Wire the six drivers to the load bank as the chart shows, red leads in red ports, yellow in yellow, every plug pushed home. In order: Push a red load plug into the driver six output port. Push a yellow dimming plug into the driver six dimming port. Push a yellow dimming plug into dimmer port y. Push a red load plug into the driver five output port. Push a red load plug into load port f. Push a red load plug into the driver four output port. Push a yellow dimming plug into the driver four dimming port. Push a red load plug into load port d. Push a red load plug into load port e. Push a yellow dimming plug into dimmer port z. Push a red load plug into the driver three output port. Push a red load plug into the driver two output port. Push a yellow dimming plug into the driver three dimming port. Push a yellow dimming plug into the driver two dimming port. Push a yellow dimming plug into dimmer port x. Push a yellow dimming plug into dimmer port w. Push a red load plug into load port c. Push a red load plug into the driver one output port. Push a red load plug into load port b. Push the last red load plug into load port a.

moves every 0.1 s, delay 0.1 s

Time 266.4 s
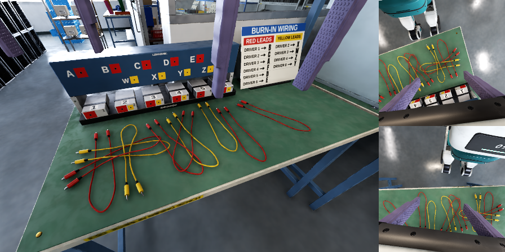C543 R528529302500600500401500485128e594496290 L441521324500600500401500484128e409488265 E491542

hold
R500498500 L500498500
R500494500e500494500 L500493500e500493500
R500487500e500487500 L500487500e499486500
R500482500e500481500 L500482500e499481500
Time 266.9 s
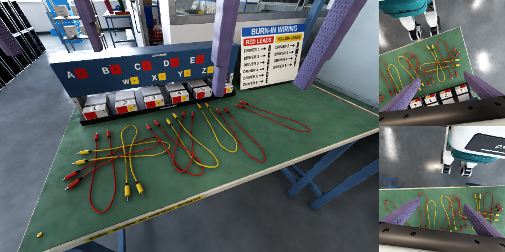C543 R528528302500600500401500485128e594497290 L441520323500600500401500484128e410489265 E491542

R500477500e499479500 L500478500e501479500
R500474500e498477499 L500474500e503478501
R500476500e499478499 L500475500e503478500
R500479500e500480500 L500479500e501479500
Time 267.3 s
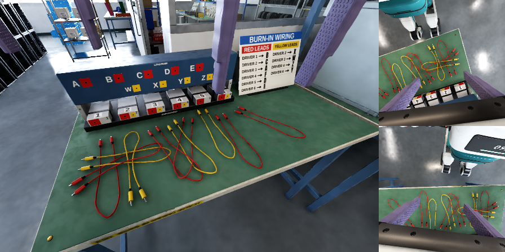C543 R528527302500600500401500485128e593495290 L441519324500600500401500484128e411487265 E491542

R500480500e500480500 L500480500e500480500
R500482500e500481500 L500482500e499481500
R500482500e500481500 L500482500e499481500
R500481500e500481500 L500481500e500481500
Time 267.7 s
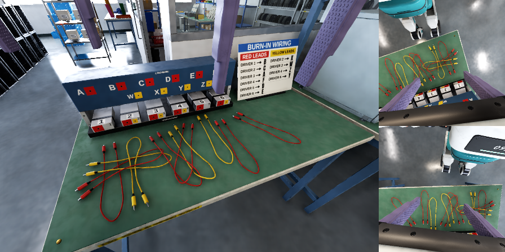C543 R528527302500600500401500485128e593496290 L441519323500600500401500484128e411488265 E491542

R500480500e500481500 L500480500e500481500
R500481500e500481500 L500481500e500481500
R500482500e500481500 L500482500e499481500
R500482500e500481500 L500482500e499481500
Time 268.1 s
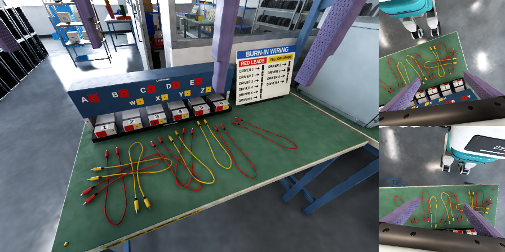C543 R528527302500600500401500485128e593496290 L441519323500600500401500484128e411488265 E491542

R500481500e500481500 L500481500e500481500
R500482500e500481500 L500482500e499481500
R500486500e502482501 L500486500e497482500
R500492500e502489501 L500492500e496488500
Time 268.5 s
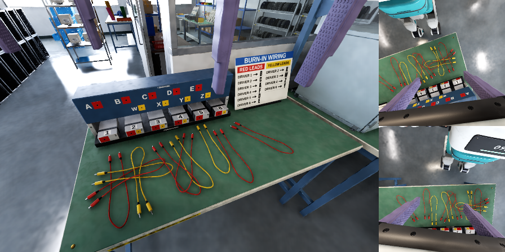C543 R528528302500600500401500485128e594496290 L441520323500600500401500484128e410488265 E491542

hold
hold
hold
L500499500
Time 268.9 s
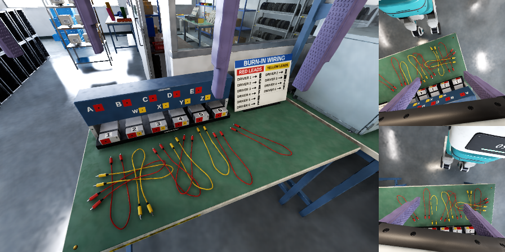C543 R528529302500600500401500485128e594496290 L441521323500600500401500484128e409488265 E491542

hold
B501500503
B504500512
B508500526
B513500541
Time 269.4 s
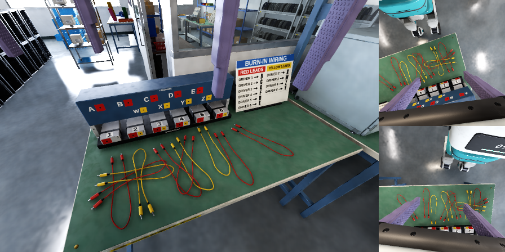C543 R528529302500600500401500485128e594496290 L441521323500600500401500484128e409488265 E491542

R498500501 L498501500 B517501553
B519501561
L498500500 B521501567
B522502570
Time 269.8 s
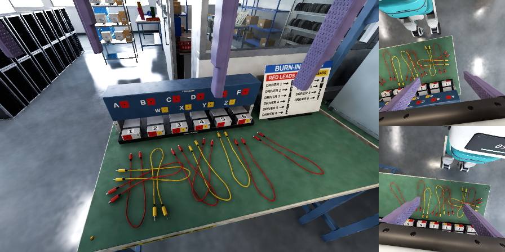C543 R528529302500600500401500485128e594496290 L441521323500600500401500484128e409488264 E491542

B521502569
R499500500 B520501565
B518501558
B515501548
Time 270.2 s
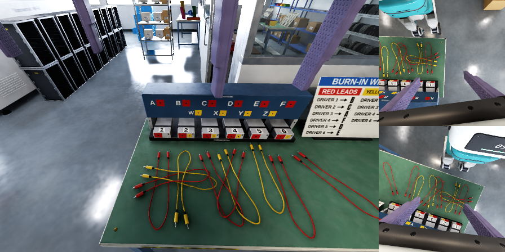C543 R528529302500600500401500485128e594496290 L440521323500600500401500484128e409488264 E491542

B511500536
L501499500 B507500522
R502500499
L502500500
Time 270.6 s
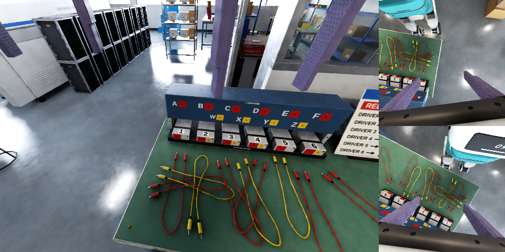C543 R528529302500600500401500485128e594496290 L441521323500600500401500484128e409488264 E491542

hold
hold
hold
E497500
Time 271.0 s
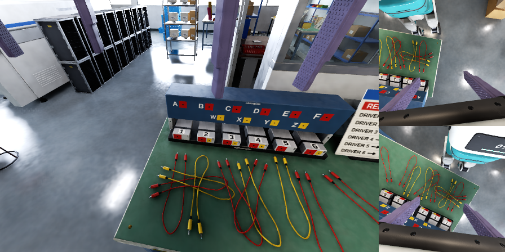C543 R528529302500600500401500485128e594496290 L441521324500600500401500484128e409488265 E491542

E479503
E450507
E422511
E409513
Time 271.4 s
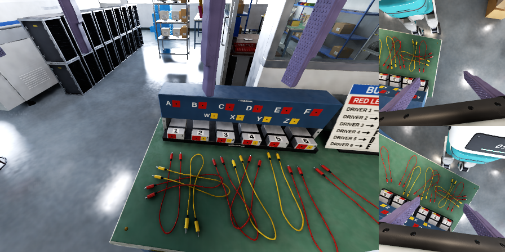C544 R522529304500600500403500477128e588496298 L433521318500600500403500476128e407488257 E486543

E418511
E445508
hold
hold
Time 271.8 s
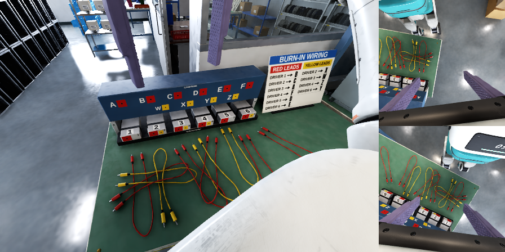C547 R495528308500600500417500444128e560495325 L407520290500600500417500444128e403487224 E466546

hold
hold
hold
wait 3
R498501498498500501500
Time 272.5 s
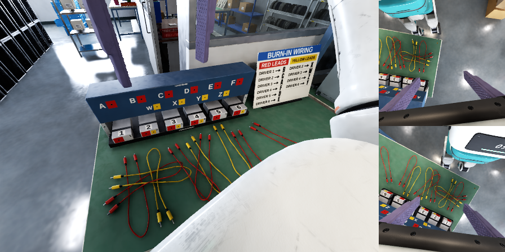C547 R492527308500600500419500441128e556495327 L404520287500600500419500441128e403487220 E463546

R496503495496501501500
R495505492495501502500
R493506489493502503500
R492506486491502503500e498511507
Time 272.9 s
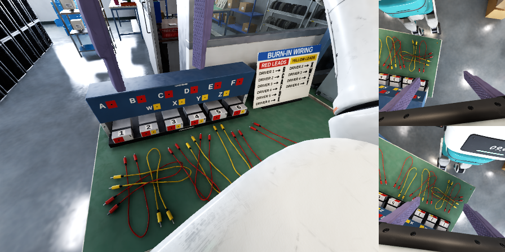C547 R490529305497600494418494442128e556496328 L404520287500600500419500441128e403487220 E463546

R490506484489503504500e497514508
R488506481486504504500e498515508
R488505478484504504500e498517509
R488503475483505504500e499519509
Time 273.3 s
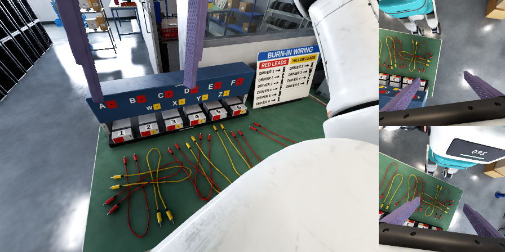C547 R485532296490596473416477451128e555504332 L405520287500600500419500441128e403487220 E463546

R488500473480507503500e500521509
R487497472478508503500e500523509
R487493472476508502500e501525509
R488488472473509501500e502529509
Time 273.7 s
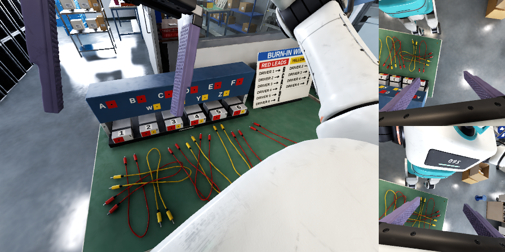C547 R480531285482584449413462468128e555511335 L404520287500600500419500441128e403487220 E463546

R488482474471510500500e503530508
R488477478470511498500e504532507
R489472482468512496500e506532505
R489468488465512495500e508535504
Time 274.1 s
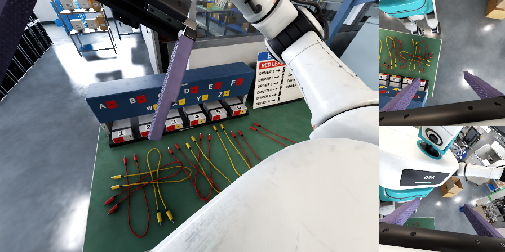C547 R474520273470549418410457507128e557527339 L404519287500600500419500441128e403487220 E463546

R489465497464512493500e509537503
R490463505462512491500e511535500
R490462514461511489500e513536498
R490462525459511488500e513537495
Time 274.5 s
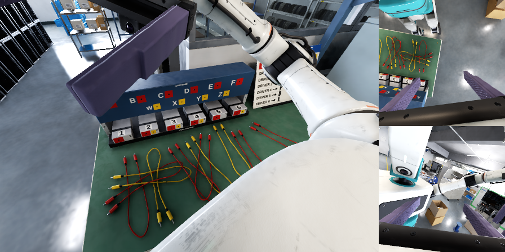C547 R469504275457503410411485542128e561542339 L404519287500600500419500441128e404486220 E463546

R490465536458510487500e516535493
R490471545457509486500e517534491
R490478554456508484500e518533489
R491487561455507484500e520530487
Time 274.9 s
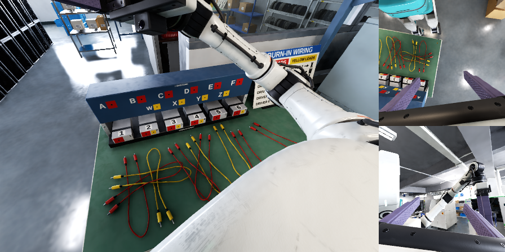C547 R465491295440460431420536548128e569557335 L404520287500600500419500441128e403487220 E463546

R493497567454506485500e522528485
R495508571454505485500e521525484
R496520574454504485500e523523482
R499531573453504485500e523521481
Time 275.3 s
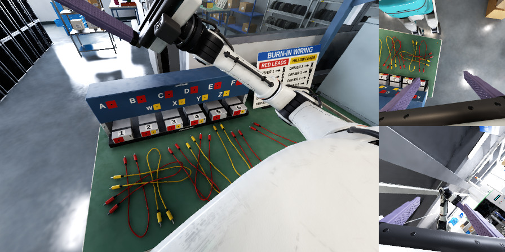C547 R463493322426442467435574518128e576566330 L404520287500600500419500441128e403487220 E463546

R502542570453504486500
R505553564453505487500
R508562558454505487500
R512569551454505488500
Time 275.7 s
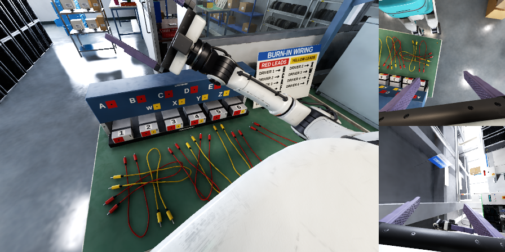C547 R464514352413452514451578462128e587573321 L405519287500600500419500441128e403487220 E463546

R517574546455507489500
R524578540456509488500
R532578535457512487500
R540572530460514486500
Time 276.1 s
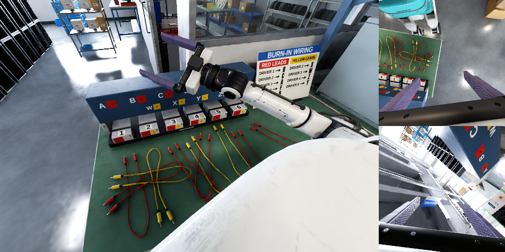C547 R474547372411490545455544423128e598575312 L404519287500600500419500441128e403487220 E463546

R545562525465515486500e520484490
R547548518471515486500e515484493
R547536511475514485500e512483497
R546526505478512485500e510482499
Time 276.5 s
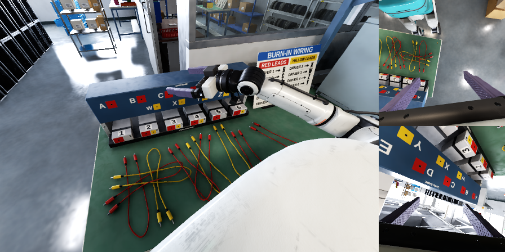C547 R494573381426534558443513419128e607568306 L404520287500600500419500441128e403487220 E463546

R543519500481510486500e509481500
R540513495483509487500
R538507491484508488500
R535503488486507488500e506480502
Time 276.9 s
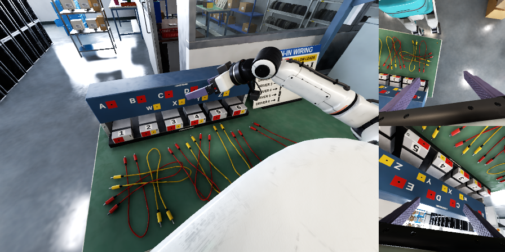C547 R513581380444564553432502426128e611561306 L404520287500600500419500441128e403487220 E463546

R532499485487506489500e505478503
R529496485488506490500e504481503
R526494486490506491500e502483503
R522493488492506493500e503485501
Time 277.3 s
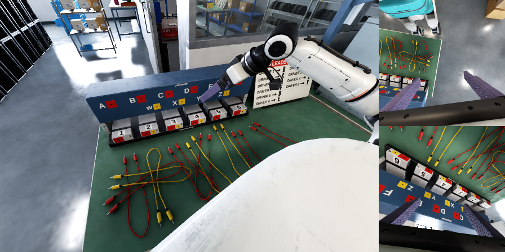C547 R527581373460581543425498434128e614554306 L404519287500600500419500441128e403487220 E463546

R519492490494505494500e502487501
R516492491495505495500e500490502
R514492493496505496500e500491502
R512494494497504496500e501492501
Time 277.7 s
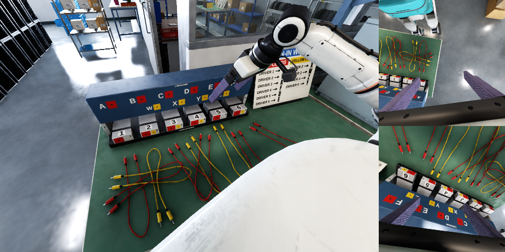C547 R536577367471588538419499441128e614548307 L404520287500600500419500441128e403487220 E463546

R510495495497503497500
R507495496498502498500
R505496497498502498500
R504498498
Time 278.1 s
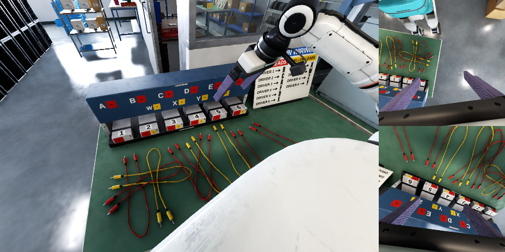C547 R539576365475590536417500444128e614547307 L405520287500600500419500441128e403487220 E463546

R502499499500501499500
hold
R500500500500500500500
R500500500
hold
R504502501500500500460 L500502498
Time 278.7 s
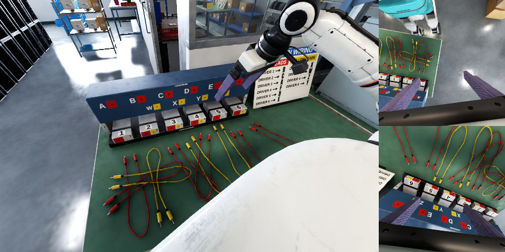C547 R540575365477591535417500445128e614546307 L404520287500600500419500441128e403487220 E463546

R517509504500499500460e505518489 L502508491500499500500e494498486
R532518506501498501460e507533479 L504515482500497500500e491496473
R541527507501496501500e506544470 L504522473500495500500e490495462
R545534507502494501460e503545466 L504527467500494500500e487501459
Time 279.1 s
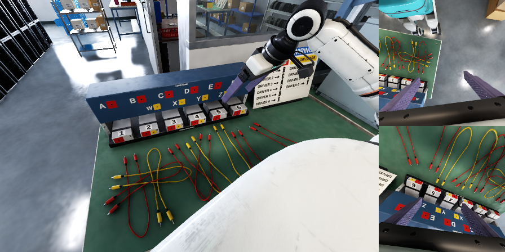C547 R547579366475590535418500443105e616555302 L405523283500600500420500439128e401486214 E463546

R545538507502493501460 L504528466500493499500e485508461
R545540507502492500460 L504529466500492499500e485511464
R543540508502492501472 L504529466499492499500e486513466
R542541508502492501500 L504529466499492499500e488515467
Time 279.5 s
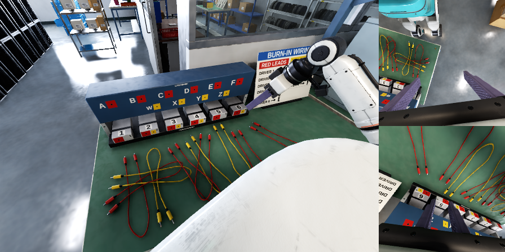C547 R567596369469589534425499434027e617572287 L407536268500600501428500431128e395488196 E463546

R540544509502492501500 L504528466500492500500e490516468
R536544509502494501500 L504527467499493500500
R526540509502496500500 L503524472499495499500
R515533509502497499500 L502520478499496499500
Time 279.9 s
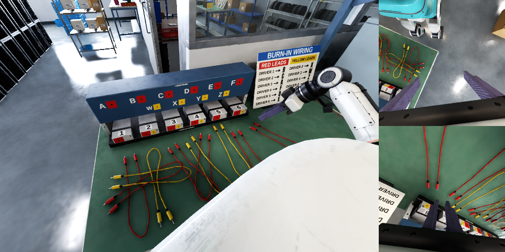C547 R585615373462587532433498426019e616578279 L409549253499600500436500423128e390496182 E463546

R506524508501499499500 L501514484499497500500
R501517506 L502509489
R499508503 L501504494
R500502501 L500501499500500500500
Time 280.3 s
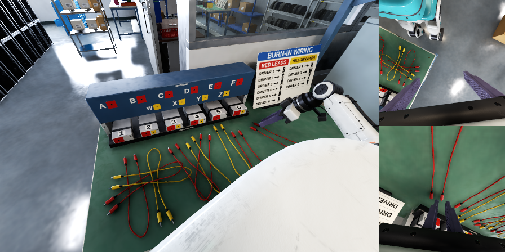C547 R589627376462587532435500424019e614581280 L410556245500600500440500420128e387502174 E463546

hold
R500500500
R498502501
R495511503500501500500
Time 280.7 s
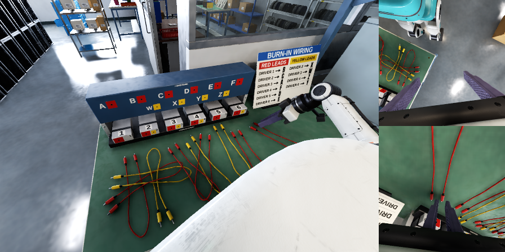C547 R589627376462587532435500424019e614581280 L409556245500600500440500420128e387502174 E463546

R492519506500502500500
R492521507
R493519506
R495514504
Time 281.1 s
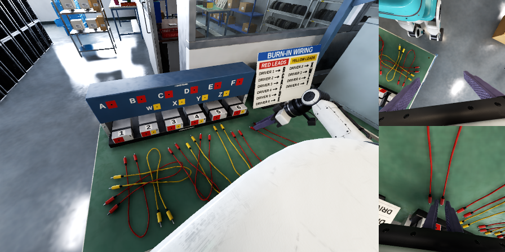C547 R586635378463587533433500425019e612582281 L409556245500600500440500420128e387501174 E463546

R497509503
hold
hold
R500500500501500500481
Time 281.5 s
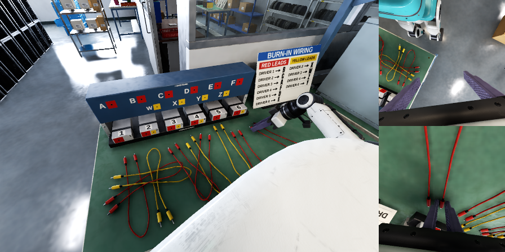C547 R585639379463587533434500425019e611584282 L409556245500600500440500420128e387502174 E463546

hold
hold
hold
hold
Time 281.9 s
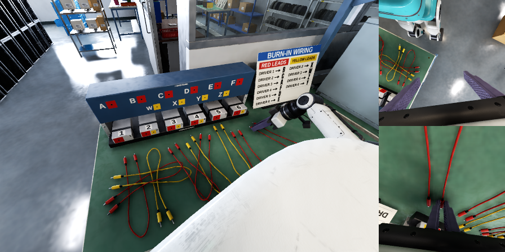C547 R585639379463586534434501425011e611584282 L409556245500600500440500420128e387501174 E463546

hold
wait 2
R501493499
R502484498500501500500
R500474497499507500500
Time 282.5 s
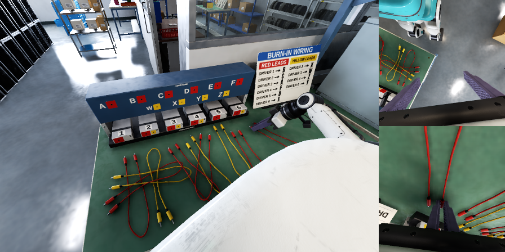C547 R585637379463586534433501426010e611583281 L409556245500600500440500420128e387501174 E463546

R495467496499514500500
R481470497499522500500
R469480499498528500500
R469496508499526500500 L500500500
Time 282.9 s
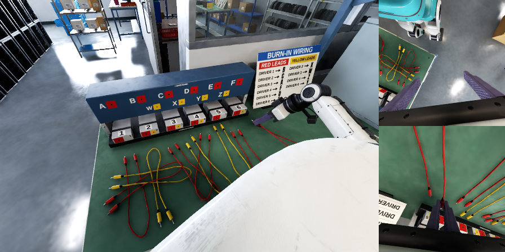C547 R581625378471587540419500441010e612583279 L409556245500600500440500420128e387501174 E463546

R476510517499520500500
R485514517499512501500
R493511513500505501500
R497506507
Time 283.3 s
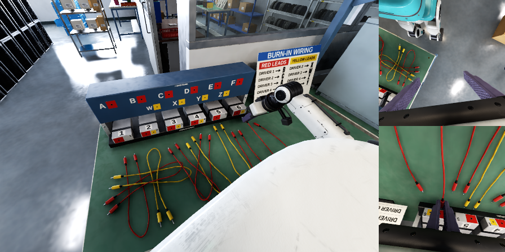C547 R571627383485588545405500469010e609585285 L410556245500600500440500420128e388501174 E463546

R499502502500501500500
R500500500
hold
hold
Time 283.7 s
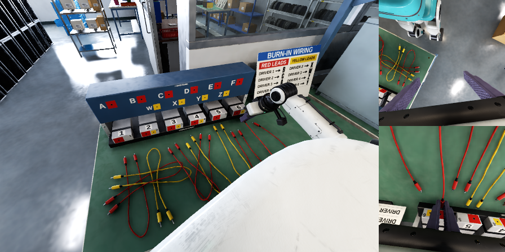C547 R570628385486588546404500471010e608585287 L410556245500600500440500420128e388501174 E463546

hold
hold
hold
R501500499
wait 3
R495501510
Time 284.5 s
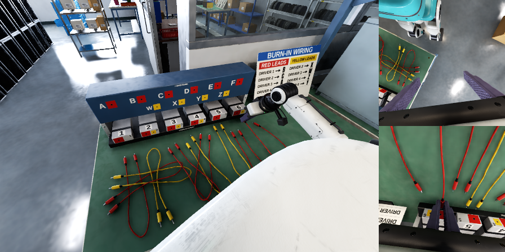C547 R570628385486588546404500470010e608585286 L410556245500600500440500420128e387502174 E463546

R491501519500499500500
R493501519
R496500514
R497499510
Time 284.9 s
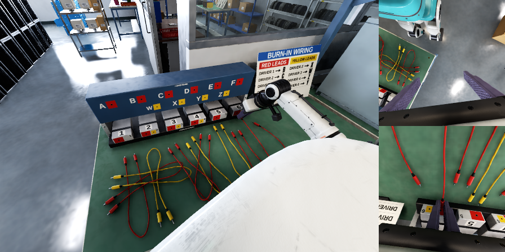C547 R567629392485588545405500470010e606584292 L410556245500600500440500420128e388501174 E463546

R497499509
hold
hold
R499500502501500500500
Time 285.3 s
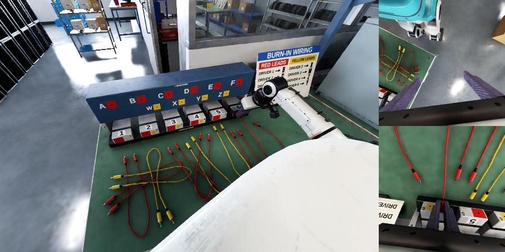C547 R567629394486588545405500470010e605583296 L410556245500600500440500420128e387502174 E463546

hold
R499500503
R498500505
R497500508
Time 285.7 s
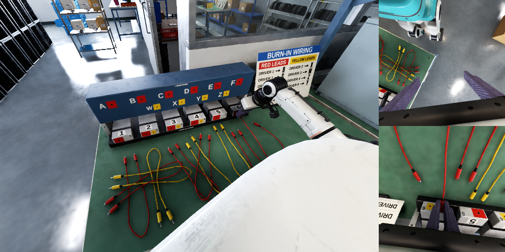C547 R567629395486588545405500470010e605583296 L410556245500600500440500420128e387502175 E463546

R496500510
R496500511
R497500509
R497500508
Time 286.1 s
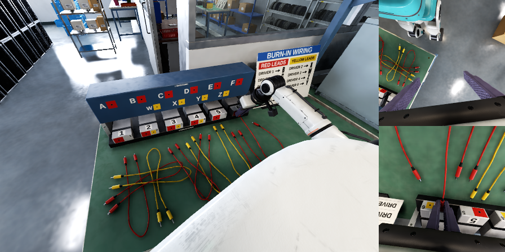C547 R566629396486589544405500470010e604582299 L410556245500600500440500420128e387502175 E463546

R498500504
R500500499
R500500499
hold
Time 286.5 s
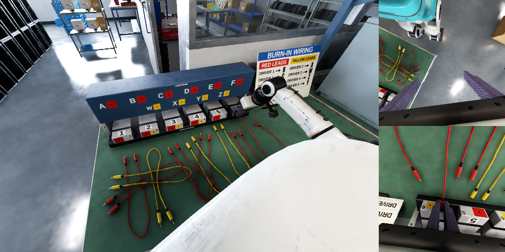C547 R567629395486588545405500470010e604583296 L410556245500600500440500420128e387501174 E463546

R499500499
R500500499
R500500499500500500514
R500500499500500500509
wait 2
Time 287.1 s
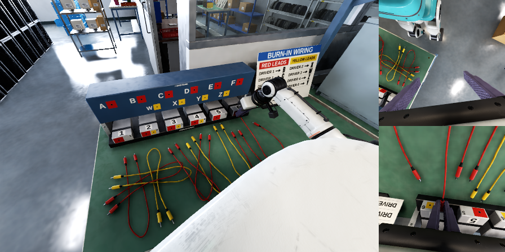C547 R567629395486588546405500470010e605583296 L410556245500600500440500420128e388501174 E463546

hold
hold
hold
hold
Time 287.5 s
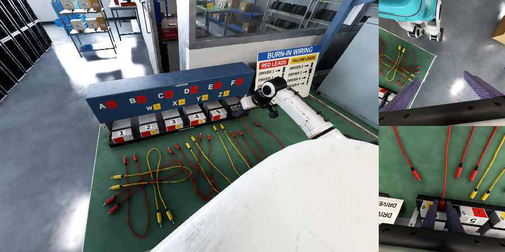C547 R567629395486588546405500470019e605583296 L410556245500600500440500420128e387501174 E463546

R500499499
R501493496
R501486492
R498478483
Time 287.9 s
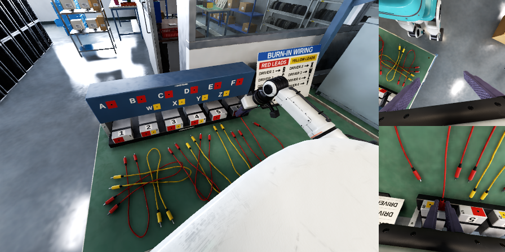C547 R567626393486588546405500470019e606582295 L410556245500600500440500420128e387501174 E463546

R490474475
R474484467501499501500
R460497465e500508489
R461511474
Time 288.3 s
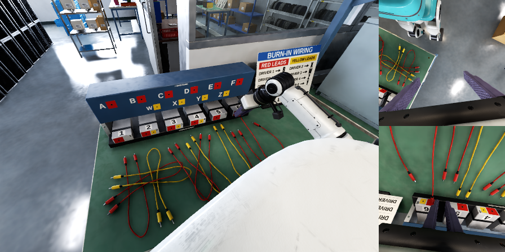C547 R556619380485587547405500469019e607584290 L410556245500600500440500420128e387501174 E463546

R469520487500499501500
R481520498
R491516503
R496509503500500500500
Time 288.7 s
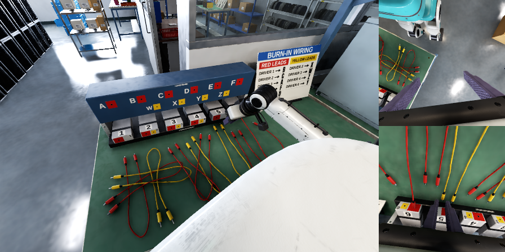C547 R547626378484587547405500469019e604587290 L410556245500600500440500420128e388501174 E463546

hold
R500500500
hold
R500502501
R498511504500503500500
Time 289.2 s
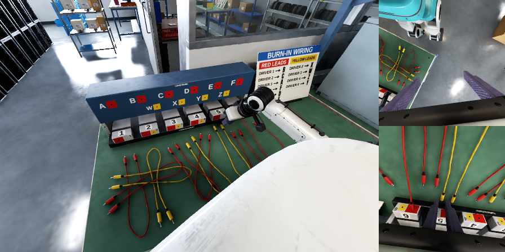C547 R547627378484587547405500469019e604587290 L410556245500600500440500420128e387501174 E463546

R496520507500505500500
R496522509
R497519508
R498514506
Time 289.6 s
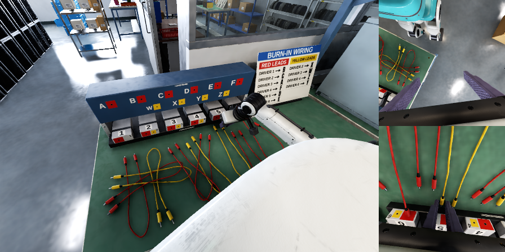C547 R545635381487587548404500473019e601590291 L410556245500600500440500420128e388501174 E463546

R499509504501500500500
R500505502
hold
hold
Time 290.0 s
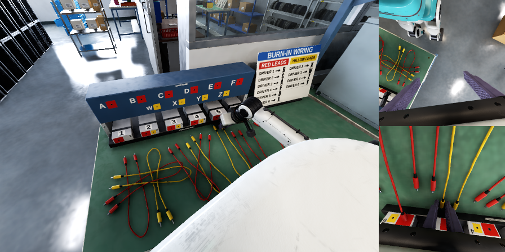C547 R545639383487586549404500473019e599591291 L410556245500600500440500420128e388501174 E463546

R500500500500500500481
hold
hold
hold
hold
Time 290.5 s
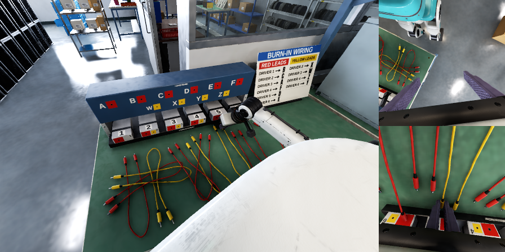C547 R545639383487586549404500473010e599591291 L410556245500600500440500420128e388501174 E463546

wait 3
R500493499
R501485497
R503476496
R509469496499500500500
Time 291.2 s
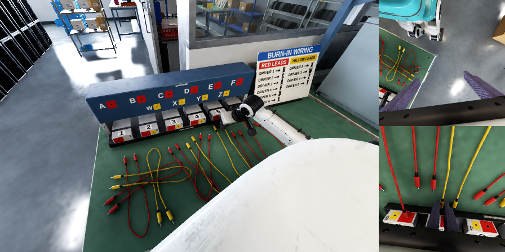C547 R545636382486586549404500473010e600591291 L410556245500600500440500420128e388501174 E463546

R519467495
R531469495499499500500
R541479496499499499500
R546491498499499499500
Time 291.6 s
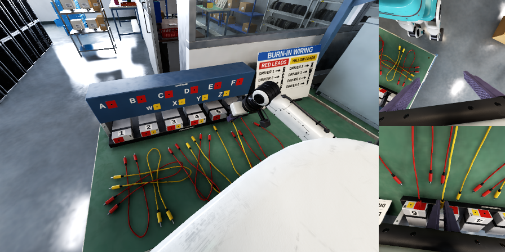C547 R554622380486587548404500472010e606585290 L410556245500600500440500420128e388501174 E463546

R548501502498499499500
R546508506
R533515511
R518519515500500499500
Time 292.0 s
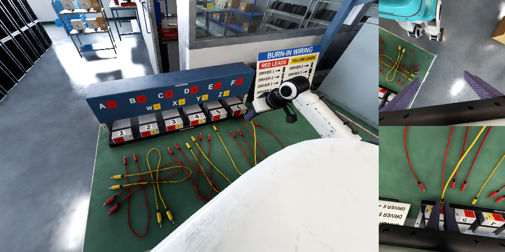C547 R574621380485588545404499471010e611584283 L410556245500600500440500420128e387502174 E463546

R507516515
R501511511
R500506505
hold
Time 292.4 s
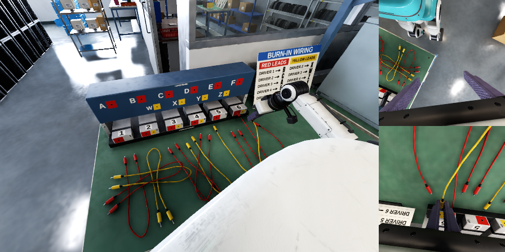C547 R579628386486588545404500470010e610584285 L410556245500600500440500420128e387501174 E463546

hold
R499500500
hold
R500500500
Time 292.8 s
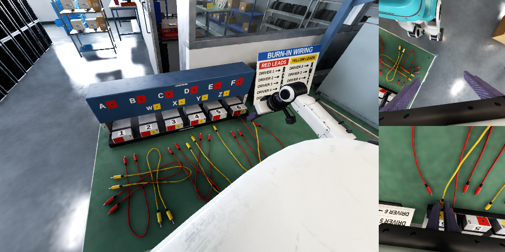C547 R579628386486588545404500471010e610584285 L410556245500600500440500420128e388501174 E463546

hold
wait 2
R497501510500499501500
R493502519501499501500
R493501518
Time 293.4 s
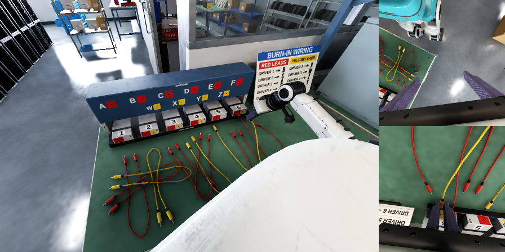C547 R578629390485588545405499470010e609583287 L410556245500600500440500420128e387501174 E463546

R495500513
R497499510
R498499509
R499500505
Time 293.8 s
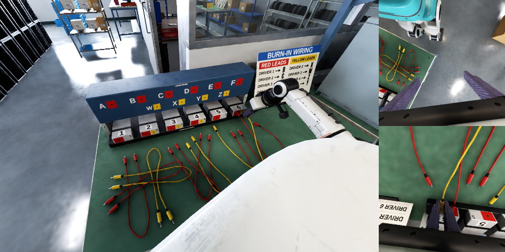C547 R576629395485588546405500470010e607582293 L410556245500600500440500420128e388501174 E463546

hold
R500500502
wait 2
R499500505
R498500509
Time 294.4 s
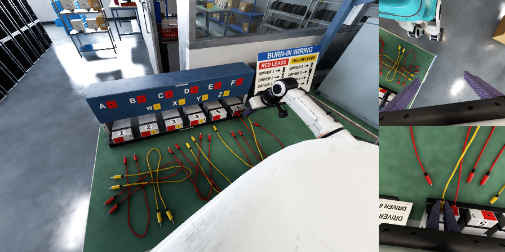C547 R576629396485588546405499470010e607582294 L410556245500600500440500420128e388501174 E463546

R497500511
R497499513
R497499512
R498499508
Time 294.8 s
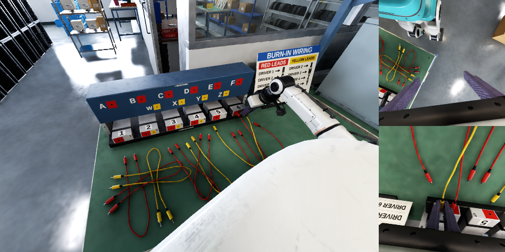C547 R575629399485589544405499469010e606581298 L410556245500600500440500420128e387502175 E463546

R500499503
R501499499
R501499498
hold
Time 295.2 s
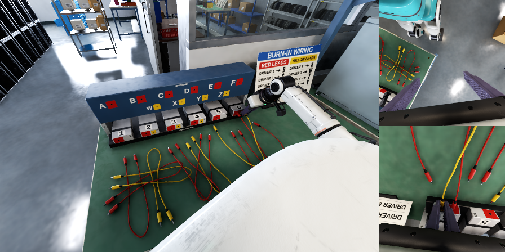C547 R575629398485588545405500470010e606581296 L410556245500600500440500420128e387501174 E463546

R500499499
R501499499
R501499498500500500515
R501499498500500500509
hold
R500499499
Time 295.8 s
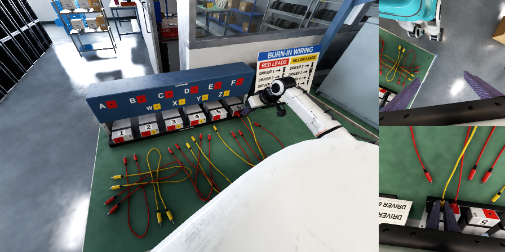C547 R575629398485587546405499470010e606581295 L410556245500600500440500420128e388501174 E463546

hold
hold
R500499499
R502493496
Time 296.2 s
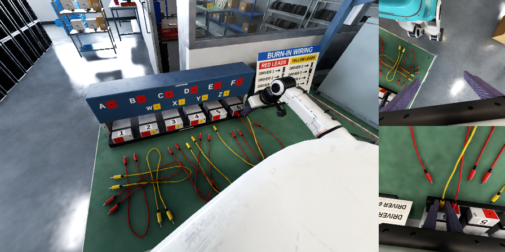C547 R575629398485588546405499470019e606581295 L410556245500600500440500420128e388501174 E463546

R502487492
R497481486
R489478480
R476482475500501500500
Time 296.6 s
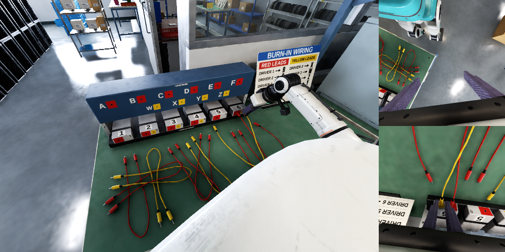C547 R575623394485587546405500470019e608581293 L410556245500600500440500420128e387501174 E463546

R464489472
R458496473500500500500
R455500475501500500500
R454505478
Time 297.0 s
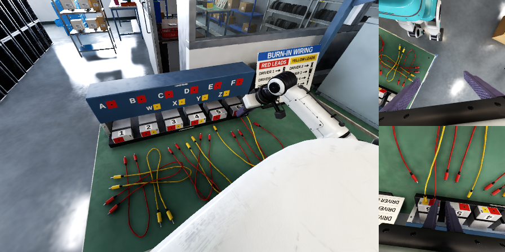C547 R558618381486587547404500471019e607584290 L410556245500600500440500420128e388501174 E463546

R455509481500501501500
R463514488
R472517495
R484516500
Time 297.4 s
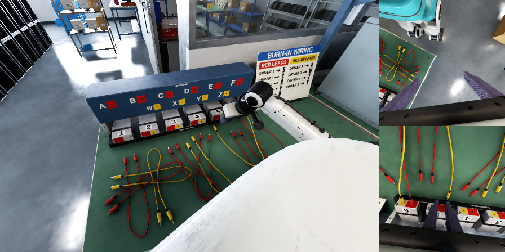C547 R542622375487587548404501472019e603586293 L410556245500600500440500420128e388501174 E463546

R492513503
R497508502
hold
hold
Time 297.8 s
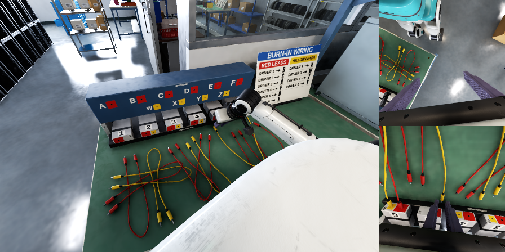C547 R537627375486587548404500472019e600589294 L410556245500600500440500420128e387501174 E463546

hold
R498510505500501500500
R497520509
R497522509500501500500
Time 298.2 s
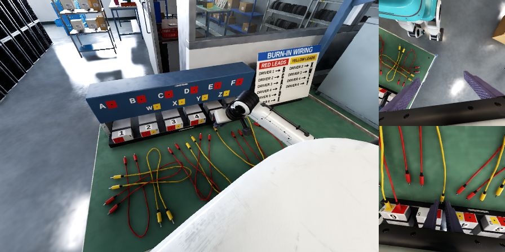C547 R536632377486587548404500473019e599590295 L410556245500600500440500420128e388501174 E463546

R498519508
R498514506501500500500
R498510504
R499506502
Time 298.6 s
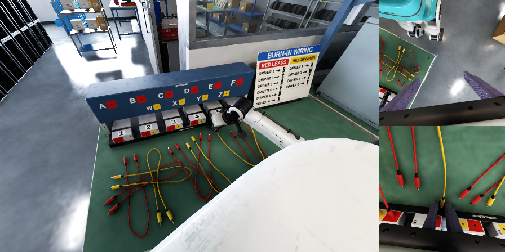C547 R535638380487587548404500473019e597592294 L410556245500600500440500420128e388501174 E463546

hold
hold
R500499500500500500481
hold
R500500500
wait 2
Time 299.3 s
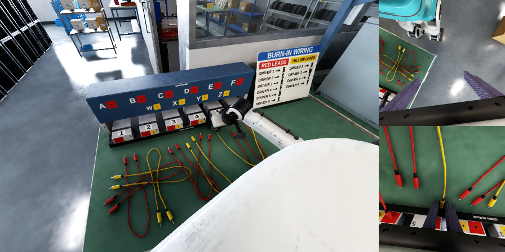C547 R535639380487586549404500473016e596592294 L410556245500600500440500420128e388501174 E463546

hold
hold
hold
R501493499
R501485497
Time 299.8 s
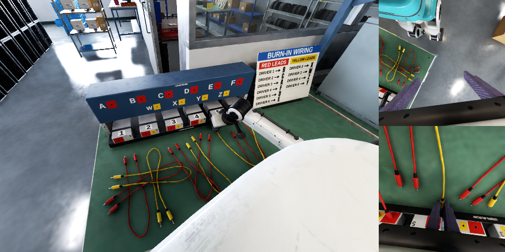C547 R535638380487586549404500473010e596592294 L410556245500600500440500420128e388501174 E463546

R500476497
R500469497499500500500
R499461498498499500500
R496456499498498500500
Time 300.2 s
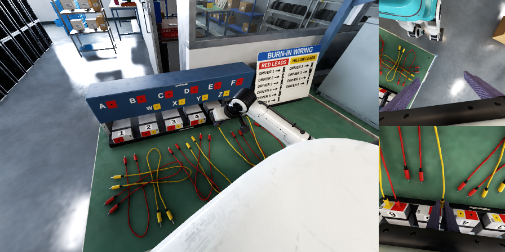C547 R535627379486587548404500473010e597590297 L410556245500600500440500420128e388501174 E463546

R490455502
R484460506499499499500
R482474514498499499500
R485487521499499500500
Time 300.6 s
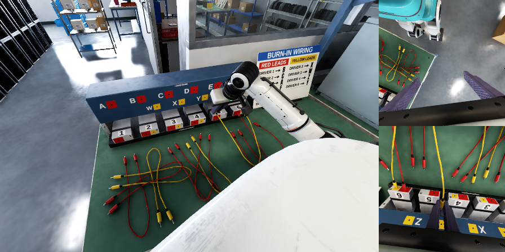C547 R530608381487588546404500471010e594584308 L410556245500600500440500420128e388501174 E463546

R489496520
R493499515
R497500507
hold
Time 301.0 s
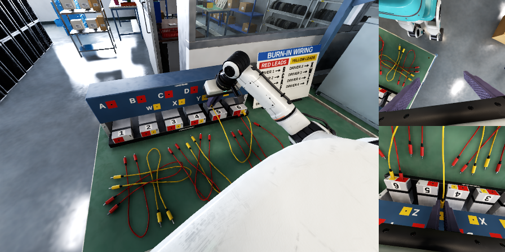C547 R526606388486588545404500471010e587582315 L410556245500600500440500420128e388501174 E463546

R500500500
hold
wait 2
R496500510500499500500
R493501519
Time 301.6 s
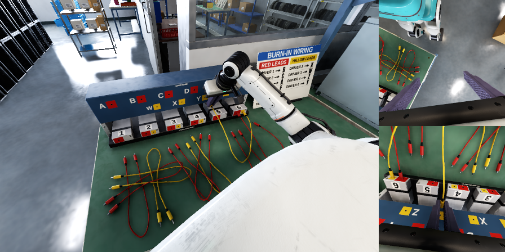C547 R526606389486588545405500470010e586581316 L410556245500600500440500420128e387501174 E463546

R493501518501500500500
R495500513
R497499510
R497499509
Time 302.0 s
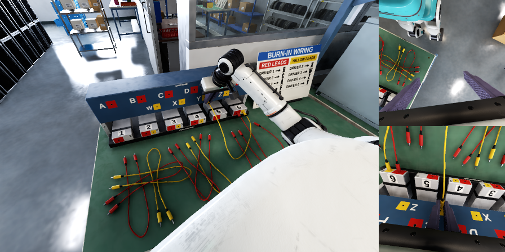C547 R523607395486588546405500470010e582581319 L410556245500600500440500420128e388501174 E463546

hold
R499500502
hold
hold
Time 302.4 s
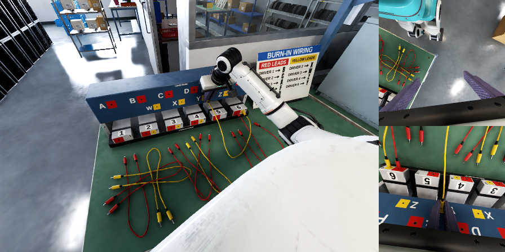C547 R523607398486588546405500470010e581580320 L410556245500600500440500420128e387501174 E463546

R497500505
R496500509
R496500511
R495500512
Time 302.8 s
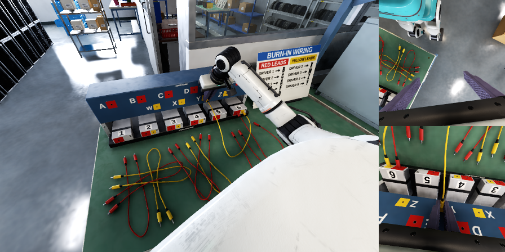C547 R522606399486588545405501470010e579580321 L410556245500600500440500420128e387502175 E463546

R496500510
R497500508
R499500504
R500500499
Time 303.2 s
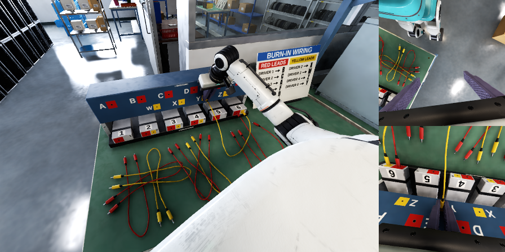C547 R522607400486588545405500470010e578580322 L410556245500600500440500420128e387502175 E463546

R500500498
hold
hold
R500500499499499500514
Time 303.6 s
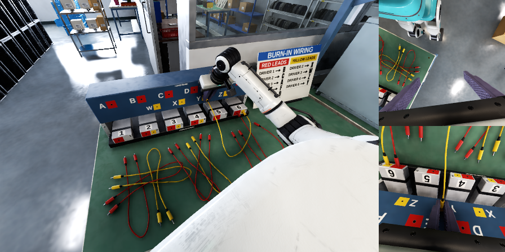C547 R522607400486587546405500470010e579580320 L410556245500600500440500420128e387501174 E463546

R500500499499499500509
hold
hold
hold
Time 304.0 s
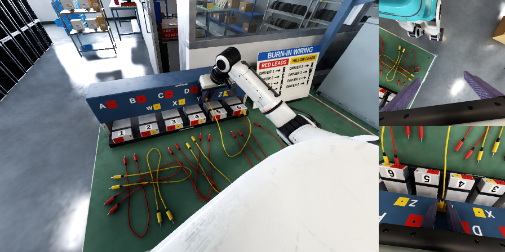C547 R522607399485588546405500469024e579580321 L410556245500600500440500420128e388501174 E463546

hold
R501496498
R502490494
R505487485
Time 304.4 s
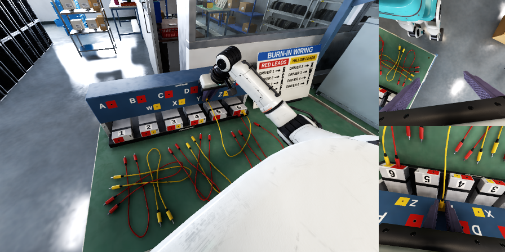C547 R523605399486588545405500469019e580580321 L410556245500600500440500420128e388501174 E463546

R510491473
R518495463500501500500
R526498457500501500500
R535503460500501500500
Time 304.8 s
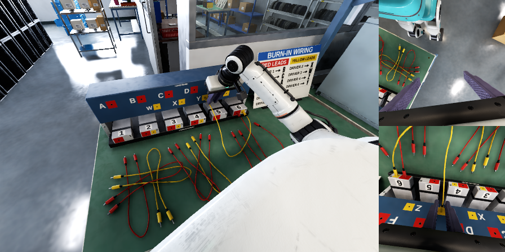C547 R529602385486587546405500470019e588580316 L410556245500600500440500420128e388501174 E463546

R544510469500501500500
R548517476
R550521479500501500500
R549525480
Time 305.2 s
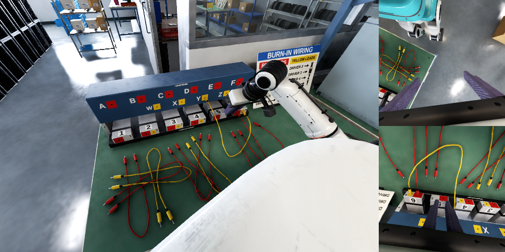C547 R550608371485587547404499471019e605585291 L410556245500600500440500420128e387502174 E463546

R548529481500502500500
R540531487
R526532496500501499500
R513528503
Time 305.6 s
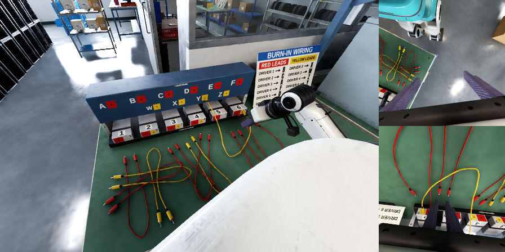C547 R566619365485587548404499472019e607591273 L410556245500600500440500420128e387502174 E463546

R504522506
R500513505
R500505502
hold
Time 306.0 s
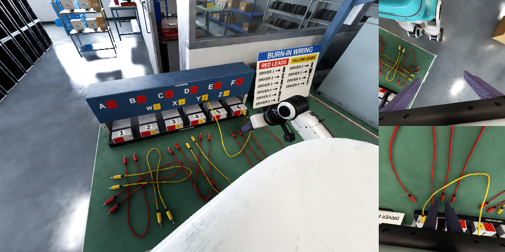C547 R568627367486587548404500473019e606592269 L410556245500600500440500420128e388501174 E463546

R500500500
hold
R501500496
R502500489
R502504488500501500500
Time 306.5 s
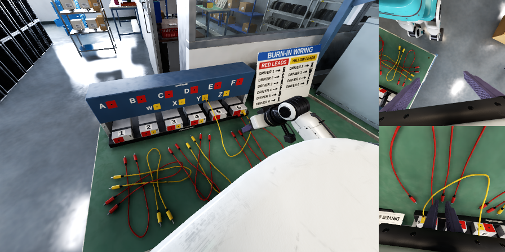C547 R568627366486587548404500473019e606592269 L410556245500600500440500420128e388501174 E463546

R500510495501501499500
R498514503
R497513510
R496513513
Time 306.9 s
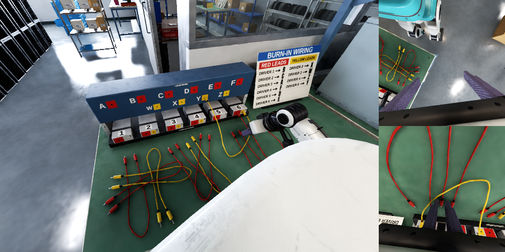C547 R568632366487586549404501474019e605594266 L410556245500600500440500420128e387501174 E463546

R496514514
R496513514
R497511511500501500500
R498507506
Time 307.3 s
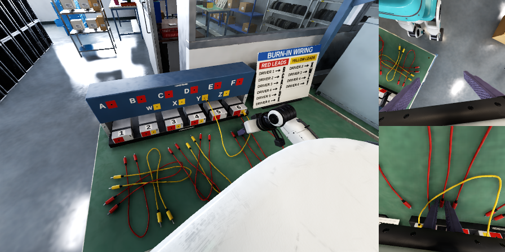C547 R566638371487587548403501474019e603595270 L410556245500600500440500420128e388501174 E463546

hold
R500500500
R501500500500500500481
hold
R500500500
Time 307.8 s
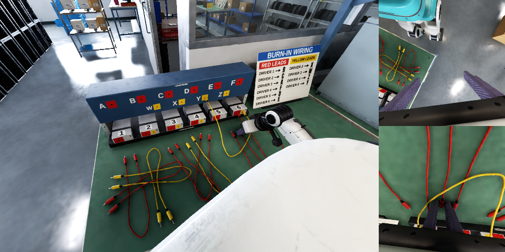C547 R566639372488587549403501474019e602595271 L410556245500600500440500420128e388501174 E463546

hold
hold
hold
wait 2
R502493494
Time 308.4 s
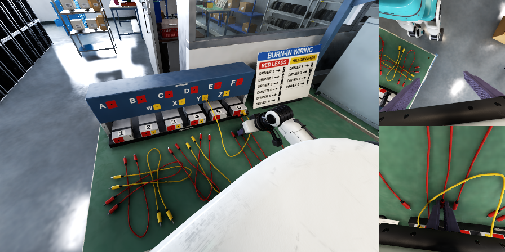C547 R566639372488587549403501474010e602595271 L410556245500600500440500420128e388501174 E463546

R504485487
R503479483497499499500
R501474482492499498500
R493469484486499497500
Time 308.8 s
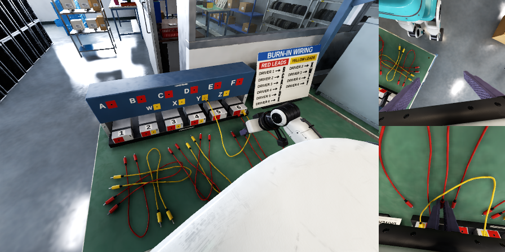C547 R567632366488588546404501474010e606592271 L410556245500600500440500420128e387501174 E463546

R483467487483499496500
R472476496488499496500
R463488508496498499500
R460500518506498503500
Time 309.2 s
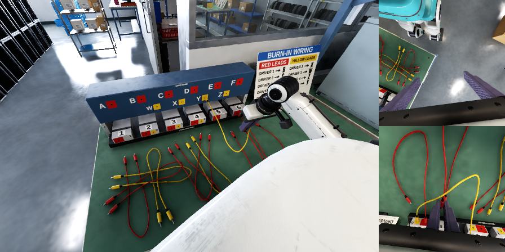C547 R560621362492595530404501473010e606586287 L410556245500600500440500420128e388501174 E463546

R463509523514498505500
R471515522515499506500
R481516520512499505500
R489514516
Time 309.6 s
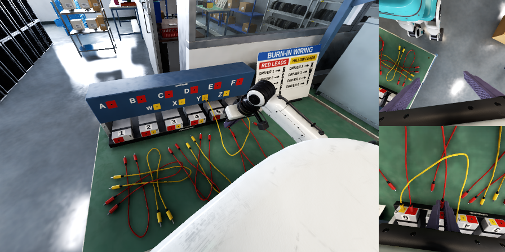C547 R545624371487590542404500471010e602589291 L410556245500600500440500420128e388501174 E463546

R494510512503500501500
R497505506
hold
hold
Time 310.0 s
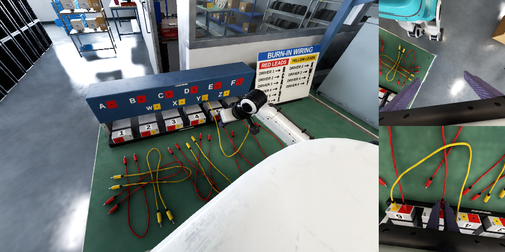C547 R541628376485587548405500470010e599592290 L410556245500600500440500420128e388501174 E463546

hold
hold
hold
R497501510
R494502518501500500500
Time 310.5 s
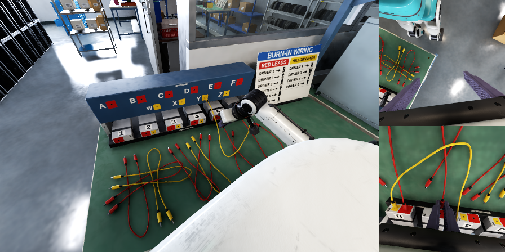C547 R541628377485586548405500470010e599592290 L410556245500600500440500420128e387501174 E463546

R494501518
R496500514
R497499511
R497500509
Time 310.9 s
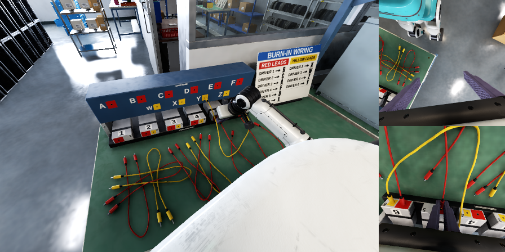C547 R539629384485586548405500470011e595592296 L410556245500600500440500420128e387501174 E463546

hold
R500500503
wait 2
R499500505
R498500508
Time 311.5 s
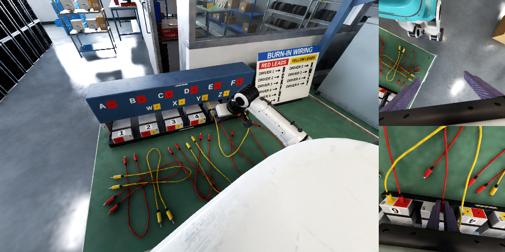C547 R538629385485586548405500470010e595591297 L410556245500600500440500420128e388501174 E463546

R497500511
R497499512
R498499509
R498499508
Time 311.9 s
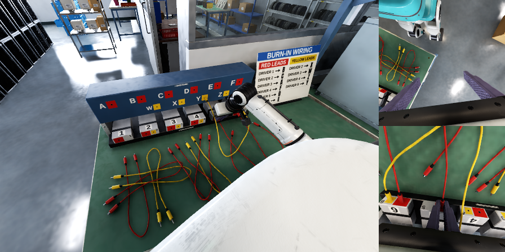C547 R538629387486587547405500470010e593591300 L410556245500600500440500420128e387502175 E463546

R500499504
R501499499
R501499498
hold
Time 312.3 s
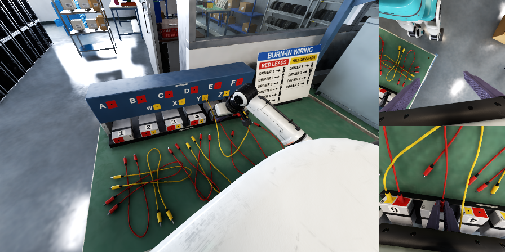C547 R538629386485586548405500470010e594591298 L410556245500600500440500420128e388501174 E463546

hold
R501499499500500500515
R501499499500500500509
hold
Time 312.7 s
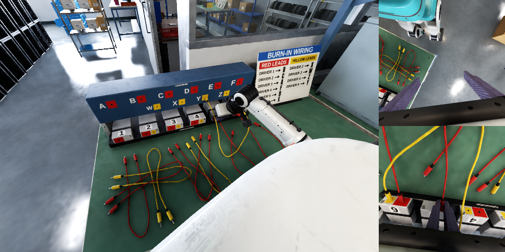C547 R538629386485586549405500470014e595592297 L410556245500600500440500420128e388501174 E463546

hold
hold
hold
hold
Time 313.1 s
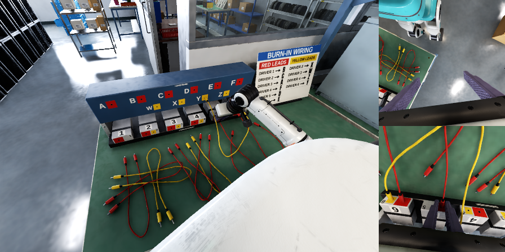C547 R538629386485586549405500470019e595591297 L410556245500600500440500420128e387501174 E463546

hold
R500497498
R501490494
R502482491498501499500
R502474488494503498500
R498469482489506498500
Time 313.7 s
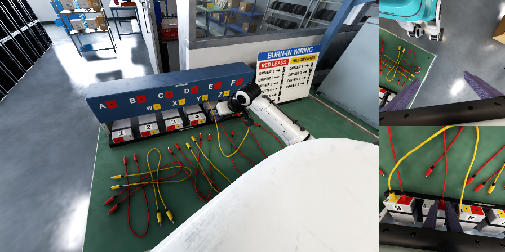C547 R539623383486587547404500471019e595589300 L410556245500600500440500420128e387501174 E463546

R491468473484511497500e486481536
R485474465485514497500e490476535
R481487460492516498500e497480521
R480505462501516499500e504487507
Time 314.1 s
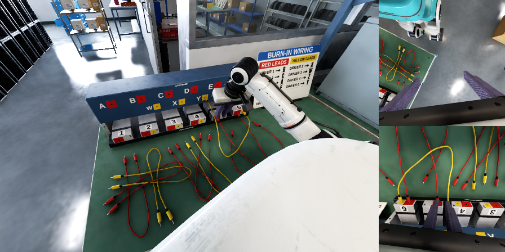C547 R535611372495595532401500485019e592582311 L410556245500600500440500420128e388501174 E463546

R480521469510514500500e509493499
R484530479514511501500e507501494
R490530491512508501500e502509491
R495526499508504501500
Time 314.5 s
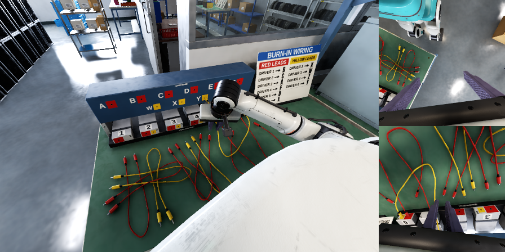C547 R527618359504590544400501507019e594580312 L410556245500600500440500420128e388501174 E463546

R499520503503501500500 L500500500
R500512503
hold
hold
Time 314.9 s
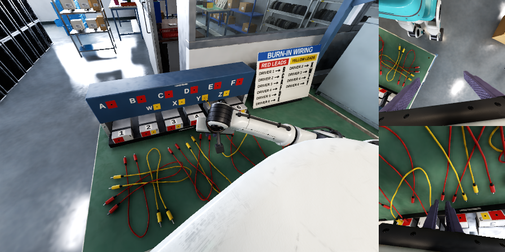C547 R526627359506586550401500511019e594583309 L410556245500600500440500420128e387501174 E463546

hold
hold
R500510504500499500500
R500520509
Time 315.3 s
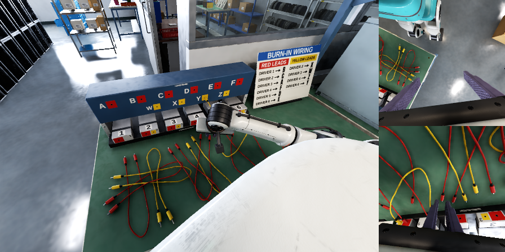C547 R526628360505587550401500511019e594583309 L410556245500600500440500420128e388502174 E463546

R500522510500499500500
R501519508
R501515506
R500510504
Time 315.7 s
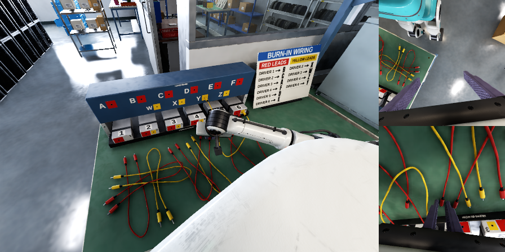C547 R526638364505587550400500510019e594585307 L410556245500600500440500420128e387502174 E463546

R500505502
hold
hold
R500500500500500500481
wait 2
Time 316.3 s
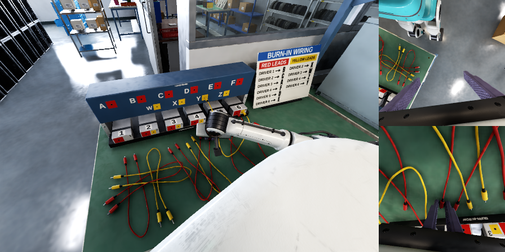C547 R526639364505587550400500510019e594585307 L410556245500600500440500420128e388502174 E463546

hold
hold
hold
hold
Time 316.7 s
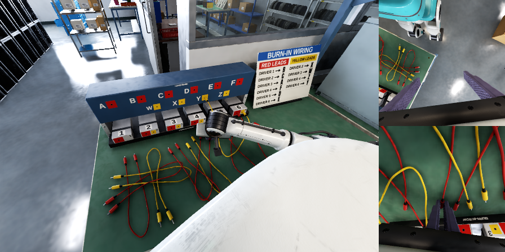C547 R526639364505587550400500510010e594585307 L410556245500600500440500420128e387502174 E463546

hold
R500493499
R500485498
R501475498500499500500
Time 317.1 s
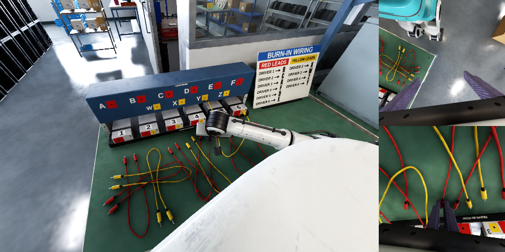C547 R526637364505587550400500510010e594585307 L410556245500600500440500420128e387501174 E463546

R502466500
R506459502500497500500e509480511
R511455505500494500500e516471510
R517456509499493500500e522465506
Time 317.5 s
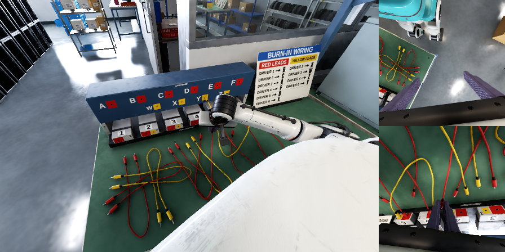C547 R528620364502586550400500506010e596579310 L410556245500600500440500420128e388501174 E463546

R523461514499492500500e526460500
R526468517500492500500
R527473519500492500500e524470488
R530478523500492499500e513503483
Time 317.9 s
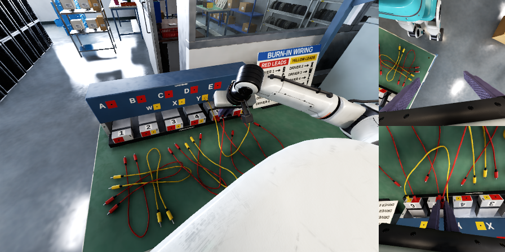C547 R540603372495587549400499491010e610559308 L410556245500600500440500420128e387501174 E463546

R535482527501492499500
R538486529501492500500
R539487530501492499500
R537488532501493499500
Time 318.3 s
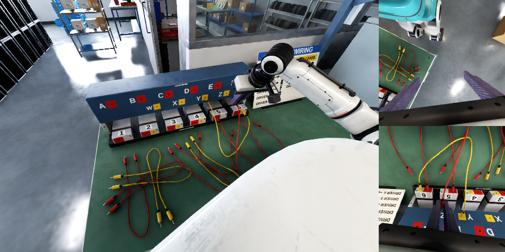C547 R554597382489587548402499479010e612566302 L410556245500600500440500420128e387502174 E463546

R534490534501494499500
R528492533501495499500
R519494530501497500500
R510497524
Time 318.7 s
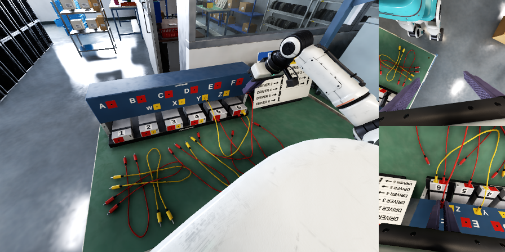C547 R568593398484587547405499470010e612562305 L410556245500600500440500420128e387502174 E463546

R503499518
R500499510
Re501492502
R500500501
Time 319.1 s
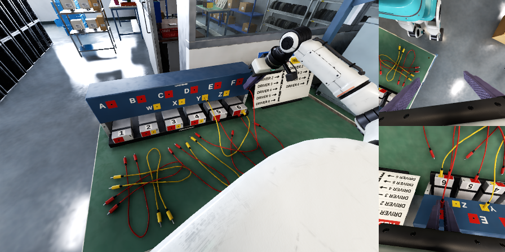C547 R569592403485587548405500470010e612557307 L410556245500600500440500420128e388501174 E463546

hold
hold
hold
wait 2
R496501509501499500500
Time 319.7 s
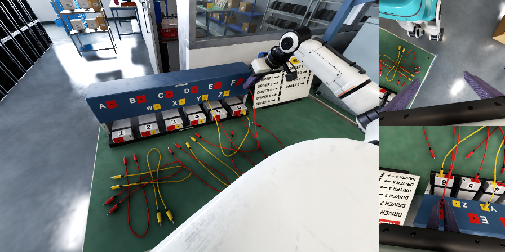C547 R569592403485586548404500470010e612557307 L410556245500600500440500420128e388501174 E463546

R492501517
R492500517
R495500513501500500500e498480507
R498499511e496493506
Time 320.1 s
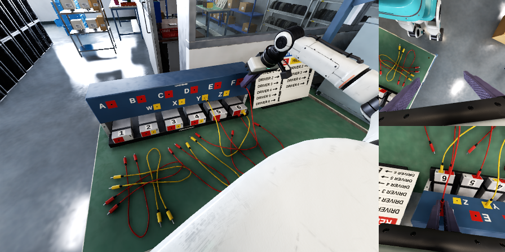C547 R567593409485586548405500470010e611546311 L410556245500600500440500420128e388501174 E463546

R498500509e494500507
R498500506e496502504
Re499500501
hold
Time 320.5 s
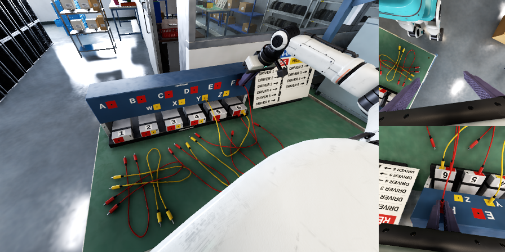C547 R566593412485586548405500470010e609547313 L410556245500600500440500420128e387502174 E463546

hold
R499500505
R497499508
R497500510
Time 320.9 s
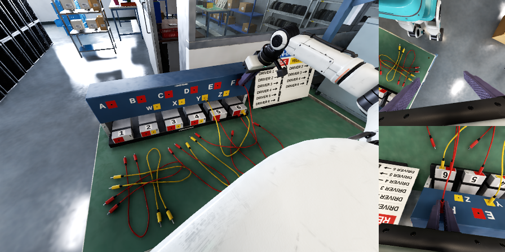C547 R566593413485586548405500469010e609547314 L410556245500600500440500420128e387502175 E463546

R496500511
R497500509
R498500507
R500500503
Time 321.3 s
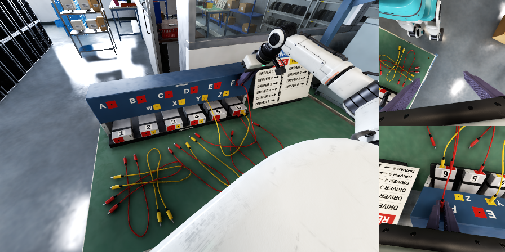C547 R565593414485587547405500470010e606551316 L409556245500600500440500420128e387502175 E463546

R501500499
R500499498
hold
hold
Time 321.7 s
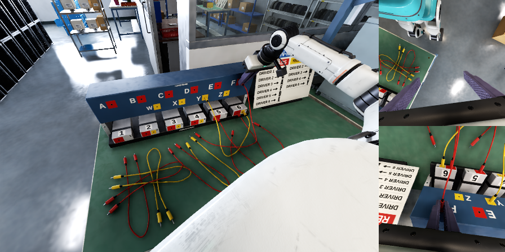C547 R566593413485586549405500470010e609548314 L410556245500600500440500420128e387502174 E463546

R500499498500500500514
R501499498500500500509
hold
R499499499
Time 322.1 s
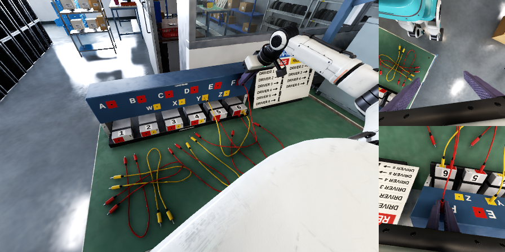C547 R566593413485586549405500470020e609547313 L410556245500600500440500420128e388501174 E463546

hold
hold
R501499499
R502493496
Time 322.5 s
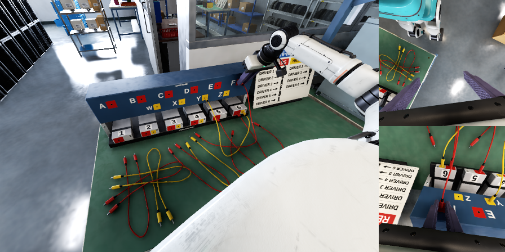C547 R565593413485586549405500470019e609547313 L410556245500600500440500420128e388501174 E463546

R502488493e507486494
R501489489e506495494
R501492486e505508493
R502494485499499500500e503519493
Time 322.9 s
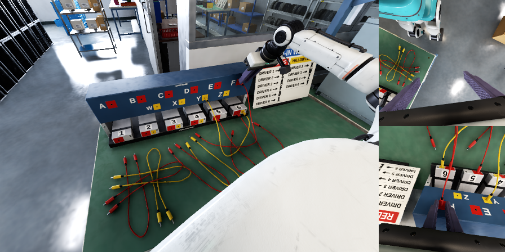C547 R566589410485586549405501470019e611544312 L410556245500600500440500420128e388501174 E463546

R502493486500499500500e501521494
R500492485500499500500
R492492471500496500500
R481493457499493500500
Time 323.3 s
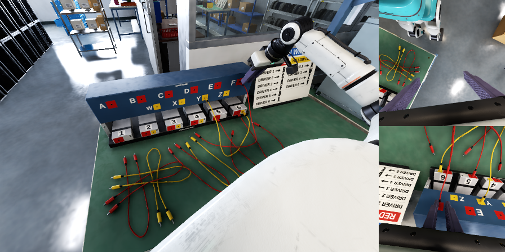C547 R566585402484586549405500468019e612557307 L410556245500600500440500420128e387502174 E463546

R470498454499491500500
R462505458499489500500
R456511463499488500500
R453515466499488500500e500497501
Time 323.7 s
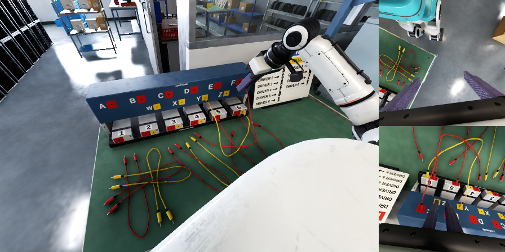C547 R554585385478586547410500456019e612564304 L410556245500600500440500420128e387501174 E463546

R453520469499488500500e500494503
R454525472499487500500
R457532477499487501500
R461540481499488501500
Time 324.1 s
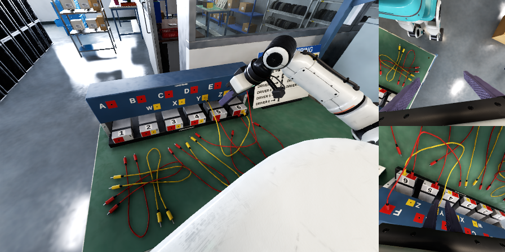C547 R534593371471586541419501441019e612563304 L410556245500600500440500420128e388501174 E463546

R468547486499489501500
R474551491499490501500
R482547495499493501500
R489539499500497500500
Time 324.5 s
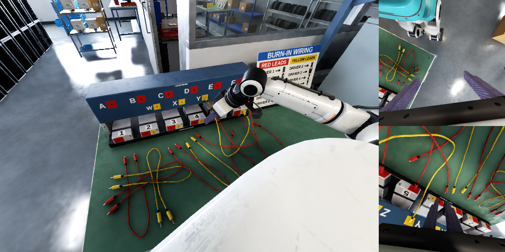C547 R520613365464587535430500428019e609565306 L410556245500600500440500420128e388501174 E463546

R494529500500499500500
R496520501
R498511501
hold
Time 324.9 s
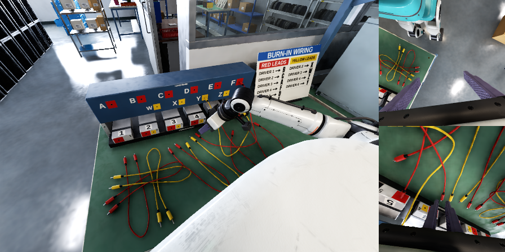C547 R516627365463587533432500426019e606572305 L410556245500600500440500420128e388501174 E463546

hold
R497510503500503500500
R492520506501506500500
R491522507
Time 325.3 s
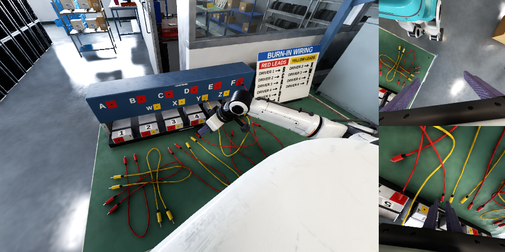C547 R515631366464587535430500429019e603577305 L410556245500600500440500420128e387502174 E463546

R493519506
R495514504500501500500
R497509503
R499504502
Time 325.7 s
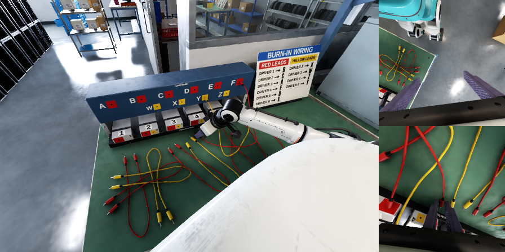C547 R512638368465587536428500431019e600581304 L410556245500600500440500420128e387501174 E463546

hold
R500500500
R500500500500500500481
hold
hold
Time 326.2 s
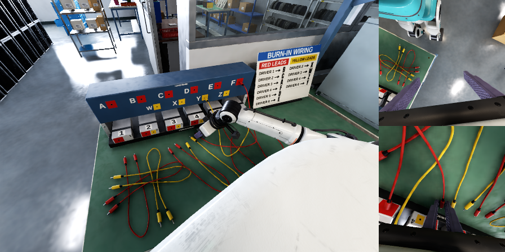C547 R512639368466587536428500431019e599582304 L410556245500600500440500420128e387501174 E463546

hold
hold
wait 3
R501494499
R502486498500501500500
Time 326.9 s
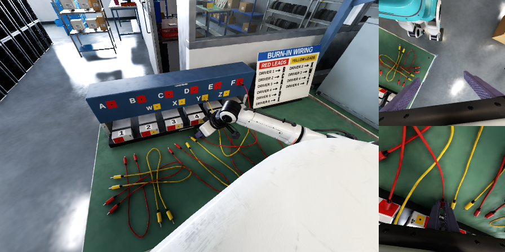C547 R512638368466587536428500431011e600581304 L410556245500600500440500420128e388501174 E463546

R503477496500506500500
R504471493500512500500
R505471487499519500500
R505476485499523500500
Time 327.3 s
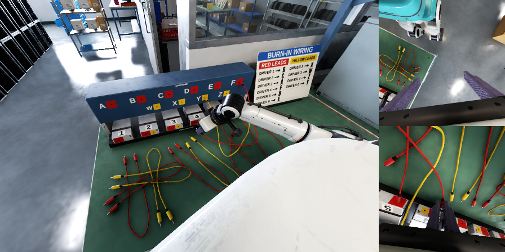C547 R514627366471586541419500441011e601580305 L410556245500600500440500420128e388501174 E463546

R501493495500522500500
R496510507500518500500
R494514511500511500500
R496510510500504500500
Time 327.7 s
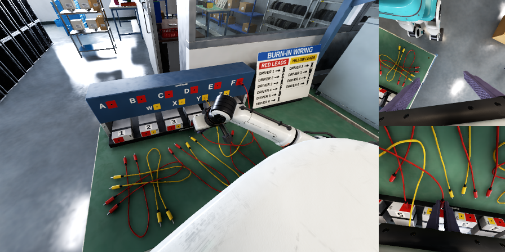C547 R513626365484587547405500468011e593586306 L410556245500600500440500420128e388501174 E463546

R498505506500501500500
hold
hold
hold
R497500509501500500500
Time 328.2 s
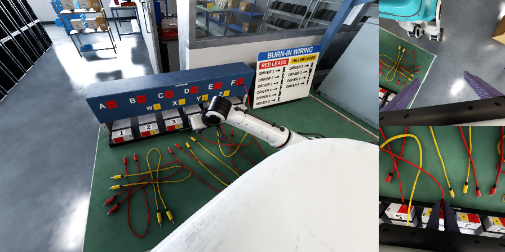C547 R513628367485587548405500470011e590588306 L410556245500600500440500420128e388501174 E463546

R494501517
R494500516501500500500
R495499513
R496500511
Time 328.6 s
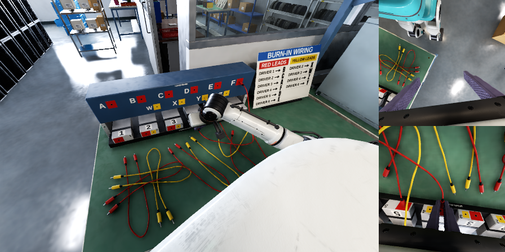C547 R511628373485586549405500470011e586589309 L410556245500600500440500420128e388501174 E463546

R497500509
R498500505
hold
hold
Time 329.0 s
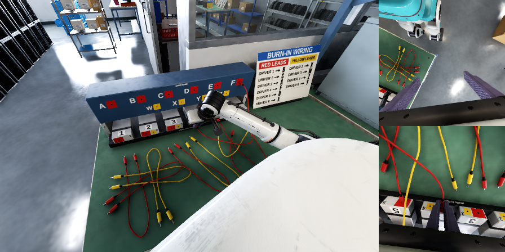C547 R510628376485586548405500470011e584589310 L410556245500600500440500420128e387502174 E463546

R498500505
R497500508
R497500510
R496500511
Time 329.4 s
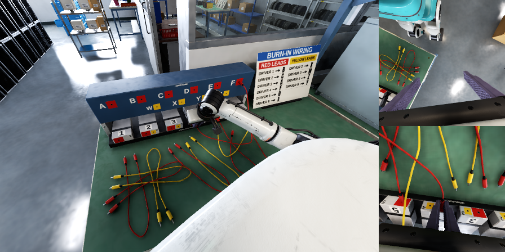C547 R509628377486587548405501470011e584589311 L410556245500600500440500420128e387502175 E463546

R497500509
R498500507
R499500503
R500500499
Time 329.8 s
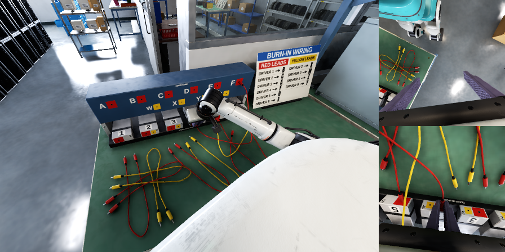C547 R509629378486587547405501470011e583589312 L410556245500600500440500420128e387502175 E463546

R500499498
R500499498
hold
hold
R500499498500500500514
R500499498500500500508
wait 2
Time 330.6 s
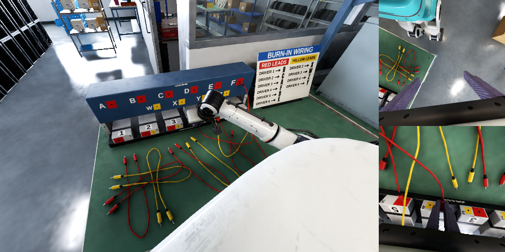C547 R509629377485586549405500470011e584589310 L410556245500600500440500420128e388501174 E463546

hold
hold
R502497498
R503490495
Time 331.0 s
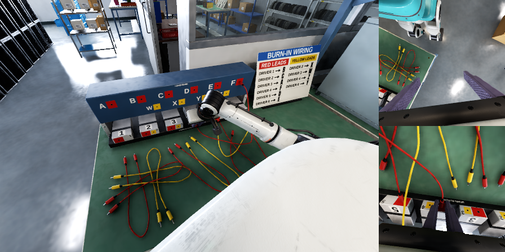C547 R509628377485586549405500470019e584589310 L410556245500600500440500420128e388501174 E463546

R503483489500497500500
R504477482500491500500
R507480474499483500500
R507490465499475500500
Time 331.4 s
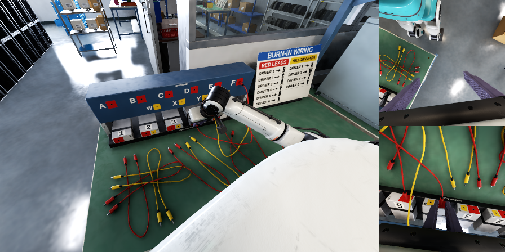C547 R511621372482586548407501464019e589586310 L410556245500600500440500420128e388501174 E463546

R503503467499474500500
R498516479499478500500
R494521492499485500500
R494518500499492500500
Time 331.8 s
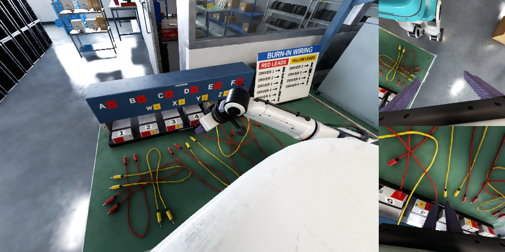C547 R512623359465586537427500431019e603577304 L410556245500600500440500420128e387502174 E463546

R496512501
R499505501
hold
hold
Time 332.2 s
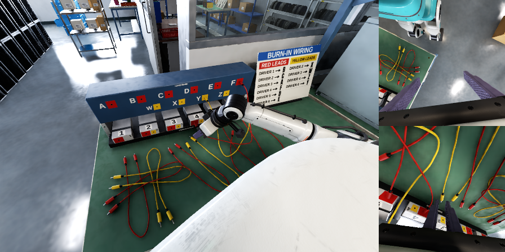C547 R510627359464587534430499428019e602578304 L410556245500600500440500420128e388502174 E463546

R500500500
R498506501
R494515504501500499500
R492521506
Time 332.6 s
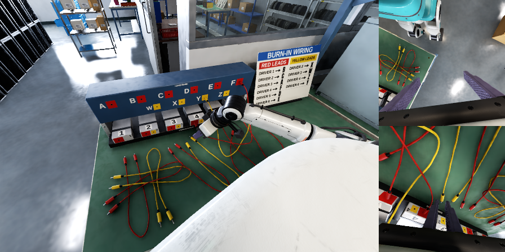C547 R510629360464587535430500428019e602579304 L410556245500600500440500420128e387501174 E463546

R493521507
R495516506
R496512503
R497508502
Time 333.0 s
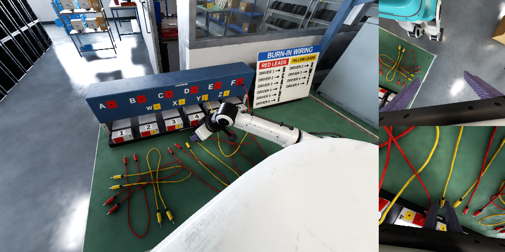C547 R507637362465587535430501428019e597584304 L410556245500600500440500420128e388501174 E463546

hold
hold
R501500500500501500481
hold
hold
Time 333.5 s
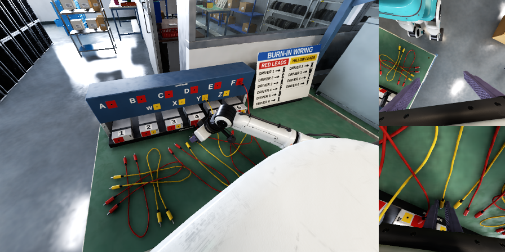C547 R506639363465587535430501429019e596585304 L410556245500600500440500420128e388501174 E463546

hold
hold
hold
hold
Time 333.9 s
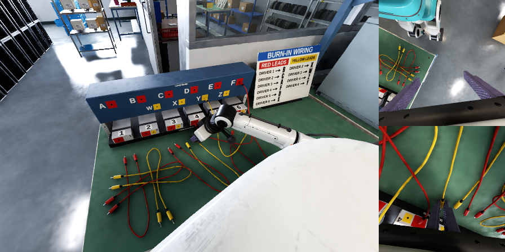C547 R507639363465587535430501429010e597585303 L410556245500600500440500420128e387501174 E463546

hold
R500493499
R502484498
R506474497500506500500
R513469496500513500500
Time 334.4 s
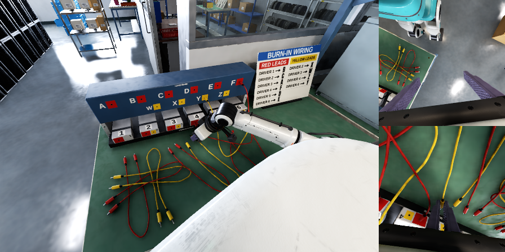C547 R507635362465587536430501429010e597584304 L410556245500600500440500420128e388501174 E463546

R525471497500520500500
R535478500499526500500
R529495509499524500500
R518510518500519500500
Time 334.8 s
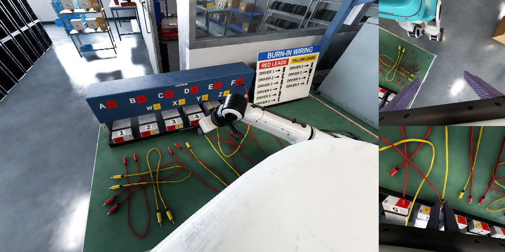C547 R517623361476586544412500452010e601581303 L410556245500600500440500420128e387501174 E463546

R507515519500511500500
R500511514500505500500
R499506507
hold
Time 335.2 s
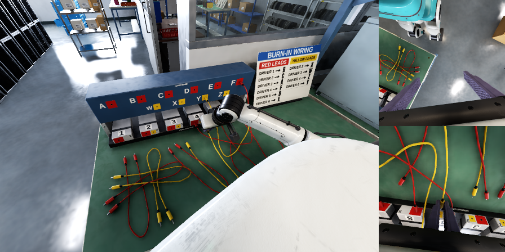C547 R521628368485587547405500470010e597585303 L410556245500600500440500420128e388501174 E463546

hold
hold
hold
R496501509
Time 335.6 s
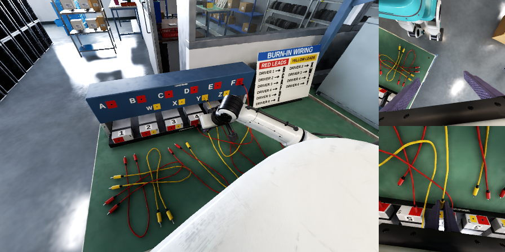C547 R521628369485587548405500470010e597585303 L410556245500600500440500420128e387501174 E463546

R493502518499500499500
R493501518
R496500514
R497500510
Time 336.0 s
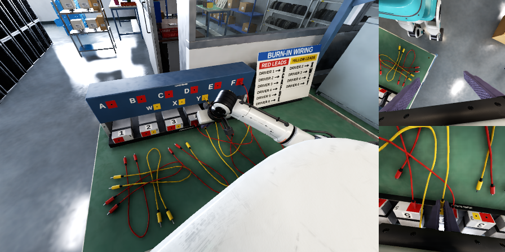C547 R519629376486587547405500470010e592586307 L410556245500600500440500420128e388501174 E463546

R497500508
R498500505
hold
hold
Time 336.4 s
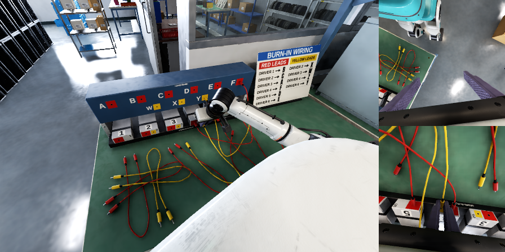C547 R518629378486587547405500470010e590587308 L410556245500600500440500420128e387502174 E463546

R498500506
R497500510
R497500511
R496499512
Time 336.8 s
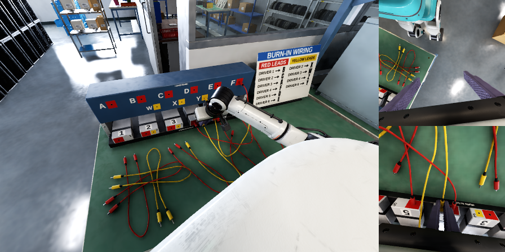C547 R518629380486588546405500470010e589587309 L410556245500600500440500420128e387502175 E463546

R496499511
R497499508
R499499503
R500499499
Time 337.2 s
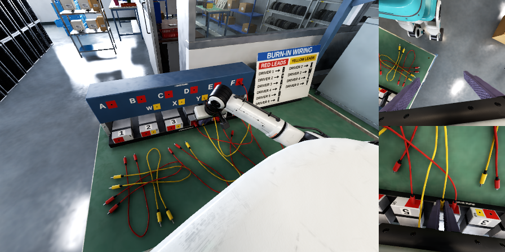C547 R518629380486588545405501470010e588587310 L410556245500600500440500420128e387502174 E463546

R500499498
hold
hold
R500500498500499500514
R500500498500499500509
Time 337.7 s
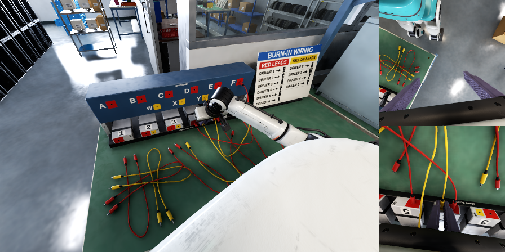C547 R518629380486587547404500470010e589587309 L410556245500600500440500420128e388501174 E463546

hold
hold
hold
hold
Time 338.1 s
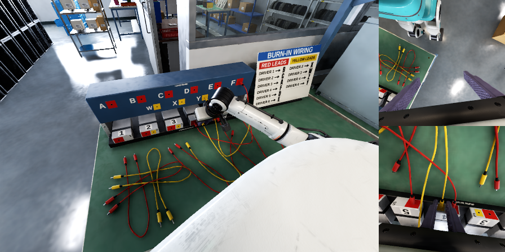C547 R518629380485587547405500470021e589587309 L410556245500600500440500420128e388501174 E463546

R501496499
R502490495
R504480489499501500500
R507470483496503499500
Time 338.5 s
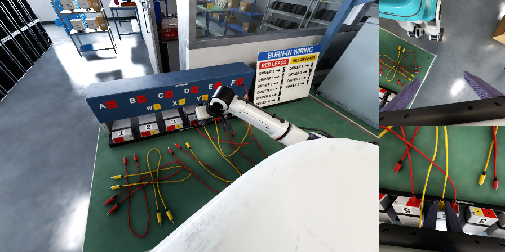C547 R518627379485587547405500469019e590586309 L410556245500600500440500420128e388501174 E463546

R512462478492506498500
R519456472487511497500e500475522
R529458469485515497500e514457522
R541466470487517498500e532445509
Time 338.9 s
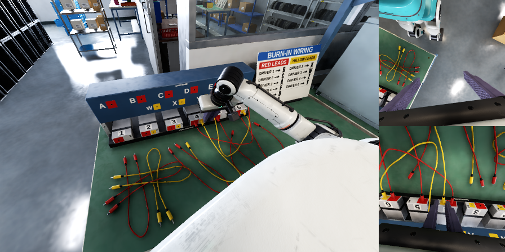C547 R523610369491592538402499479019e591579314 L410556245500600500440500420128e388501174 E463546

R543480476492516499500e539452493
R536496485498512499500e534470483
R529506492502510500500e524494478
R528509494503509500500e516514475
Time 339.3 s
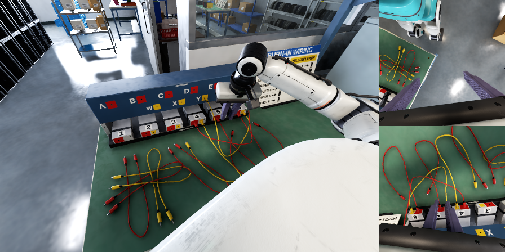C547 R540601359500596529400500501019e606560313 L410556245500600500440500420128e387502174 E463546

R528520500507511499500e511525471
R527538511513513497500
R520546517514512497500
R509541518511509497500
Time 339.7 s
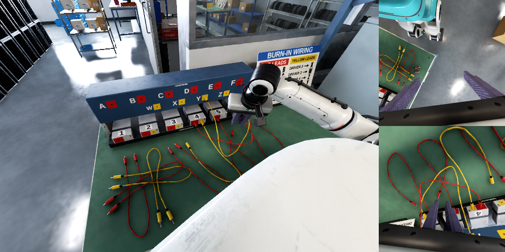C547 R552611359507592540402499518019e612570299 L410556245500600500440500420128e387502174 E463546

R502532516506505498500
R499523512
R499513507501500500500
R500505503
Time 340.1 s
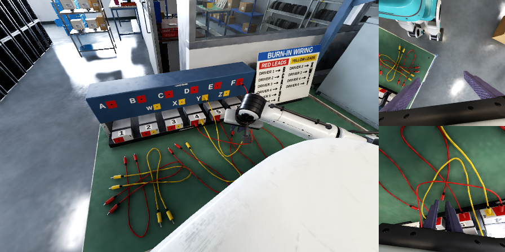C547 R555626366513587548404500527019e610575296 L410556245500600500440500420128e388501174 E463546

hold
hold
R500510504500503500500
R501520509500505500500
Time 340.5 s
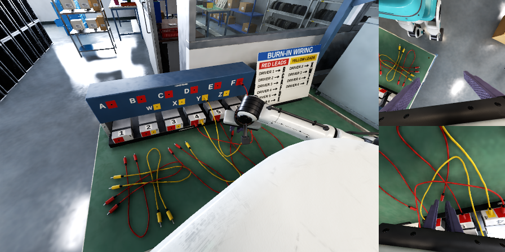C547 R555627367513587548404500527019e610575296 L410556245500600500440500420128e388502174 E463546

R501522510500504500500
R502519508
R502514506e499502500
R502510504e500500501
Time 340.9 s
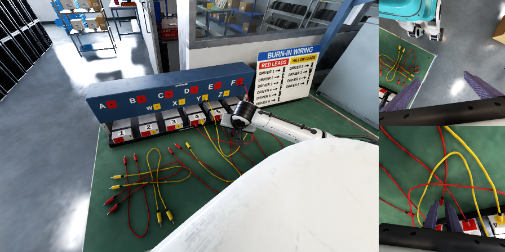C547 R555636370516587547405500532019e607580297 L410556245500600500440500420128e388501174 E463546

hold
R500501501
R500500500500500500481
hold
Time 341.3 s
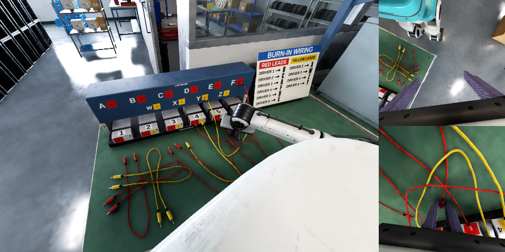C547 R556638372516587547405500532019e607579297 L410556245500600500440500420128e388501174 E463546

hold
hold
hold
hold
R499493499
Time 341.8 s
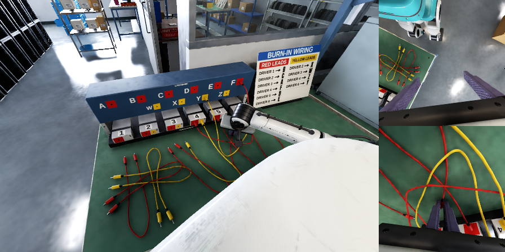C547 R556639372516587547405500532010e607580297 L410556245500600500440500420128e388501174 E463546

R499485497
R500475492499498500500
R499466487496496501500
R495458485492493502500
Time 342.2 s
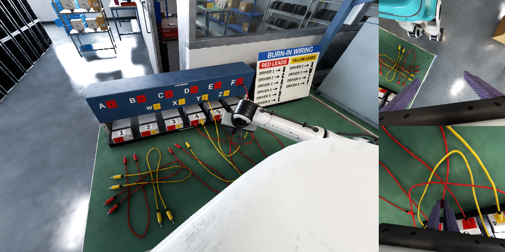C547 R556632370515587547405500531010e608577297 L410556245500600500440500420128e388501174 E463546

R488453485488490503500
R478455488487487502500e495473528
R470460493488486501500e493459536
R469467497492487501500e489465532
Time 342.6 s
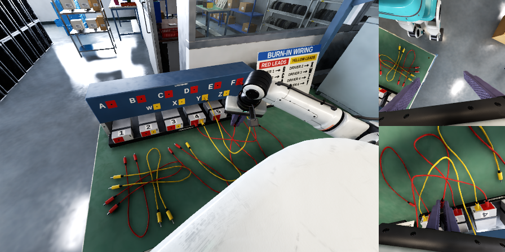C547 R548611363505594533401501513010e609562309 L410556245500600500440500420128e387501174 E463546

R469472499496488501500
R467475501499487501500
R460476506504486501500e473505522
R455478511509485502500e474497521
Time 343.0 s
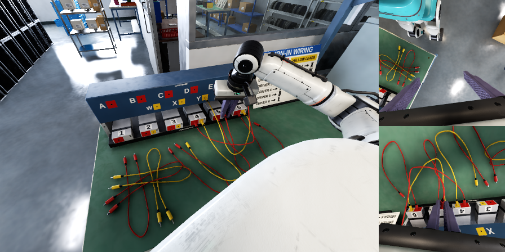C547 R536600363499596529400500496010e601561317 L410556245500600500440500420128e387501174 E463546

R456483523513485503500e479501515
R463490534514487504500e483506509
R474496536510491503500
R483499533507495503500
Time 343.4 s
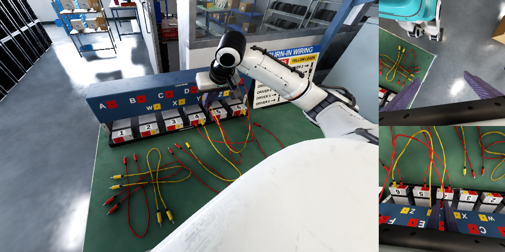C547 R517592373489590543403500475010e591562324 L410556245500600500440500420128e388501174 E463546

R489501526504498502500
R494501519
R498500510
R499500503
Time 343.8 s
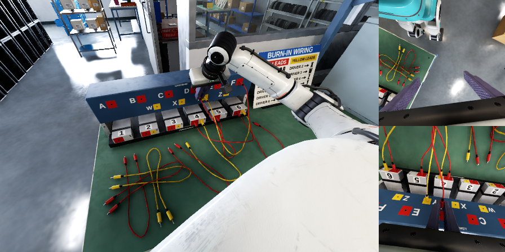C547 R512592385485587547405500470010e585564327 L410556245500600500440500420128e388501174 E463546

hold
hold
hold
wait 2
R498500509
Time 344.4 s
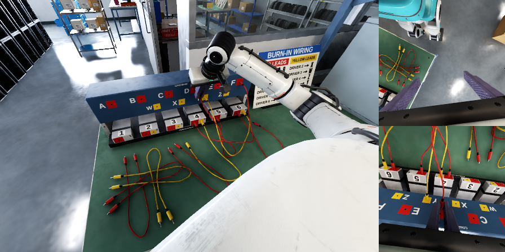C547 R512592385485587548405500470010e585564327 L410556245500600500440500420128e388501174 E463546

R495501518
R494501518
R495500514
R497499511501500500500
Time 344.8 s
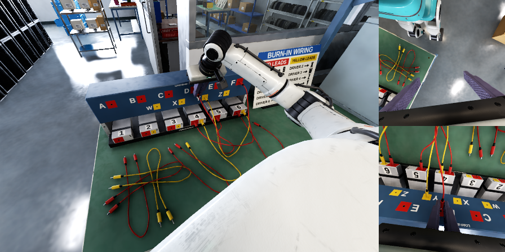C547 R510593391485587547405500470010e581565328 L410556245500600500440500420128e388501174 E463546

R497499508
R499500505
hold
R500500503501500500500
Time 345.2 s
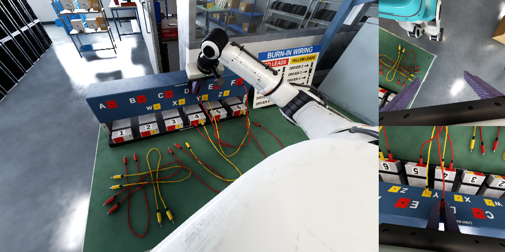C547 R509593394485587547405500470010e579565329 L410556245500600500440500420128e387501174 E463546

hold
hold
R499500505
R498500508
R497500511
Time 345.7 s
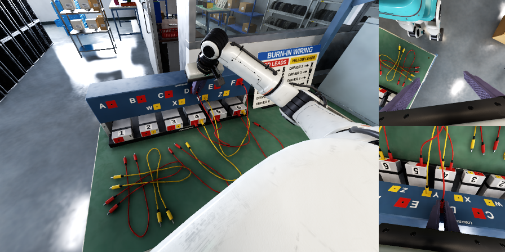C547 R509593394485587547405500470010e579565330 L410556245500600500440500420128e387501175 E463546

R497500512
R498500509
R498499508
R500499504
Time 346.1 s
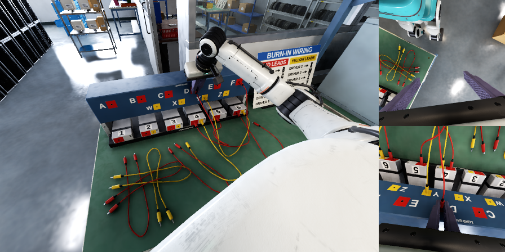C547 R508593396486588546405500470010e576565331 L409556245500600500440500420128e387502175 E463546

R501499499
hold
R501499499
hold
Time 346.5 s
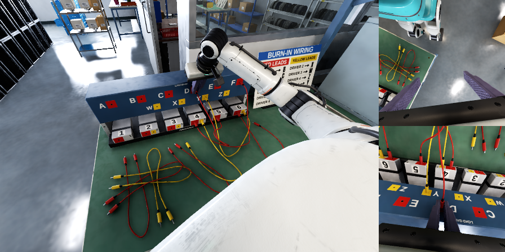C547 R509593395485587548405500470010e578565329 L410556245500600500440500420128e388501174 E463546

hold
R501499499500500500514
R501499499500500500509
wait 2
R500500499
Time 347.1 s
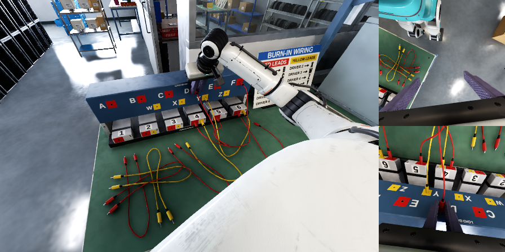C547 R509593395485586548405500470025e579565329 L410556245500600500440500420128e388501174 E463546

hold
R501497498
R502490494
R507485487
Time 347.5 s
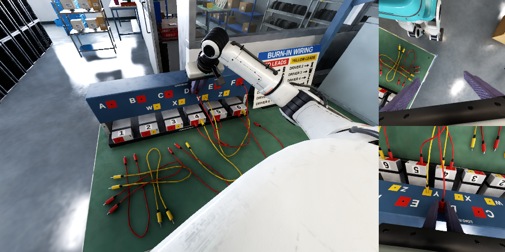C547 R509591394485586548405500470019e579565329 L410556245500600500440500420128e388501174 E463546

R515483477
R529485472500498500500
R544489473499494500500
R546494480499493500500e562461468
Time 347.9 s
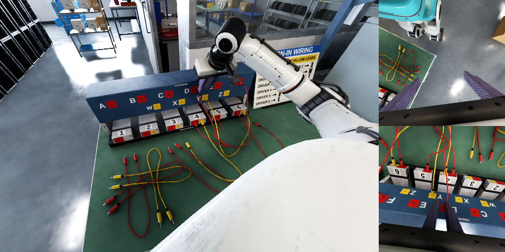C547 R522584383483586548406500466019e595558323 L410556245500600500440500420128e388501174 E463546

R536498489499494500500e551451469
R527501494499495500500
R524501496499495499500e528428470
R525501496499495500500e516434470
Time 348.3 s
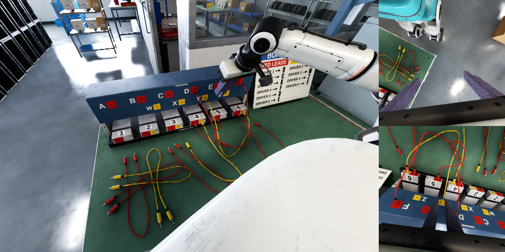C547 R534584379480587546409500459019e611539312 L410556245500600500440500420128e387502174 E463546

R537504498499493500500e514442462
R552507500500491500500
R560508502500490501500
R560512503500489501500
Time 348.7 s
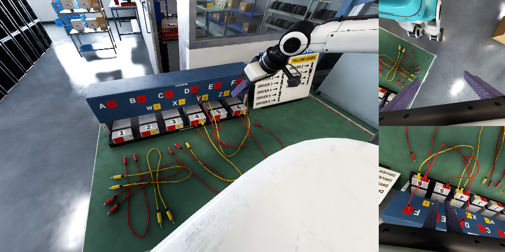C547 R553586379475587543414500449019e617513296 L410556245500600500440500420128e388502174 E463546

R558518504500488500500
R556522504500488499500
R552529504500489499500
R548536504499489499500
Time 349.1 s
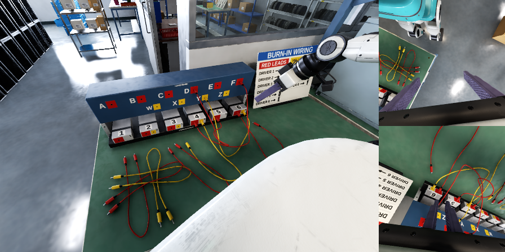C547 R579594380466586538424499435019e622514286 L410556245500600500440500420128e387502174 E463546

R539544506500490499500
R530551506500492499500
R519549505500494499500
R509541504
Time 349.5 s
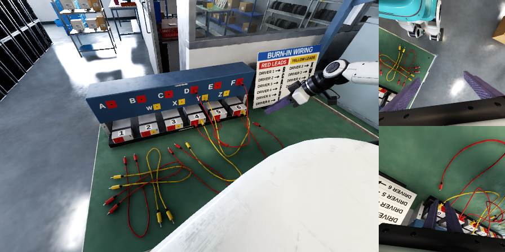C547 R594615382461586532434499425019e623525291 L410556245500600500440500420128e387502174 E463546

R502531503
R500521502
R500511501500500499500
R500504500
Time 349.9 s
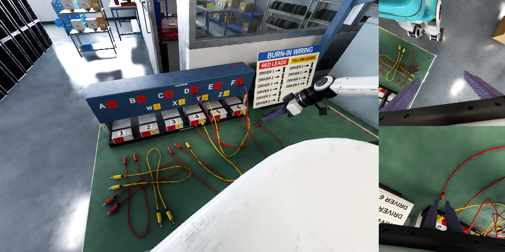C547 R595627384461586532435499424019e621531297 L410556245500600500440500420128e387501174 E463546

hold
hold
R496509503501504499500
R492519505501508499500
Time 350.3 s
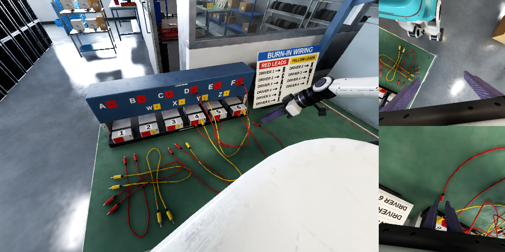C547 R595628384462587533435500424019e621531297 L410556245500600500440500420128e388502174 E463546

R491522506
R493519506500502500500
R496514505
R497510503
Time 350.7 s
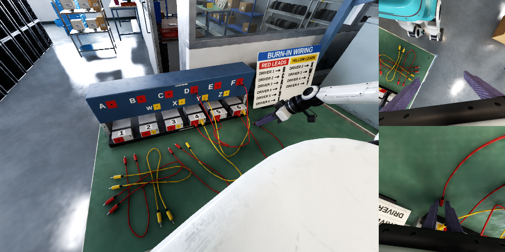C547 R592637386465587535430500429019e619534301 L410556245500600500440500420128e387501174 E463546

hold
R500501501
hold
R500500500500500500481
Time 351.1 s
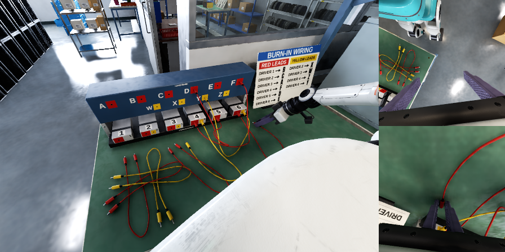C547 R591639387465587535430500429019e618535303 L410556245500600500440500420128e387501174 E463546

hold
hold
hold
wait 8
R501493499
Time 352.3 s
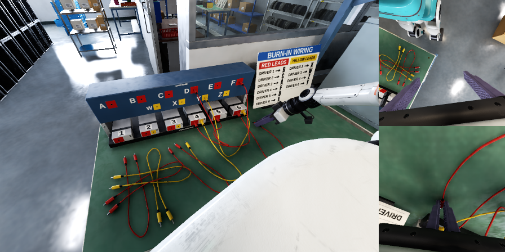C547 R591639387465587535430500429010e618535303 L410556245500600500440500420128e387501174 E463546

R501485498
R501475498
R500466499500501500500
R498458498500504500500
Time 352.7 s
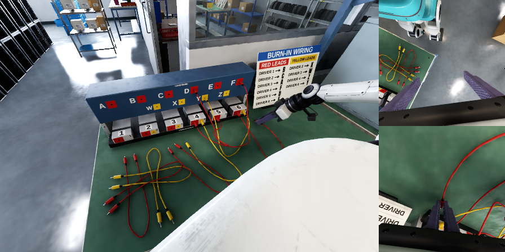C547 R592630387465587536429501429010e620531298 L410556245500600500440500420128e387501174 E463546

R495452498499507500500
R491450498499509500500
R486452498499510500500
R479456499499510501500
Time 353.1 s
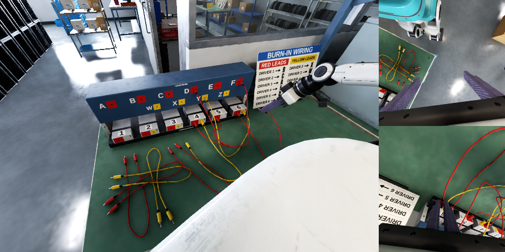C547 R590611386469587539423501436010e622523292 L410556245500600500440500420128e388501174 E463546

R472461499499511501500
R463471499499511500500
R456480500499511500500
R452490501499511501500
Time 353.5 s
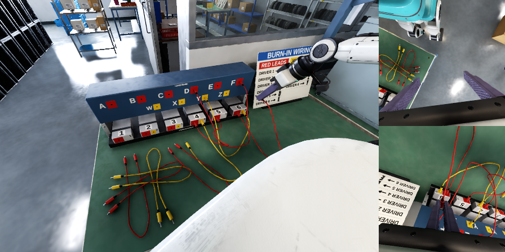C547 R578594385477588542413501450010e621516290 L410556245500600500440500420128e387501174 E463546

R450498501499510501500
R449501504500509501500
R452501508500508501500
R460501512500506501500
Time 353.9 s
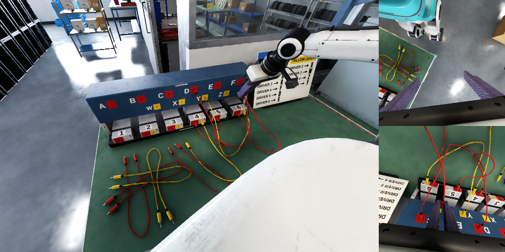C547 R555592386483588544407500464010e617522301 L410556245500600500440500420128e388501174 E463546

R470502514500504500500
R480501514
R489501512
R495501507
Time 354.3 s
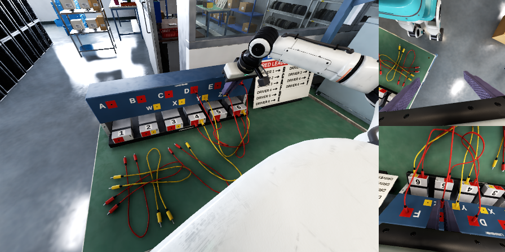C547 R542592392486588545405500470010e609542314 L410556245500600500440500420128e388501174 E463546

hold
R500500500
hold
hold
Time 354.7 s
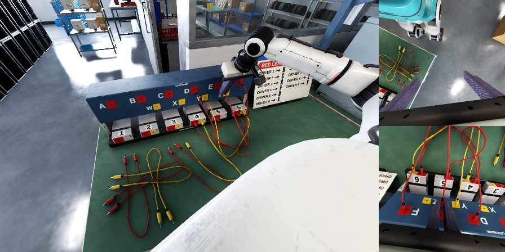C547 R540593394486588545405500470010e607545316 L410556245500600500440500420128e387501174 E463546

hold
hold
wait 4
R497500510501500500500
R494500519
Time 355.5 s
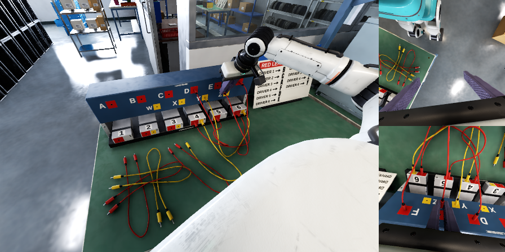C547 R540593395486588546405500470010e607545316 L410556245500600500440500420128e387502174 E463546

R494500518501500500500
R495500514
R497500511
R497500508
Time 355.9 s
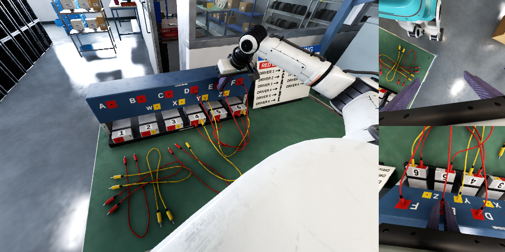C547 R538593402485587546405500470010e601551320 L410556245500600500440500420128e387501174 E463546

R498500505
hold
hold
R499500506
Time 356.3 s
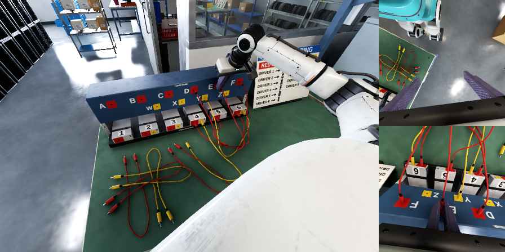C547 R537593403486588546405500470010e599553322 L410556245500600500440500420128e387501174 E463546

R498500509
R497500511
R496500512
hold
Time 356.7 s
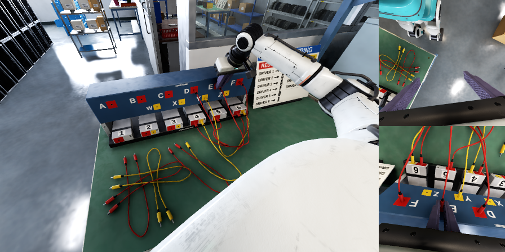C547 R537593405486588545405500470010e597554323 L410556245500600500440500420128e387502175 E463546

hold
R499500504
R501500500
R501500499
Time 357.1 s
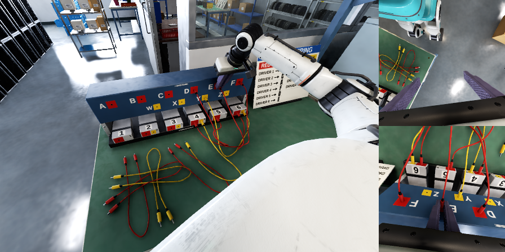C547 R537593404486588546405500470010e598553322 L410556245500600500440500420128e388501174 E463546

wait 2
R501499499
R501499499500501500514
R501499499500501500509
R500499499500500500500
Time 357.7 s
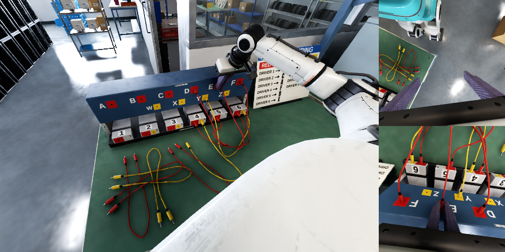C547 R537593404486587547404500470014e599553322 L410556245500600500440500420128e388501174 E463546

hold
R500501500
hold
R500499499
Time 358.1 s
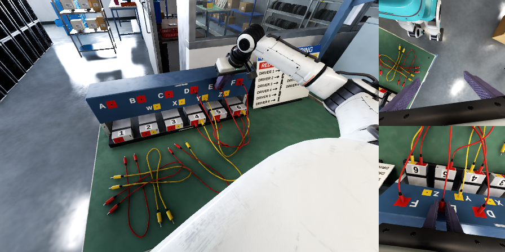C547 R537593404486587547405500470019e599553322 L410556245500600500440500420128e388501174 E463546

R501493496
R503487491
R504483480499499500500
R502483467497498499500
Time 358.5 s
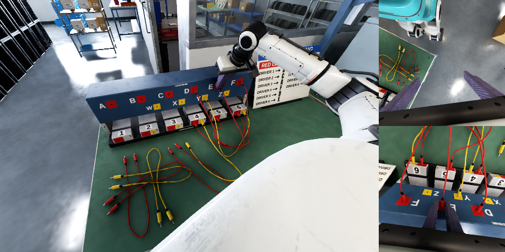C547 R538590402486587547405500470019e600551321 L410556245500600500440500420128e388501174 E463546

R494486456494495498500
R483492449490491496500
R473499449488489495500
R465505453488487495500
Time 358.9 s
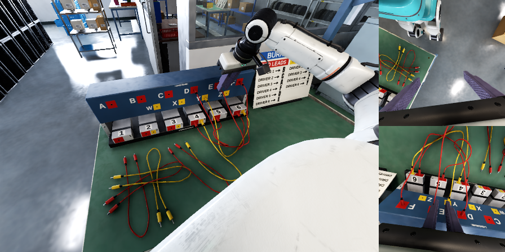C547 R533584381485592536408500461019e601549321 L410556245500600500440500420128e387501174 E463546

R460510457491486496500
R458515460495486497500
R458520463499486500500
R459525466502486503500
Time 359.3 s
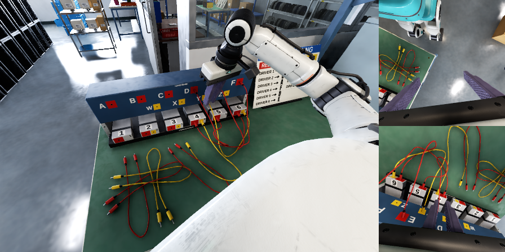C547 R518588364485596524417501445019e592555326 L410556245500600500440500420128e388501174 E463546

R462534471505486505500e499516496
R466541476507487508500e506513491
R471547483508488510500
R477550489508490510500
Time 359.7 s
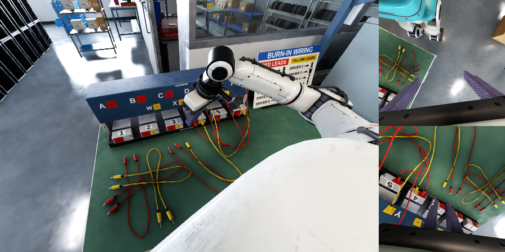C547 R499605351471592527431500427019e591564323 L410556245500600500440500420128e388501174 E463546

R485545494506493507500
R491537499503496504500
R495528501
R498519501
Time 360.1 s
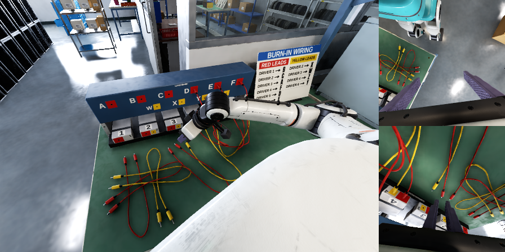C547 R493624348461587530438500421019e594570319 L410556245500600500440500420128e388501174 E463546

R500509501500500501500
hold
R500500501
hold
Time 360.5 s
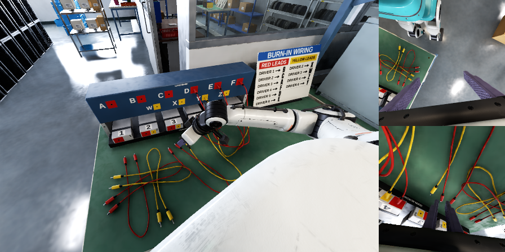C547 R493627349460587530438500421019e594571318 L410556245500600500440500420128e388501174 E463546

R499502501
R496510503501502500500
R492519506501503499500
R491521506
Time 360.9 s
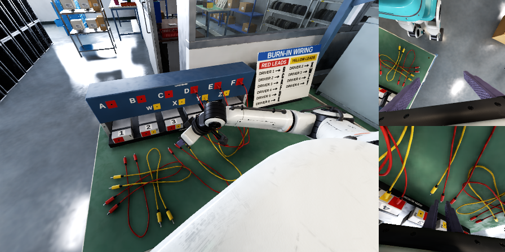C547 R491630350461586532437500422019e591574318 L410556245500600500440500420128e387501174 E463546

R493519506500501500500
R496515504
R497510502
R498505501
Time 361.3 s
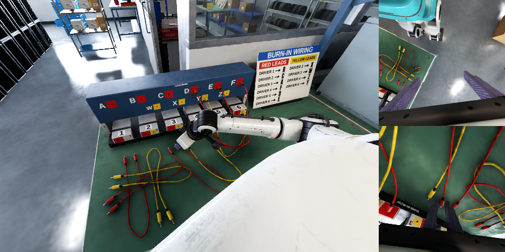C547 R489637352462587532436500423019e588578317 L410556245500600500440500420128e388501174 E463546

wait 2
R500499500500500500481
hold
R500500501
hold
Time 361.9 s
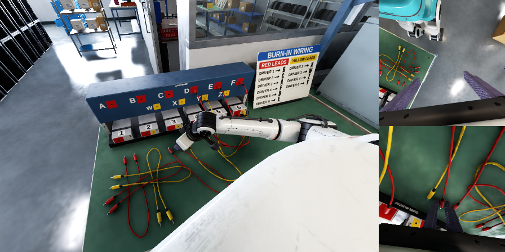C547 R488639352462587532436500423019e588578317 L410556245500600500440500420128e388501174 E463546

R500500500
hold
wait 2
R500493500
R501486500500501500500
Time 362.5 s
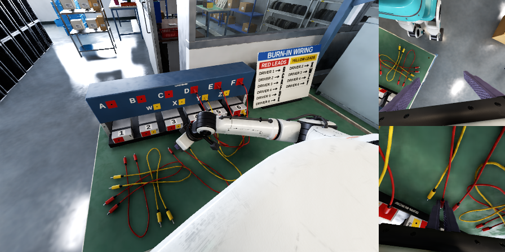C547 R488639352462587532436500423010e588578317 L410556245500600500440500420128e388501174 E463546

R507480500500504500500
R515478500500508500500
R527483501500512500500
R537491501499516500500
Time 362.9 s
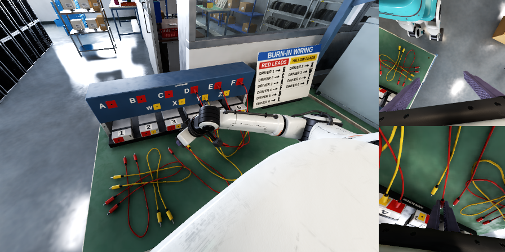C547 R492631352464587535431501428010e590575318 L410556245500600500440500420128e388501174 E463546

R541501501499517500500
R539510502500516500500
R527518501500513500500
R514521500500509500500
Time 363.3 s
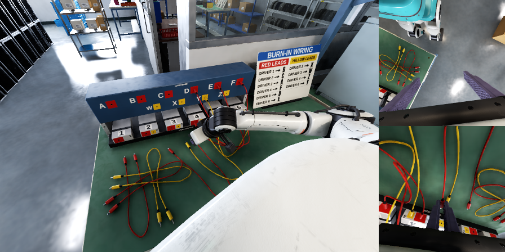C547 R510631353474587543414500449010e602567313 L410556245500600500440500420128e387501174 E463546

R505518500
R501512500
hold
R500501500500500500500
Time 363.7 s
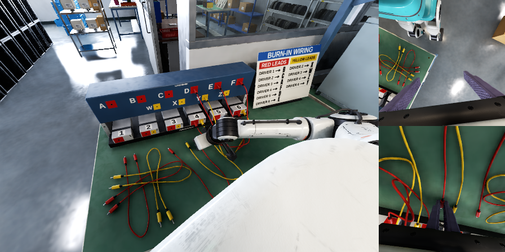C547 R513638353477587544411500454010e602569312 L410556245500600500440500420128e388501174 E463546

R500500500
hold
R500500500500500500514
R500500500500500500509
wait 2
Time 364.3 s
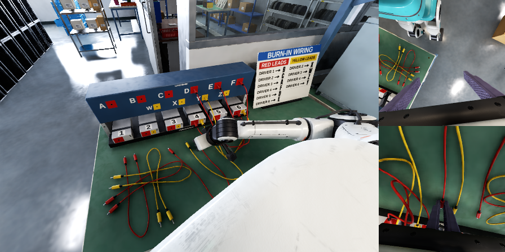C547 R513638353477587544411500454012e602569312 L410556245500600500440500420128e388501174 E463546

hold
hold
R500499499
R501493496
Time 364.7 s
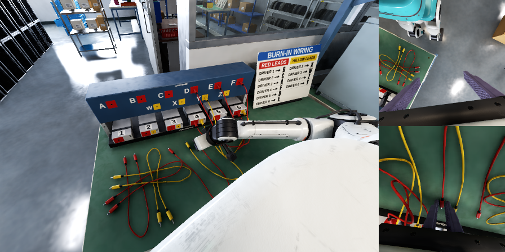C547 R513638353477587544411500454019e602569312 L410556245500600500440500420128e388501174 E463546

R502486493499500499500
R502480490493500496500
R499475488488500494500
R487470488489500494500
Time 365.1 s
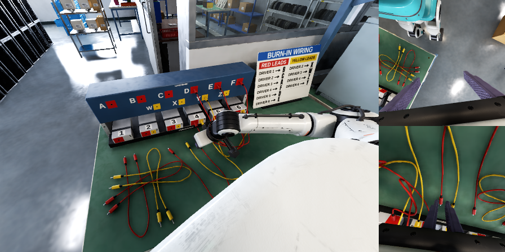C547 R513630348481591536411500454019e600567315 L410556245500600500440500420128e387501174 E463546

R477471490
R477487498504500502500e481512507
R482506505512500506500
R489513507511500506500
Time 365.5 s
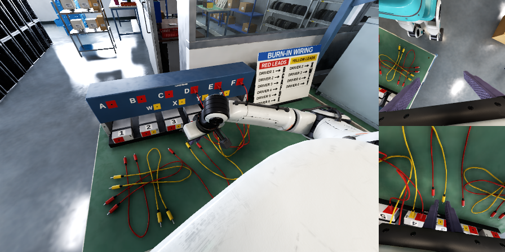C547 R505623347481591537411500454019e592572319 L410556245500600500440500420128e388501174 E463546

R494512506506500504500
R497507504
R499503501
hold
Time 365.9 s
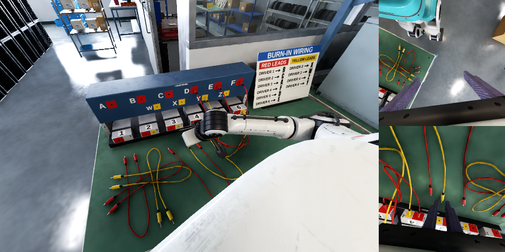C547 R502627349477587544411500454019e593575316 L410556245500600500440500420128e388502174 E463546

hold
R498510503500499500500
R496520507
R495521508
R496519507
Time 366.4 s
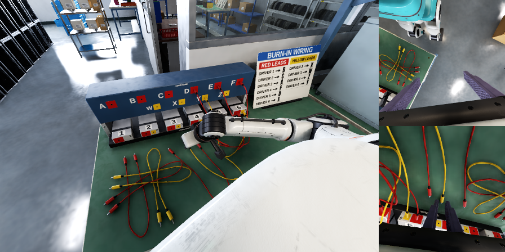C547 R501632351476587544412500453019e592576316 L410556245500600500440500420128e387502174 E463546

R497515505
R498510504
hold
R500501501
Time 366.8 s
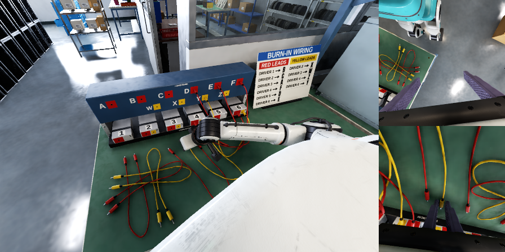C547 R500639353476587544412500453019e590579315 L410556245500600500440500420128e387502174 E463546

R500500500500500500481
hold
hold
hold
hold
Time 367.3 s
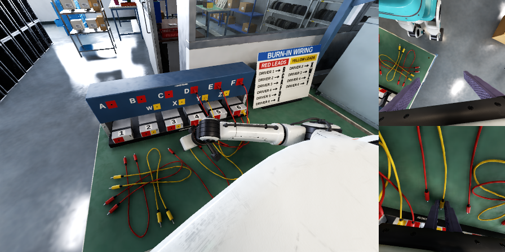C547 R500639353476587544412500453011e590579315 L410556245500600500440500420128e388502174 E463546

hold
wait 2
R501493499
R501485498
R502474498500500499500
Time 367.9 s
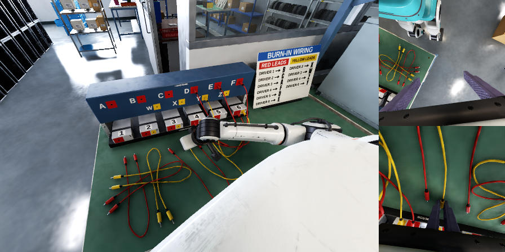C547 R500637353476587544412500453010e591578315 L410556245500600500440500420128e387502174 E463546

R502465498499500499500
R504457500496501498500
R506452501493502496500
R509450503491503495500
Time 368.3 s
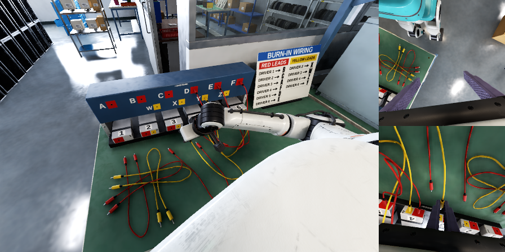C547 R501620353479589541411500454010e589573320 L410556245500600500440500420128e387502174 E463546

R514452506490503495500
R523459512491503495500
R531467519492503496500e512470507
R537476524494503497500e525465500
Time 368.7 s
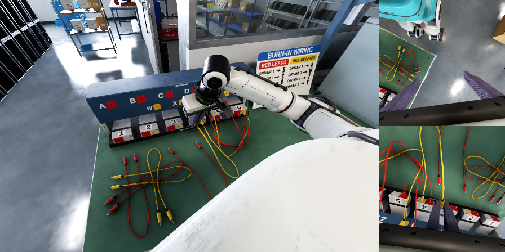C547 R508602355486594531410500457010e586567325 L410556245500600500440500420128e388501174 E463546

R541483527497504499500
R542488529500504500500
R542489529502503500500
R543490530505503501500
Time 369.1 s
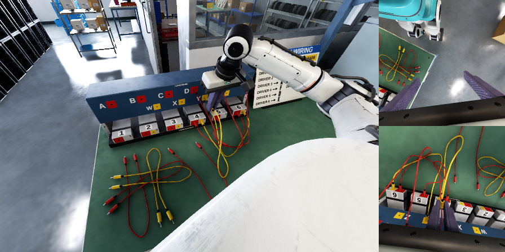C547 R525593367489596526407500462010e598553322 L410556245500600500440500420128e387502174 E463546

R543492530507504503500
R542494531509504503500
R539498532510503503500
R531512533510502504500
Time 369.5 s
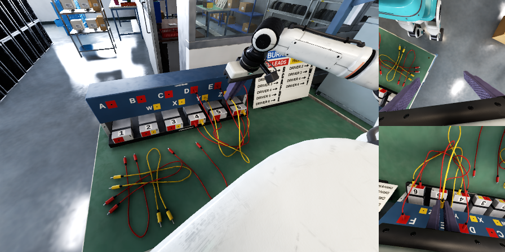C547 R545590380488593535406500467010e612535311 L410556245500600500440500420128e387502174 E463546

R522525532509502503500
R511531526506502502500
R502531519503501501500
R498524512
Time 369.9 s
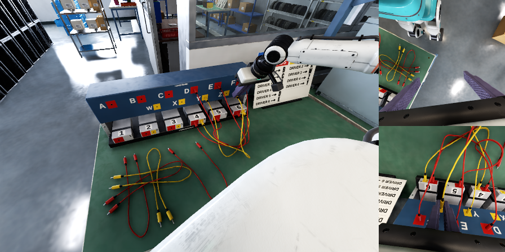C547 R555598394485587547405500470011e614527307 L410556245500600500440500420128e387502174 E463546

R498517507
R499509503
hold
hold
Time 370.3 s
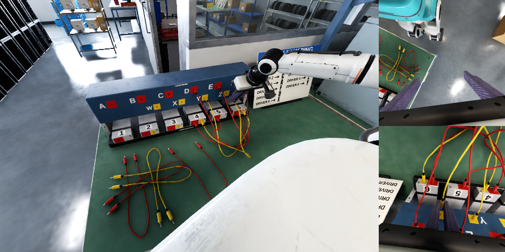C547 R555606397485587548404500470011e613533309 L410556245500600500440500420128e387501174 E463546

hold
R496499509
R493499518
R494501518501500500500
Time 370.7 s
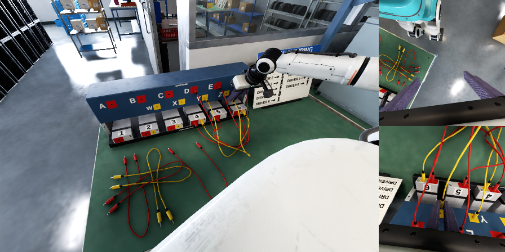C547 R553606400485587548405500470011e612536311 L410556245500600500440500420128e387502174 E463546

R496500514
R496499511
R497500508500500500500
R498500505
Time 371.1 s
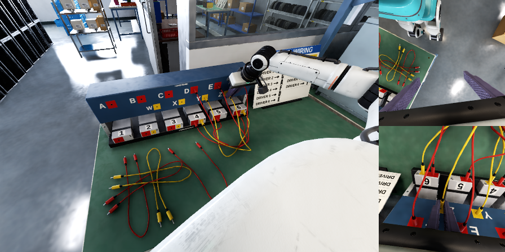C547 R552606406485586548405500470011e609544314 L410556245500600500440500420128e387502174 E463546

hold
hold
R498500506
R497499510
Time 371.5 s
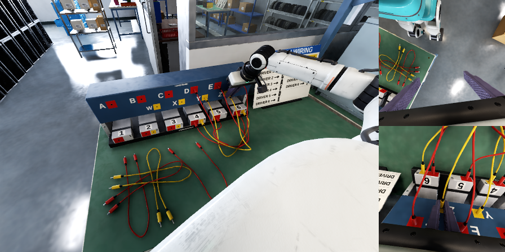C547 R551606407485587548405500470011e608546315 L410556245500600500440500420128e387502174 E463546

R496499511
R496500513
R496500511
R497499508
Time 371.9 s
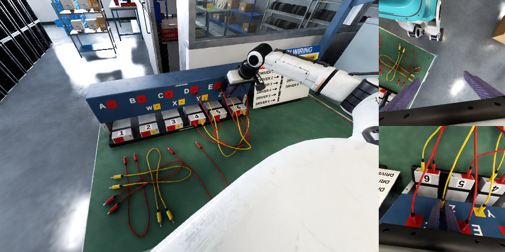C547 R551606409486588546405500470011e605550318 L410556245500600500440500420128e387502175 E463546

R499499504
R500499500
R500499499
R500499499
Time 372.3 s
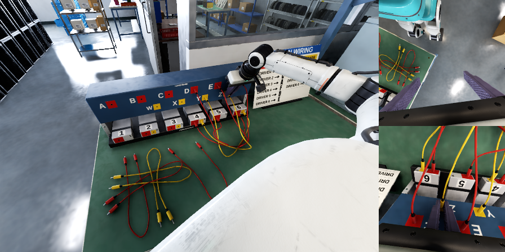C547 R551606408485587548405500470011e606548316 L410556245500600500440500420128e387501174 E463546

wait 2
R500499499500500500515 L500500500
R501499499500500500508
R500499499
hold
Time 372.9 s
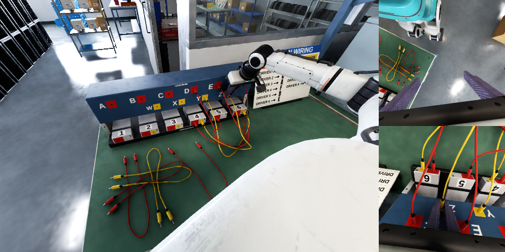C547 R551606408485586548405500470011e607548316 L410556245500600500440500420128e388501174 E463546

hold
hold
hold
hold
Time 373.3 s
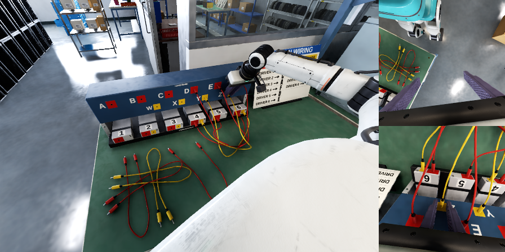C547 R551606408485586548405500470026e607548316 L410556245500600500440500420128e388501174 E463546

R500500500500500500504
hold
R501497498
R502490494
R502482487
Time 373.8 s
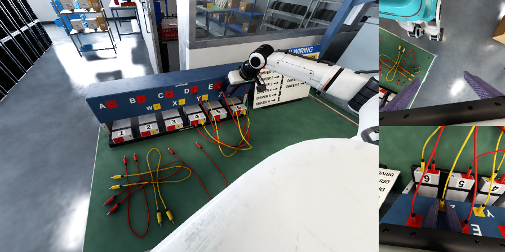C547 R551606408485586548405500470019e607547316 L410556245500600500440500420128e388501174 E463546

R503475479
R499471469497498499500
R490470460493495498500
R480475455491494497500
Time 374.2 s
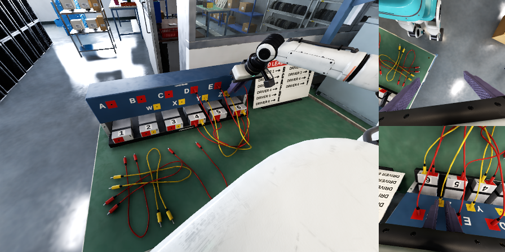C547 R551594396485588546405500468019e612535310 L410556245500600500440500420128e387501174 E463546

R471482454490493496500
R464489455490492496500
R460495458490491496500e473537525
R457499460492490497500e467533526
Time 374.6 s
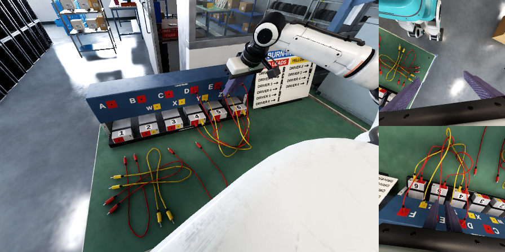C547 R539587379486593534409500459019e609541314 L410556245500600500440500420128e387501174 E463546

R454503462495490497500e465528524
R453507464497491499500
R453509466500491501500
R454515466503490502500
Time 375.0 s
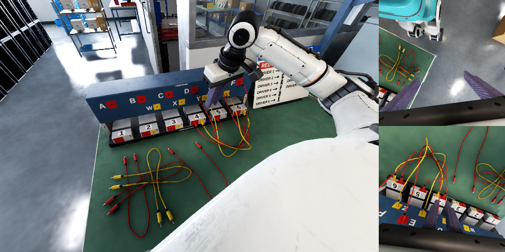C547 R520588362485596524415500447019e595554324 L410556245500600500440500420128e388501174 E463546

R455520468505490504500
R458527471506491506500
R461534475506492507500
R466541480506493507500
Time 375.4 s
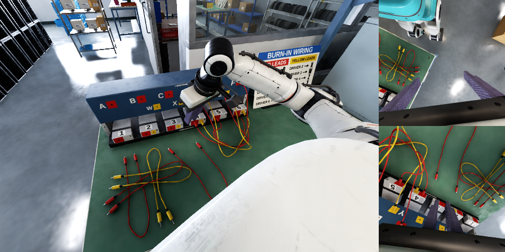C547 R500597348477593528424501435019e585563327 L410556245500600500440500420128e388501174 E463546

R472547486506493507500
R480546491505494506500
R488541496503497504500
R494533500
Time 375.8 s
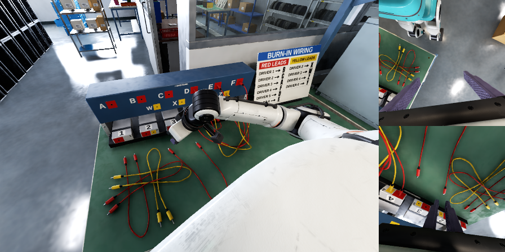C547 R487616341465588533431500428019e583574323 L410556245500600500440500420128e387501174 E463546

R497523502
R498514502
hold
R501501500
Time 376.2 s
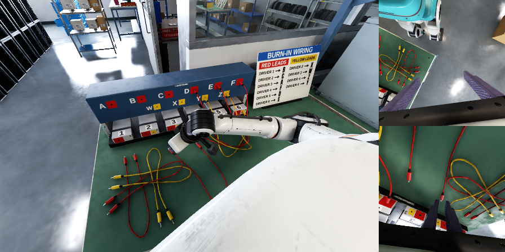C547 R485627342464587534431500427019e584578320 L410556245500600500440500420128e387501174 E463546

hold
hold
R497510504501501500500
R493520507501502500500
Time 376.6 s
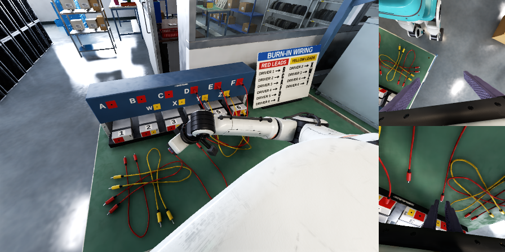C547 R485627342464587534431500427019e584578320 L410556245500600500440500420128e387501174 E463546

R492522507500502500500
R494519506
R496514504
R497510503
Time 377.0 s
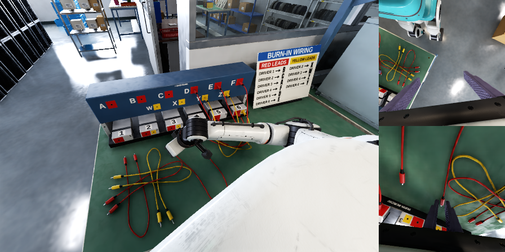C547 R482636344465587535430500429019e581583318 L410556245500600500440500420128e388501174 E463546

R498505501
hold
hold
R500500500500500500481
hold
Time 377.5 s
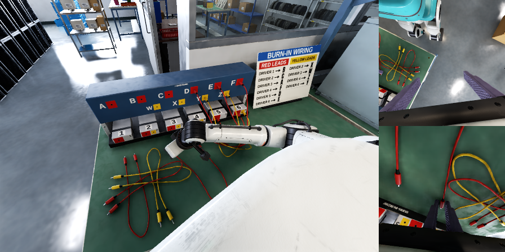C547 R481639345464587535430500429019e580584318 L410556245500600500440500420128e387501174 E463546

hold
hold
hold
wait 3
R501493499
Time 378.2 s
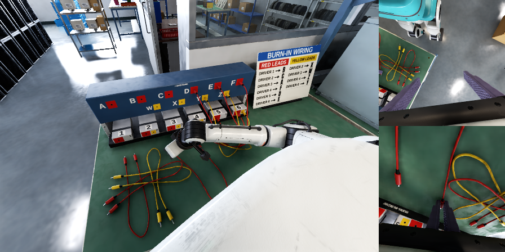C547 R481639345464587535430500429010e580584318 L410556245500600500440500420128e387501174 E463546

R502485498500501500500
R504475498500506500500e497494507
R506469501500513500500e491496508
R509471510500521500500
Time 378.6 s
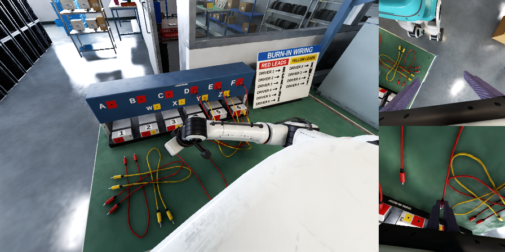C547 R482630345467586538425500434010e579581320 L410556245500600500440500420128e387501174 E463546

R510479520500525500500
R505495524500523500500
R499509525500519500500
R496513520500511500500
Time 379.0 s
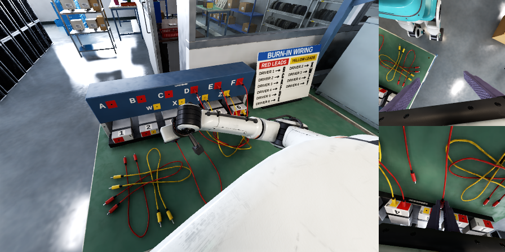C547 R485624352479586546408499460010e572583321 L410556245500600500440500420128e388501174 E463546

R497510513500504500500
R498505506500501500500
hold
R500500500
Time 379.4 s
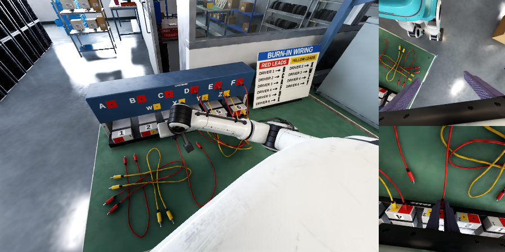C547 R484628358485587547405500470010e568585321 L410556245500600500440500420128e387501174 E463546

hold
R500500502
R497500509501501500500
R494501517502501500500
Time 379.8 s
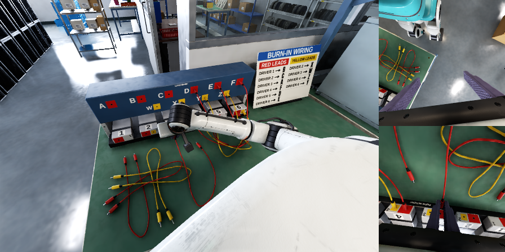C547 R484628359485587548405500470010e568585321 L410556245500600500440500420128e387501174 E463546

R494501517
R496500513
R497499510
R497500508
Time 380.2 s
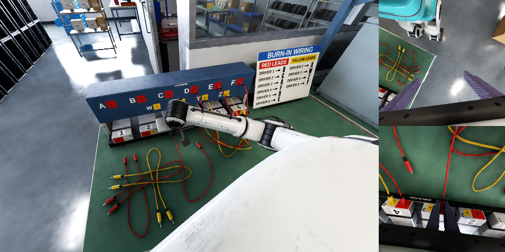C547 R482628366485586549404500471010e565585322 L410556245500600500440500420128e388501174 E463546

R498500506
hold
R500500503
hold
hold
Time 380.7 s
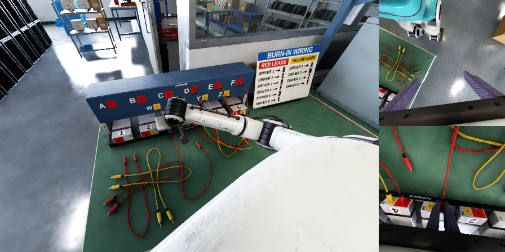C547 R481628367485586548404500470010e564585323 L410556245500600500440500420128e387501174 E463546

R499500506
R498500509
R497500511
R497500512
R498500509
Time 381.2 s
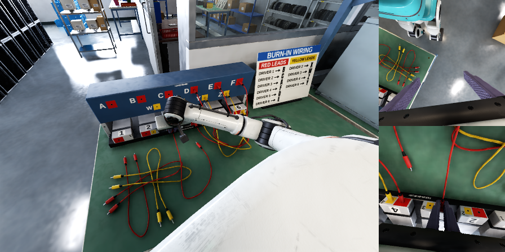C547 R481628369485587548405500470010e563584323 L410556245500600500440500420128e387501175 E463546

hold
R500500504
R501500500
R501499499
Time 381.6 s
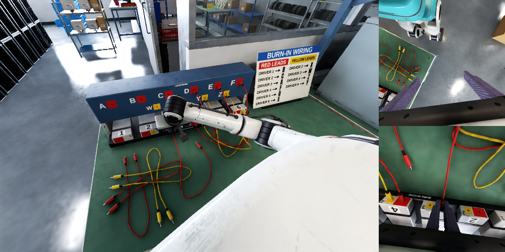C547 R481628368485587548405500470010e563584323 L410556245500600500440500420128e387501175 E463546

R501499499
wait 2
R501500499500500500514
R501500499500500500509
hold
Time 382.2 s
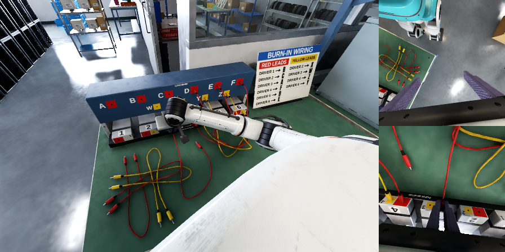C547 R481628368485586549405500470010e564585322 L410556245500600500440500420128e388501174 E463546

hold
hold
hold
R501496498
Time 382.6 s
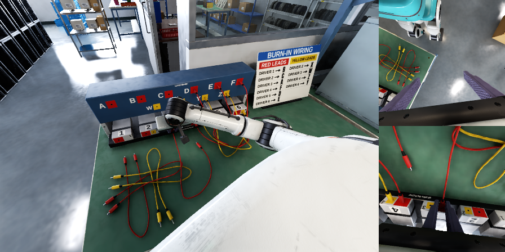C547 R481628368485586549405500470019e564585322 L410556245500600500440500420128e388501174 E463546

R502490494e501495503
R500484487500498500500
R496480477500495500500
R490481468500487500500
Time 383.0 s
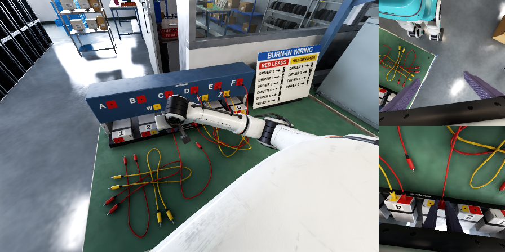C547 R481623363484586549405500468019e565583323 L410556245500600500440500420128e387501174 E463546

R484486461500476500500
R481492460499469499500
R480496463499467499500
R480497466499467500500
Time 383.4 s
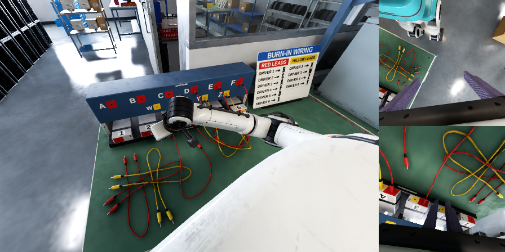C547 R474618347467586539424501435019e567582324 L410556245500600500440500420128e387501174 E463546

R482499468499468501500
R483500470500468500500
R483500470500467500500
R482500471499467500500
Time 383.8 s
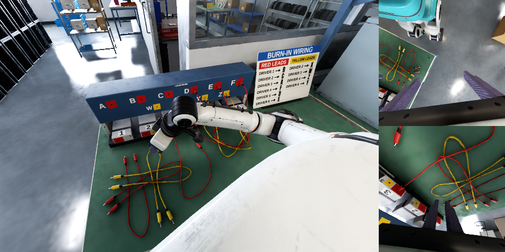C547 R466617333453586518465501406019e570579325 L410556245500600500440500420128e387501174 E463546

R482501472499468500500
R482502470500468500500
R482502470500467500500
R482502470500467500500
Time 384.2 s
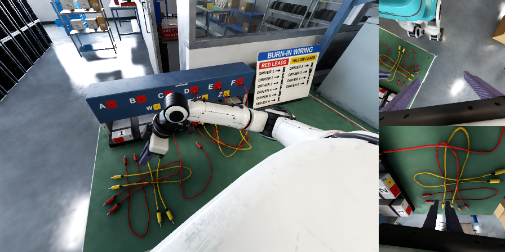C547 R457618318451587490521500402019e562578327 L410556245500600500440500420128e387501174 E463546

R481503468500468500500
R479505465500468500500
R477508463500467500500
R478510465500472500500
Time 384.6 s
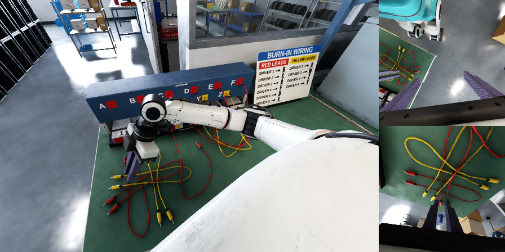C547 R448620305460587469561500421019e551578328 L410556245500600500440500420128e387501174 E463546

R481512469500482500500
R486513476500491501500
R490513486
R494510493
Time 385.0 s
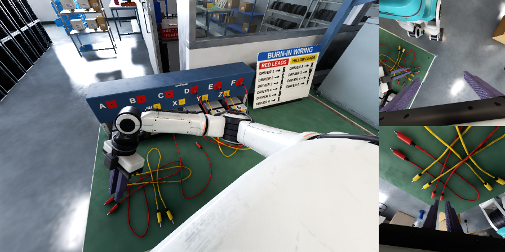C547 R441625292469586460578500438019e536580325 L410556245500600500440500420128e388501174 E463546

hold
R500500499500500500500
hold
R500500500
R503500504
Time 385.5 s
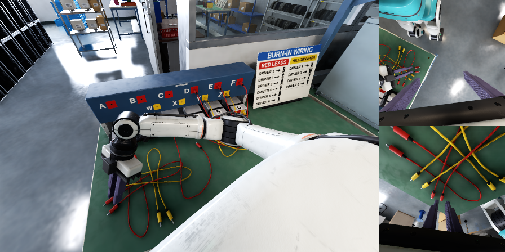C547 R440627291469586460578500438019e534581324 L410556245500600500440500420128e387501174 E463546

R508501510
R510504512501501500500
R507509509
R501512502500501500500
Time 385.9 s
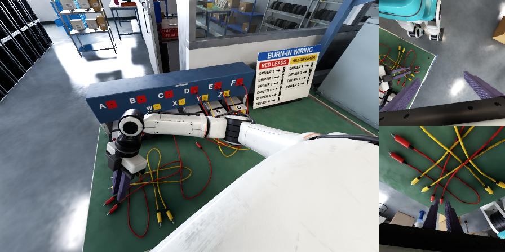C547 R442628294469587461578500437019e538581325 L410556245500600500440500420128e387501174 E463546

R495514494500501500500
R492515489
R490515488
R491513489
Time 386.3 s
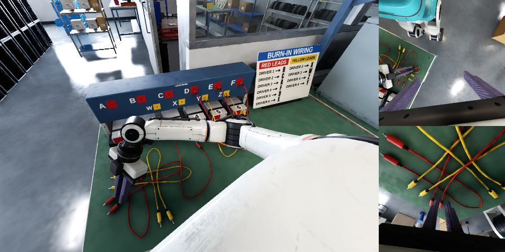C547 R441634293468587462577500437019e537583323 L410556245500600500440500420128e388501174 E463546

R493509491
R494505492
R494503492
R495502494
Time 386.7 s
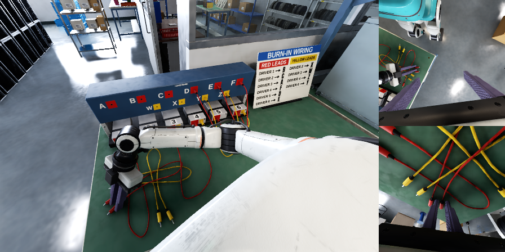C547 R437638288468587462577500437019e533586320 L410556245500600500440500420128e388501174 E463546

hold
hold
R500500500
hold
R500500500500500500481
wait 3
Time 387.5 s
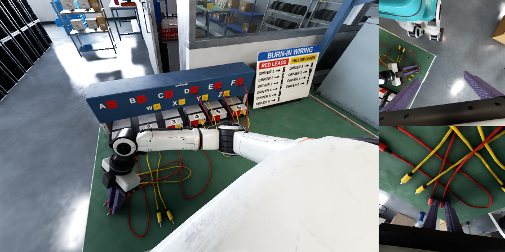C547 R436639287468587462577500437019e532586319 L410556245500600500440500420128e387501174 E463546

hold
hold
hold
hold
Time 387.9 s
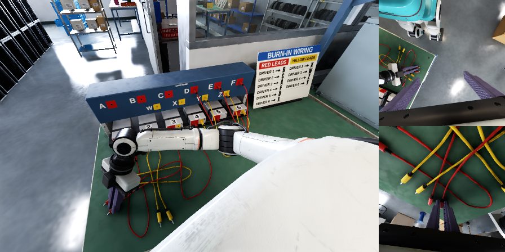C547 R436639287468587462577500437011e532586319 L410556245500600500440500420128e388501174 E463546

R504493505e504494506
R509485511500501500500
R512479515500505500500
R513475518500511500500
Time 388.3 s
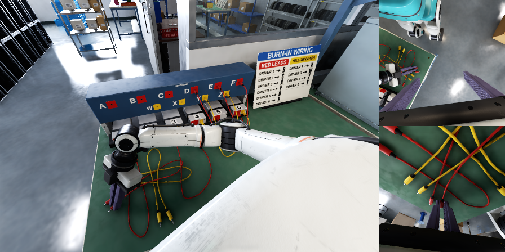C547 R439635290467587463576501435010e537583323 L410556245500600500440500420128e388502174 E463546

R512475522500520500500
R512478524499527499500
R512483524499530499500
R511487524500531500500
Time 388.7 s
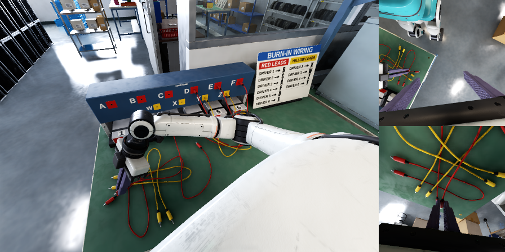C547 R444625299458587473555500416010e545582325 L410556245500600500440500420128e387502174 E463546

R510490524500531500500
R509492524499531500500
R508495524499531500500
R507497524500531500500
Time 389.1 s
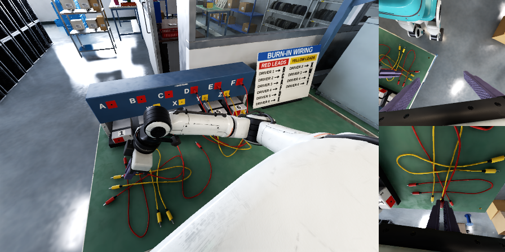C547 R449620310450587495510500400010e553582325 L410556245500600500440500420128e387502174 E463546

R507499524500531499500
R507499525500531500500
R507500525500531500500
R507502525500531500500
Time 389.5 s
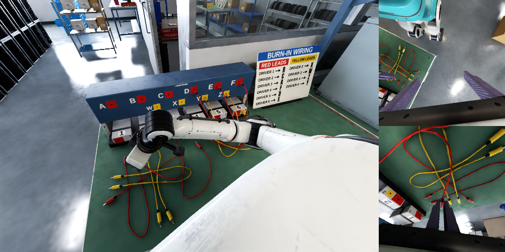C547 R452619321453587518463500407010e553585323 L410556245500600500440500420128e388501174 E463546

R506503526500531500500
R506504528500531499500
R505506530500531499500
R504509532501530500500
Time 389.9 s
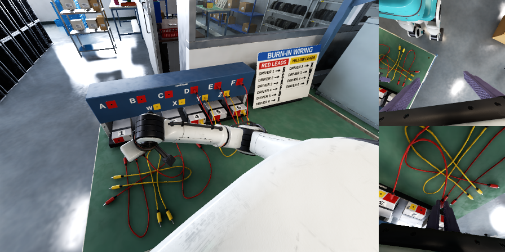C547 R455620332467587537424499435011e546588320 L410556245500600500440500420128e387501174 E463546

R502512530501524500500
R500513526501517500500
R498512520501509500500
R497511513e500498502
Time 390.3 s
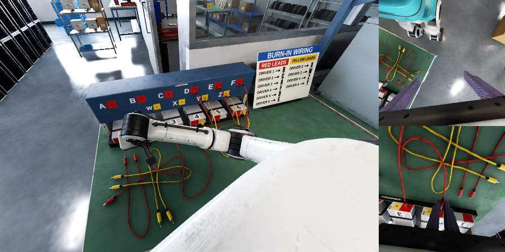C547 R456625345484587547405500468011e538590318 L410556245500600500440500420128e388501174 E463546

R499506507500500501500
R500502502
hold
hold
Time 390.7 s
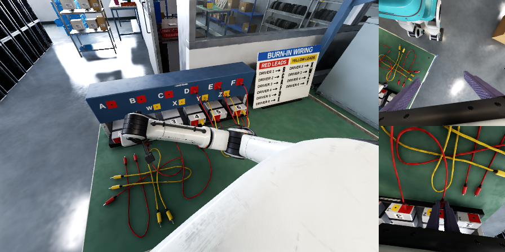C547 R456628349485586548405499470011e538589318 L410556245500600500440500420128e387501174 E463546

R496501508502500500500
R493501517503500500500
R494500517
R496499514
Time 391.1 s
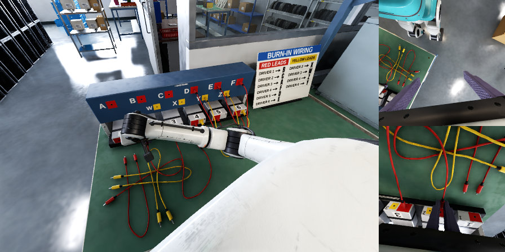C547 R454629353485585550405500470011e537588318 L410556245500600500440500420128e387501174 E463546

R496500511
R497500509
R498500505
hold
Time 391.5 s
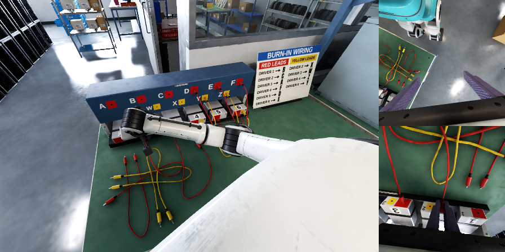C547 R452629358485585550405501470011e536587320 L410556245500600500440500420128e387501174 E463546

hold
R498500505
R497500508
R496500510
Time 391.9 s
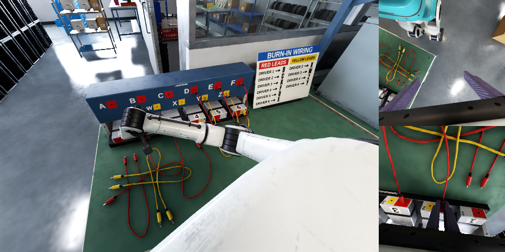C547 R452629358485586550405501470010e536587320 L410556245500600500440500420128e387502175 E463546

R496500511
R497500509
hold
R499500503
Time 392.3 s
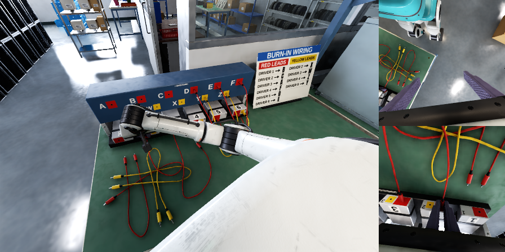C547 R452629360486586549405501470011e534586320 L409556245500600500440500420128e387502175 E463546

R500500499
R500500498502500501500
hold
hold
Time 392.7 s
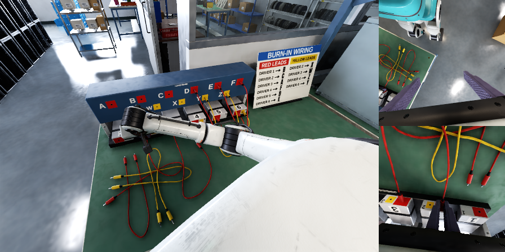C547 R452629359485585551405500470011e536587319 L410556245500600500440500420128e388501174 E463546

hold
R500499498500499500515
R500499498500499500508
R500499498499500500500
hold
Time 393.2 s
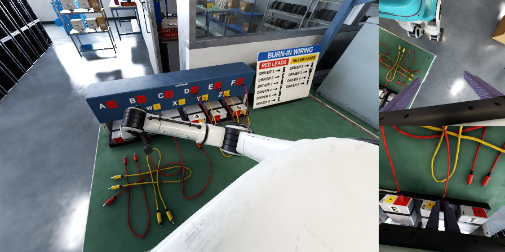C547 R452629359484585551405500470023e536587319 L410556245500600500440500420128e388501174 E463546

R501500500
L500500500
R501497498
R502490494
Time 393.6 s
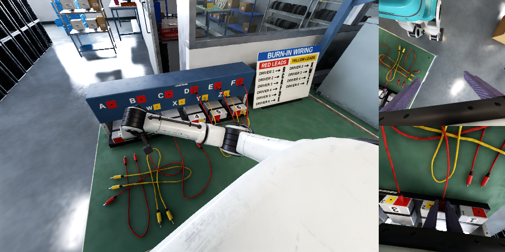C547 R452628359484585550405500470019e536587319 L410556245500600500440500420128e387501174 E463546

R502483488500497500500
R501479479500492500500
R498481471500485500500e510496506
R495486465500476499500
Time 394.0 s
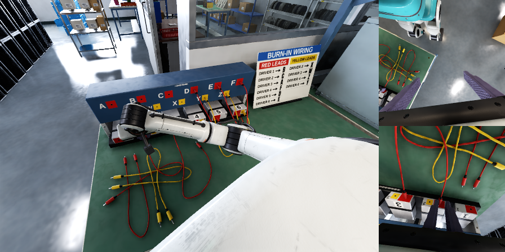C547 R453621351480585549408500461019e537587320 L410556245500600500440500420128e388501174 E463546

R494491464499470499500
R493497464499468499500
R492499466499469500500
R491500467499469500500
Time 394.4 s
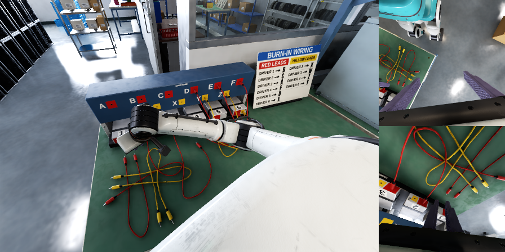C547 R450617335461585535434501425019e545585323 L410556245500600500440500420128e387502174 E463546

R491502468499469499500
R491503469499469499500
R489505467499468500500
R488507466499468500500
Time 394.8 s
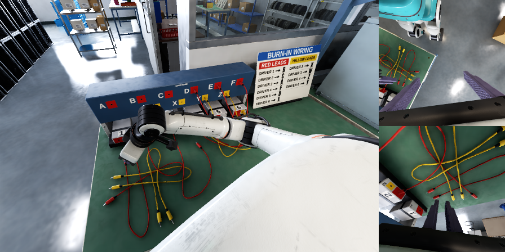C547 R445618321451586512477500403019e549584324 L410556245500600500440500420128e387501174 E463546

R487511468499473499500
R486515472500479499500
R487516480500487500500
R490514490500495500500
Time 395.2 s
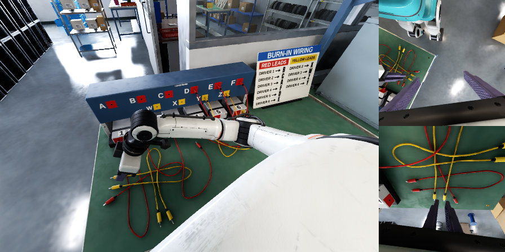C547 R439624308451587493514500401019e545583324 L410556245500600500440500420128e388501174 E463546

R494510496
hold
hold
R501500500
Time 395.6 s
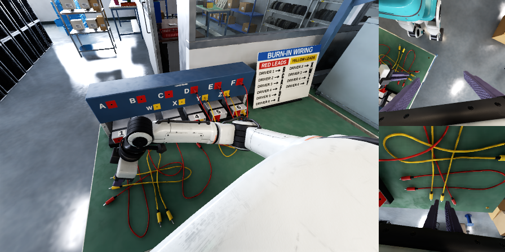C547 R437627306451587492516500401019e543585323 L410556245500600500440500420128e388501174 E463546

hold
R504500501
R511500502
R511504501
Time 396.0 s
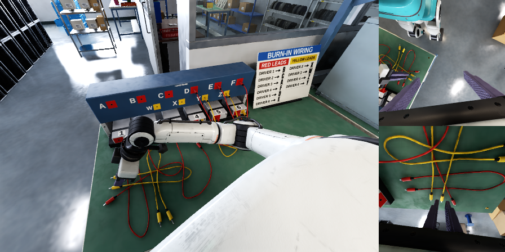C547 R439627306451587492516500401019e544585323 L410556245500600500440500420128e388501174 E463546

R504510500500500501500
R495513499
R490513499
R487512498
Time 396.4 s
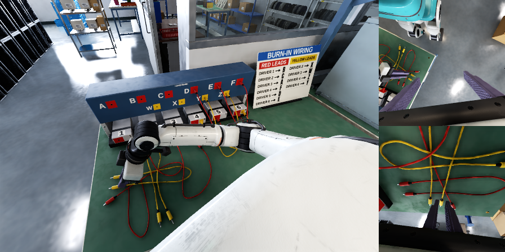C547 R439632306450586492516500401019e547586322 L410556245500600500440500420128e387501174 E463546

R486514498500501500500
R486513497
R489510498
R493507499
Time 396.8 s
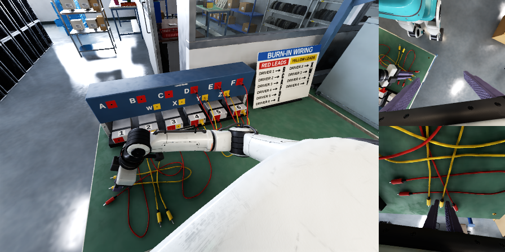C547 R433637305450586492516500401019e541588319 L410556245500600500440500420128e388501174 E463546

hold
hold
R500499500500500500481
hold
hold
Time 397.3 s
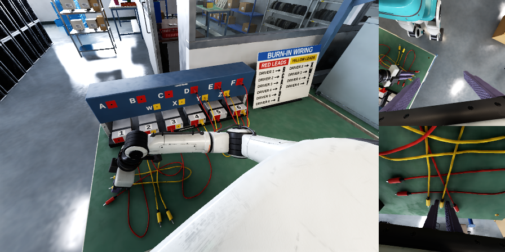C547 R432639305450586492516500401019e540589319 L410556245500600500440500420128e388501174 E463546

hold
hold
hold
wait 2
R507493502
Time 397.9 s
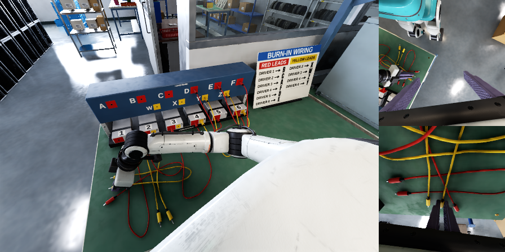C547 R432639305450586492516500401010e540589319 L410556245500600500440500420128e388501174 E463546

R515486503
R521479505500502499500
R525474509500506497500
R532473516500514493500
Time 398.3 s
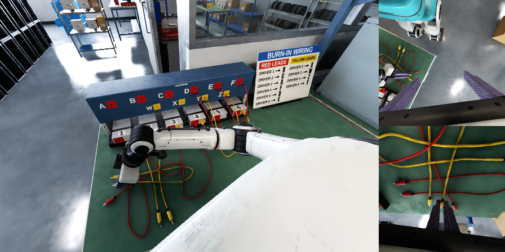C547 R439631307451587494513500401010e546586322 L410556245500600500440500420128e387501174 E463546

R538475522500522489500
R540480527499527488500e506486511
R539487529498529489500
R538492530498530492500
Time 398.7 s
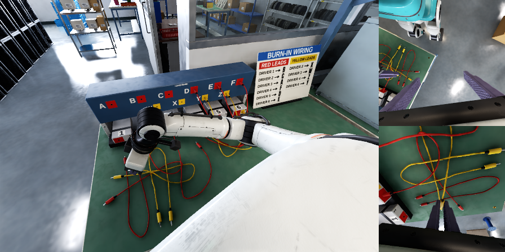C547 R453621315462592506484500401010e550582326 L410556245500600500440500420128e387502174 E463546

R537495531499531495500
R536498532500531499500
R535500533503530503500
R535502533506529506500
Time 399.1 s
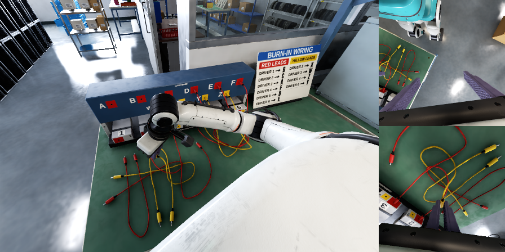C547 R472619331474594521436500423010e562580326 L410556245500600500440500420128e388501174 E463546

R534504534508529507500
R532507538511527507500
R530509540512525506500
R523512536509518504500
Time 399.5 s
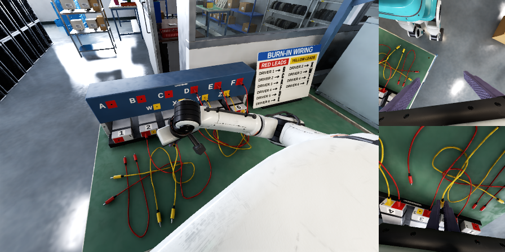C547 R485621345477588541412500453010e573581323 L410556245500600500440500420128e387501174 E463546

R515514530506510502500
R507514522503504501500
R501511514501501500500e502498500
R499506507e500498502
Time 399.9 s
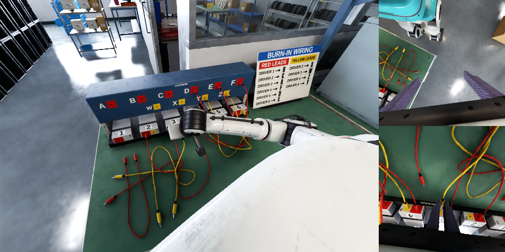C547 R493626358483583553405499470010e579582320 L410556245500600500440500420128e388501174 E463546

hold
hold
hold
hold
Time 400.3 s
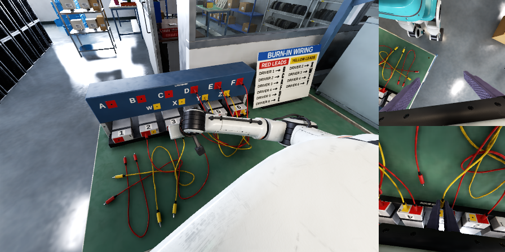C547 R493628360483583554405500470010e579581320 L410556245500600500440500420128e388501174 E463546

hold
hold
hold
R497500510501500500500
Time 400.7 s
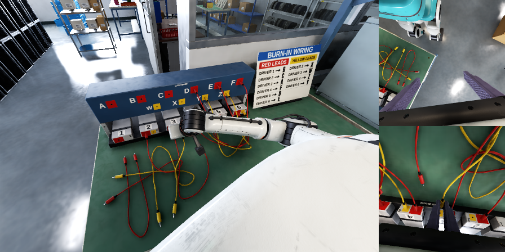C547 R493628360483583553405500470010e579581320 L410556245500600500440500420128e388501174 E463546

R494501519
R494501518
R495500513
R497499510
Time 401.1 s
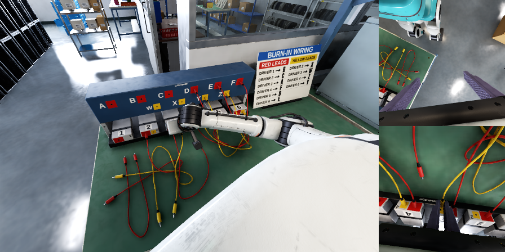C547 R491628366483582554405500470010e577581321 L410556245500600500440500420128e388501174 E463546

R498500509
R498500505
hold
R500500502
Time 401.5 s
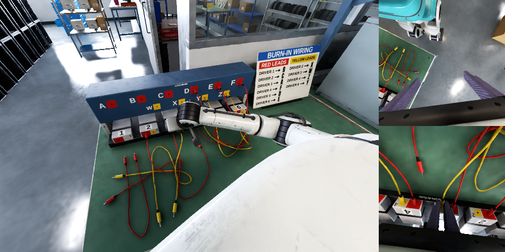C547 R490628369483583554405500470010e575581322 L410556245500600500440500420128e388501174 E463546

hold
hold
R499500505
R498500508
R497500511
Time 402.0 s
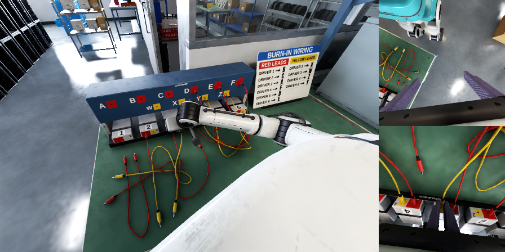C547 R489628370483583553405500470010e575581322 L410556245500600500440500420128e387501174 E463546

R496499513
R497499512
R498499509
R499499505
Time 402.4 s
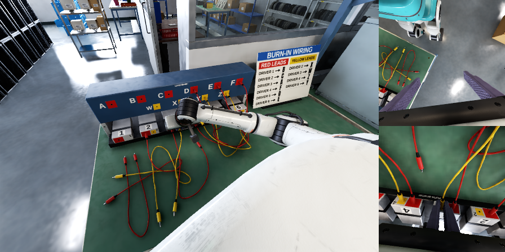C547 R489629372484584552405500470010e573581323 L410556245500600500440500420128e387501175 E463546

R501499500
R501499499
R501499499
hold
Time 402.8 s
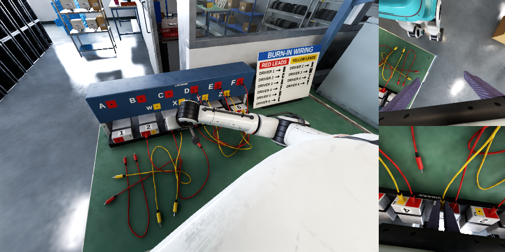C547 R489628371483582554405500470010e574581322 L410556245500600500440500420128e388501174 E463546

hold
hold
hold
R501499499500501500514
R501499498500501500509
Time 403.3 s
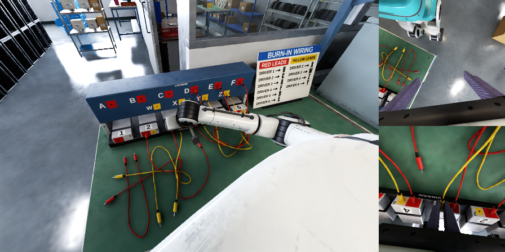C547 R489628371483582554405500470010e574581322 L410556245500600500440500420128e388501174 E463546

hold
hold
R501497498
R501491495
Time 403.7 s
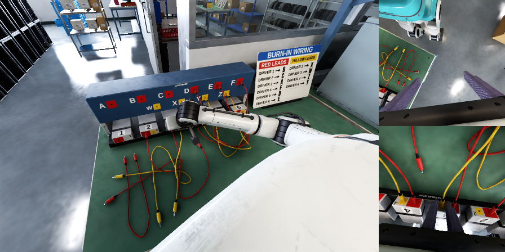C547 R489628371483582554404500470019e574581322 L410556245500600500440500420128e388501174 E463546

R501485488500498500500
R501481478500493500500
R499482471500485499500
R497487467499475499500e526481500
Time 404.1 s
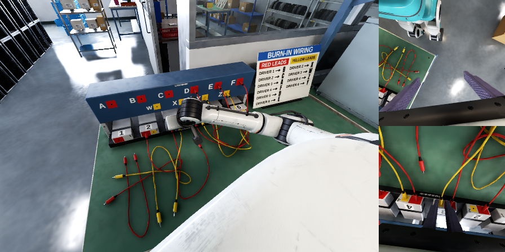C547 R490622365480582554406500466019e577579322 L410556245500600500440500420128e388501174 E463546

R495492466499468500500
R494496468499466500500
R494498470499465499500
R494498472499465499500
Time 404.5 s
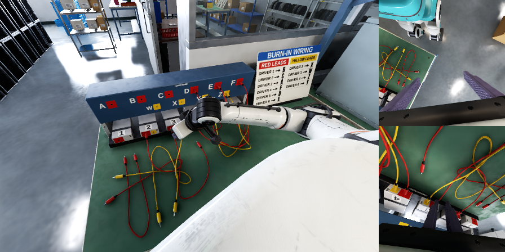C547 R487618349458583537435501424019e592568321 L410556245500600500440500420128e387501174 E463546

R494498473499465499500
R494499475499465500500
R494500476499466500500
R494500476500466499500
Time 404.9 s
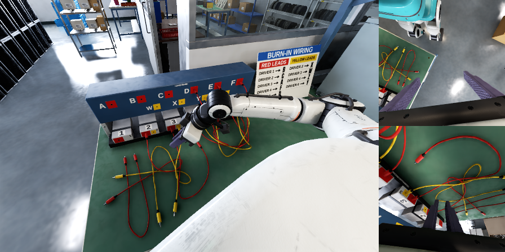C547 R485617338447584513477500403019e595563321 L410556245500600500440500420128e387501174 E463546

R494500476500465499500
R494500476500465499500
R494501475500465499500
R495502475500465499500
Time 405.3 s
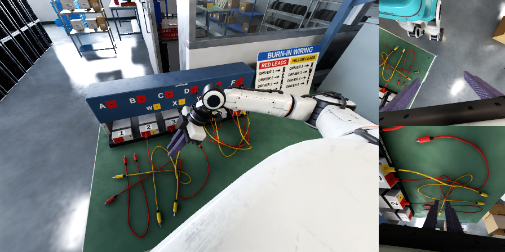C547 R482617328449585484529500404019e590564324 L410556245500600500440500420128e387501174 E463546

R495501476501465499500
R494501476501466499500
R494502475501466500500
R495503474501466500500
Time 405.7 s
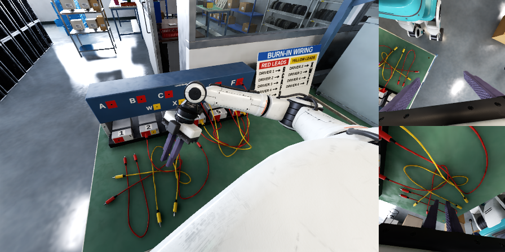C547 R480618317465585461574500433019e576569328 L410556245500600500440500420128e388501174 E463546

R494503473501466499500
R494503472501466499500
R494505471501466500500
R494507468501466500500
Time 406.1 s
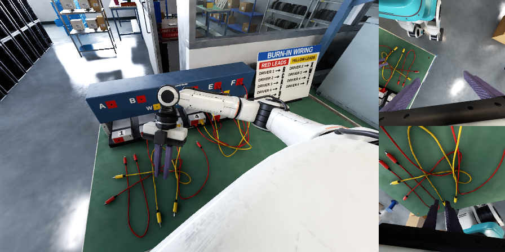C547 R477619305490586449598499480019e557573331 L410556245500600500440500420128e388501174 E463546

R495509467501470500500e460502496
R495511469501479501500
R497513475501488501500
R499513482500495500500
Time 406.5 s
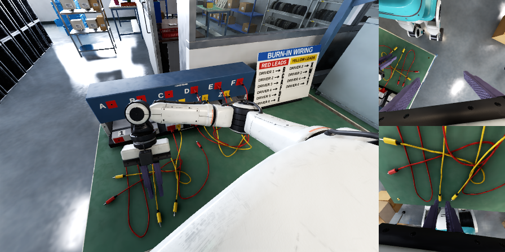C547 R475623291513586451597500524019e541574329 L410556245500600500440500420128e388501174 E463546

R500510490
R500505496
hold
hold
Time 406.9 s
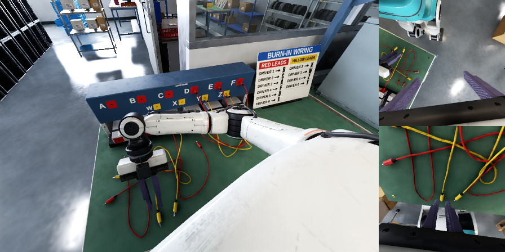C547 R474627285515586452596500529019e538577327 L410556245500600500440500420128e388501174 E463546

hold
R502510495500499500500
R503520491500497501500
R502522490
R502519491
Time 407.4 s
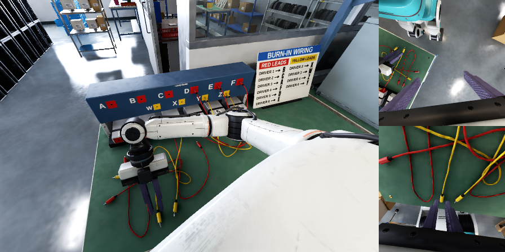C547 R475632283515587452595500531019e539579326 L410556245500600500440500420128e387501174 E463546

R502515494
R502510496
R501505498
hold
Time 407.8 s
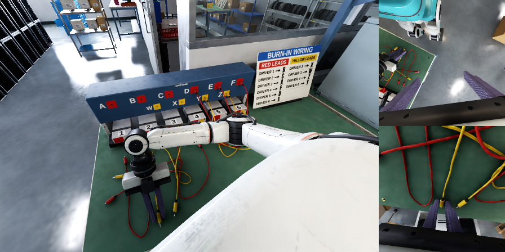C547 R476638280515587452595500531019e540582324 L410556245500600500440500420128e387501174 E463546

hold
R500500500500500500481
hold
hold
hold
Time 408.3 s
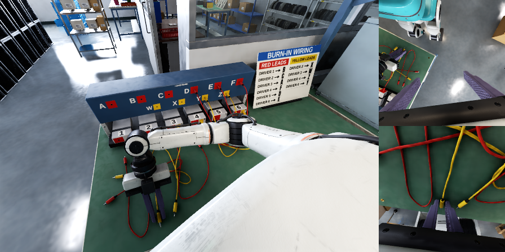C547 R476639280515587452595500531014e540582324 L410556245500600500440500420128e387501174 E463546

hold
hold
hold
R499493501
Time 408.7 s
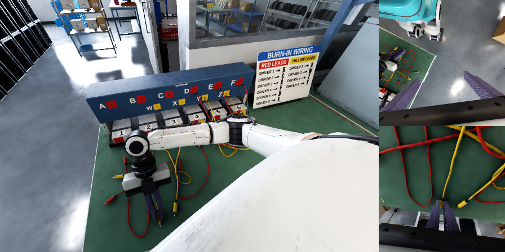C547 R476639280515587452595500531010e540582324 L410556245500600500440500420128e387501174 E463546

R499485503500501500500
R499478507500504500500
R498473511500509500500
R497474515500518499500
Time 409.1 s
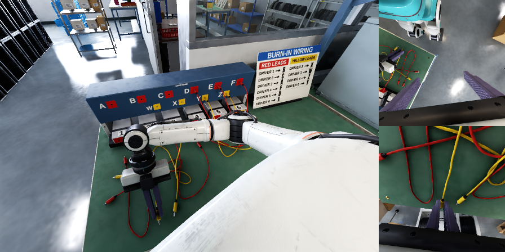C547 R475633282514587452596501529010e540580326 L410556245500600500440500420128e388501174 E463546

R497479519500526499500
R497485521499529500500
R497489521499529500500
R497492520500529500500
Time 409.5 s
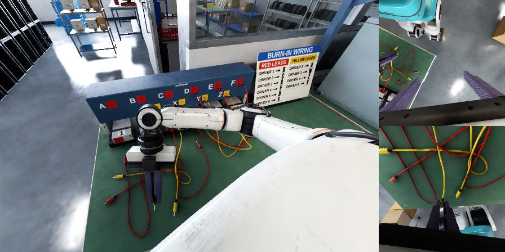C547 R474623290496587450600500493010e551577329 L410556245500600500440500420128e387502174 E463546

R496493520500529500500
R497495520500529500500
R497496520500529500500e527494499
R497498519500530500500
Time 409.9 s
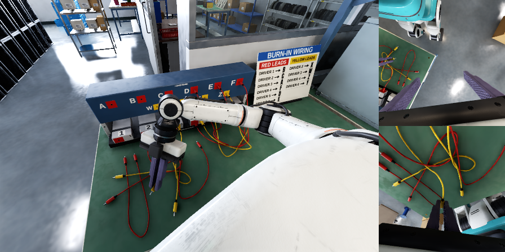C547 R473620299475587457587500450010e564576328 L410556245500600500440500420128e387502174 E463546

R497498519500530500500
R497499518500529500500
R497499519500529500500
R497499518500529500500
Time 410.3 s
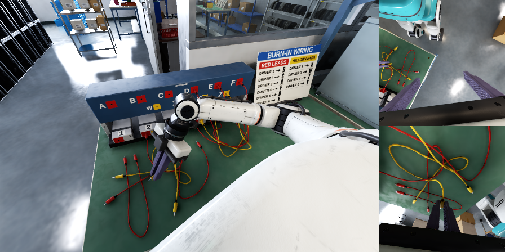C547 R472619307458587473555500417010e574574327 L410556245500600500440500420128e387502174 E463546

R497500518500529500500
R497500519500529500500
R498500519500530500500
R497501519500530500500
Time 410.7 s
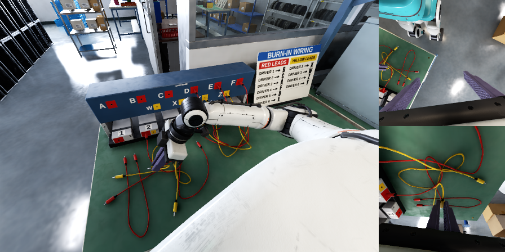C547 R470619317450587497507500400010e577575325 L410556245500600500440500420128e388501174 E463546

R497502519500530500500
R497502519500529500500
R497501519500529500500
R497502520500530500500
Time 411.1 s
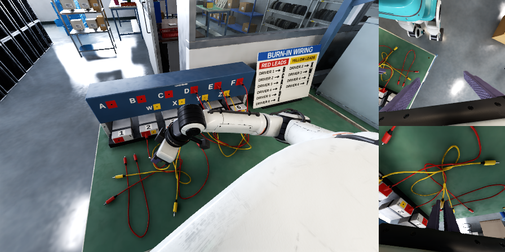C547 R469619325454587519462500407010e571581323 L410556245500600500440500420128e388501174 E463546

R497503521500530500500
R496504522500529500500
R496504523500529500500
R495506524500530500500
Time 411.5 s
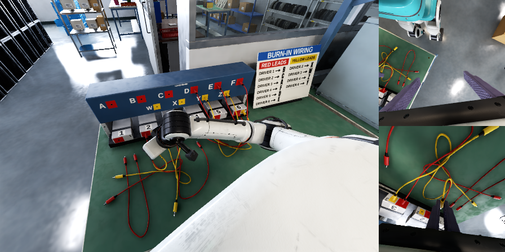C547 R467621335466587537425499434010e559587321 L410556245500600500440500420128e388501174 E463546

R495508525500529500500
R495510524501522500500e476502498
R495511523501514500500
R496511519500506500500
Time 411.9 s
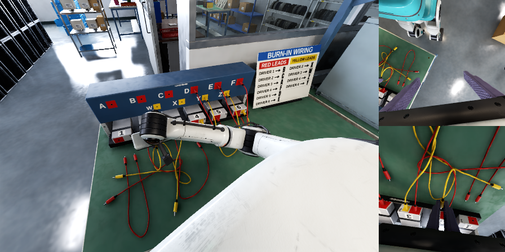C547 R466624344482587547407500464010e549589320 L410556245500600500440500420128e388501174 E463546

R496510513
R498505506
hold
R500500500
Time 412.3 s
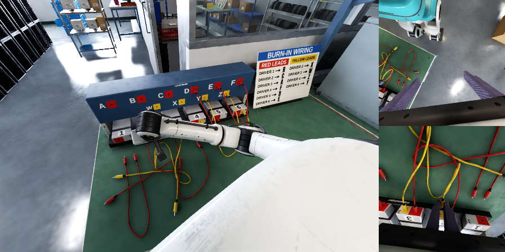C547 R464628351485587547405500470010e547589320 L410556245500600500440500420128e388501174 E463546

hold
hold
hold
hold
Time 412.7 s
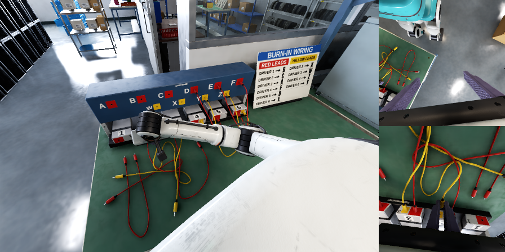C547 R464628351485587547405500469010e547589320 L410556245500600500440500420128e388501174 E463546

R500500500500501500500
hold
hold
hold
hold
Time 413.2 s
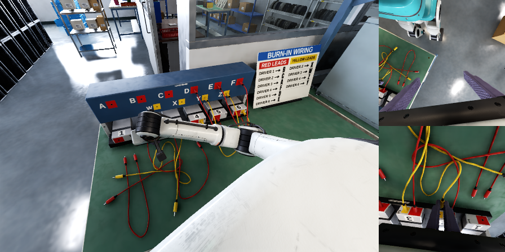C547 R464628351485587548405500470010e547589320 L410556245500600500440500420128e388501174 E463546

R497501510
R495501519501500500500
R494500518
R495500513
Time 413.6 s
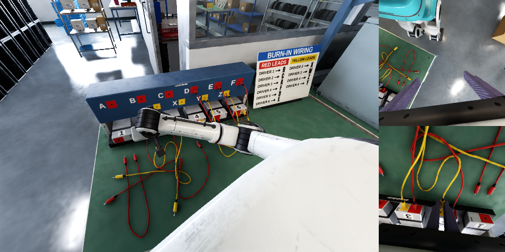C547 R462628357485586548404500470010e545587321 L410556245500600500440500420128e388501174 E463546

R496500510
R497500509
hold
hold
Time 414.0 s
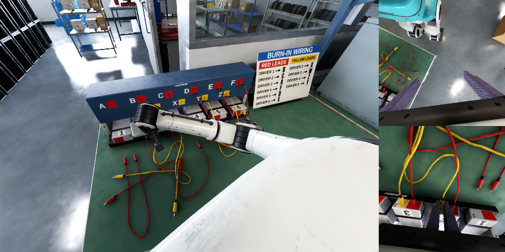C547 R461629360485587548405500470010e544587322 L410556245500600500440500420128e387501174 E463546

R500500502
hold
R500500503
R499500506
R497500510
R497500511
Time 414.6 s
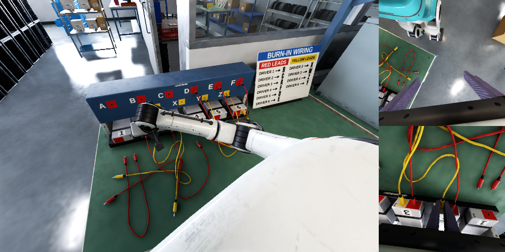C547 R461629361485587548405500470010e544586322 L410556245500600500440500420128e387501174 E463546

R496499513
hold
hold
R499499504
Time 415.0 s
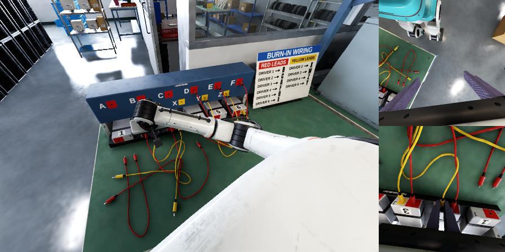C547 R460629363486588546405501470010e542586322 L409556245500600500440500420128e387502175 E463546

R501499500
R501499499
R501500499
hold
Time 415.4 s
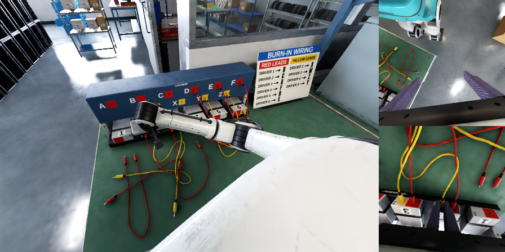C547 R461628362485586548405500470010e544586322 L410556245500600500440500420128e388501174 E463546

hold
R501500499500501500514
R501500499500501500509
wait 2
R500499499
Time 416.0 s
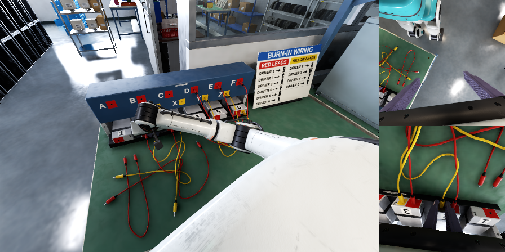C547 R461629362485586548404500471025e544586322 L410556245500600500440500420128e388501174 E463546

R501493496
R503487491500499500500
R506487482500494500500
R509489472500489500500
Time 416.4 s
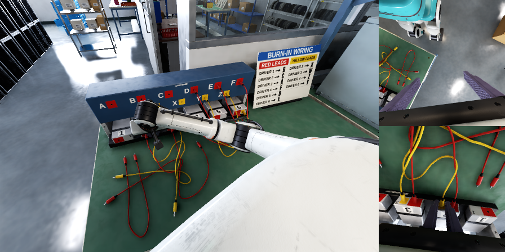C547 R461625360485586548405500470019e544586322 L410556245500600500440500420128e388501174 E463546

R511491469500479500500e530496504
R511492470500471499500
R510493473499467499500
R509495474499466500500
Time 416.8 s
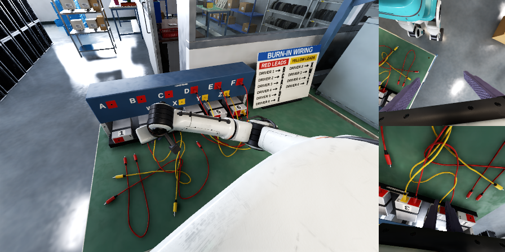C547 R466621347471586542418501443019e557585323 L410556245500600500440500420128e387502174 E463546

R509495476499466500500
R509495477499467500500
R509497478500467500500
R509497479500467500500
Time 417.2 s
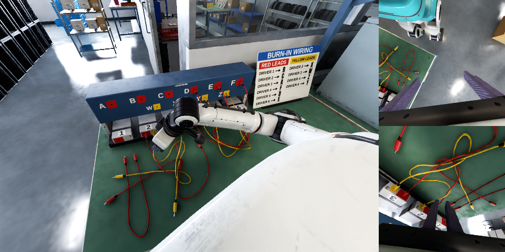C547 R470619336455586522457500410019e573578324 L410556245500600500440500420128e387502174 E463546

R509497479499467500500
R509498480499467500500
R510499480500466500500
R510499479500466500500
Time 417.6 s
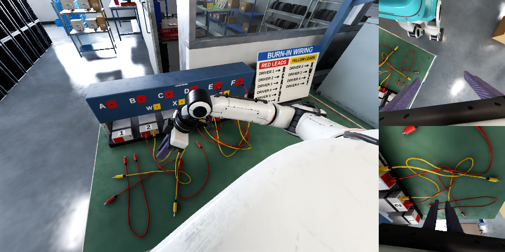C547 R474618327450586497506500400019e582572325 L410556245500600500440500420128e387502174 E463546

R510499479500467500500
R511500479500467500500
R511501479500466500500
R511502479500466499500
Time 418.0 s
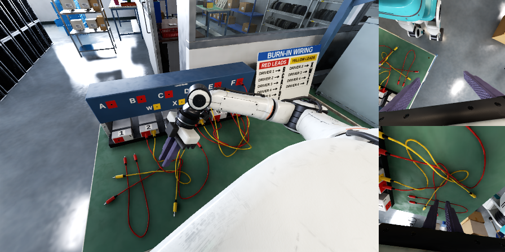C547 R478617317458586472555500416019e581570326 L410556245500600500440500420128e388501174 E463546

R512503477500467499500
R513504476500467500500
R513506475500467500500
R512510474500468500500
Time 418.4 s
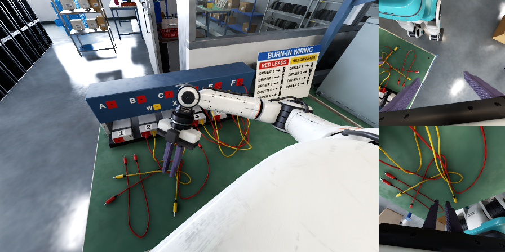C547 R484618307478586455589500455019e573572328 L410556245500600500440500420128e388501174 E463546

R510512475500475500500
R508514478501483500500
R506515483501492500500
R503513489500498500500
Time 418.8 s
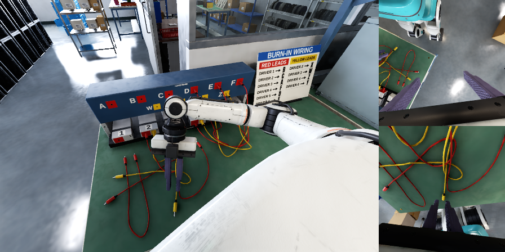C547 R488624296496587450600500492019e565575328 L410556245500600500440500420128e388501174 E463546

R501507495
R500502498
hold
hold
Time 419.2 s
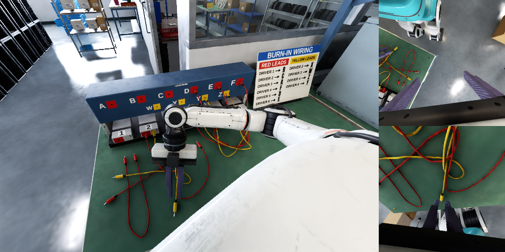C547 R489627293497587450600500494019e566577327 L410556245500600500440500420128e388501174 E463546

R499510495
R498520490
R499522490
R499519492
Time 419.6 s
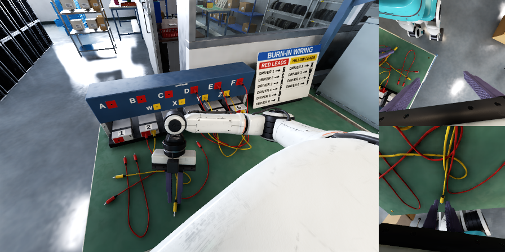C547 R488633290497587450600500494019e565579326 L410556245500600500440500420128e388501174 E463546

R500515493
R499510495
hold
hold
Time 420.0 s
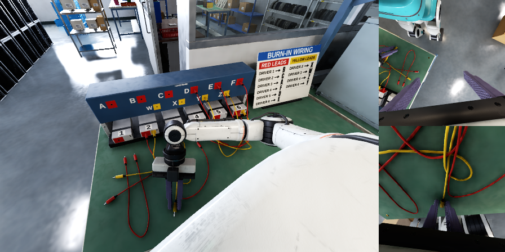C547 R488639287497587450600500494019e565582324 L410556245500600500440500420128e388501174 E463546

R501500500500500500481
hold
R500500500
hold
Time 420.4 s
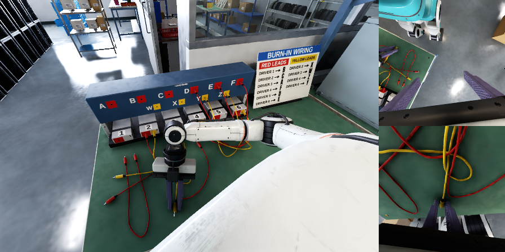C547 R488639287497587450600500494014e565582324 L410556245500600500440500420128e388501174 E463546

hold
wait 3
R500493501
R500485503
R501476506501502500500
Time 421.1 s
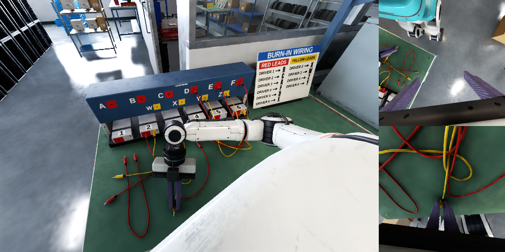C547 R488636288497587450600500494010e565581325 L410556245500600500440500420128e388501174 E463546

R501468510501506500500e507484509
R502466516503515499500
R503468523506524498500
R503473526507528498500
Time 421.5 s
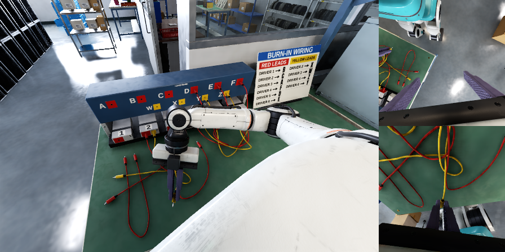C547 R489625292492588454598500482010e569575328 L410556245500600500440500420128e388501174 E463546

R503479527506529497500
R504485528505528497500
R504488528504528497500
R503490528504529496500
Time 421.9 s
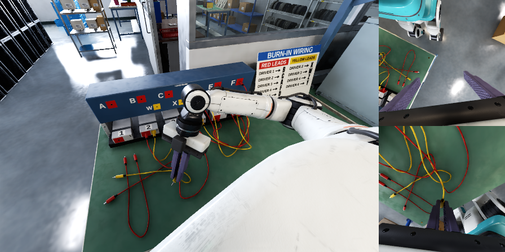C547 R491615304478593470581500442010e579568328 L410556245500600500440500420128e388501174 E463546

R503492527503529496500
R503493527502528497500
R504494527501528497500
R504495528501529498500
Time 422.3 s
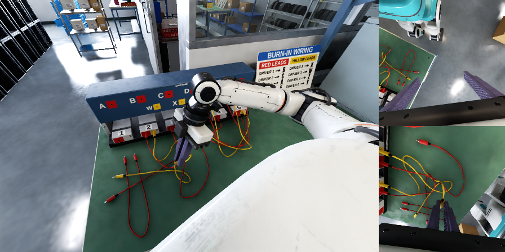C547 R492611317473595485548500412010e584563328 L410556245500600500440500420128e388501174 E463546

R503497527501529499500
R504498526500529500500
R504497527500529501500
R503497528501529502500
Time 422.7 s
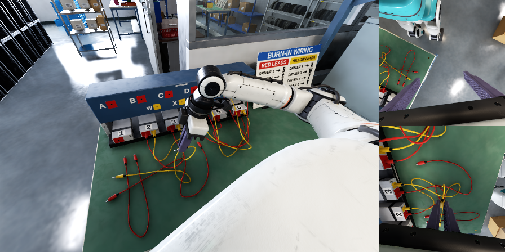C547 R494609329471596498505500400010e587561327 L410556245500600500440500420128e388501174 E463546

R503498527501529503500
R503498527501529504500
R504498529502529505500
R504498530503529505500
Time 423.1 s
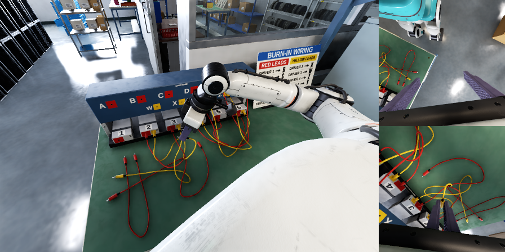C547 R495608341469594513461500408010e590560326 L410556245500600500440500420128e388501174 E463546

R503498530504528505500
R502498531505528505500
R503498533506528505500
R502498536507528504500
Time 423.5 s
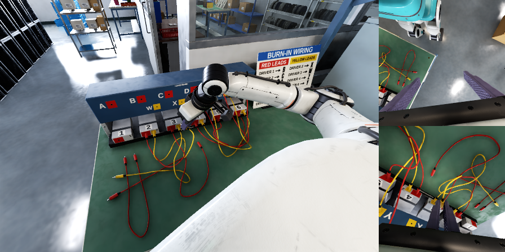C547 R497607355472590532425500434010e589562325 L410556245500600500440500420128e388501174 E463546

R502498538507527504500e481508506
R500498537506519502500e484505506
R499499533504510501500
R499500525
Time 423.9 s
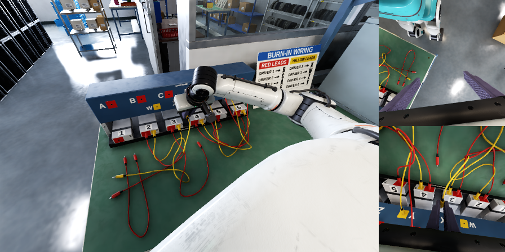C547 R498606371482585549406500466010e582565328 L410556245500600500440500420128e388501174 E463546

R498500518
R498500509500500500500
hold
hold
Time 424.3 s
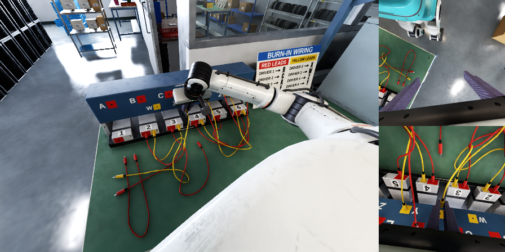C547 R497606380484585551405500470010e579566329 L410556245500600500440500420128e388501174 E463546

hold
hold
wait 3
R497500509
R494501518
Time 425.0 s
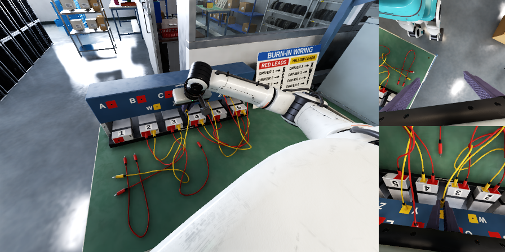C547 R497606380484585551405500470010e579566329 L410556245500600500440500420128e387501174 E463546

R494501518
R495500514
R496499511
R497499508
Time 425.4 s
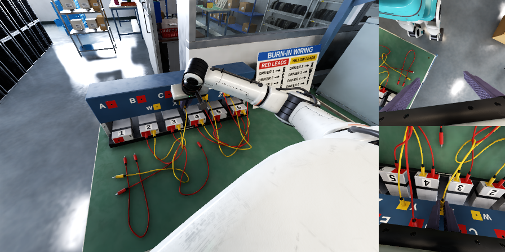C547 R495607387484585550405500470010e575566330 L410556245500600500440500420128e387501174 E463546

R498499505
R499500504
R499500502501500501500
R500500501
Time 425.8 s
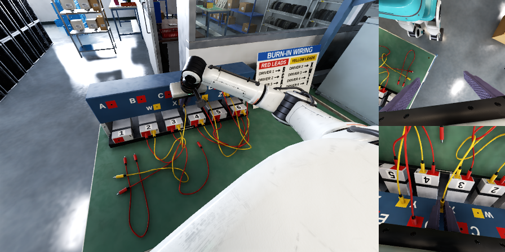C547 R494606389484585550405500470010e574566331 L410556245500600500440500420128e387501174 E463546

hold
hold
R499500504
R497500508
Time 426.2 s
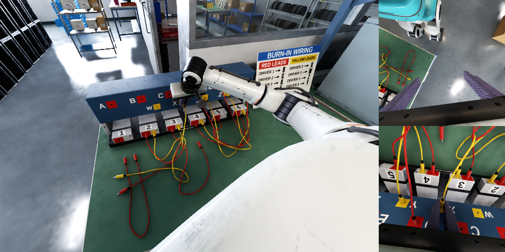C547 R494606389484585551405500470010e574566330 L410556245500600500440500420128e387502174 E463546

R496500510
R496500512
R496501511
hold
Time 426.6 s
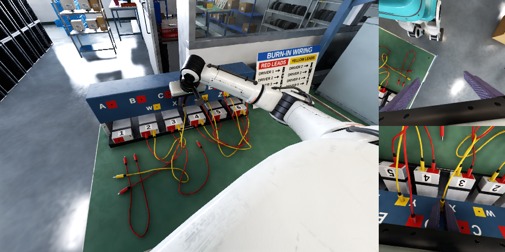C547 R493607391484585550405500470010e572566332 L410556245500600500440500420128e387502175 E463546

R499500505
R500500500
R501500498
hold
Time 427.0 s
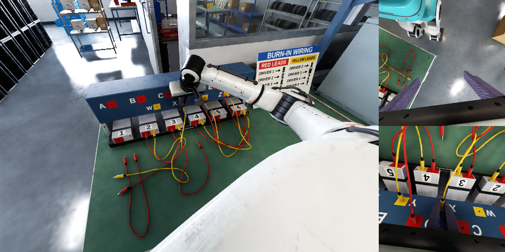C547 R494607391484584551405500470010e573566330 L410556245500600500440500420128e388501174 E463546

hold
R500500498500500499515
R500500498500500499509
R500500498499500500500
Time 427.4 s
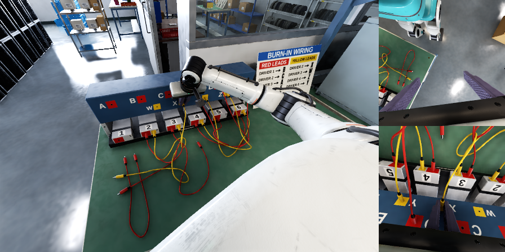C547 R494607391484584552405500470010e573566331 L410556245500600500440500420128e388501174 E463546

hold
R501498499
R502492496
R504487488
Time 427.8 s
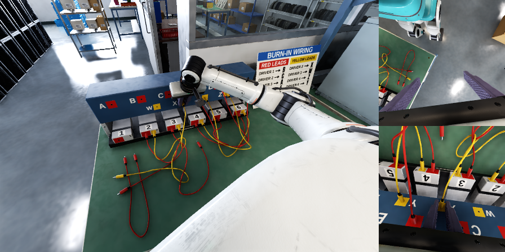C547 R494606390484585551405500470019e573566331 L410556245500600500440500420128e388501174 E463546

R506489474500498500500
R505494461500494500500e520494495
R497497451500486500500
R486500445499478499500
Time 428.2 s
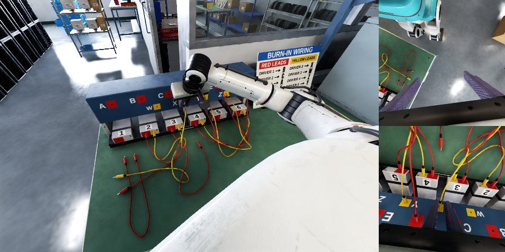C547 R495602379481584551406500466019e579564329 L410556245500600500440500420128e387502174 E463546

R471504449498473499500
R460509454498470499500
R456512456499467499500
R457512457499466500500
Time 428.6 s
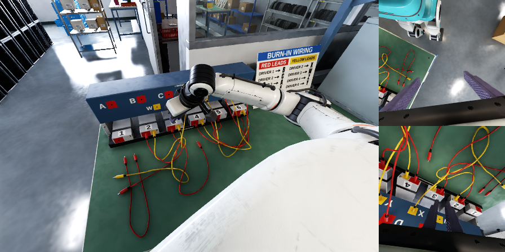C547 R481604355463585536431500428019e578567329 L410556245500600500440500420128e387502174 E463546

R457512458499466500500
R457514459499467500500
R457516459499468499500
R458517460500470499500
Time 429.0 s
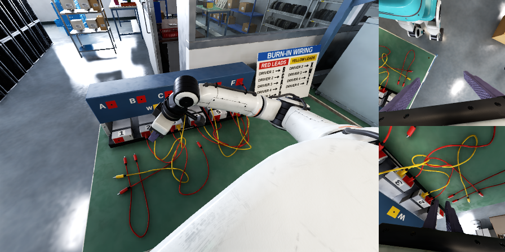C547 R464609339451586516469500405019e570571330 L410556245500600500440500420128e387502174 E463546

R458520461500473500500
R461522465500478500500e463509498
R469524474500486500500
R477523484500493501500
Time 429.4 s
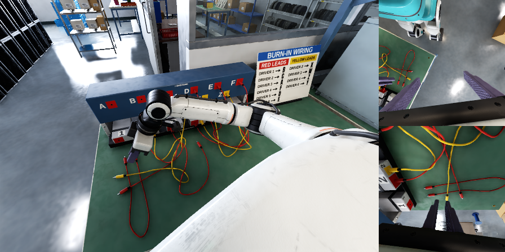C547 R444619320451587493513500401019e549576329 L410556245500600500440500420128e388501174 E463546

R485520491500497501500
R491514496
R496507499
hold
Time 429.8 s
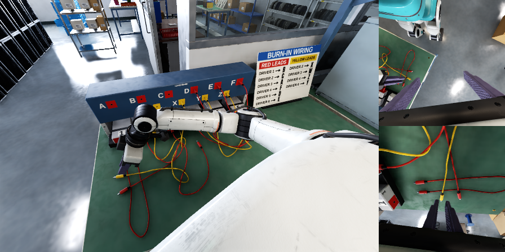C547 R438627316451587491518500402019e546579327 L410556245500600500440500420128e388501174 E463546

hold
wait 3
R500500501
hold
hold
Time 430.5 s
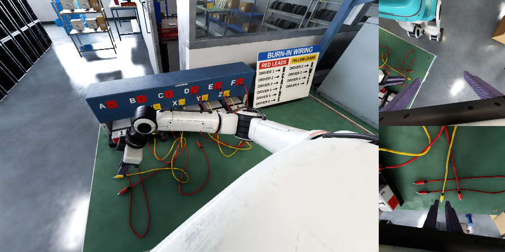C547 R438627317451586491517500402019e545579327 L410556245500600500440500420128e388501174 E463546

R495510499
R490520498501500499500
R489522498
R491518498
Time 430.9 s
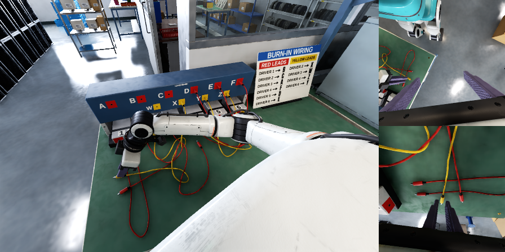C547 R435633316451587491518500402019e543581326 L410556245500600500440500420128e388501174 E463546

R494514498
R496510499
R498505501
R499501500
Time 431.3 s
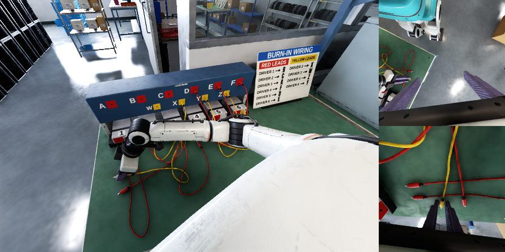C547 R433639316451587492518500402019e540583324 L410556245500600500440500420128e388501174 E463546

hold
R500500500500500500481
R500500500
hold
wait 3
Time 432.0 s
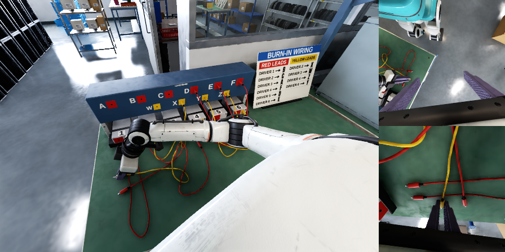C547 R432639316451587492517500402011e540583324 L410556245500600500440500420128e388501174 E463546

hold
hold
R501493500
R503485501
R505475503500503500500
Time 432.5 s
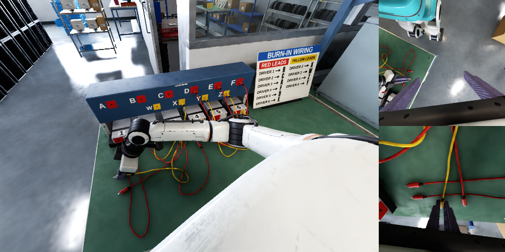C547 R432637316451587492517500402011e540583324 L410556245500600500440500420128e388501174 E463546

R507467505500507500500
R512462511500515500500
R517460519499523500500
R521466524499527500500
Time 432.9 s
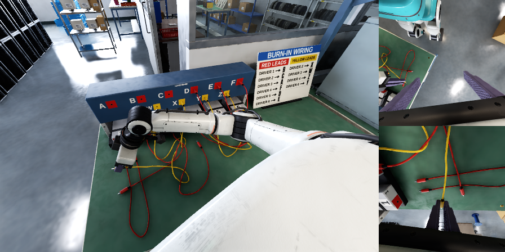C547 R437621320450587501500501400011e545578328 L410556245500600500440500420128e388501174 E463546

R523475528500529499500
R523482530500529499500
R524487531500529500500
R525491531500529500500e507496503
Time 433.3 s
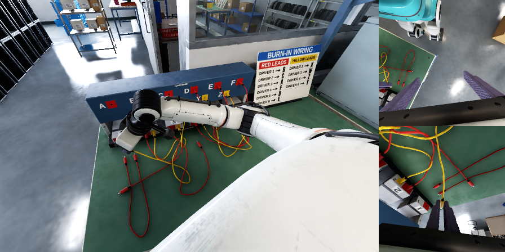C547 R446611331454587519462500407011e548576329 L410556245500600500440500420128e388501174 E463546

R525494532500529500500
R524495534500529500500
R525496536500529499500
R525496540500528499500
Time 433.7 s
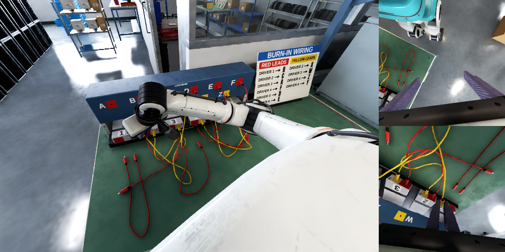C547 R457608345466586537426499433011e550575330 L410556245500600500440500420128e388501174 E463546

R524496542500526500500
R518497538500519500500
R511499533501511500500
R505500525501505500500
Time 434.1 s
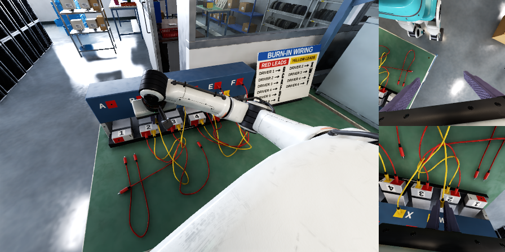C547 R467606362482587546406499465011e550574331 L410556245500600500440500420128e388501174 E463546

R501500517
R499500509
hold
hold
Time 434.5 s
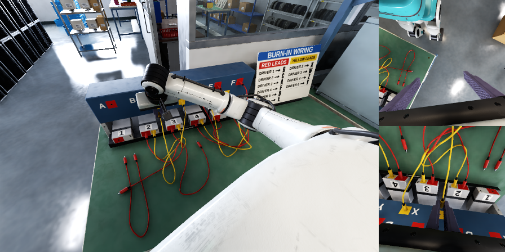C547 R469606371485587547405500470011e550572331 L410556245500600500440500420128e388501174 E463546

hold
hold
hold
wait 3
R497500509501501500500
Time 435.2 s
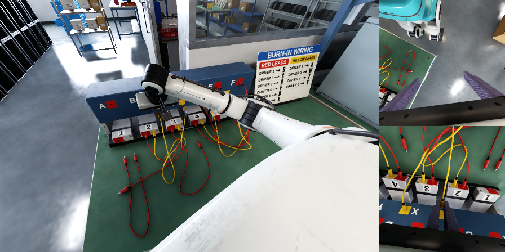C547 R468606371484587548405500470011e550572331 L410556245500600500440500420128e388501174 E463546

R495501518
R494501517501500500500e494493503
R495499513501500500500
R497499511
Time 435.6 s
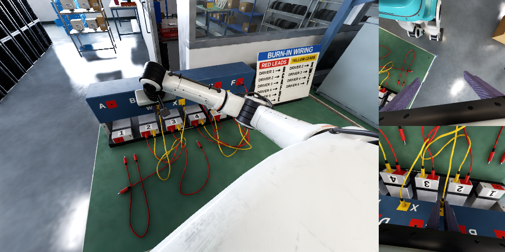C547 R467606377485586549404500470011e548571332 L410556245500600500440500420128e388501174 E463546

R497500509
hold
R499500504
hold
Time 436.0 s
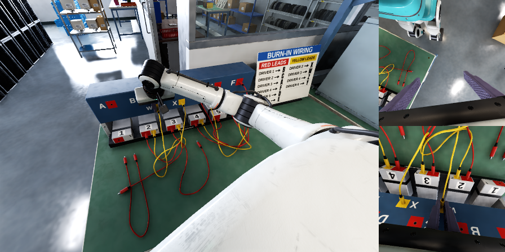C547 R466606380485586549404500471011e546570332 L410556245500600500440500420128e388501174 E463546

hold
R499500505
R497500509
R496500511
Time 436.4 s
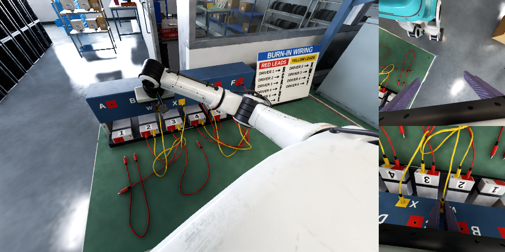C547 R465606381485586548404500470011e546570332 L410556245500600500440500420128e387501174 E463546

R496500512
R497500511
R498500507
R500500503
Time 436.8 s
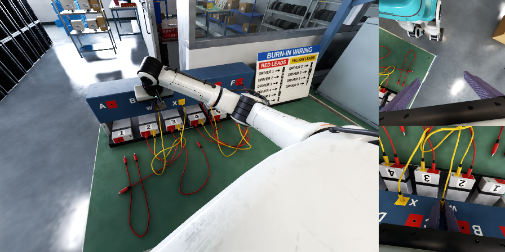C547 R465606383486587547405501470011e544569333 L409556245500600500440500420128e387502175 E463546

R501500499
R501500498
hold
hold
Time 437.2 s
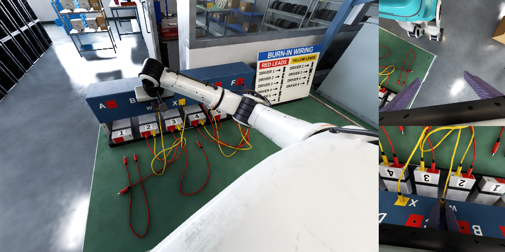C547 R465606382485586549404500470011e545570332 L410556245500600500440500420128e388501174 E463546

R501500498500500500514
R501500498500500500508
hold
hold
R501496498
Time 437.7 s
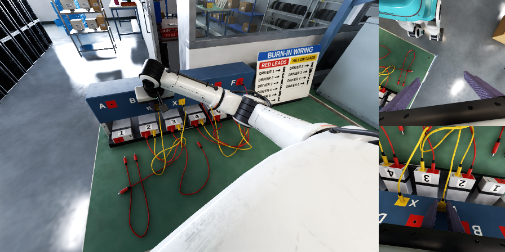C547 R465606381485586549404500470025e546570332 L410556245500600500440500420128e387501174 E463546

R502490495
R504488485500498500500
R507491472500495500500
R509494461500488499500
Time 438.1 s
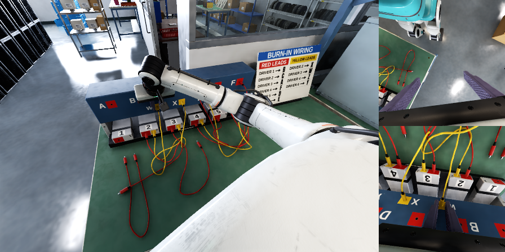C547 R466603378484586549405500469019e547569332 L410556245500600500440500420128e388501174 E463546

R506496453499477499500
R501500452499470500500e531501498
R494504456499467500500e526499498
R488507460499467499500e518500498
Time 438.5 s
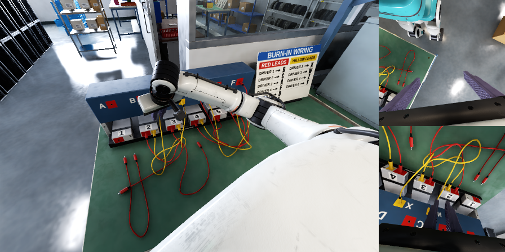C547 R468601359470586542419500442019e558571332 L410556245500600500440500420128e387501174 E463546

R486509463499467499500
R486509465499467500500
R487510465499468500500
R486511466499468500500
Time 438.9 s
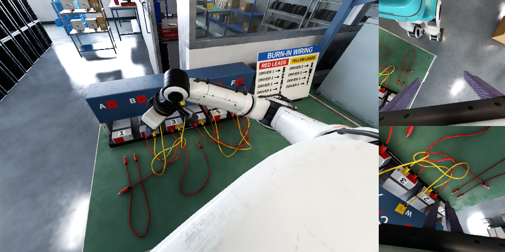C547 R462605340453586519464501407019e564572330 L410556245500600500440500420128e387502174 E463546

R486512467499467500500
R486512466500467500500
R486514464500468500500
R485517463500468500500
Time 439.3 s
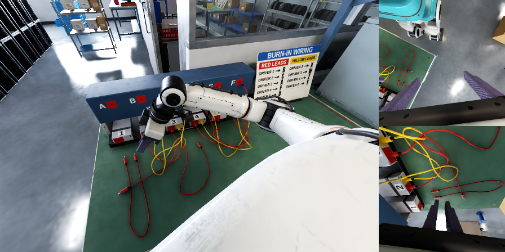C547 R456610327450587497507500400019e562573330 L410556245500600500440500420128e387502174 E463546

R484521461500468500500
R484523465500473500500
R485525474500483500500
R488523483500491500500
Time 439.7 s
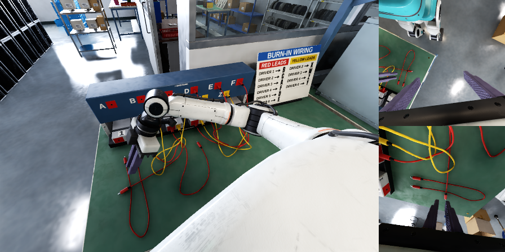C547 R449619310457587474551500414019e551576329 L410556245500600500440500420128e388501174 E463546

R492518490
R495511495
hold
hold
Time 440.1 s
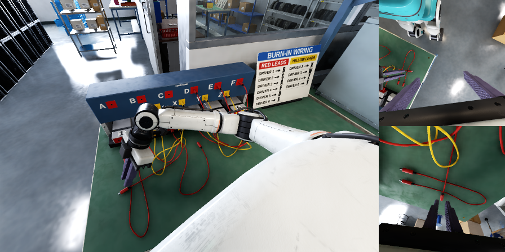C547 R445627305460587471558499419019e546580327 L410556245500600500440500420128e387501174 E463546

R500500500
hold
R498505499
R494515496500500501500
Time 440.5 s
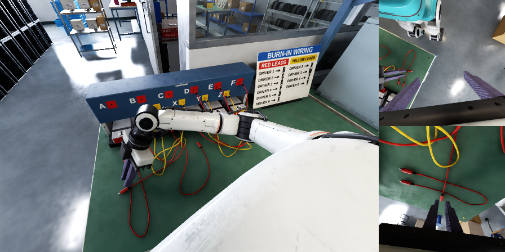C547 R445628305460587471558500418019e546580327 L410556245500600500440500420128e387502174 E463546

R491521494
R492521495
R494517496
R496512497
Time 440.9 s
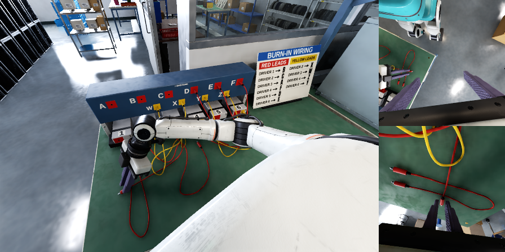C547 R442636303459586471558500419019e544583324 L410556245500600500440500420128e388502174 E463546

R497507499
hold
hold
R500500500500500500481
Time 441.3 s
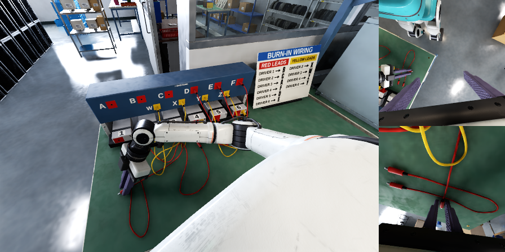C547 R440639302459586471558500418019e543585323 L410556245500600500440500420128e388502174 E463546

hold
hold
hold
hold
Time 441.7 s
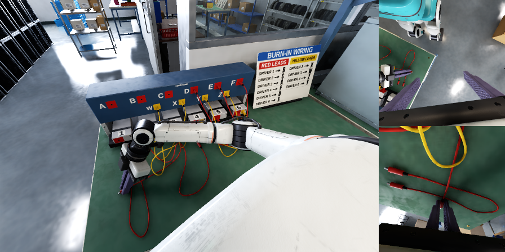C547 R440639302459586471558500418011e543585323 L410556245500600500440500420128e387502174 E463546

hold
hold
R501493500
R502485501
R504474504500502500500
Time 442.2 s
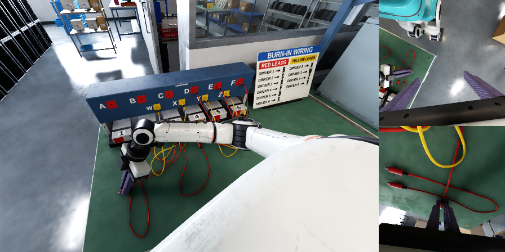C547 R441638302459586471558500418011e543584323 L410556245500600500440500420128e387502174 E463546

R507465508500505500500
R511460515500513500500
R515458521500522500500
R519464527500527499500
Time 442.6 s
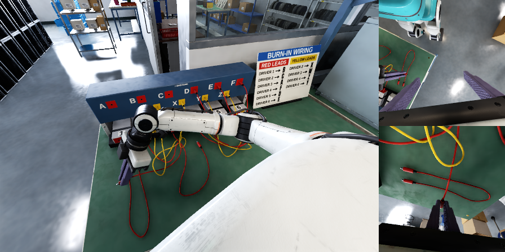C547 R445621307454586478545501410011e550578328 L410556245500600500440500420128e388502174 E463546

R521471531499529499500
R522477533499530500500
R522481533500530500500
R521483532500530499500
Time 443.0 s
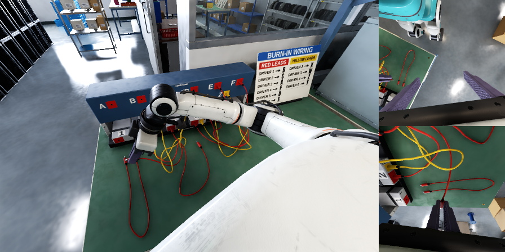C547 R453609319450586497506500400011e558575329 L410556245500600500440500420128e388502174 E463546

R520484532499530499500e510491504
R520486532500530500500
R521486532500529500500
R522487533500530500500
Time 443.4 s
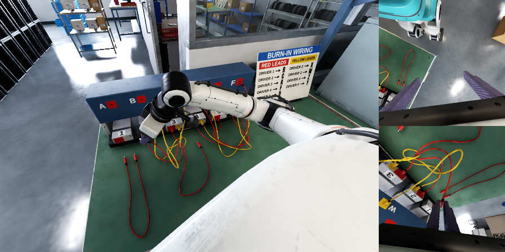C547 R464601335455586522456500410011e563571331 L410556245500600500440500420128e387502174 E463546

R523488535500530499500
R524488536500530499500
R524488538500530500500
R525490542500528500500
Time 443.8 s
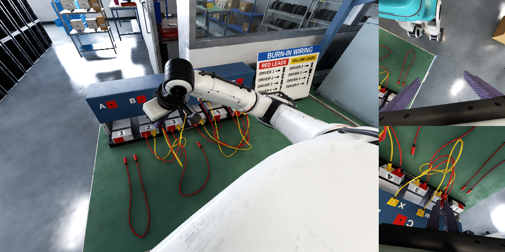C547 R475596351469587540420499440011e563569332 L410556245500600500440500420128e387502174 E463546

R524492545500525499500
R517494541501518500500
R508498534501509500500
R501500526
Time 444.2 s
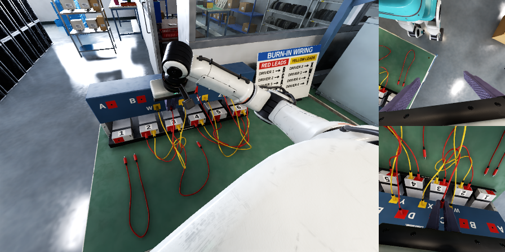C547 R483593368483587547405499467011e562567333 L410556245500600500440500420128e388502174 E463546

R498500518
R498500509
R499500503
hold
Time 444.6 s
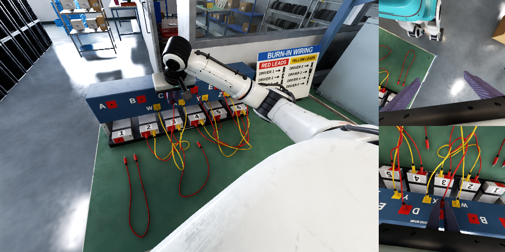C547 R483593376485587547405500470011e561566334 L410556245500600500440500420128e388502174 E463546

hold
R499501501502501500500
R499501504503501501500
R499500505504500501500
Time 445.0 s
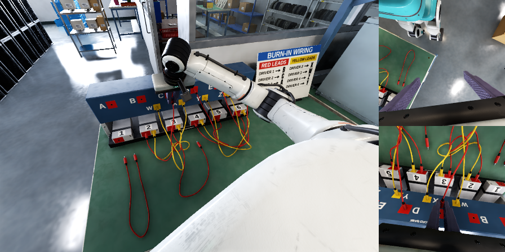C547 R483593377485586549405500470011e561566334 L410556245500600500440500420128e387502174 E463546

R499500505503500501500
R497501507502501501500
R496500511
R496500512e497494503
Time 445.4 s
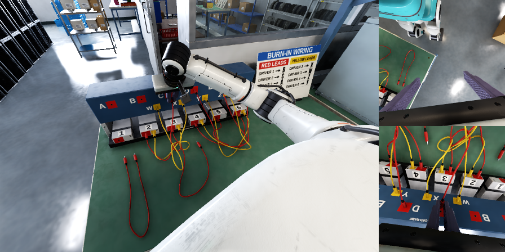C547 R482593380484583553404500471011e561566333 L410556245500600500440500420128e387502174 E463546

R497500511e497494503
R497499510e496498501
R497499509
R498500505
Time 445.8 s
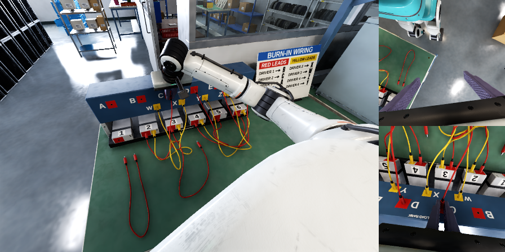C547 R480593385484584553404500471011e560565334 L410556245500600500440500420128e388502174 E463546

hold
R500499503501500500500
hold
hold
R499499505
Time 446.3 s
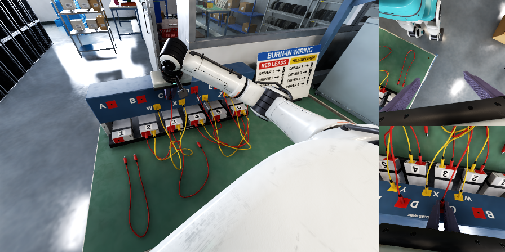C547 R480593385484584552404500471011e559565334 L410556245500600500440500420128e387502174 E463546

R498499508
R498499510
R497500511
R498500510
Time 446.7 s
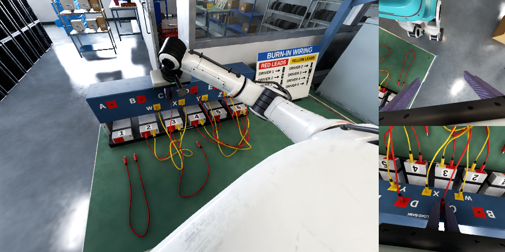C547 R480593387484584552404500470011e558564335 L410556245500600500440500420128e387502175 E463546

R498500508
R499500504
R501500499
R501500498
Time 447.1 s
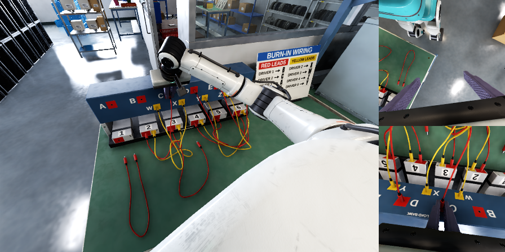C547 R480593387484584552404500471011e557564335 L410556245500600500440500420128e387502175 E463546

R501499498
hold
hold
R501499498500500500514
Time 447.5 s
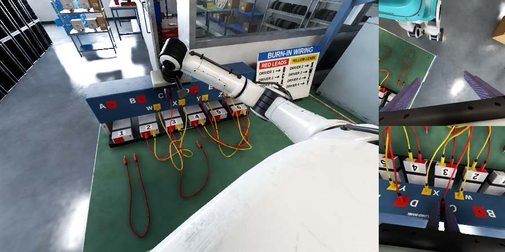C547 R480593386484583553404500471011e559565334 L410556245500600500440500420128e388502174 E463546

R501499498500500500508
hold
hold
hold
hold
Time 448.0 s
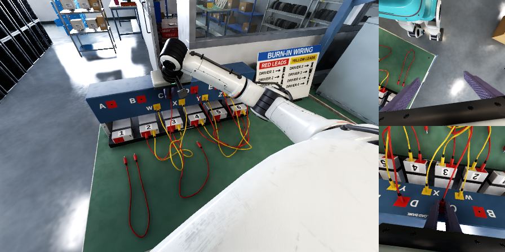C547 R480593386484583553404500471019e559565334 L410556245500600500440500420128e388502174 E463546

R500498499
R501492495
R503488487
R507490475
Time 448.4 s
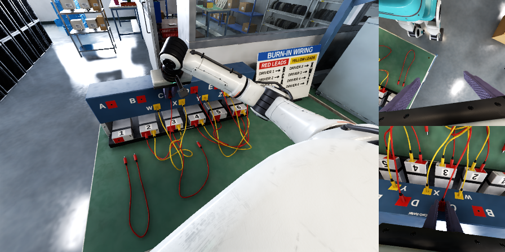C547 R480591385484583553404500471019e559564334 L410556245500600500440500420128e388501174 E463546

R506494464499499499500
R500499454499498499500
R489504450499498500500e493497502
R475510455498497500500e481493504
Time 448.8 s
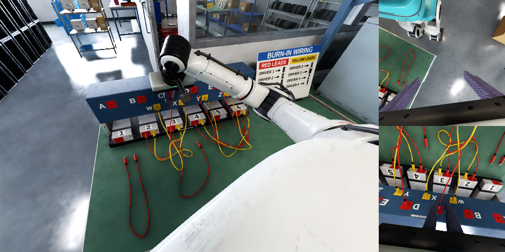C547 R482588370483583553405500469019e560566334 L410556245500600500440500420128e387502174 E463546

R465516461498497499500e469495503
R461521464498496499500e464502499
R461522466498496499500
R462523466498496500500
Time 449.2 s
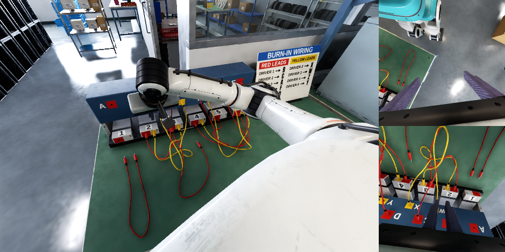C547 R466596350481585550407501464019e544565334 L410556245500600500440500420128e388501174 E463546

R463526467498496500500
R464528468498496500500
R465530469499496500500
R466533472499497500500e473512484
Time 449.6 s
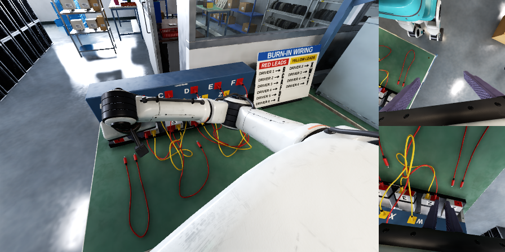C547 R451606337480586547409500460019e532570329 L410556245500600500440500420128e388501174 E463546

R469534478499497500500e478511485
R477532488e486510487
R484528497499499501500e494509491
R491521502
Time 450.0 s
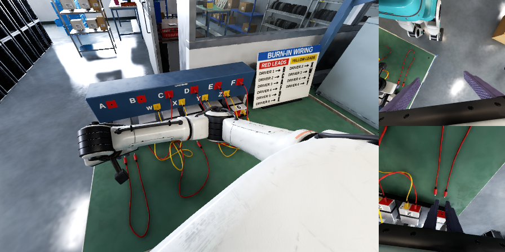C547 R437623328479587545410501456019e521576322 L410556245500600500440500420128e388501174 E463546

R496513504
R498506502
hold
hold
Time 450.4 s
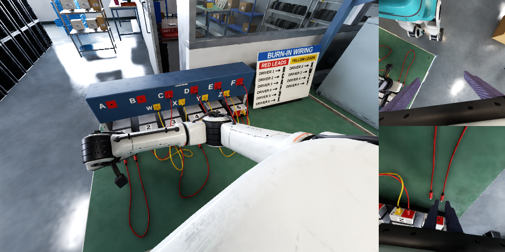C547 R435627329478587545410500456019e521578321 L410556245500600500440500420128e388501174 E463546

R498510504
R497520508501501500500
R496522508
R496519507
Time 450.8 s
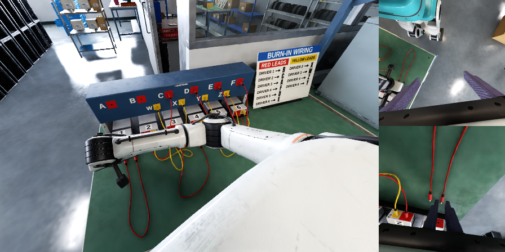C547 R434632331478586545410500456019e521579320 L410556245500600500440500420128e387501174 E463546

R497514506500500500500
R498509504
R499505502
hold
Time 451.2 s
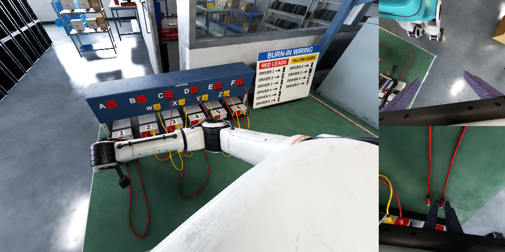C547 R433639333478586545410500457019e521581318 L410556245500600500440500420128e388501174 E463546

hold
R500500500500500500481
hold
hold
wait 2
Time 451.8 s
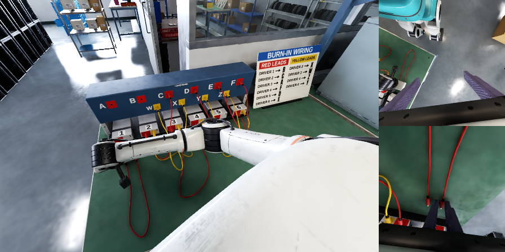C547 R433639333478586546410500457019e521581318 L410556245500600500440500420128e388501174 E463546

hold
hold
hold
R501493499
R501485498
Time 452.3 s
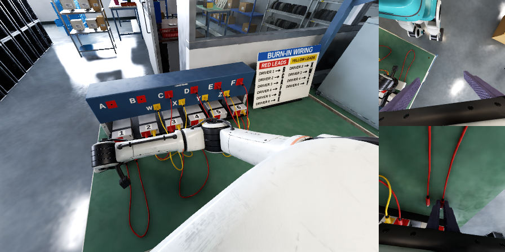C547 R433639333478586545410500457010e521581318 L410556245500600500440500420128e387501174 E463546

R501477497500502500500e496490505
R500472497500504500500
R494473500499506500500
R487478506499508500500
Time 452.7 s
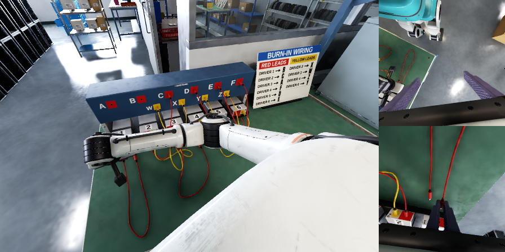C547 R433629332479586546409500459010e519577320 L410556245500600500440500420128e387502174 E463546

R486493513500507500500
R490508517501505500500
R493512516501503501500
R496509511
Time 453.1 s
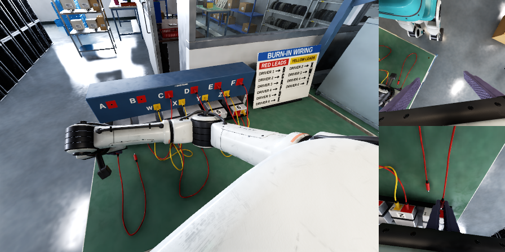C547 R428627338485587548405500470010e512574317 L410556245500600500440500420128e388501174 E463546

R498504505
R500501502500500500500
R500500500
hold
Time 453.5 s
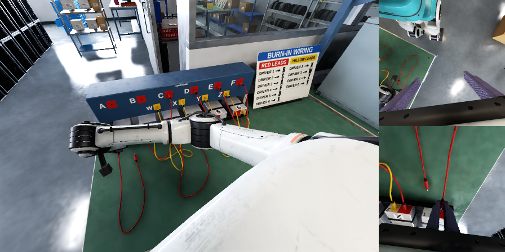C547 R427628340485586548405500470010e512575317 L410556245500600500440500420128e387501174 E463546

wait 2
R497500509
R493501518501500499500
R493501518
R496500513
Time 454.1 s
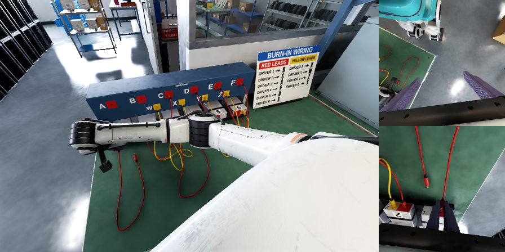C547 R425629344485586548405501470010e510573317 L410556245500600500440500420128e387502174 E463546

R497500510500500501500
R497500509
hold
R499499503
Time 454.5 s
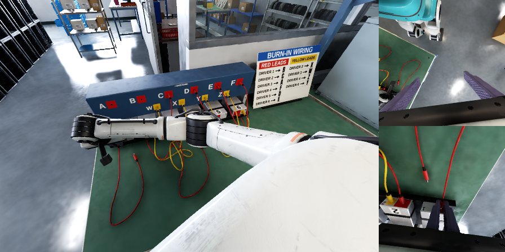C547 R424629349485587548405500470010e509572317 L410556245500600500440500420128e387502174 E463546

hold
hold
R498500506
R497500509
R496500510
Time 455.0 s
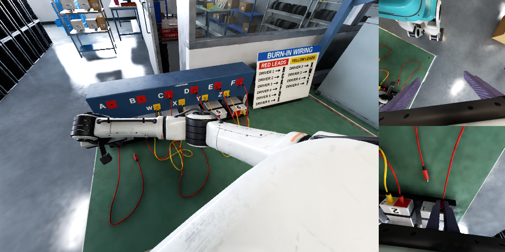C547 R424629349486587548405500470010e509572317 L410556245500600500440500420128e387502174 E463546

R496499512
hold
hold
R499499504
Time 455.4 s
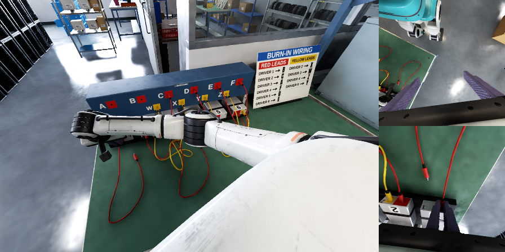C547 R423629351486587547405501470010e507571317 L409556245500600500440500420128e387502175 E463546

R500499499e504500504
R500499498
hold
hold
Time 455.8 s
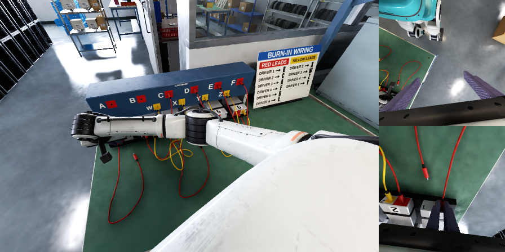C547 R424628350485586548405500470010e509571317 L410556245500600500440500420128e388501174 E463546

hold
R500499499500500500514
R500499498500500500509
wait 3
R501500500
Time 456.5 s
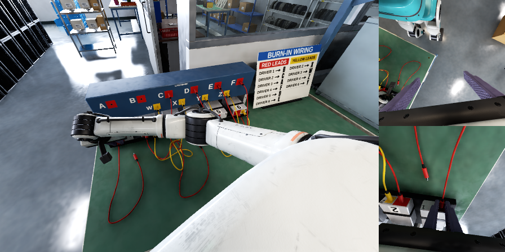C547 R423628350485586548405500470019e509571317 L410556245500600500440500420128e388501174 E463546

R501500500
R502494497
R504487492
R510479484500497500500
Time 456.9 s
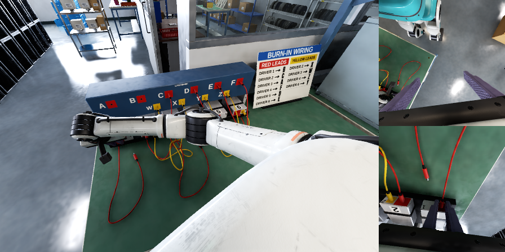C547 R424626349485586548405500470019e510570318 L410556245500600500440500420128e388501174 E463546

R519475478500494500500
R533483472500489500500
R543495469499486499500e546510519
R541509476499487499500
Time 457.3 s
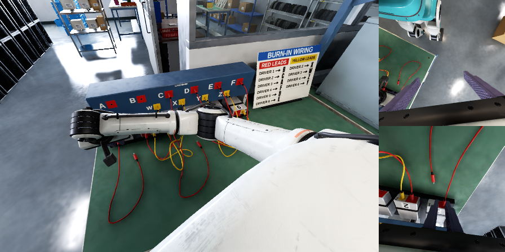C547 R432618340479586547408499461019e519572323 L410556245500600500440500420128e388501174 E463546

R530520486499490499500
R516522495499494499500
R504519501
R500511503
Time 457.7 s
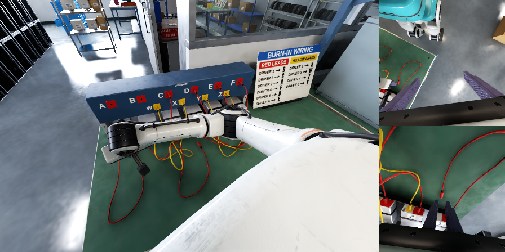C547 R445624332473586542415499447019e534577327 L410556245500600500440500420128e387501174 E463546

R500504501
hold
hold
R497510504
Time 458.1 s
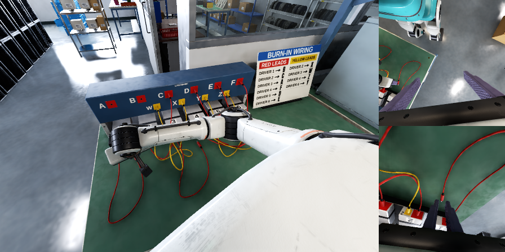C547 R445627333473587542415500447019e535578326 L410556245500600500440500420128e388501174 E463546

R494520508500499499500
R494522508
R495519507
R497515505
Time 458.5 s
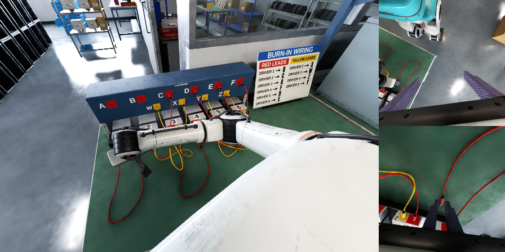C547 R443636336474587542416501446019e534580324 L410556245500600500440500420128e388501174 E463546

R498510504
R499505502
hold
hold
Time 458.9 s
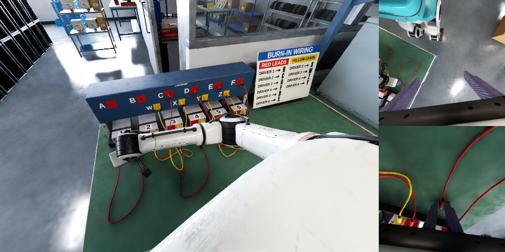C547 R443639337474587542416500446019e534581324 L410556245500600500440500420128e388501174 E463546

R500500500500500501481
hold
hold
hold
hold
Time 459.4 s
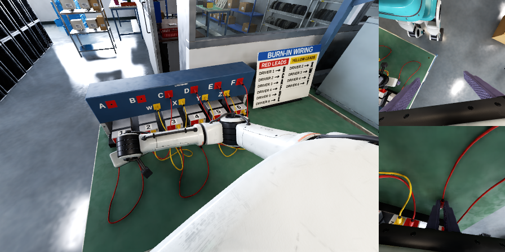C547 R443639337473587542416500446010e535581324 L410556245500600500440500420128e388501174 E463546

hold
R501493499e499494503
R501485498
R502475499500501499500
R502467499500502499500
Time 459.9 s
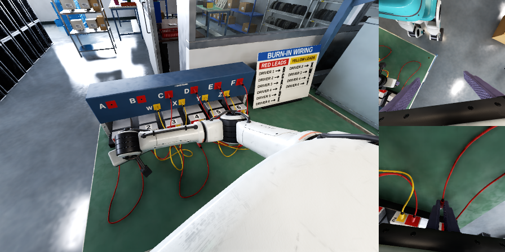C547 R443635337473587542416500446010e534580325 L410556245500600500440500420128e387501174 E463546

R503458501500504500500
R505453504500506500500
R507452509500507500500e492479509
R509454513500508500500e494477510
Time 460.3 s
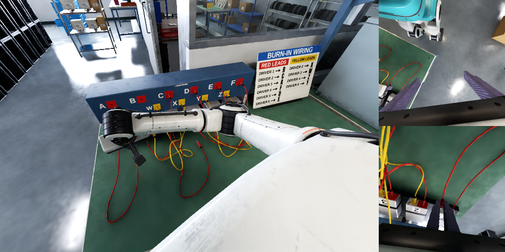C547 R445615338476587544412500452010e532574328 L410556245500600500440500420128e387501174 E463546

R514460521500509500500
R517465529500508499500
R517472536500507500500
R516479540500507500500
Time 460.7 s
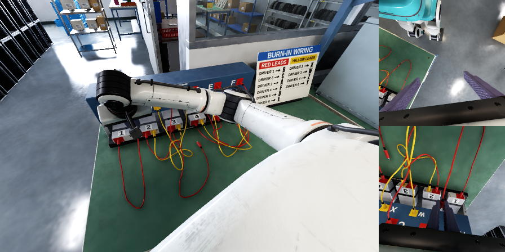C547 R451598348481587546407500463010e532565332 L410556245500600500440500420128e387501174 E463546

R510487538500505500500
R504492532501503500500
R500497524501502500500
R498499517
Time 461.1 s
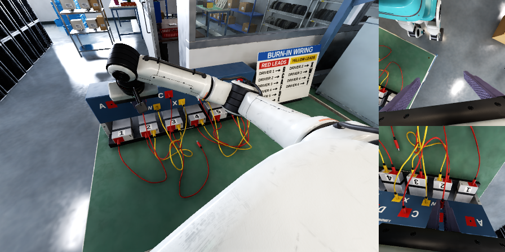C547 R455593364485587547405500470010e536560334 L410556245500600500440500420128e388501174 E463546

R498500508
R499500502
hold
hold
R497501509502500500500
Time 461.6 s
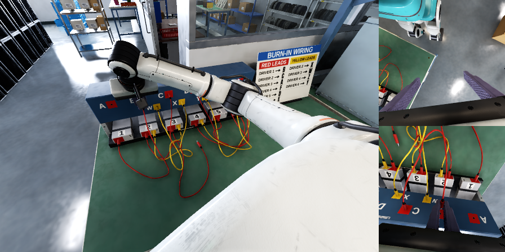C547 R454592367485587548405500470010e535559335 L410556245500600500440500420128e388501174 E463546

R494501517503500500500
R494500516
R495500513
R496499511
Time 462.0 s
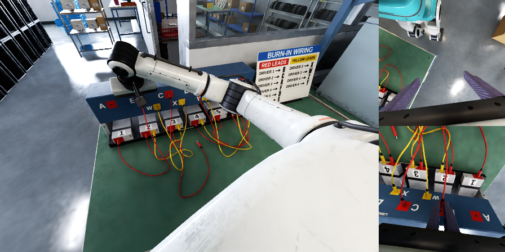C547 R453593373485586550405501470010e534559334 L410556245500600500440500420128e388501174 E463546

R497499509
R498499505501500501500
R499499503
hold
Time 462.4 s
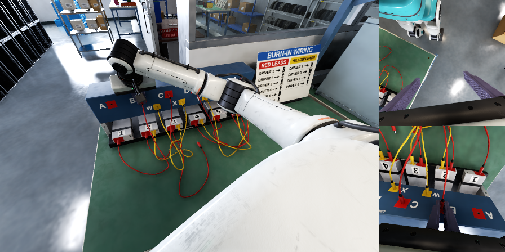C547 R452593376485586549405501470010e533558334 L410556245500600500440500420128e387501174 E463546

hold
R498499505
R497499508
R496499510
R496499512
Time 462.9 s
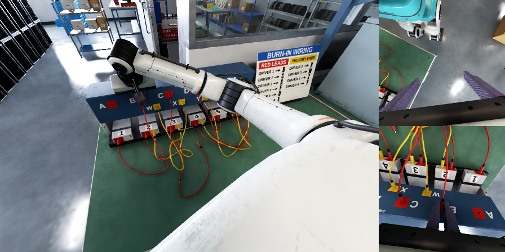C547 R451593377485586549405501470010e532558335 L410556245500600500440500420128e387501175 E463546

hold
hold
R499499503
R500499499e506499502
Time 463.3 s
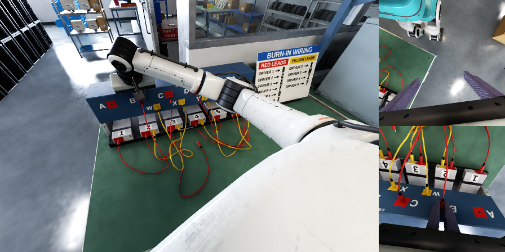C547 R451593378486586548405501470010e532558335 L410556245500600500440500420128e387502175 E463546

R500499498
hold
hold
R500499499500499500515
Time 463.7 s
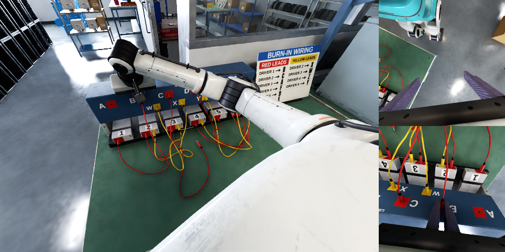C547 R451593377485585550404500470010e533557334 L410556245500600500440500420128e388501174 E463546

R500499499500499500509
R500499498500500500500
hold
R501496498
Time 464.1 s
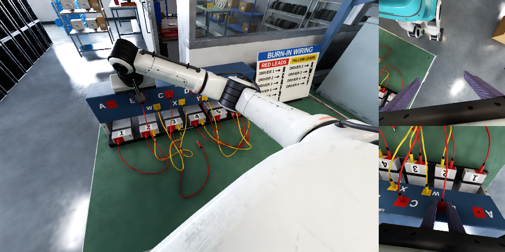C547 R451593377484585550405500470021e533557335 L410556245500600500440500420128e388501174 E463546

R502490495
R506489487
R513492476
R523498468499499500500
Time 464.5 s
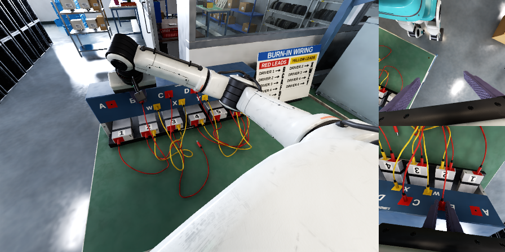C547 R454588371484585550405500470019e535557335 L410556245500600500440500420128e388501174 E463546

R534502466498498499500
R543505469498498499500e539502504
R547509474497498499500e547496504
R550512479496498498500e549499500
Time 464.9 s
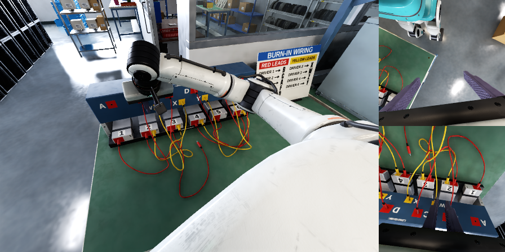C547 R469590358483586549406500467019e547559336 L410556245500600500440500420128e388502174 E463546

R552514483496498498500e552502495
R552515486497497499500e556499490
R551518489497497499500e559496485
R549523491496497498500e559491481
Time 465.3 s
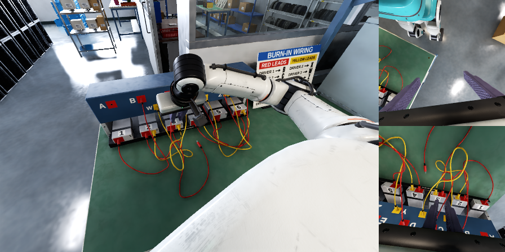C547 R491596351482588544407499463019e571559334 L410556245500600500440500420128e387502174 E463546

R546529492497497498500e556487477
R540535495497498499500e548487475
R533541498497498499500e536489477
R523543500498498499500
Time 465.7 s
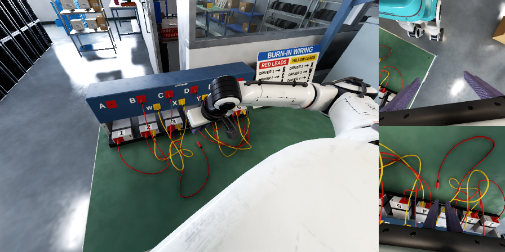C547 R510610348482590540409499459019e596554324 L410556245500600500440500420128e387502174 E463546

R512538502
R504530503
R501521503
R500513502
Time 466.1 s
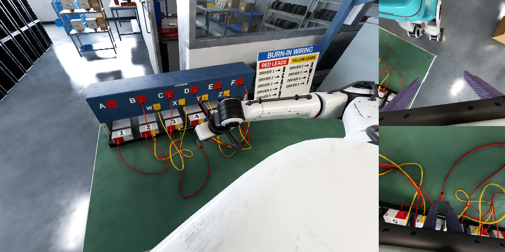C547 R515626349482591538409500458019e602554319 L410556245500600500440500420128e388501174 E463546

hold
hold
hold
hold
R499510505500499499500
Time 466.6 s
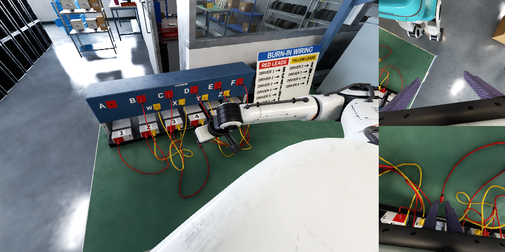C547 R515627349482591538409500458019e602555319 L410556245500600500440500420128e388501174 E463546

R497520509500498499500
R496522509
R496519508500499500500
R497514505
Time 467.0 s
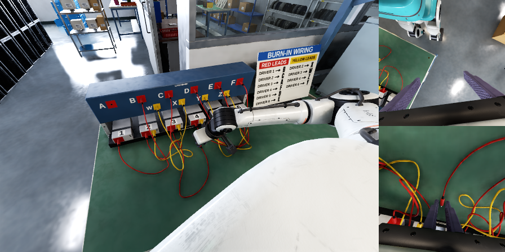C547 R514636353482591538410500456019e599559320 L410556245500600500440500420128e388501174 E463546

R498510504
hold
hold
R500500500500500500481
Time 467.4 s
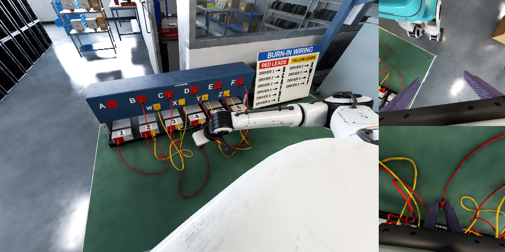C547 R513639354482591538410500456019e598561320 L410556245500600500440500420128e388501174 E463546

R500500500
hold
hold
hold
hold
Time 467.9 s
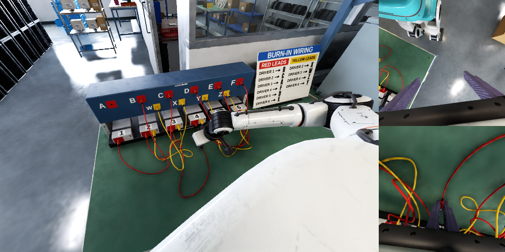C547 R513639354482591538410500456010e598561320 L410556245500600500440500420128e388501174 E463546

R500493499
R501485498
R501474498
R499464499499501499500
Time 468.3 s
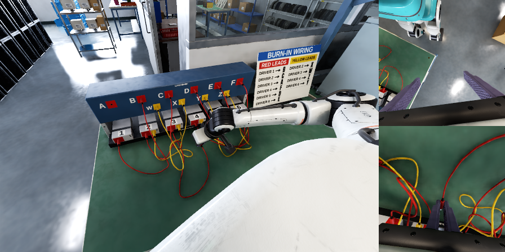C547 R513632353482591538410500456011e599558320 L410556245500600500440500420128e388501174 E463546

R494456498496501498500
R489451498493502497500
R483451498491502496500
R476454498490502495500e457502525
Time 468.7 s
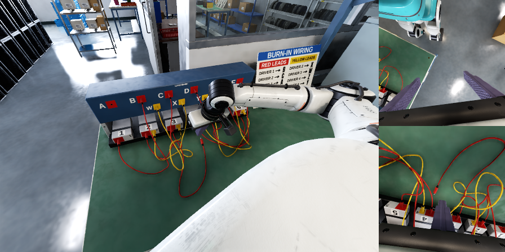C547 R510614353485594532409500458000e596556323 L410556245500600500440500420128e387501174 E463546

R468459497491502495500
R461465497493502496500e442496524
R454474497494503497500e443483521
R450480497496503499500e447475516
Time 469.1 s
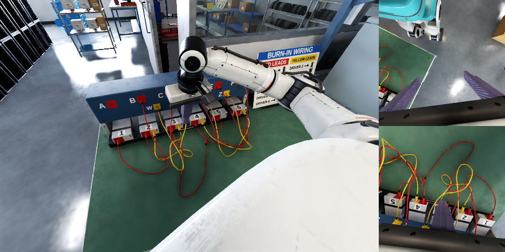C547 R495597351492598519408500461000e574556334 L410556245500600500440500420128e388501174 E463546

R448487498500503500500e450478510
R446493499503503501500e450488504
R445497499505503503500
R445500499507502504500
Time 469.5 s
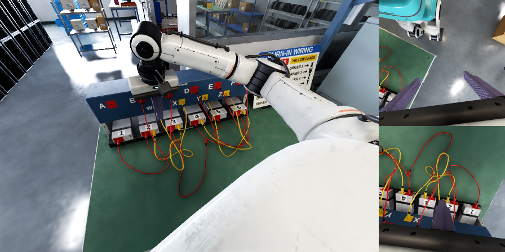C547 R468592351493598521406501466000e545547339 L410556245500600500440500420128e388501174 E463546

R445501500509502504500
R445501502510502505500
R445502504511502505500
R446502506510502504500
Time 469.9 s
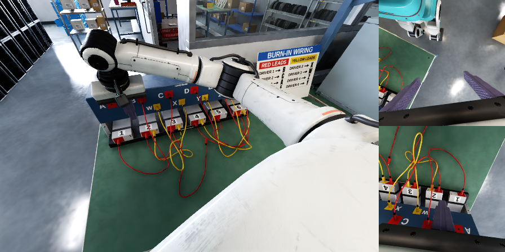C547 R447592351490594533405501469000e529546336 L410556245500600500440500420128e388501174 E463546

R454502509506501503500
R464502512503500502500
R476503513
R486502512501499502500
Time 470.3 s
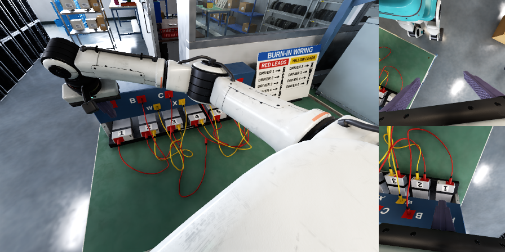C547 R428592355489591540404501471000e511544328 L410556245500600500440500420128e388501174 E463546

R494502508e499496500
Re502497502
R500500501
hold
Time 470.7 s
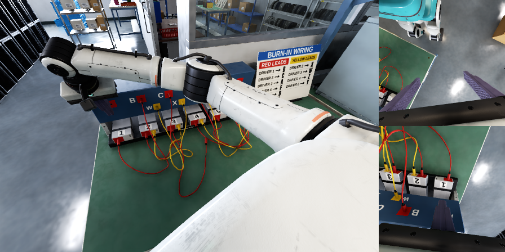C547 R426592358487591540405500470000e509542326 L410555245500600500440500420128e388501174 E463546

hold
hold
R517494499500501500519
R535489498
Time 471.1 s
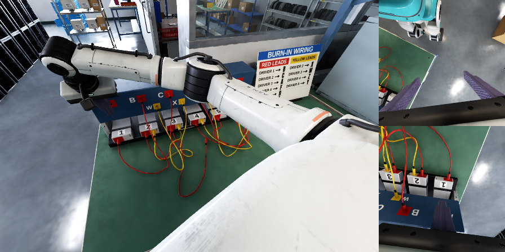C547 R427592358487591540405500470000e509542326 L410555245500600500440500420128e388501174 E463546

R548491498501503500500
R556496496501505500500
R560500495500506500500
R561503496500507500500
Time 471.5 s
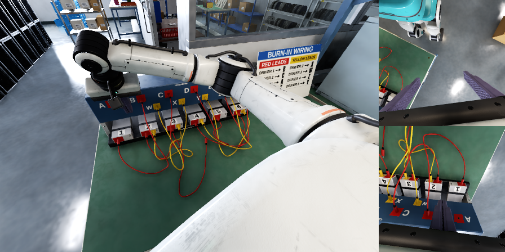C547 R449588356488590543403499475012e527544335 L410555245500600500440500420128e388501174 E463546

R561506496501508499500
R560507495501508499500e548497505
R559509495501508499500e552490503
R560511495501509499500
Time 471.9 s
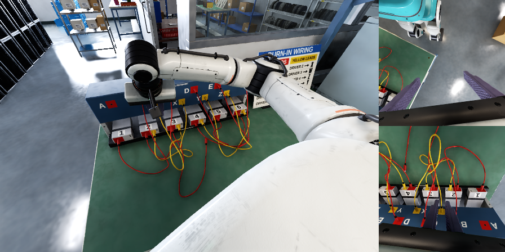C547 R475591354492589546401499486019e549547339 L410556245500600500440500420128e388502174 E463546

R559515496501509499500
R557519497501508499500
R555525498501508499500
R551531499501507499500
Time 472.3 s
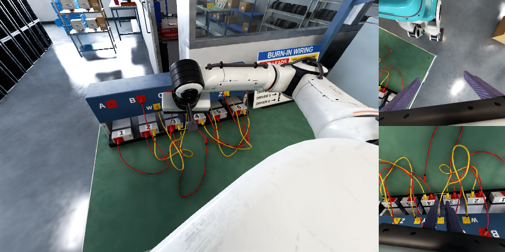C547 R504600352499587549400499499019e577548334 L410555245500600500440500420128e388501174 E463546

R544539501501507499500
R535545503501506500500
R523543504
R513536504500502500500
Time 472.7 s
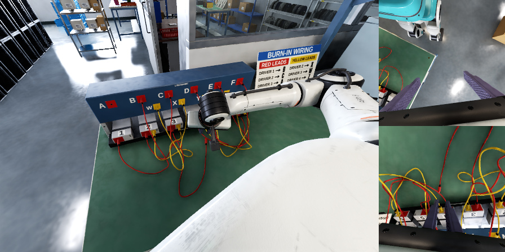C547 R519616353503587550400499507019e590550328 L410555245500600500440500420128e388501174 E463546

R506527503
R502518502
R500509501
hold
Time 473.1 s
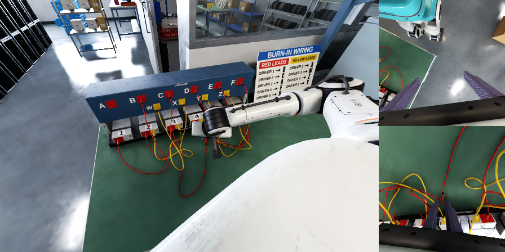C547 R521627354504587550400499508019e592554326 L410555245500600500440500420128e388501174 E463546

hold
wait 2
R500500491
R499501483500499499500
R499506485
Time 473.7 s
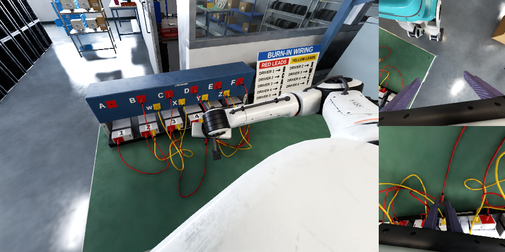C547 R521627351504587550400500508019e591555326 L410555245500600500440500420128e388501174 E463546

R500511492
R501513502
R501514511
R501515515
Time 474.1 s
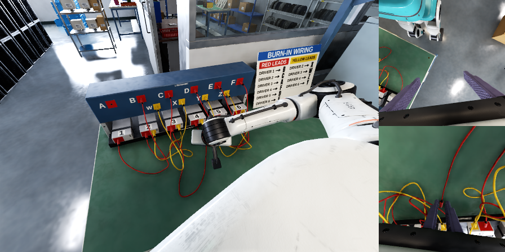C547 R521632350504586550400500508019e591557326 L410555245500600500440500420128e388501174 E463546

R500514516
R500511513500499500500
R501507509
R501504509
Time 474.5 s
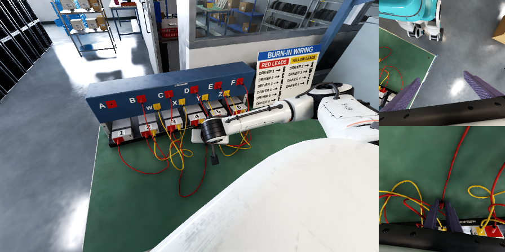C547 R521637356504587550400501507019e590558326 L410555245500600500440500420128e388501174 E463546

R501502510
R500501506
hold
hold
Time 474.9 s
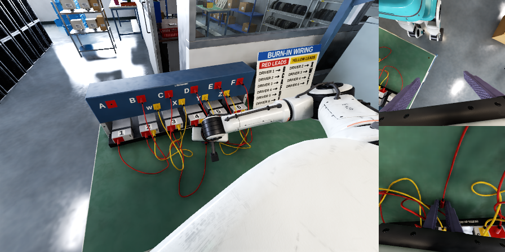C547 R521638359504587550400500507019e591558326 L410555245500600500440500420128e388501174 E463546

R500500500500500500481
hold
hold
hold
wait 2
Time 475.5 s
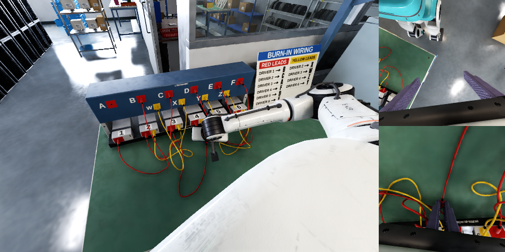C547 R521638359504587550400500507010e591558326 L410555245500600500440500420128e388501174 E463546

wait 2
R499493494
R499485487e501493501
R499475487
R497467489499500500500
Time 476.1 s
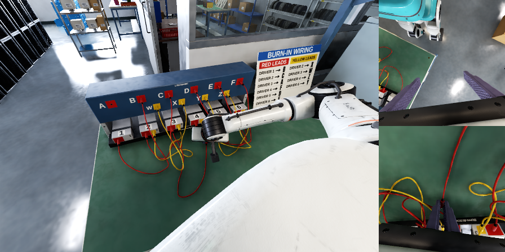C547 R521635356504587550400500507010e591556326 L410556245500600500440500420128e388501174 E463546

R493459490496498500500
R489454489493497500500
R483453489491496500500
R476455490491495500500
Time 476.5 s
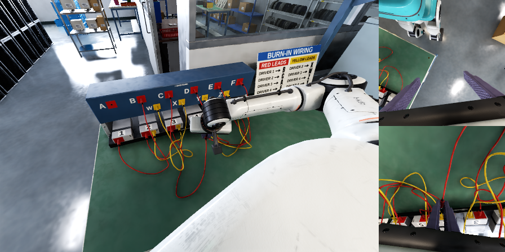C547 R518618351502589545400500504010e592551327 L410556245500600500440500420128e387502174 E463546

R469460491491495499500e470490517
R463465493491495499500
R457472495493494500500
R453479497495494500500
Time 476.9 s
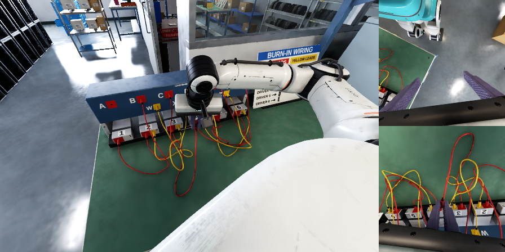C547 R505599347499595532400501496010e579547334 L410556245500600500440500420128e388501174 E463546

R450485499497494500500
R449490500499494501500e453490507
R448494501503494501500e456486504
R448497503506493502500e456490500
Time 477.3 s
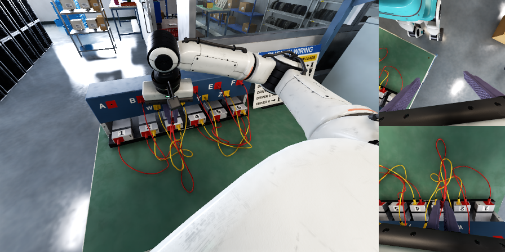C547 R483592347497596526401501487010e558544339 L410556245500600500440500420128e388501174 E463546

R448500503507493503500e458495497 Le499502500
R447501504508494503500
R447501506509495503500
R448500507510495504500
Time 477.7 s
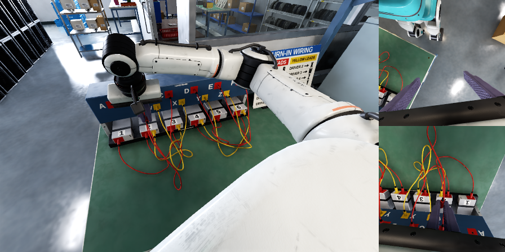C547 R460591348493593535403501477010e537541338 L410556245500600500440500420128e387502174 E463546

R448501509509495504500
R450501511508496504500
R457502513506497503500
R467502514
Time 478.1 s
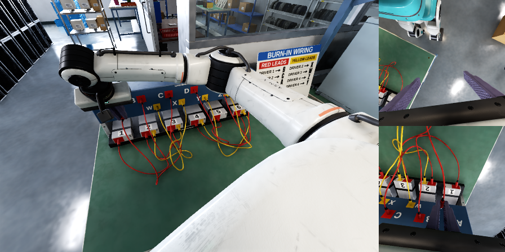C547 R437592352487588545404500471010e520541333 L410556245500600500440500420128e387502174 E463546

R478501515
R487501513
R494501508
hold
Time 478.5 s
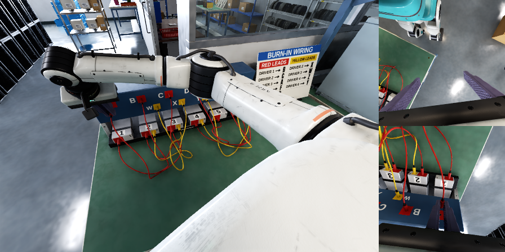C547 R426592357485587547405500470010e511541328 L410556245500600500440500420128e387502174 E463546

hold
hold
R497501510
R494501519499500499500
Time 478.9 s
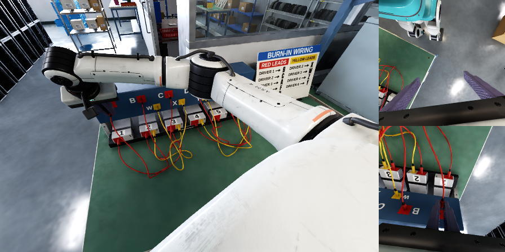C547 R426592358485587547405500470010e511541328 L410556245500600500440500420128e387502174 E463546

R494501518
R495500514
R496500511
R497499508
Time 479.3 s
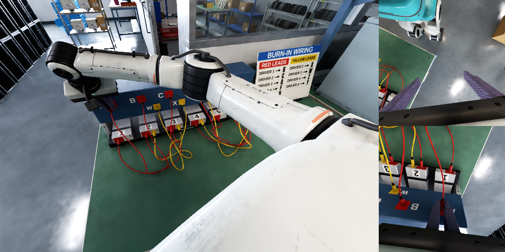C547 R424593366486587546405500470010e508540326 L410556245500600500440500420128e387502174 E463546

R499500506
R499500504
hold
hold
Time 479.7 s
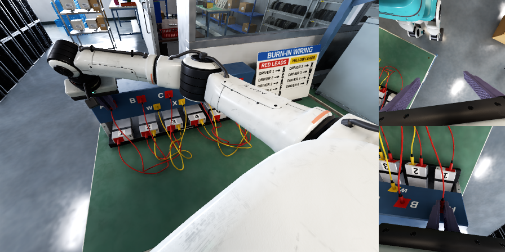C547 R423593367486588546405500470010e507540325 L410556245500600500440500420128e387502175 E463546

R498500506
R497500509
R497500511
R496500513
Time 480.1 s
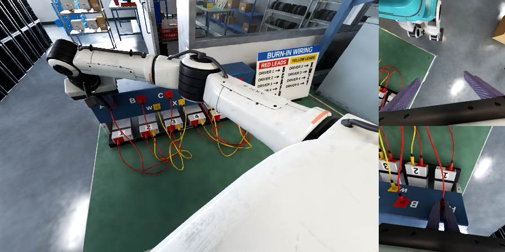C547 R423593368486588545405500470010e505540325 L409556245500600500440500420128e387502175 E463546

hold
R498500509
R499500505
R500500500
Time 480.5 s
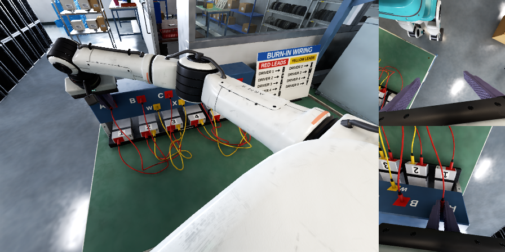C547 R422593369486588545405501470010e504540324 L409556245500600500440500420128e387502175 E463546

R500500499
hold
hold
R500500500500500500514
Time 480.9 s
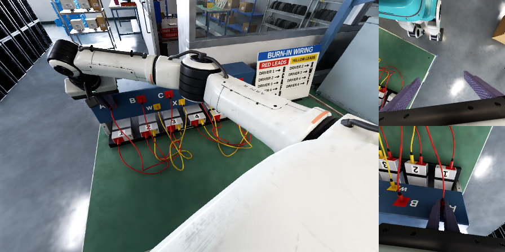C547 R423593368485587547405500470010e506540325 L410556245500600500440500420128e387502174 E463546

R500500499500500500509
hold
hold
R501497499
R502490495
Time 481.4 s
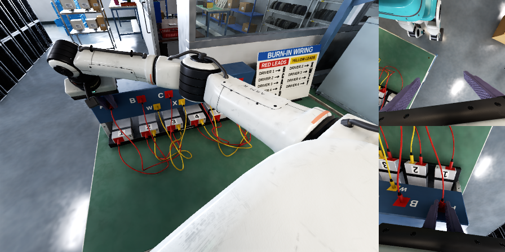C547 R423593368485587547405500470019e506540325 L410556245500600500440500420128e387502174 E463546

R505484487
R508481478
R511483469499500499500e509492507
R513487460498500499500e507492505
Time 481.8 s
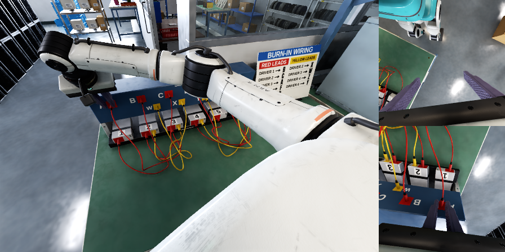C547 R425586360485587547405500470019e510537327 L410556245500600500440500420128e387502174 E463546

R514491455497501499540
R515495454497501499500
R516498454497500499500
R516500453496500498500e501494500
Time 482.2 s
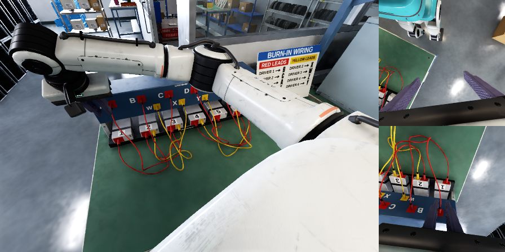C547 R430582343486588544405499470019e512537329 L410556245500600500440500420128e387502174 E463546

R514499456e500481499
R512498461498500499500e499477498
R510498469498500499500e498480497
R507495479e499481497
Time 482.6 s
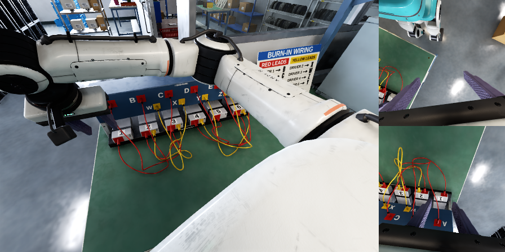C547 R437581324486590542405500470059e513531329 L410556245500600500440500420128e387502175 E463546

R504496487
hold
hold
R500500500
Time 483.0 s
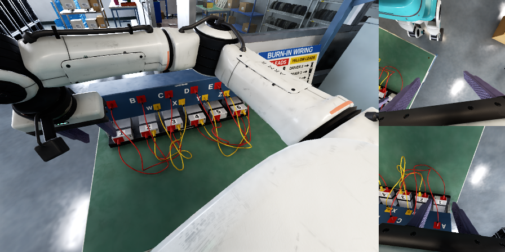C547 R438580318487590541405500470059e512526328 L410556245500600500440500420128e387502174 E463546

hold
hold
hold
hold
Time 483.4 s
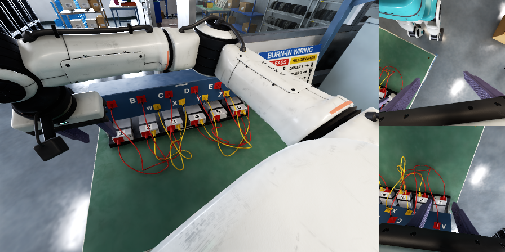C547 R438580318487590541405500470059e512526328 L410556245500600500440500420128e387502174 E463546

hold
hold
hold
hold
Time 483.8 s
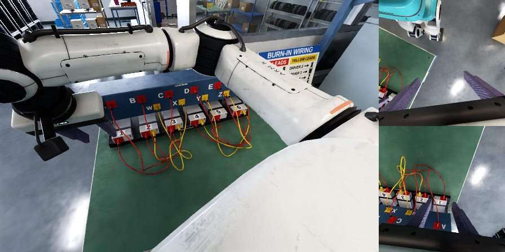C547 R438580318487591540405500470059e512526328 L410556245500600500440500420128e387502174 E463546

done
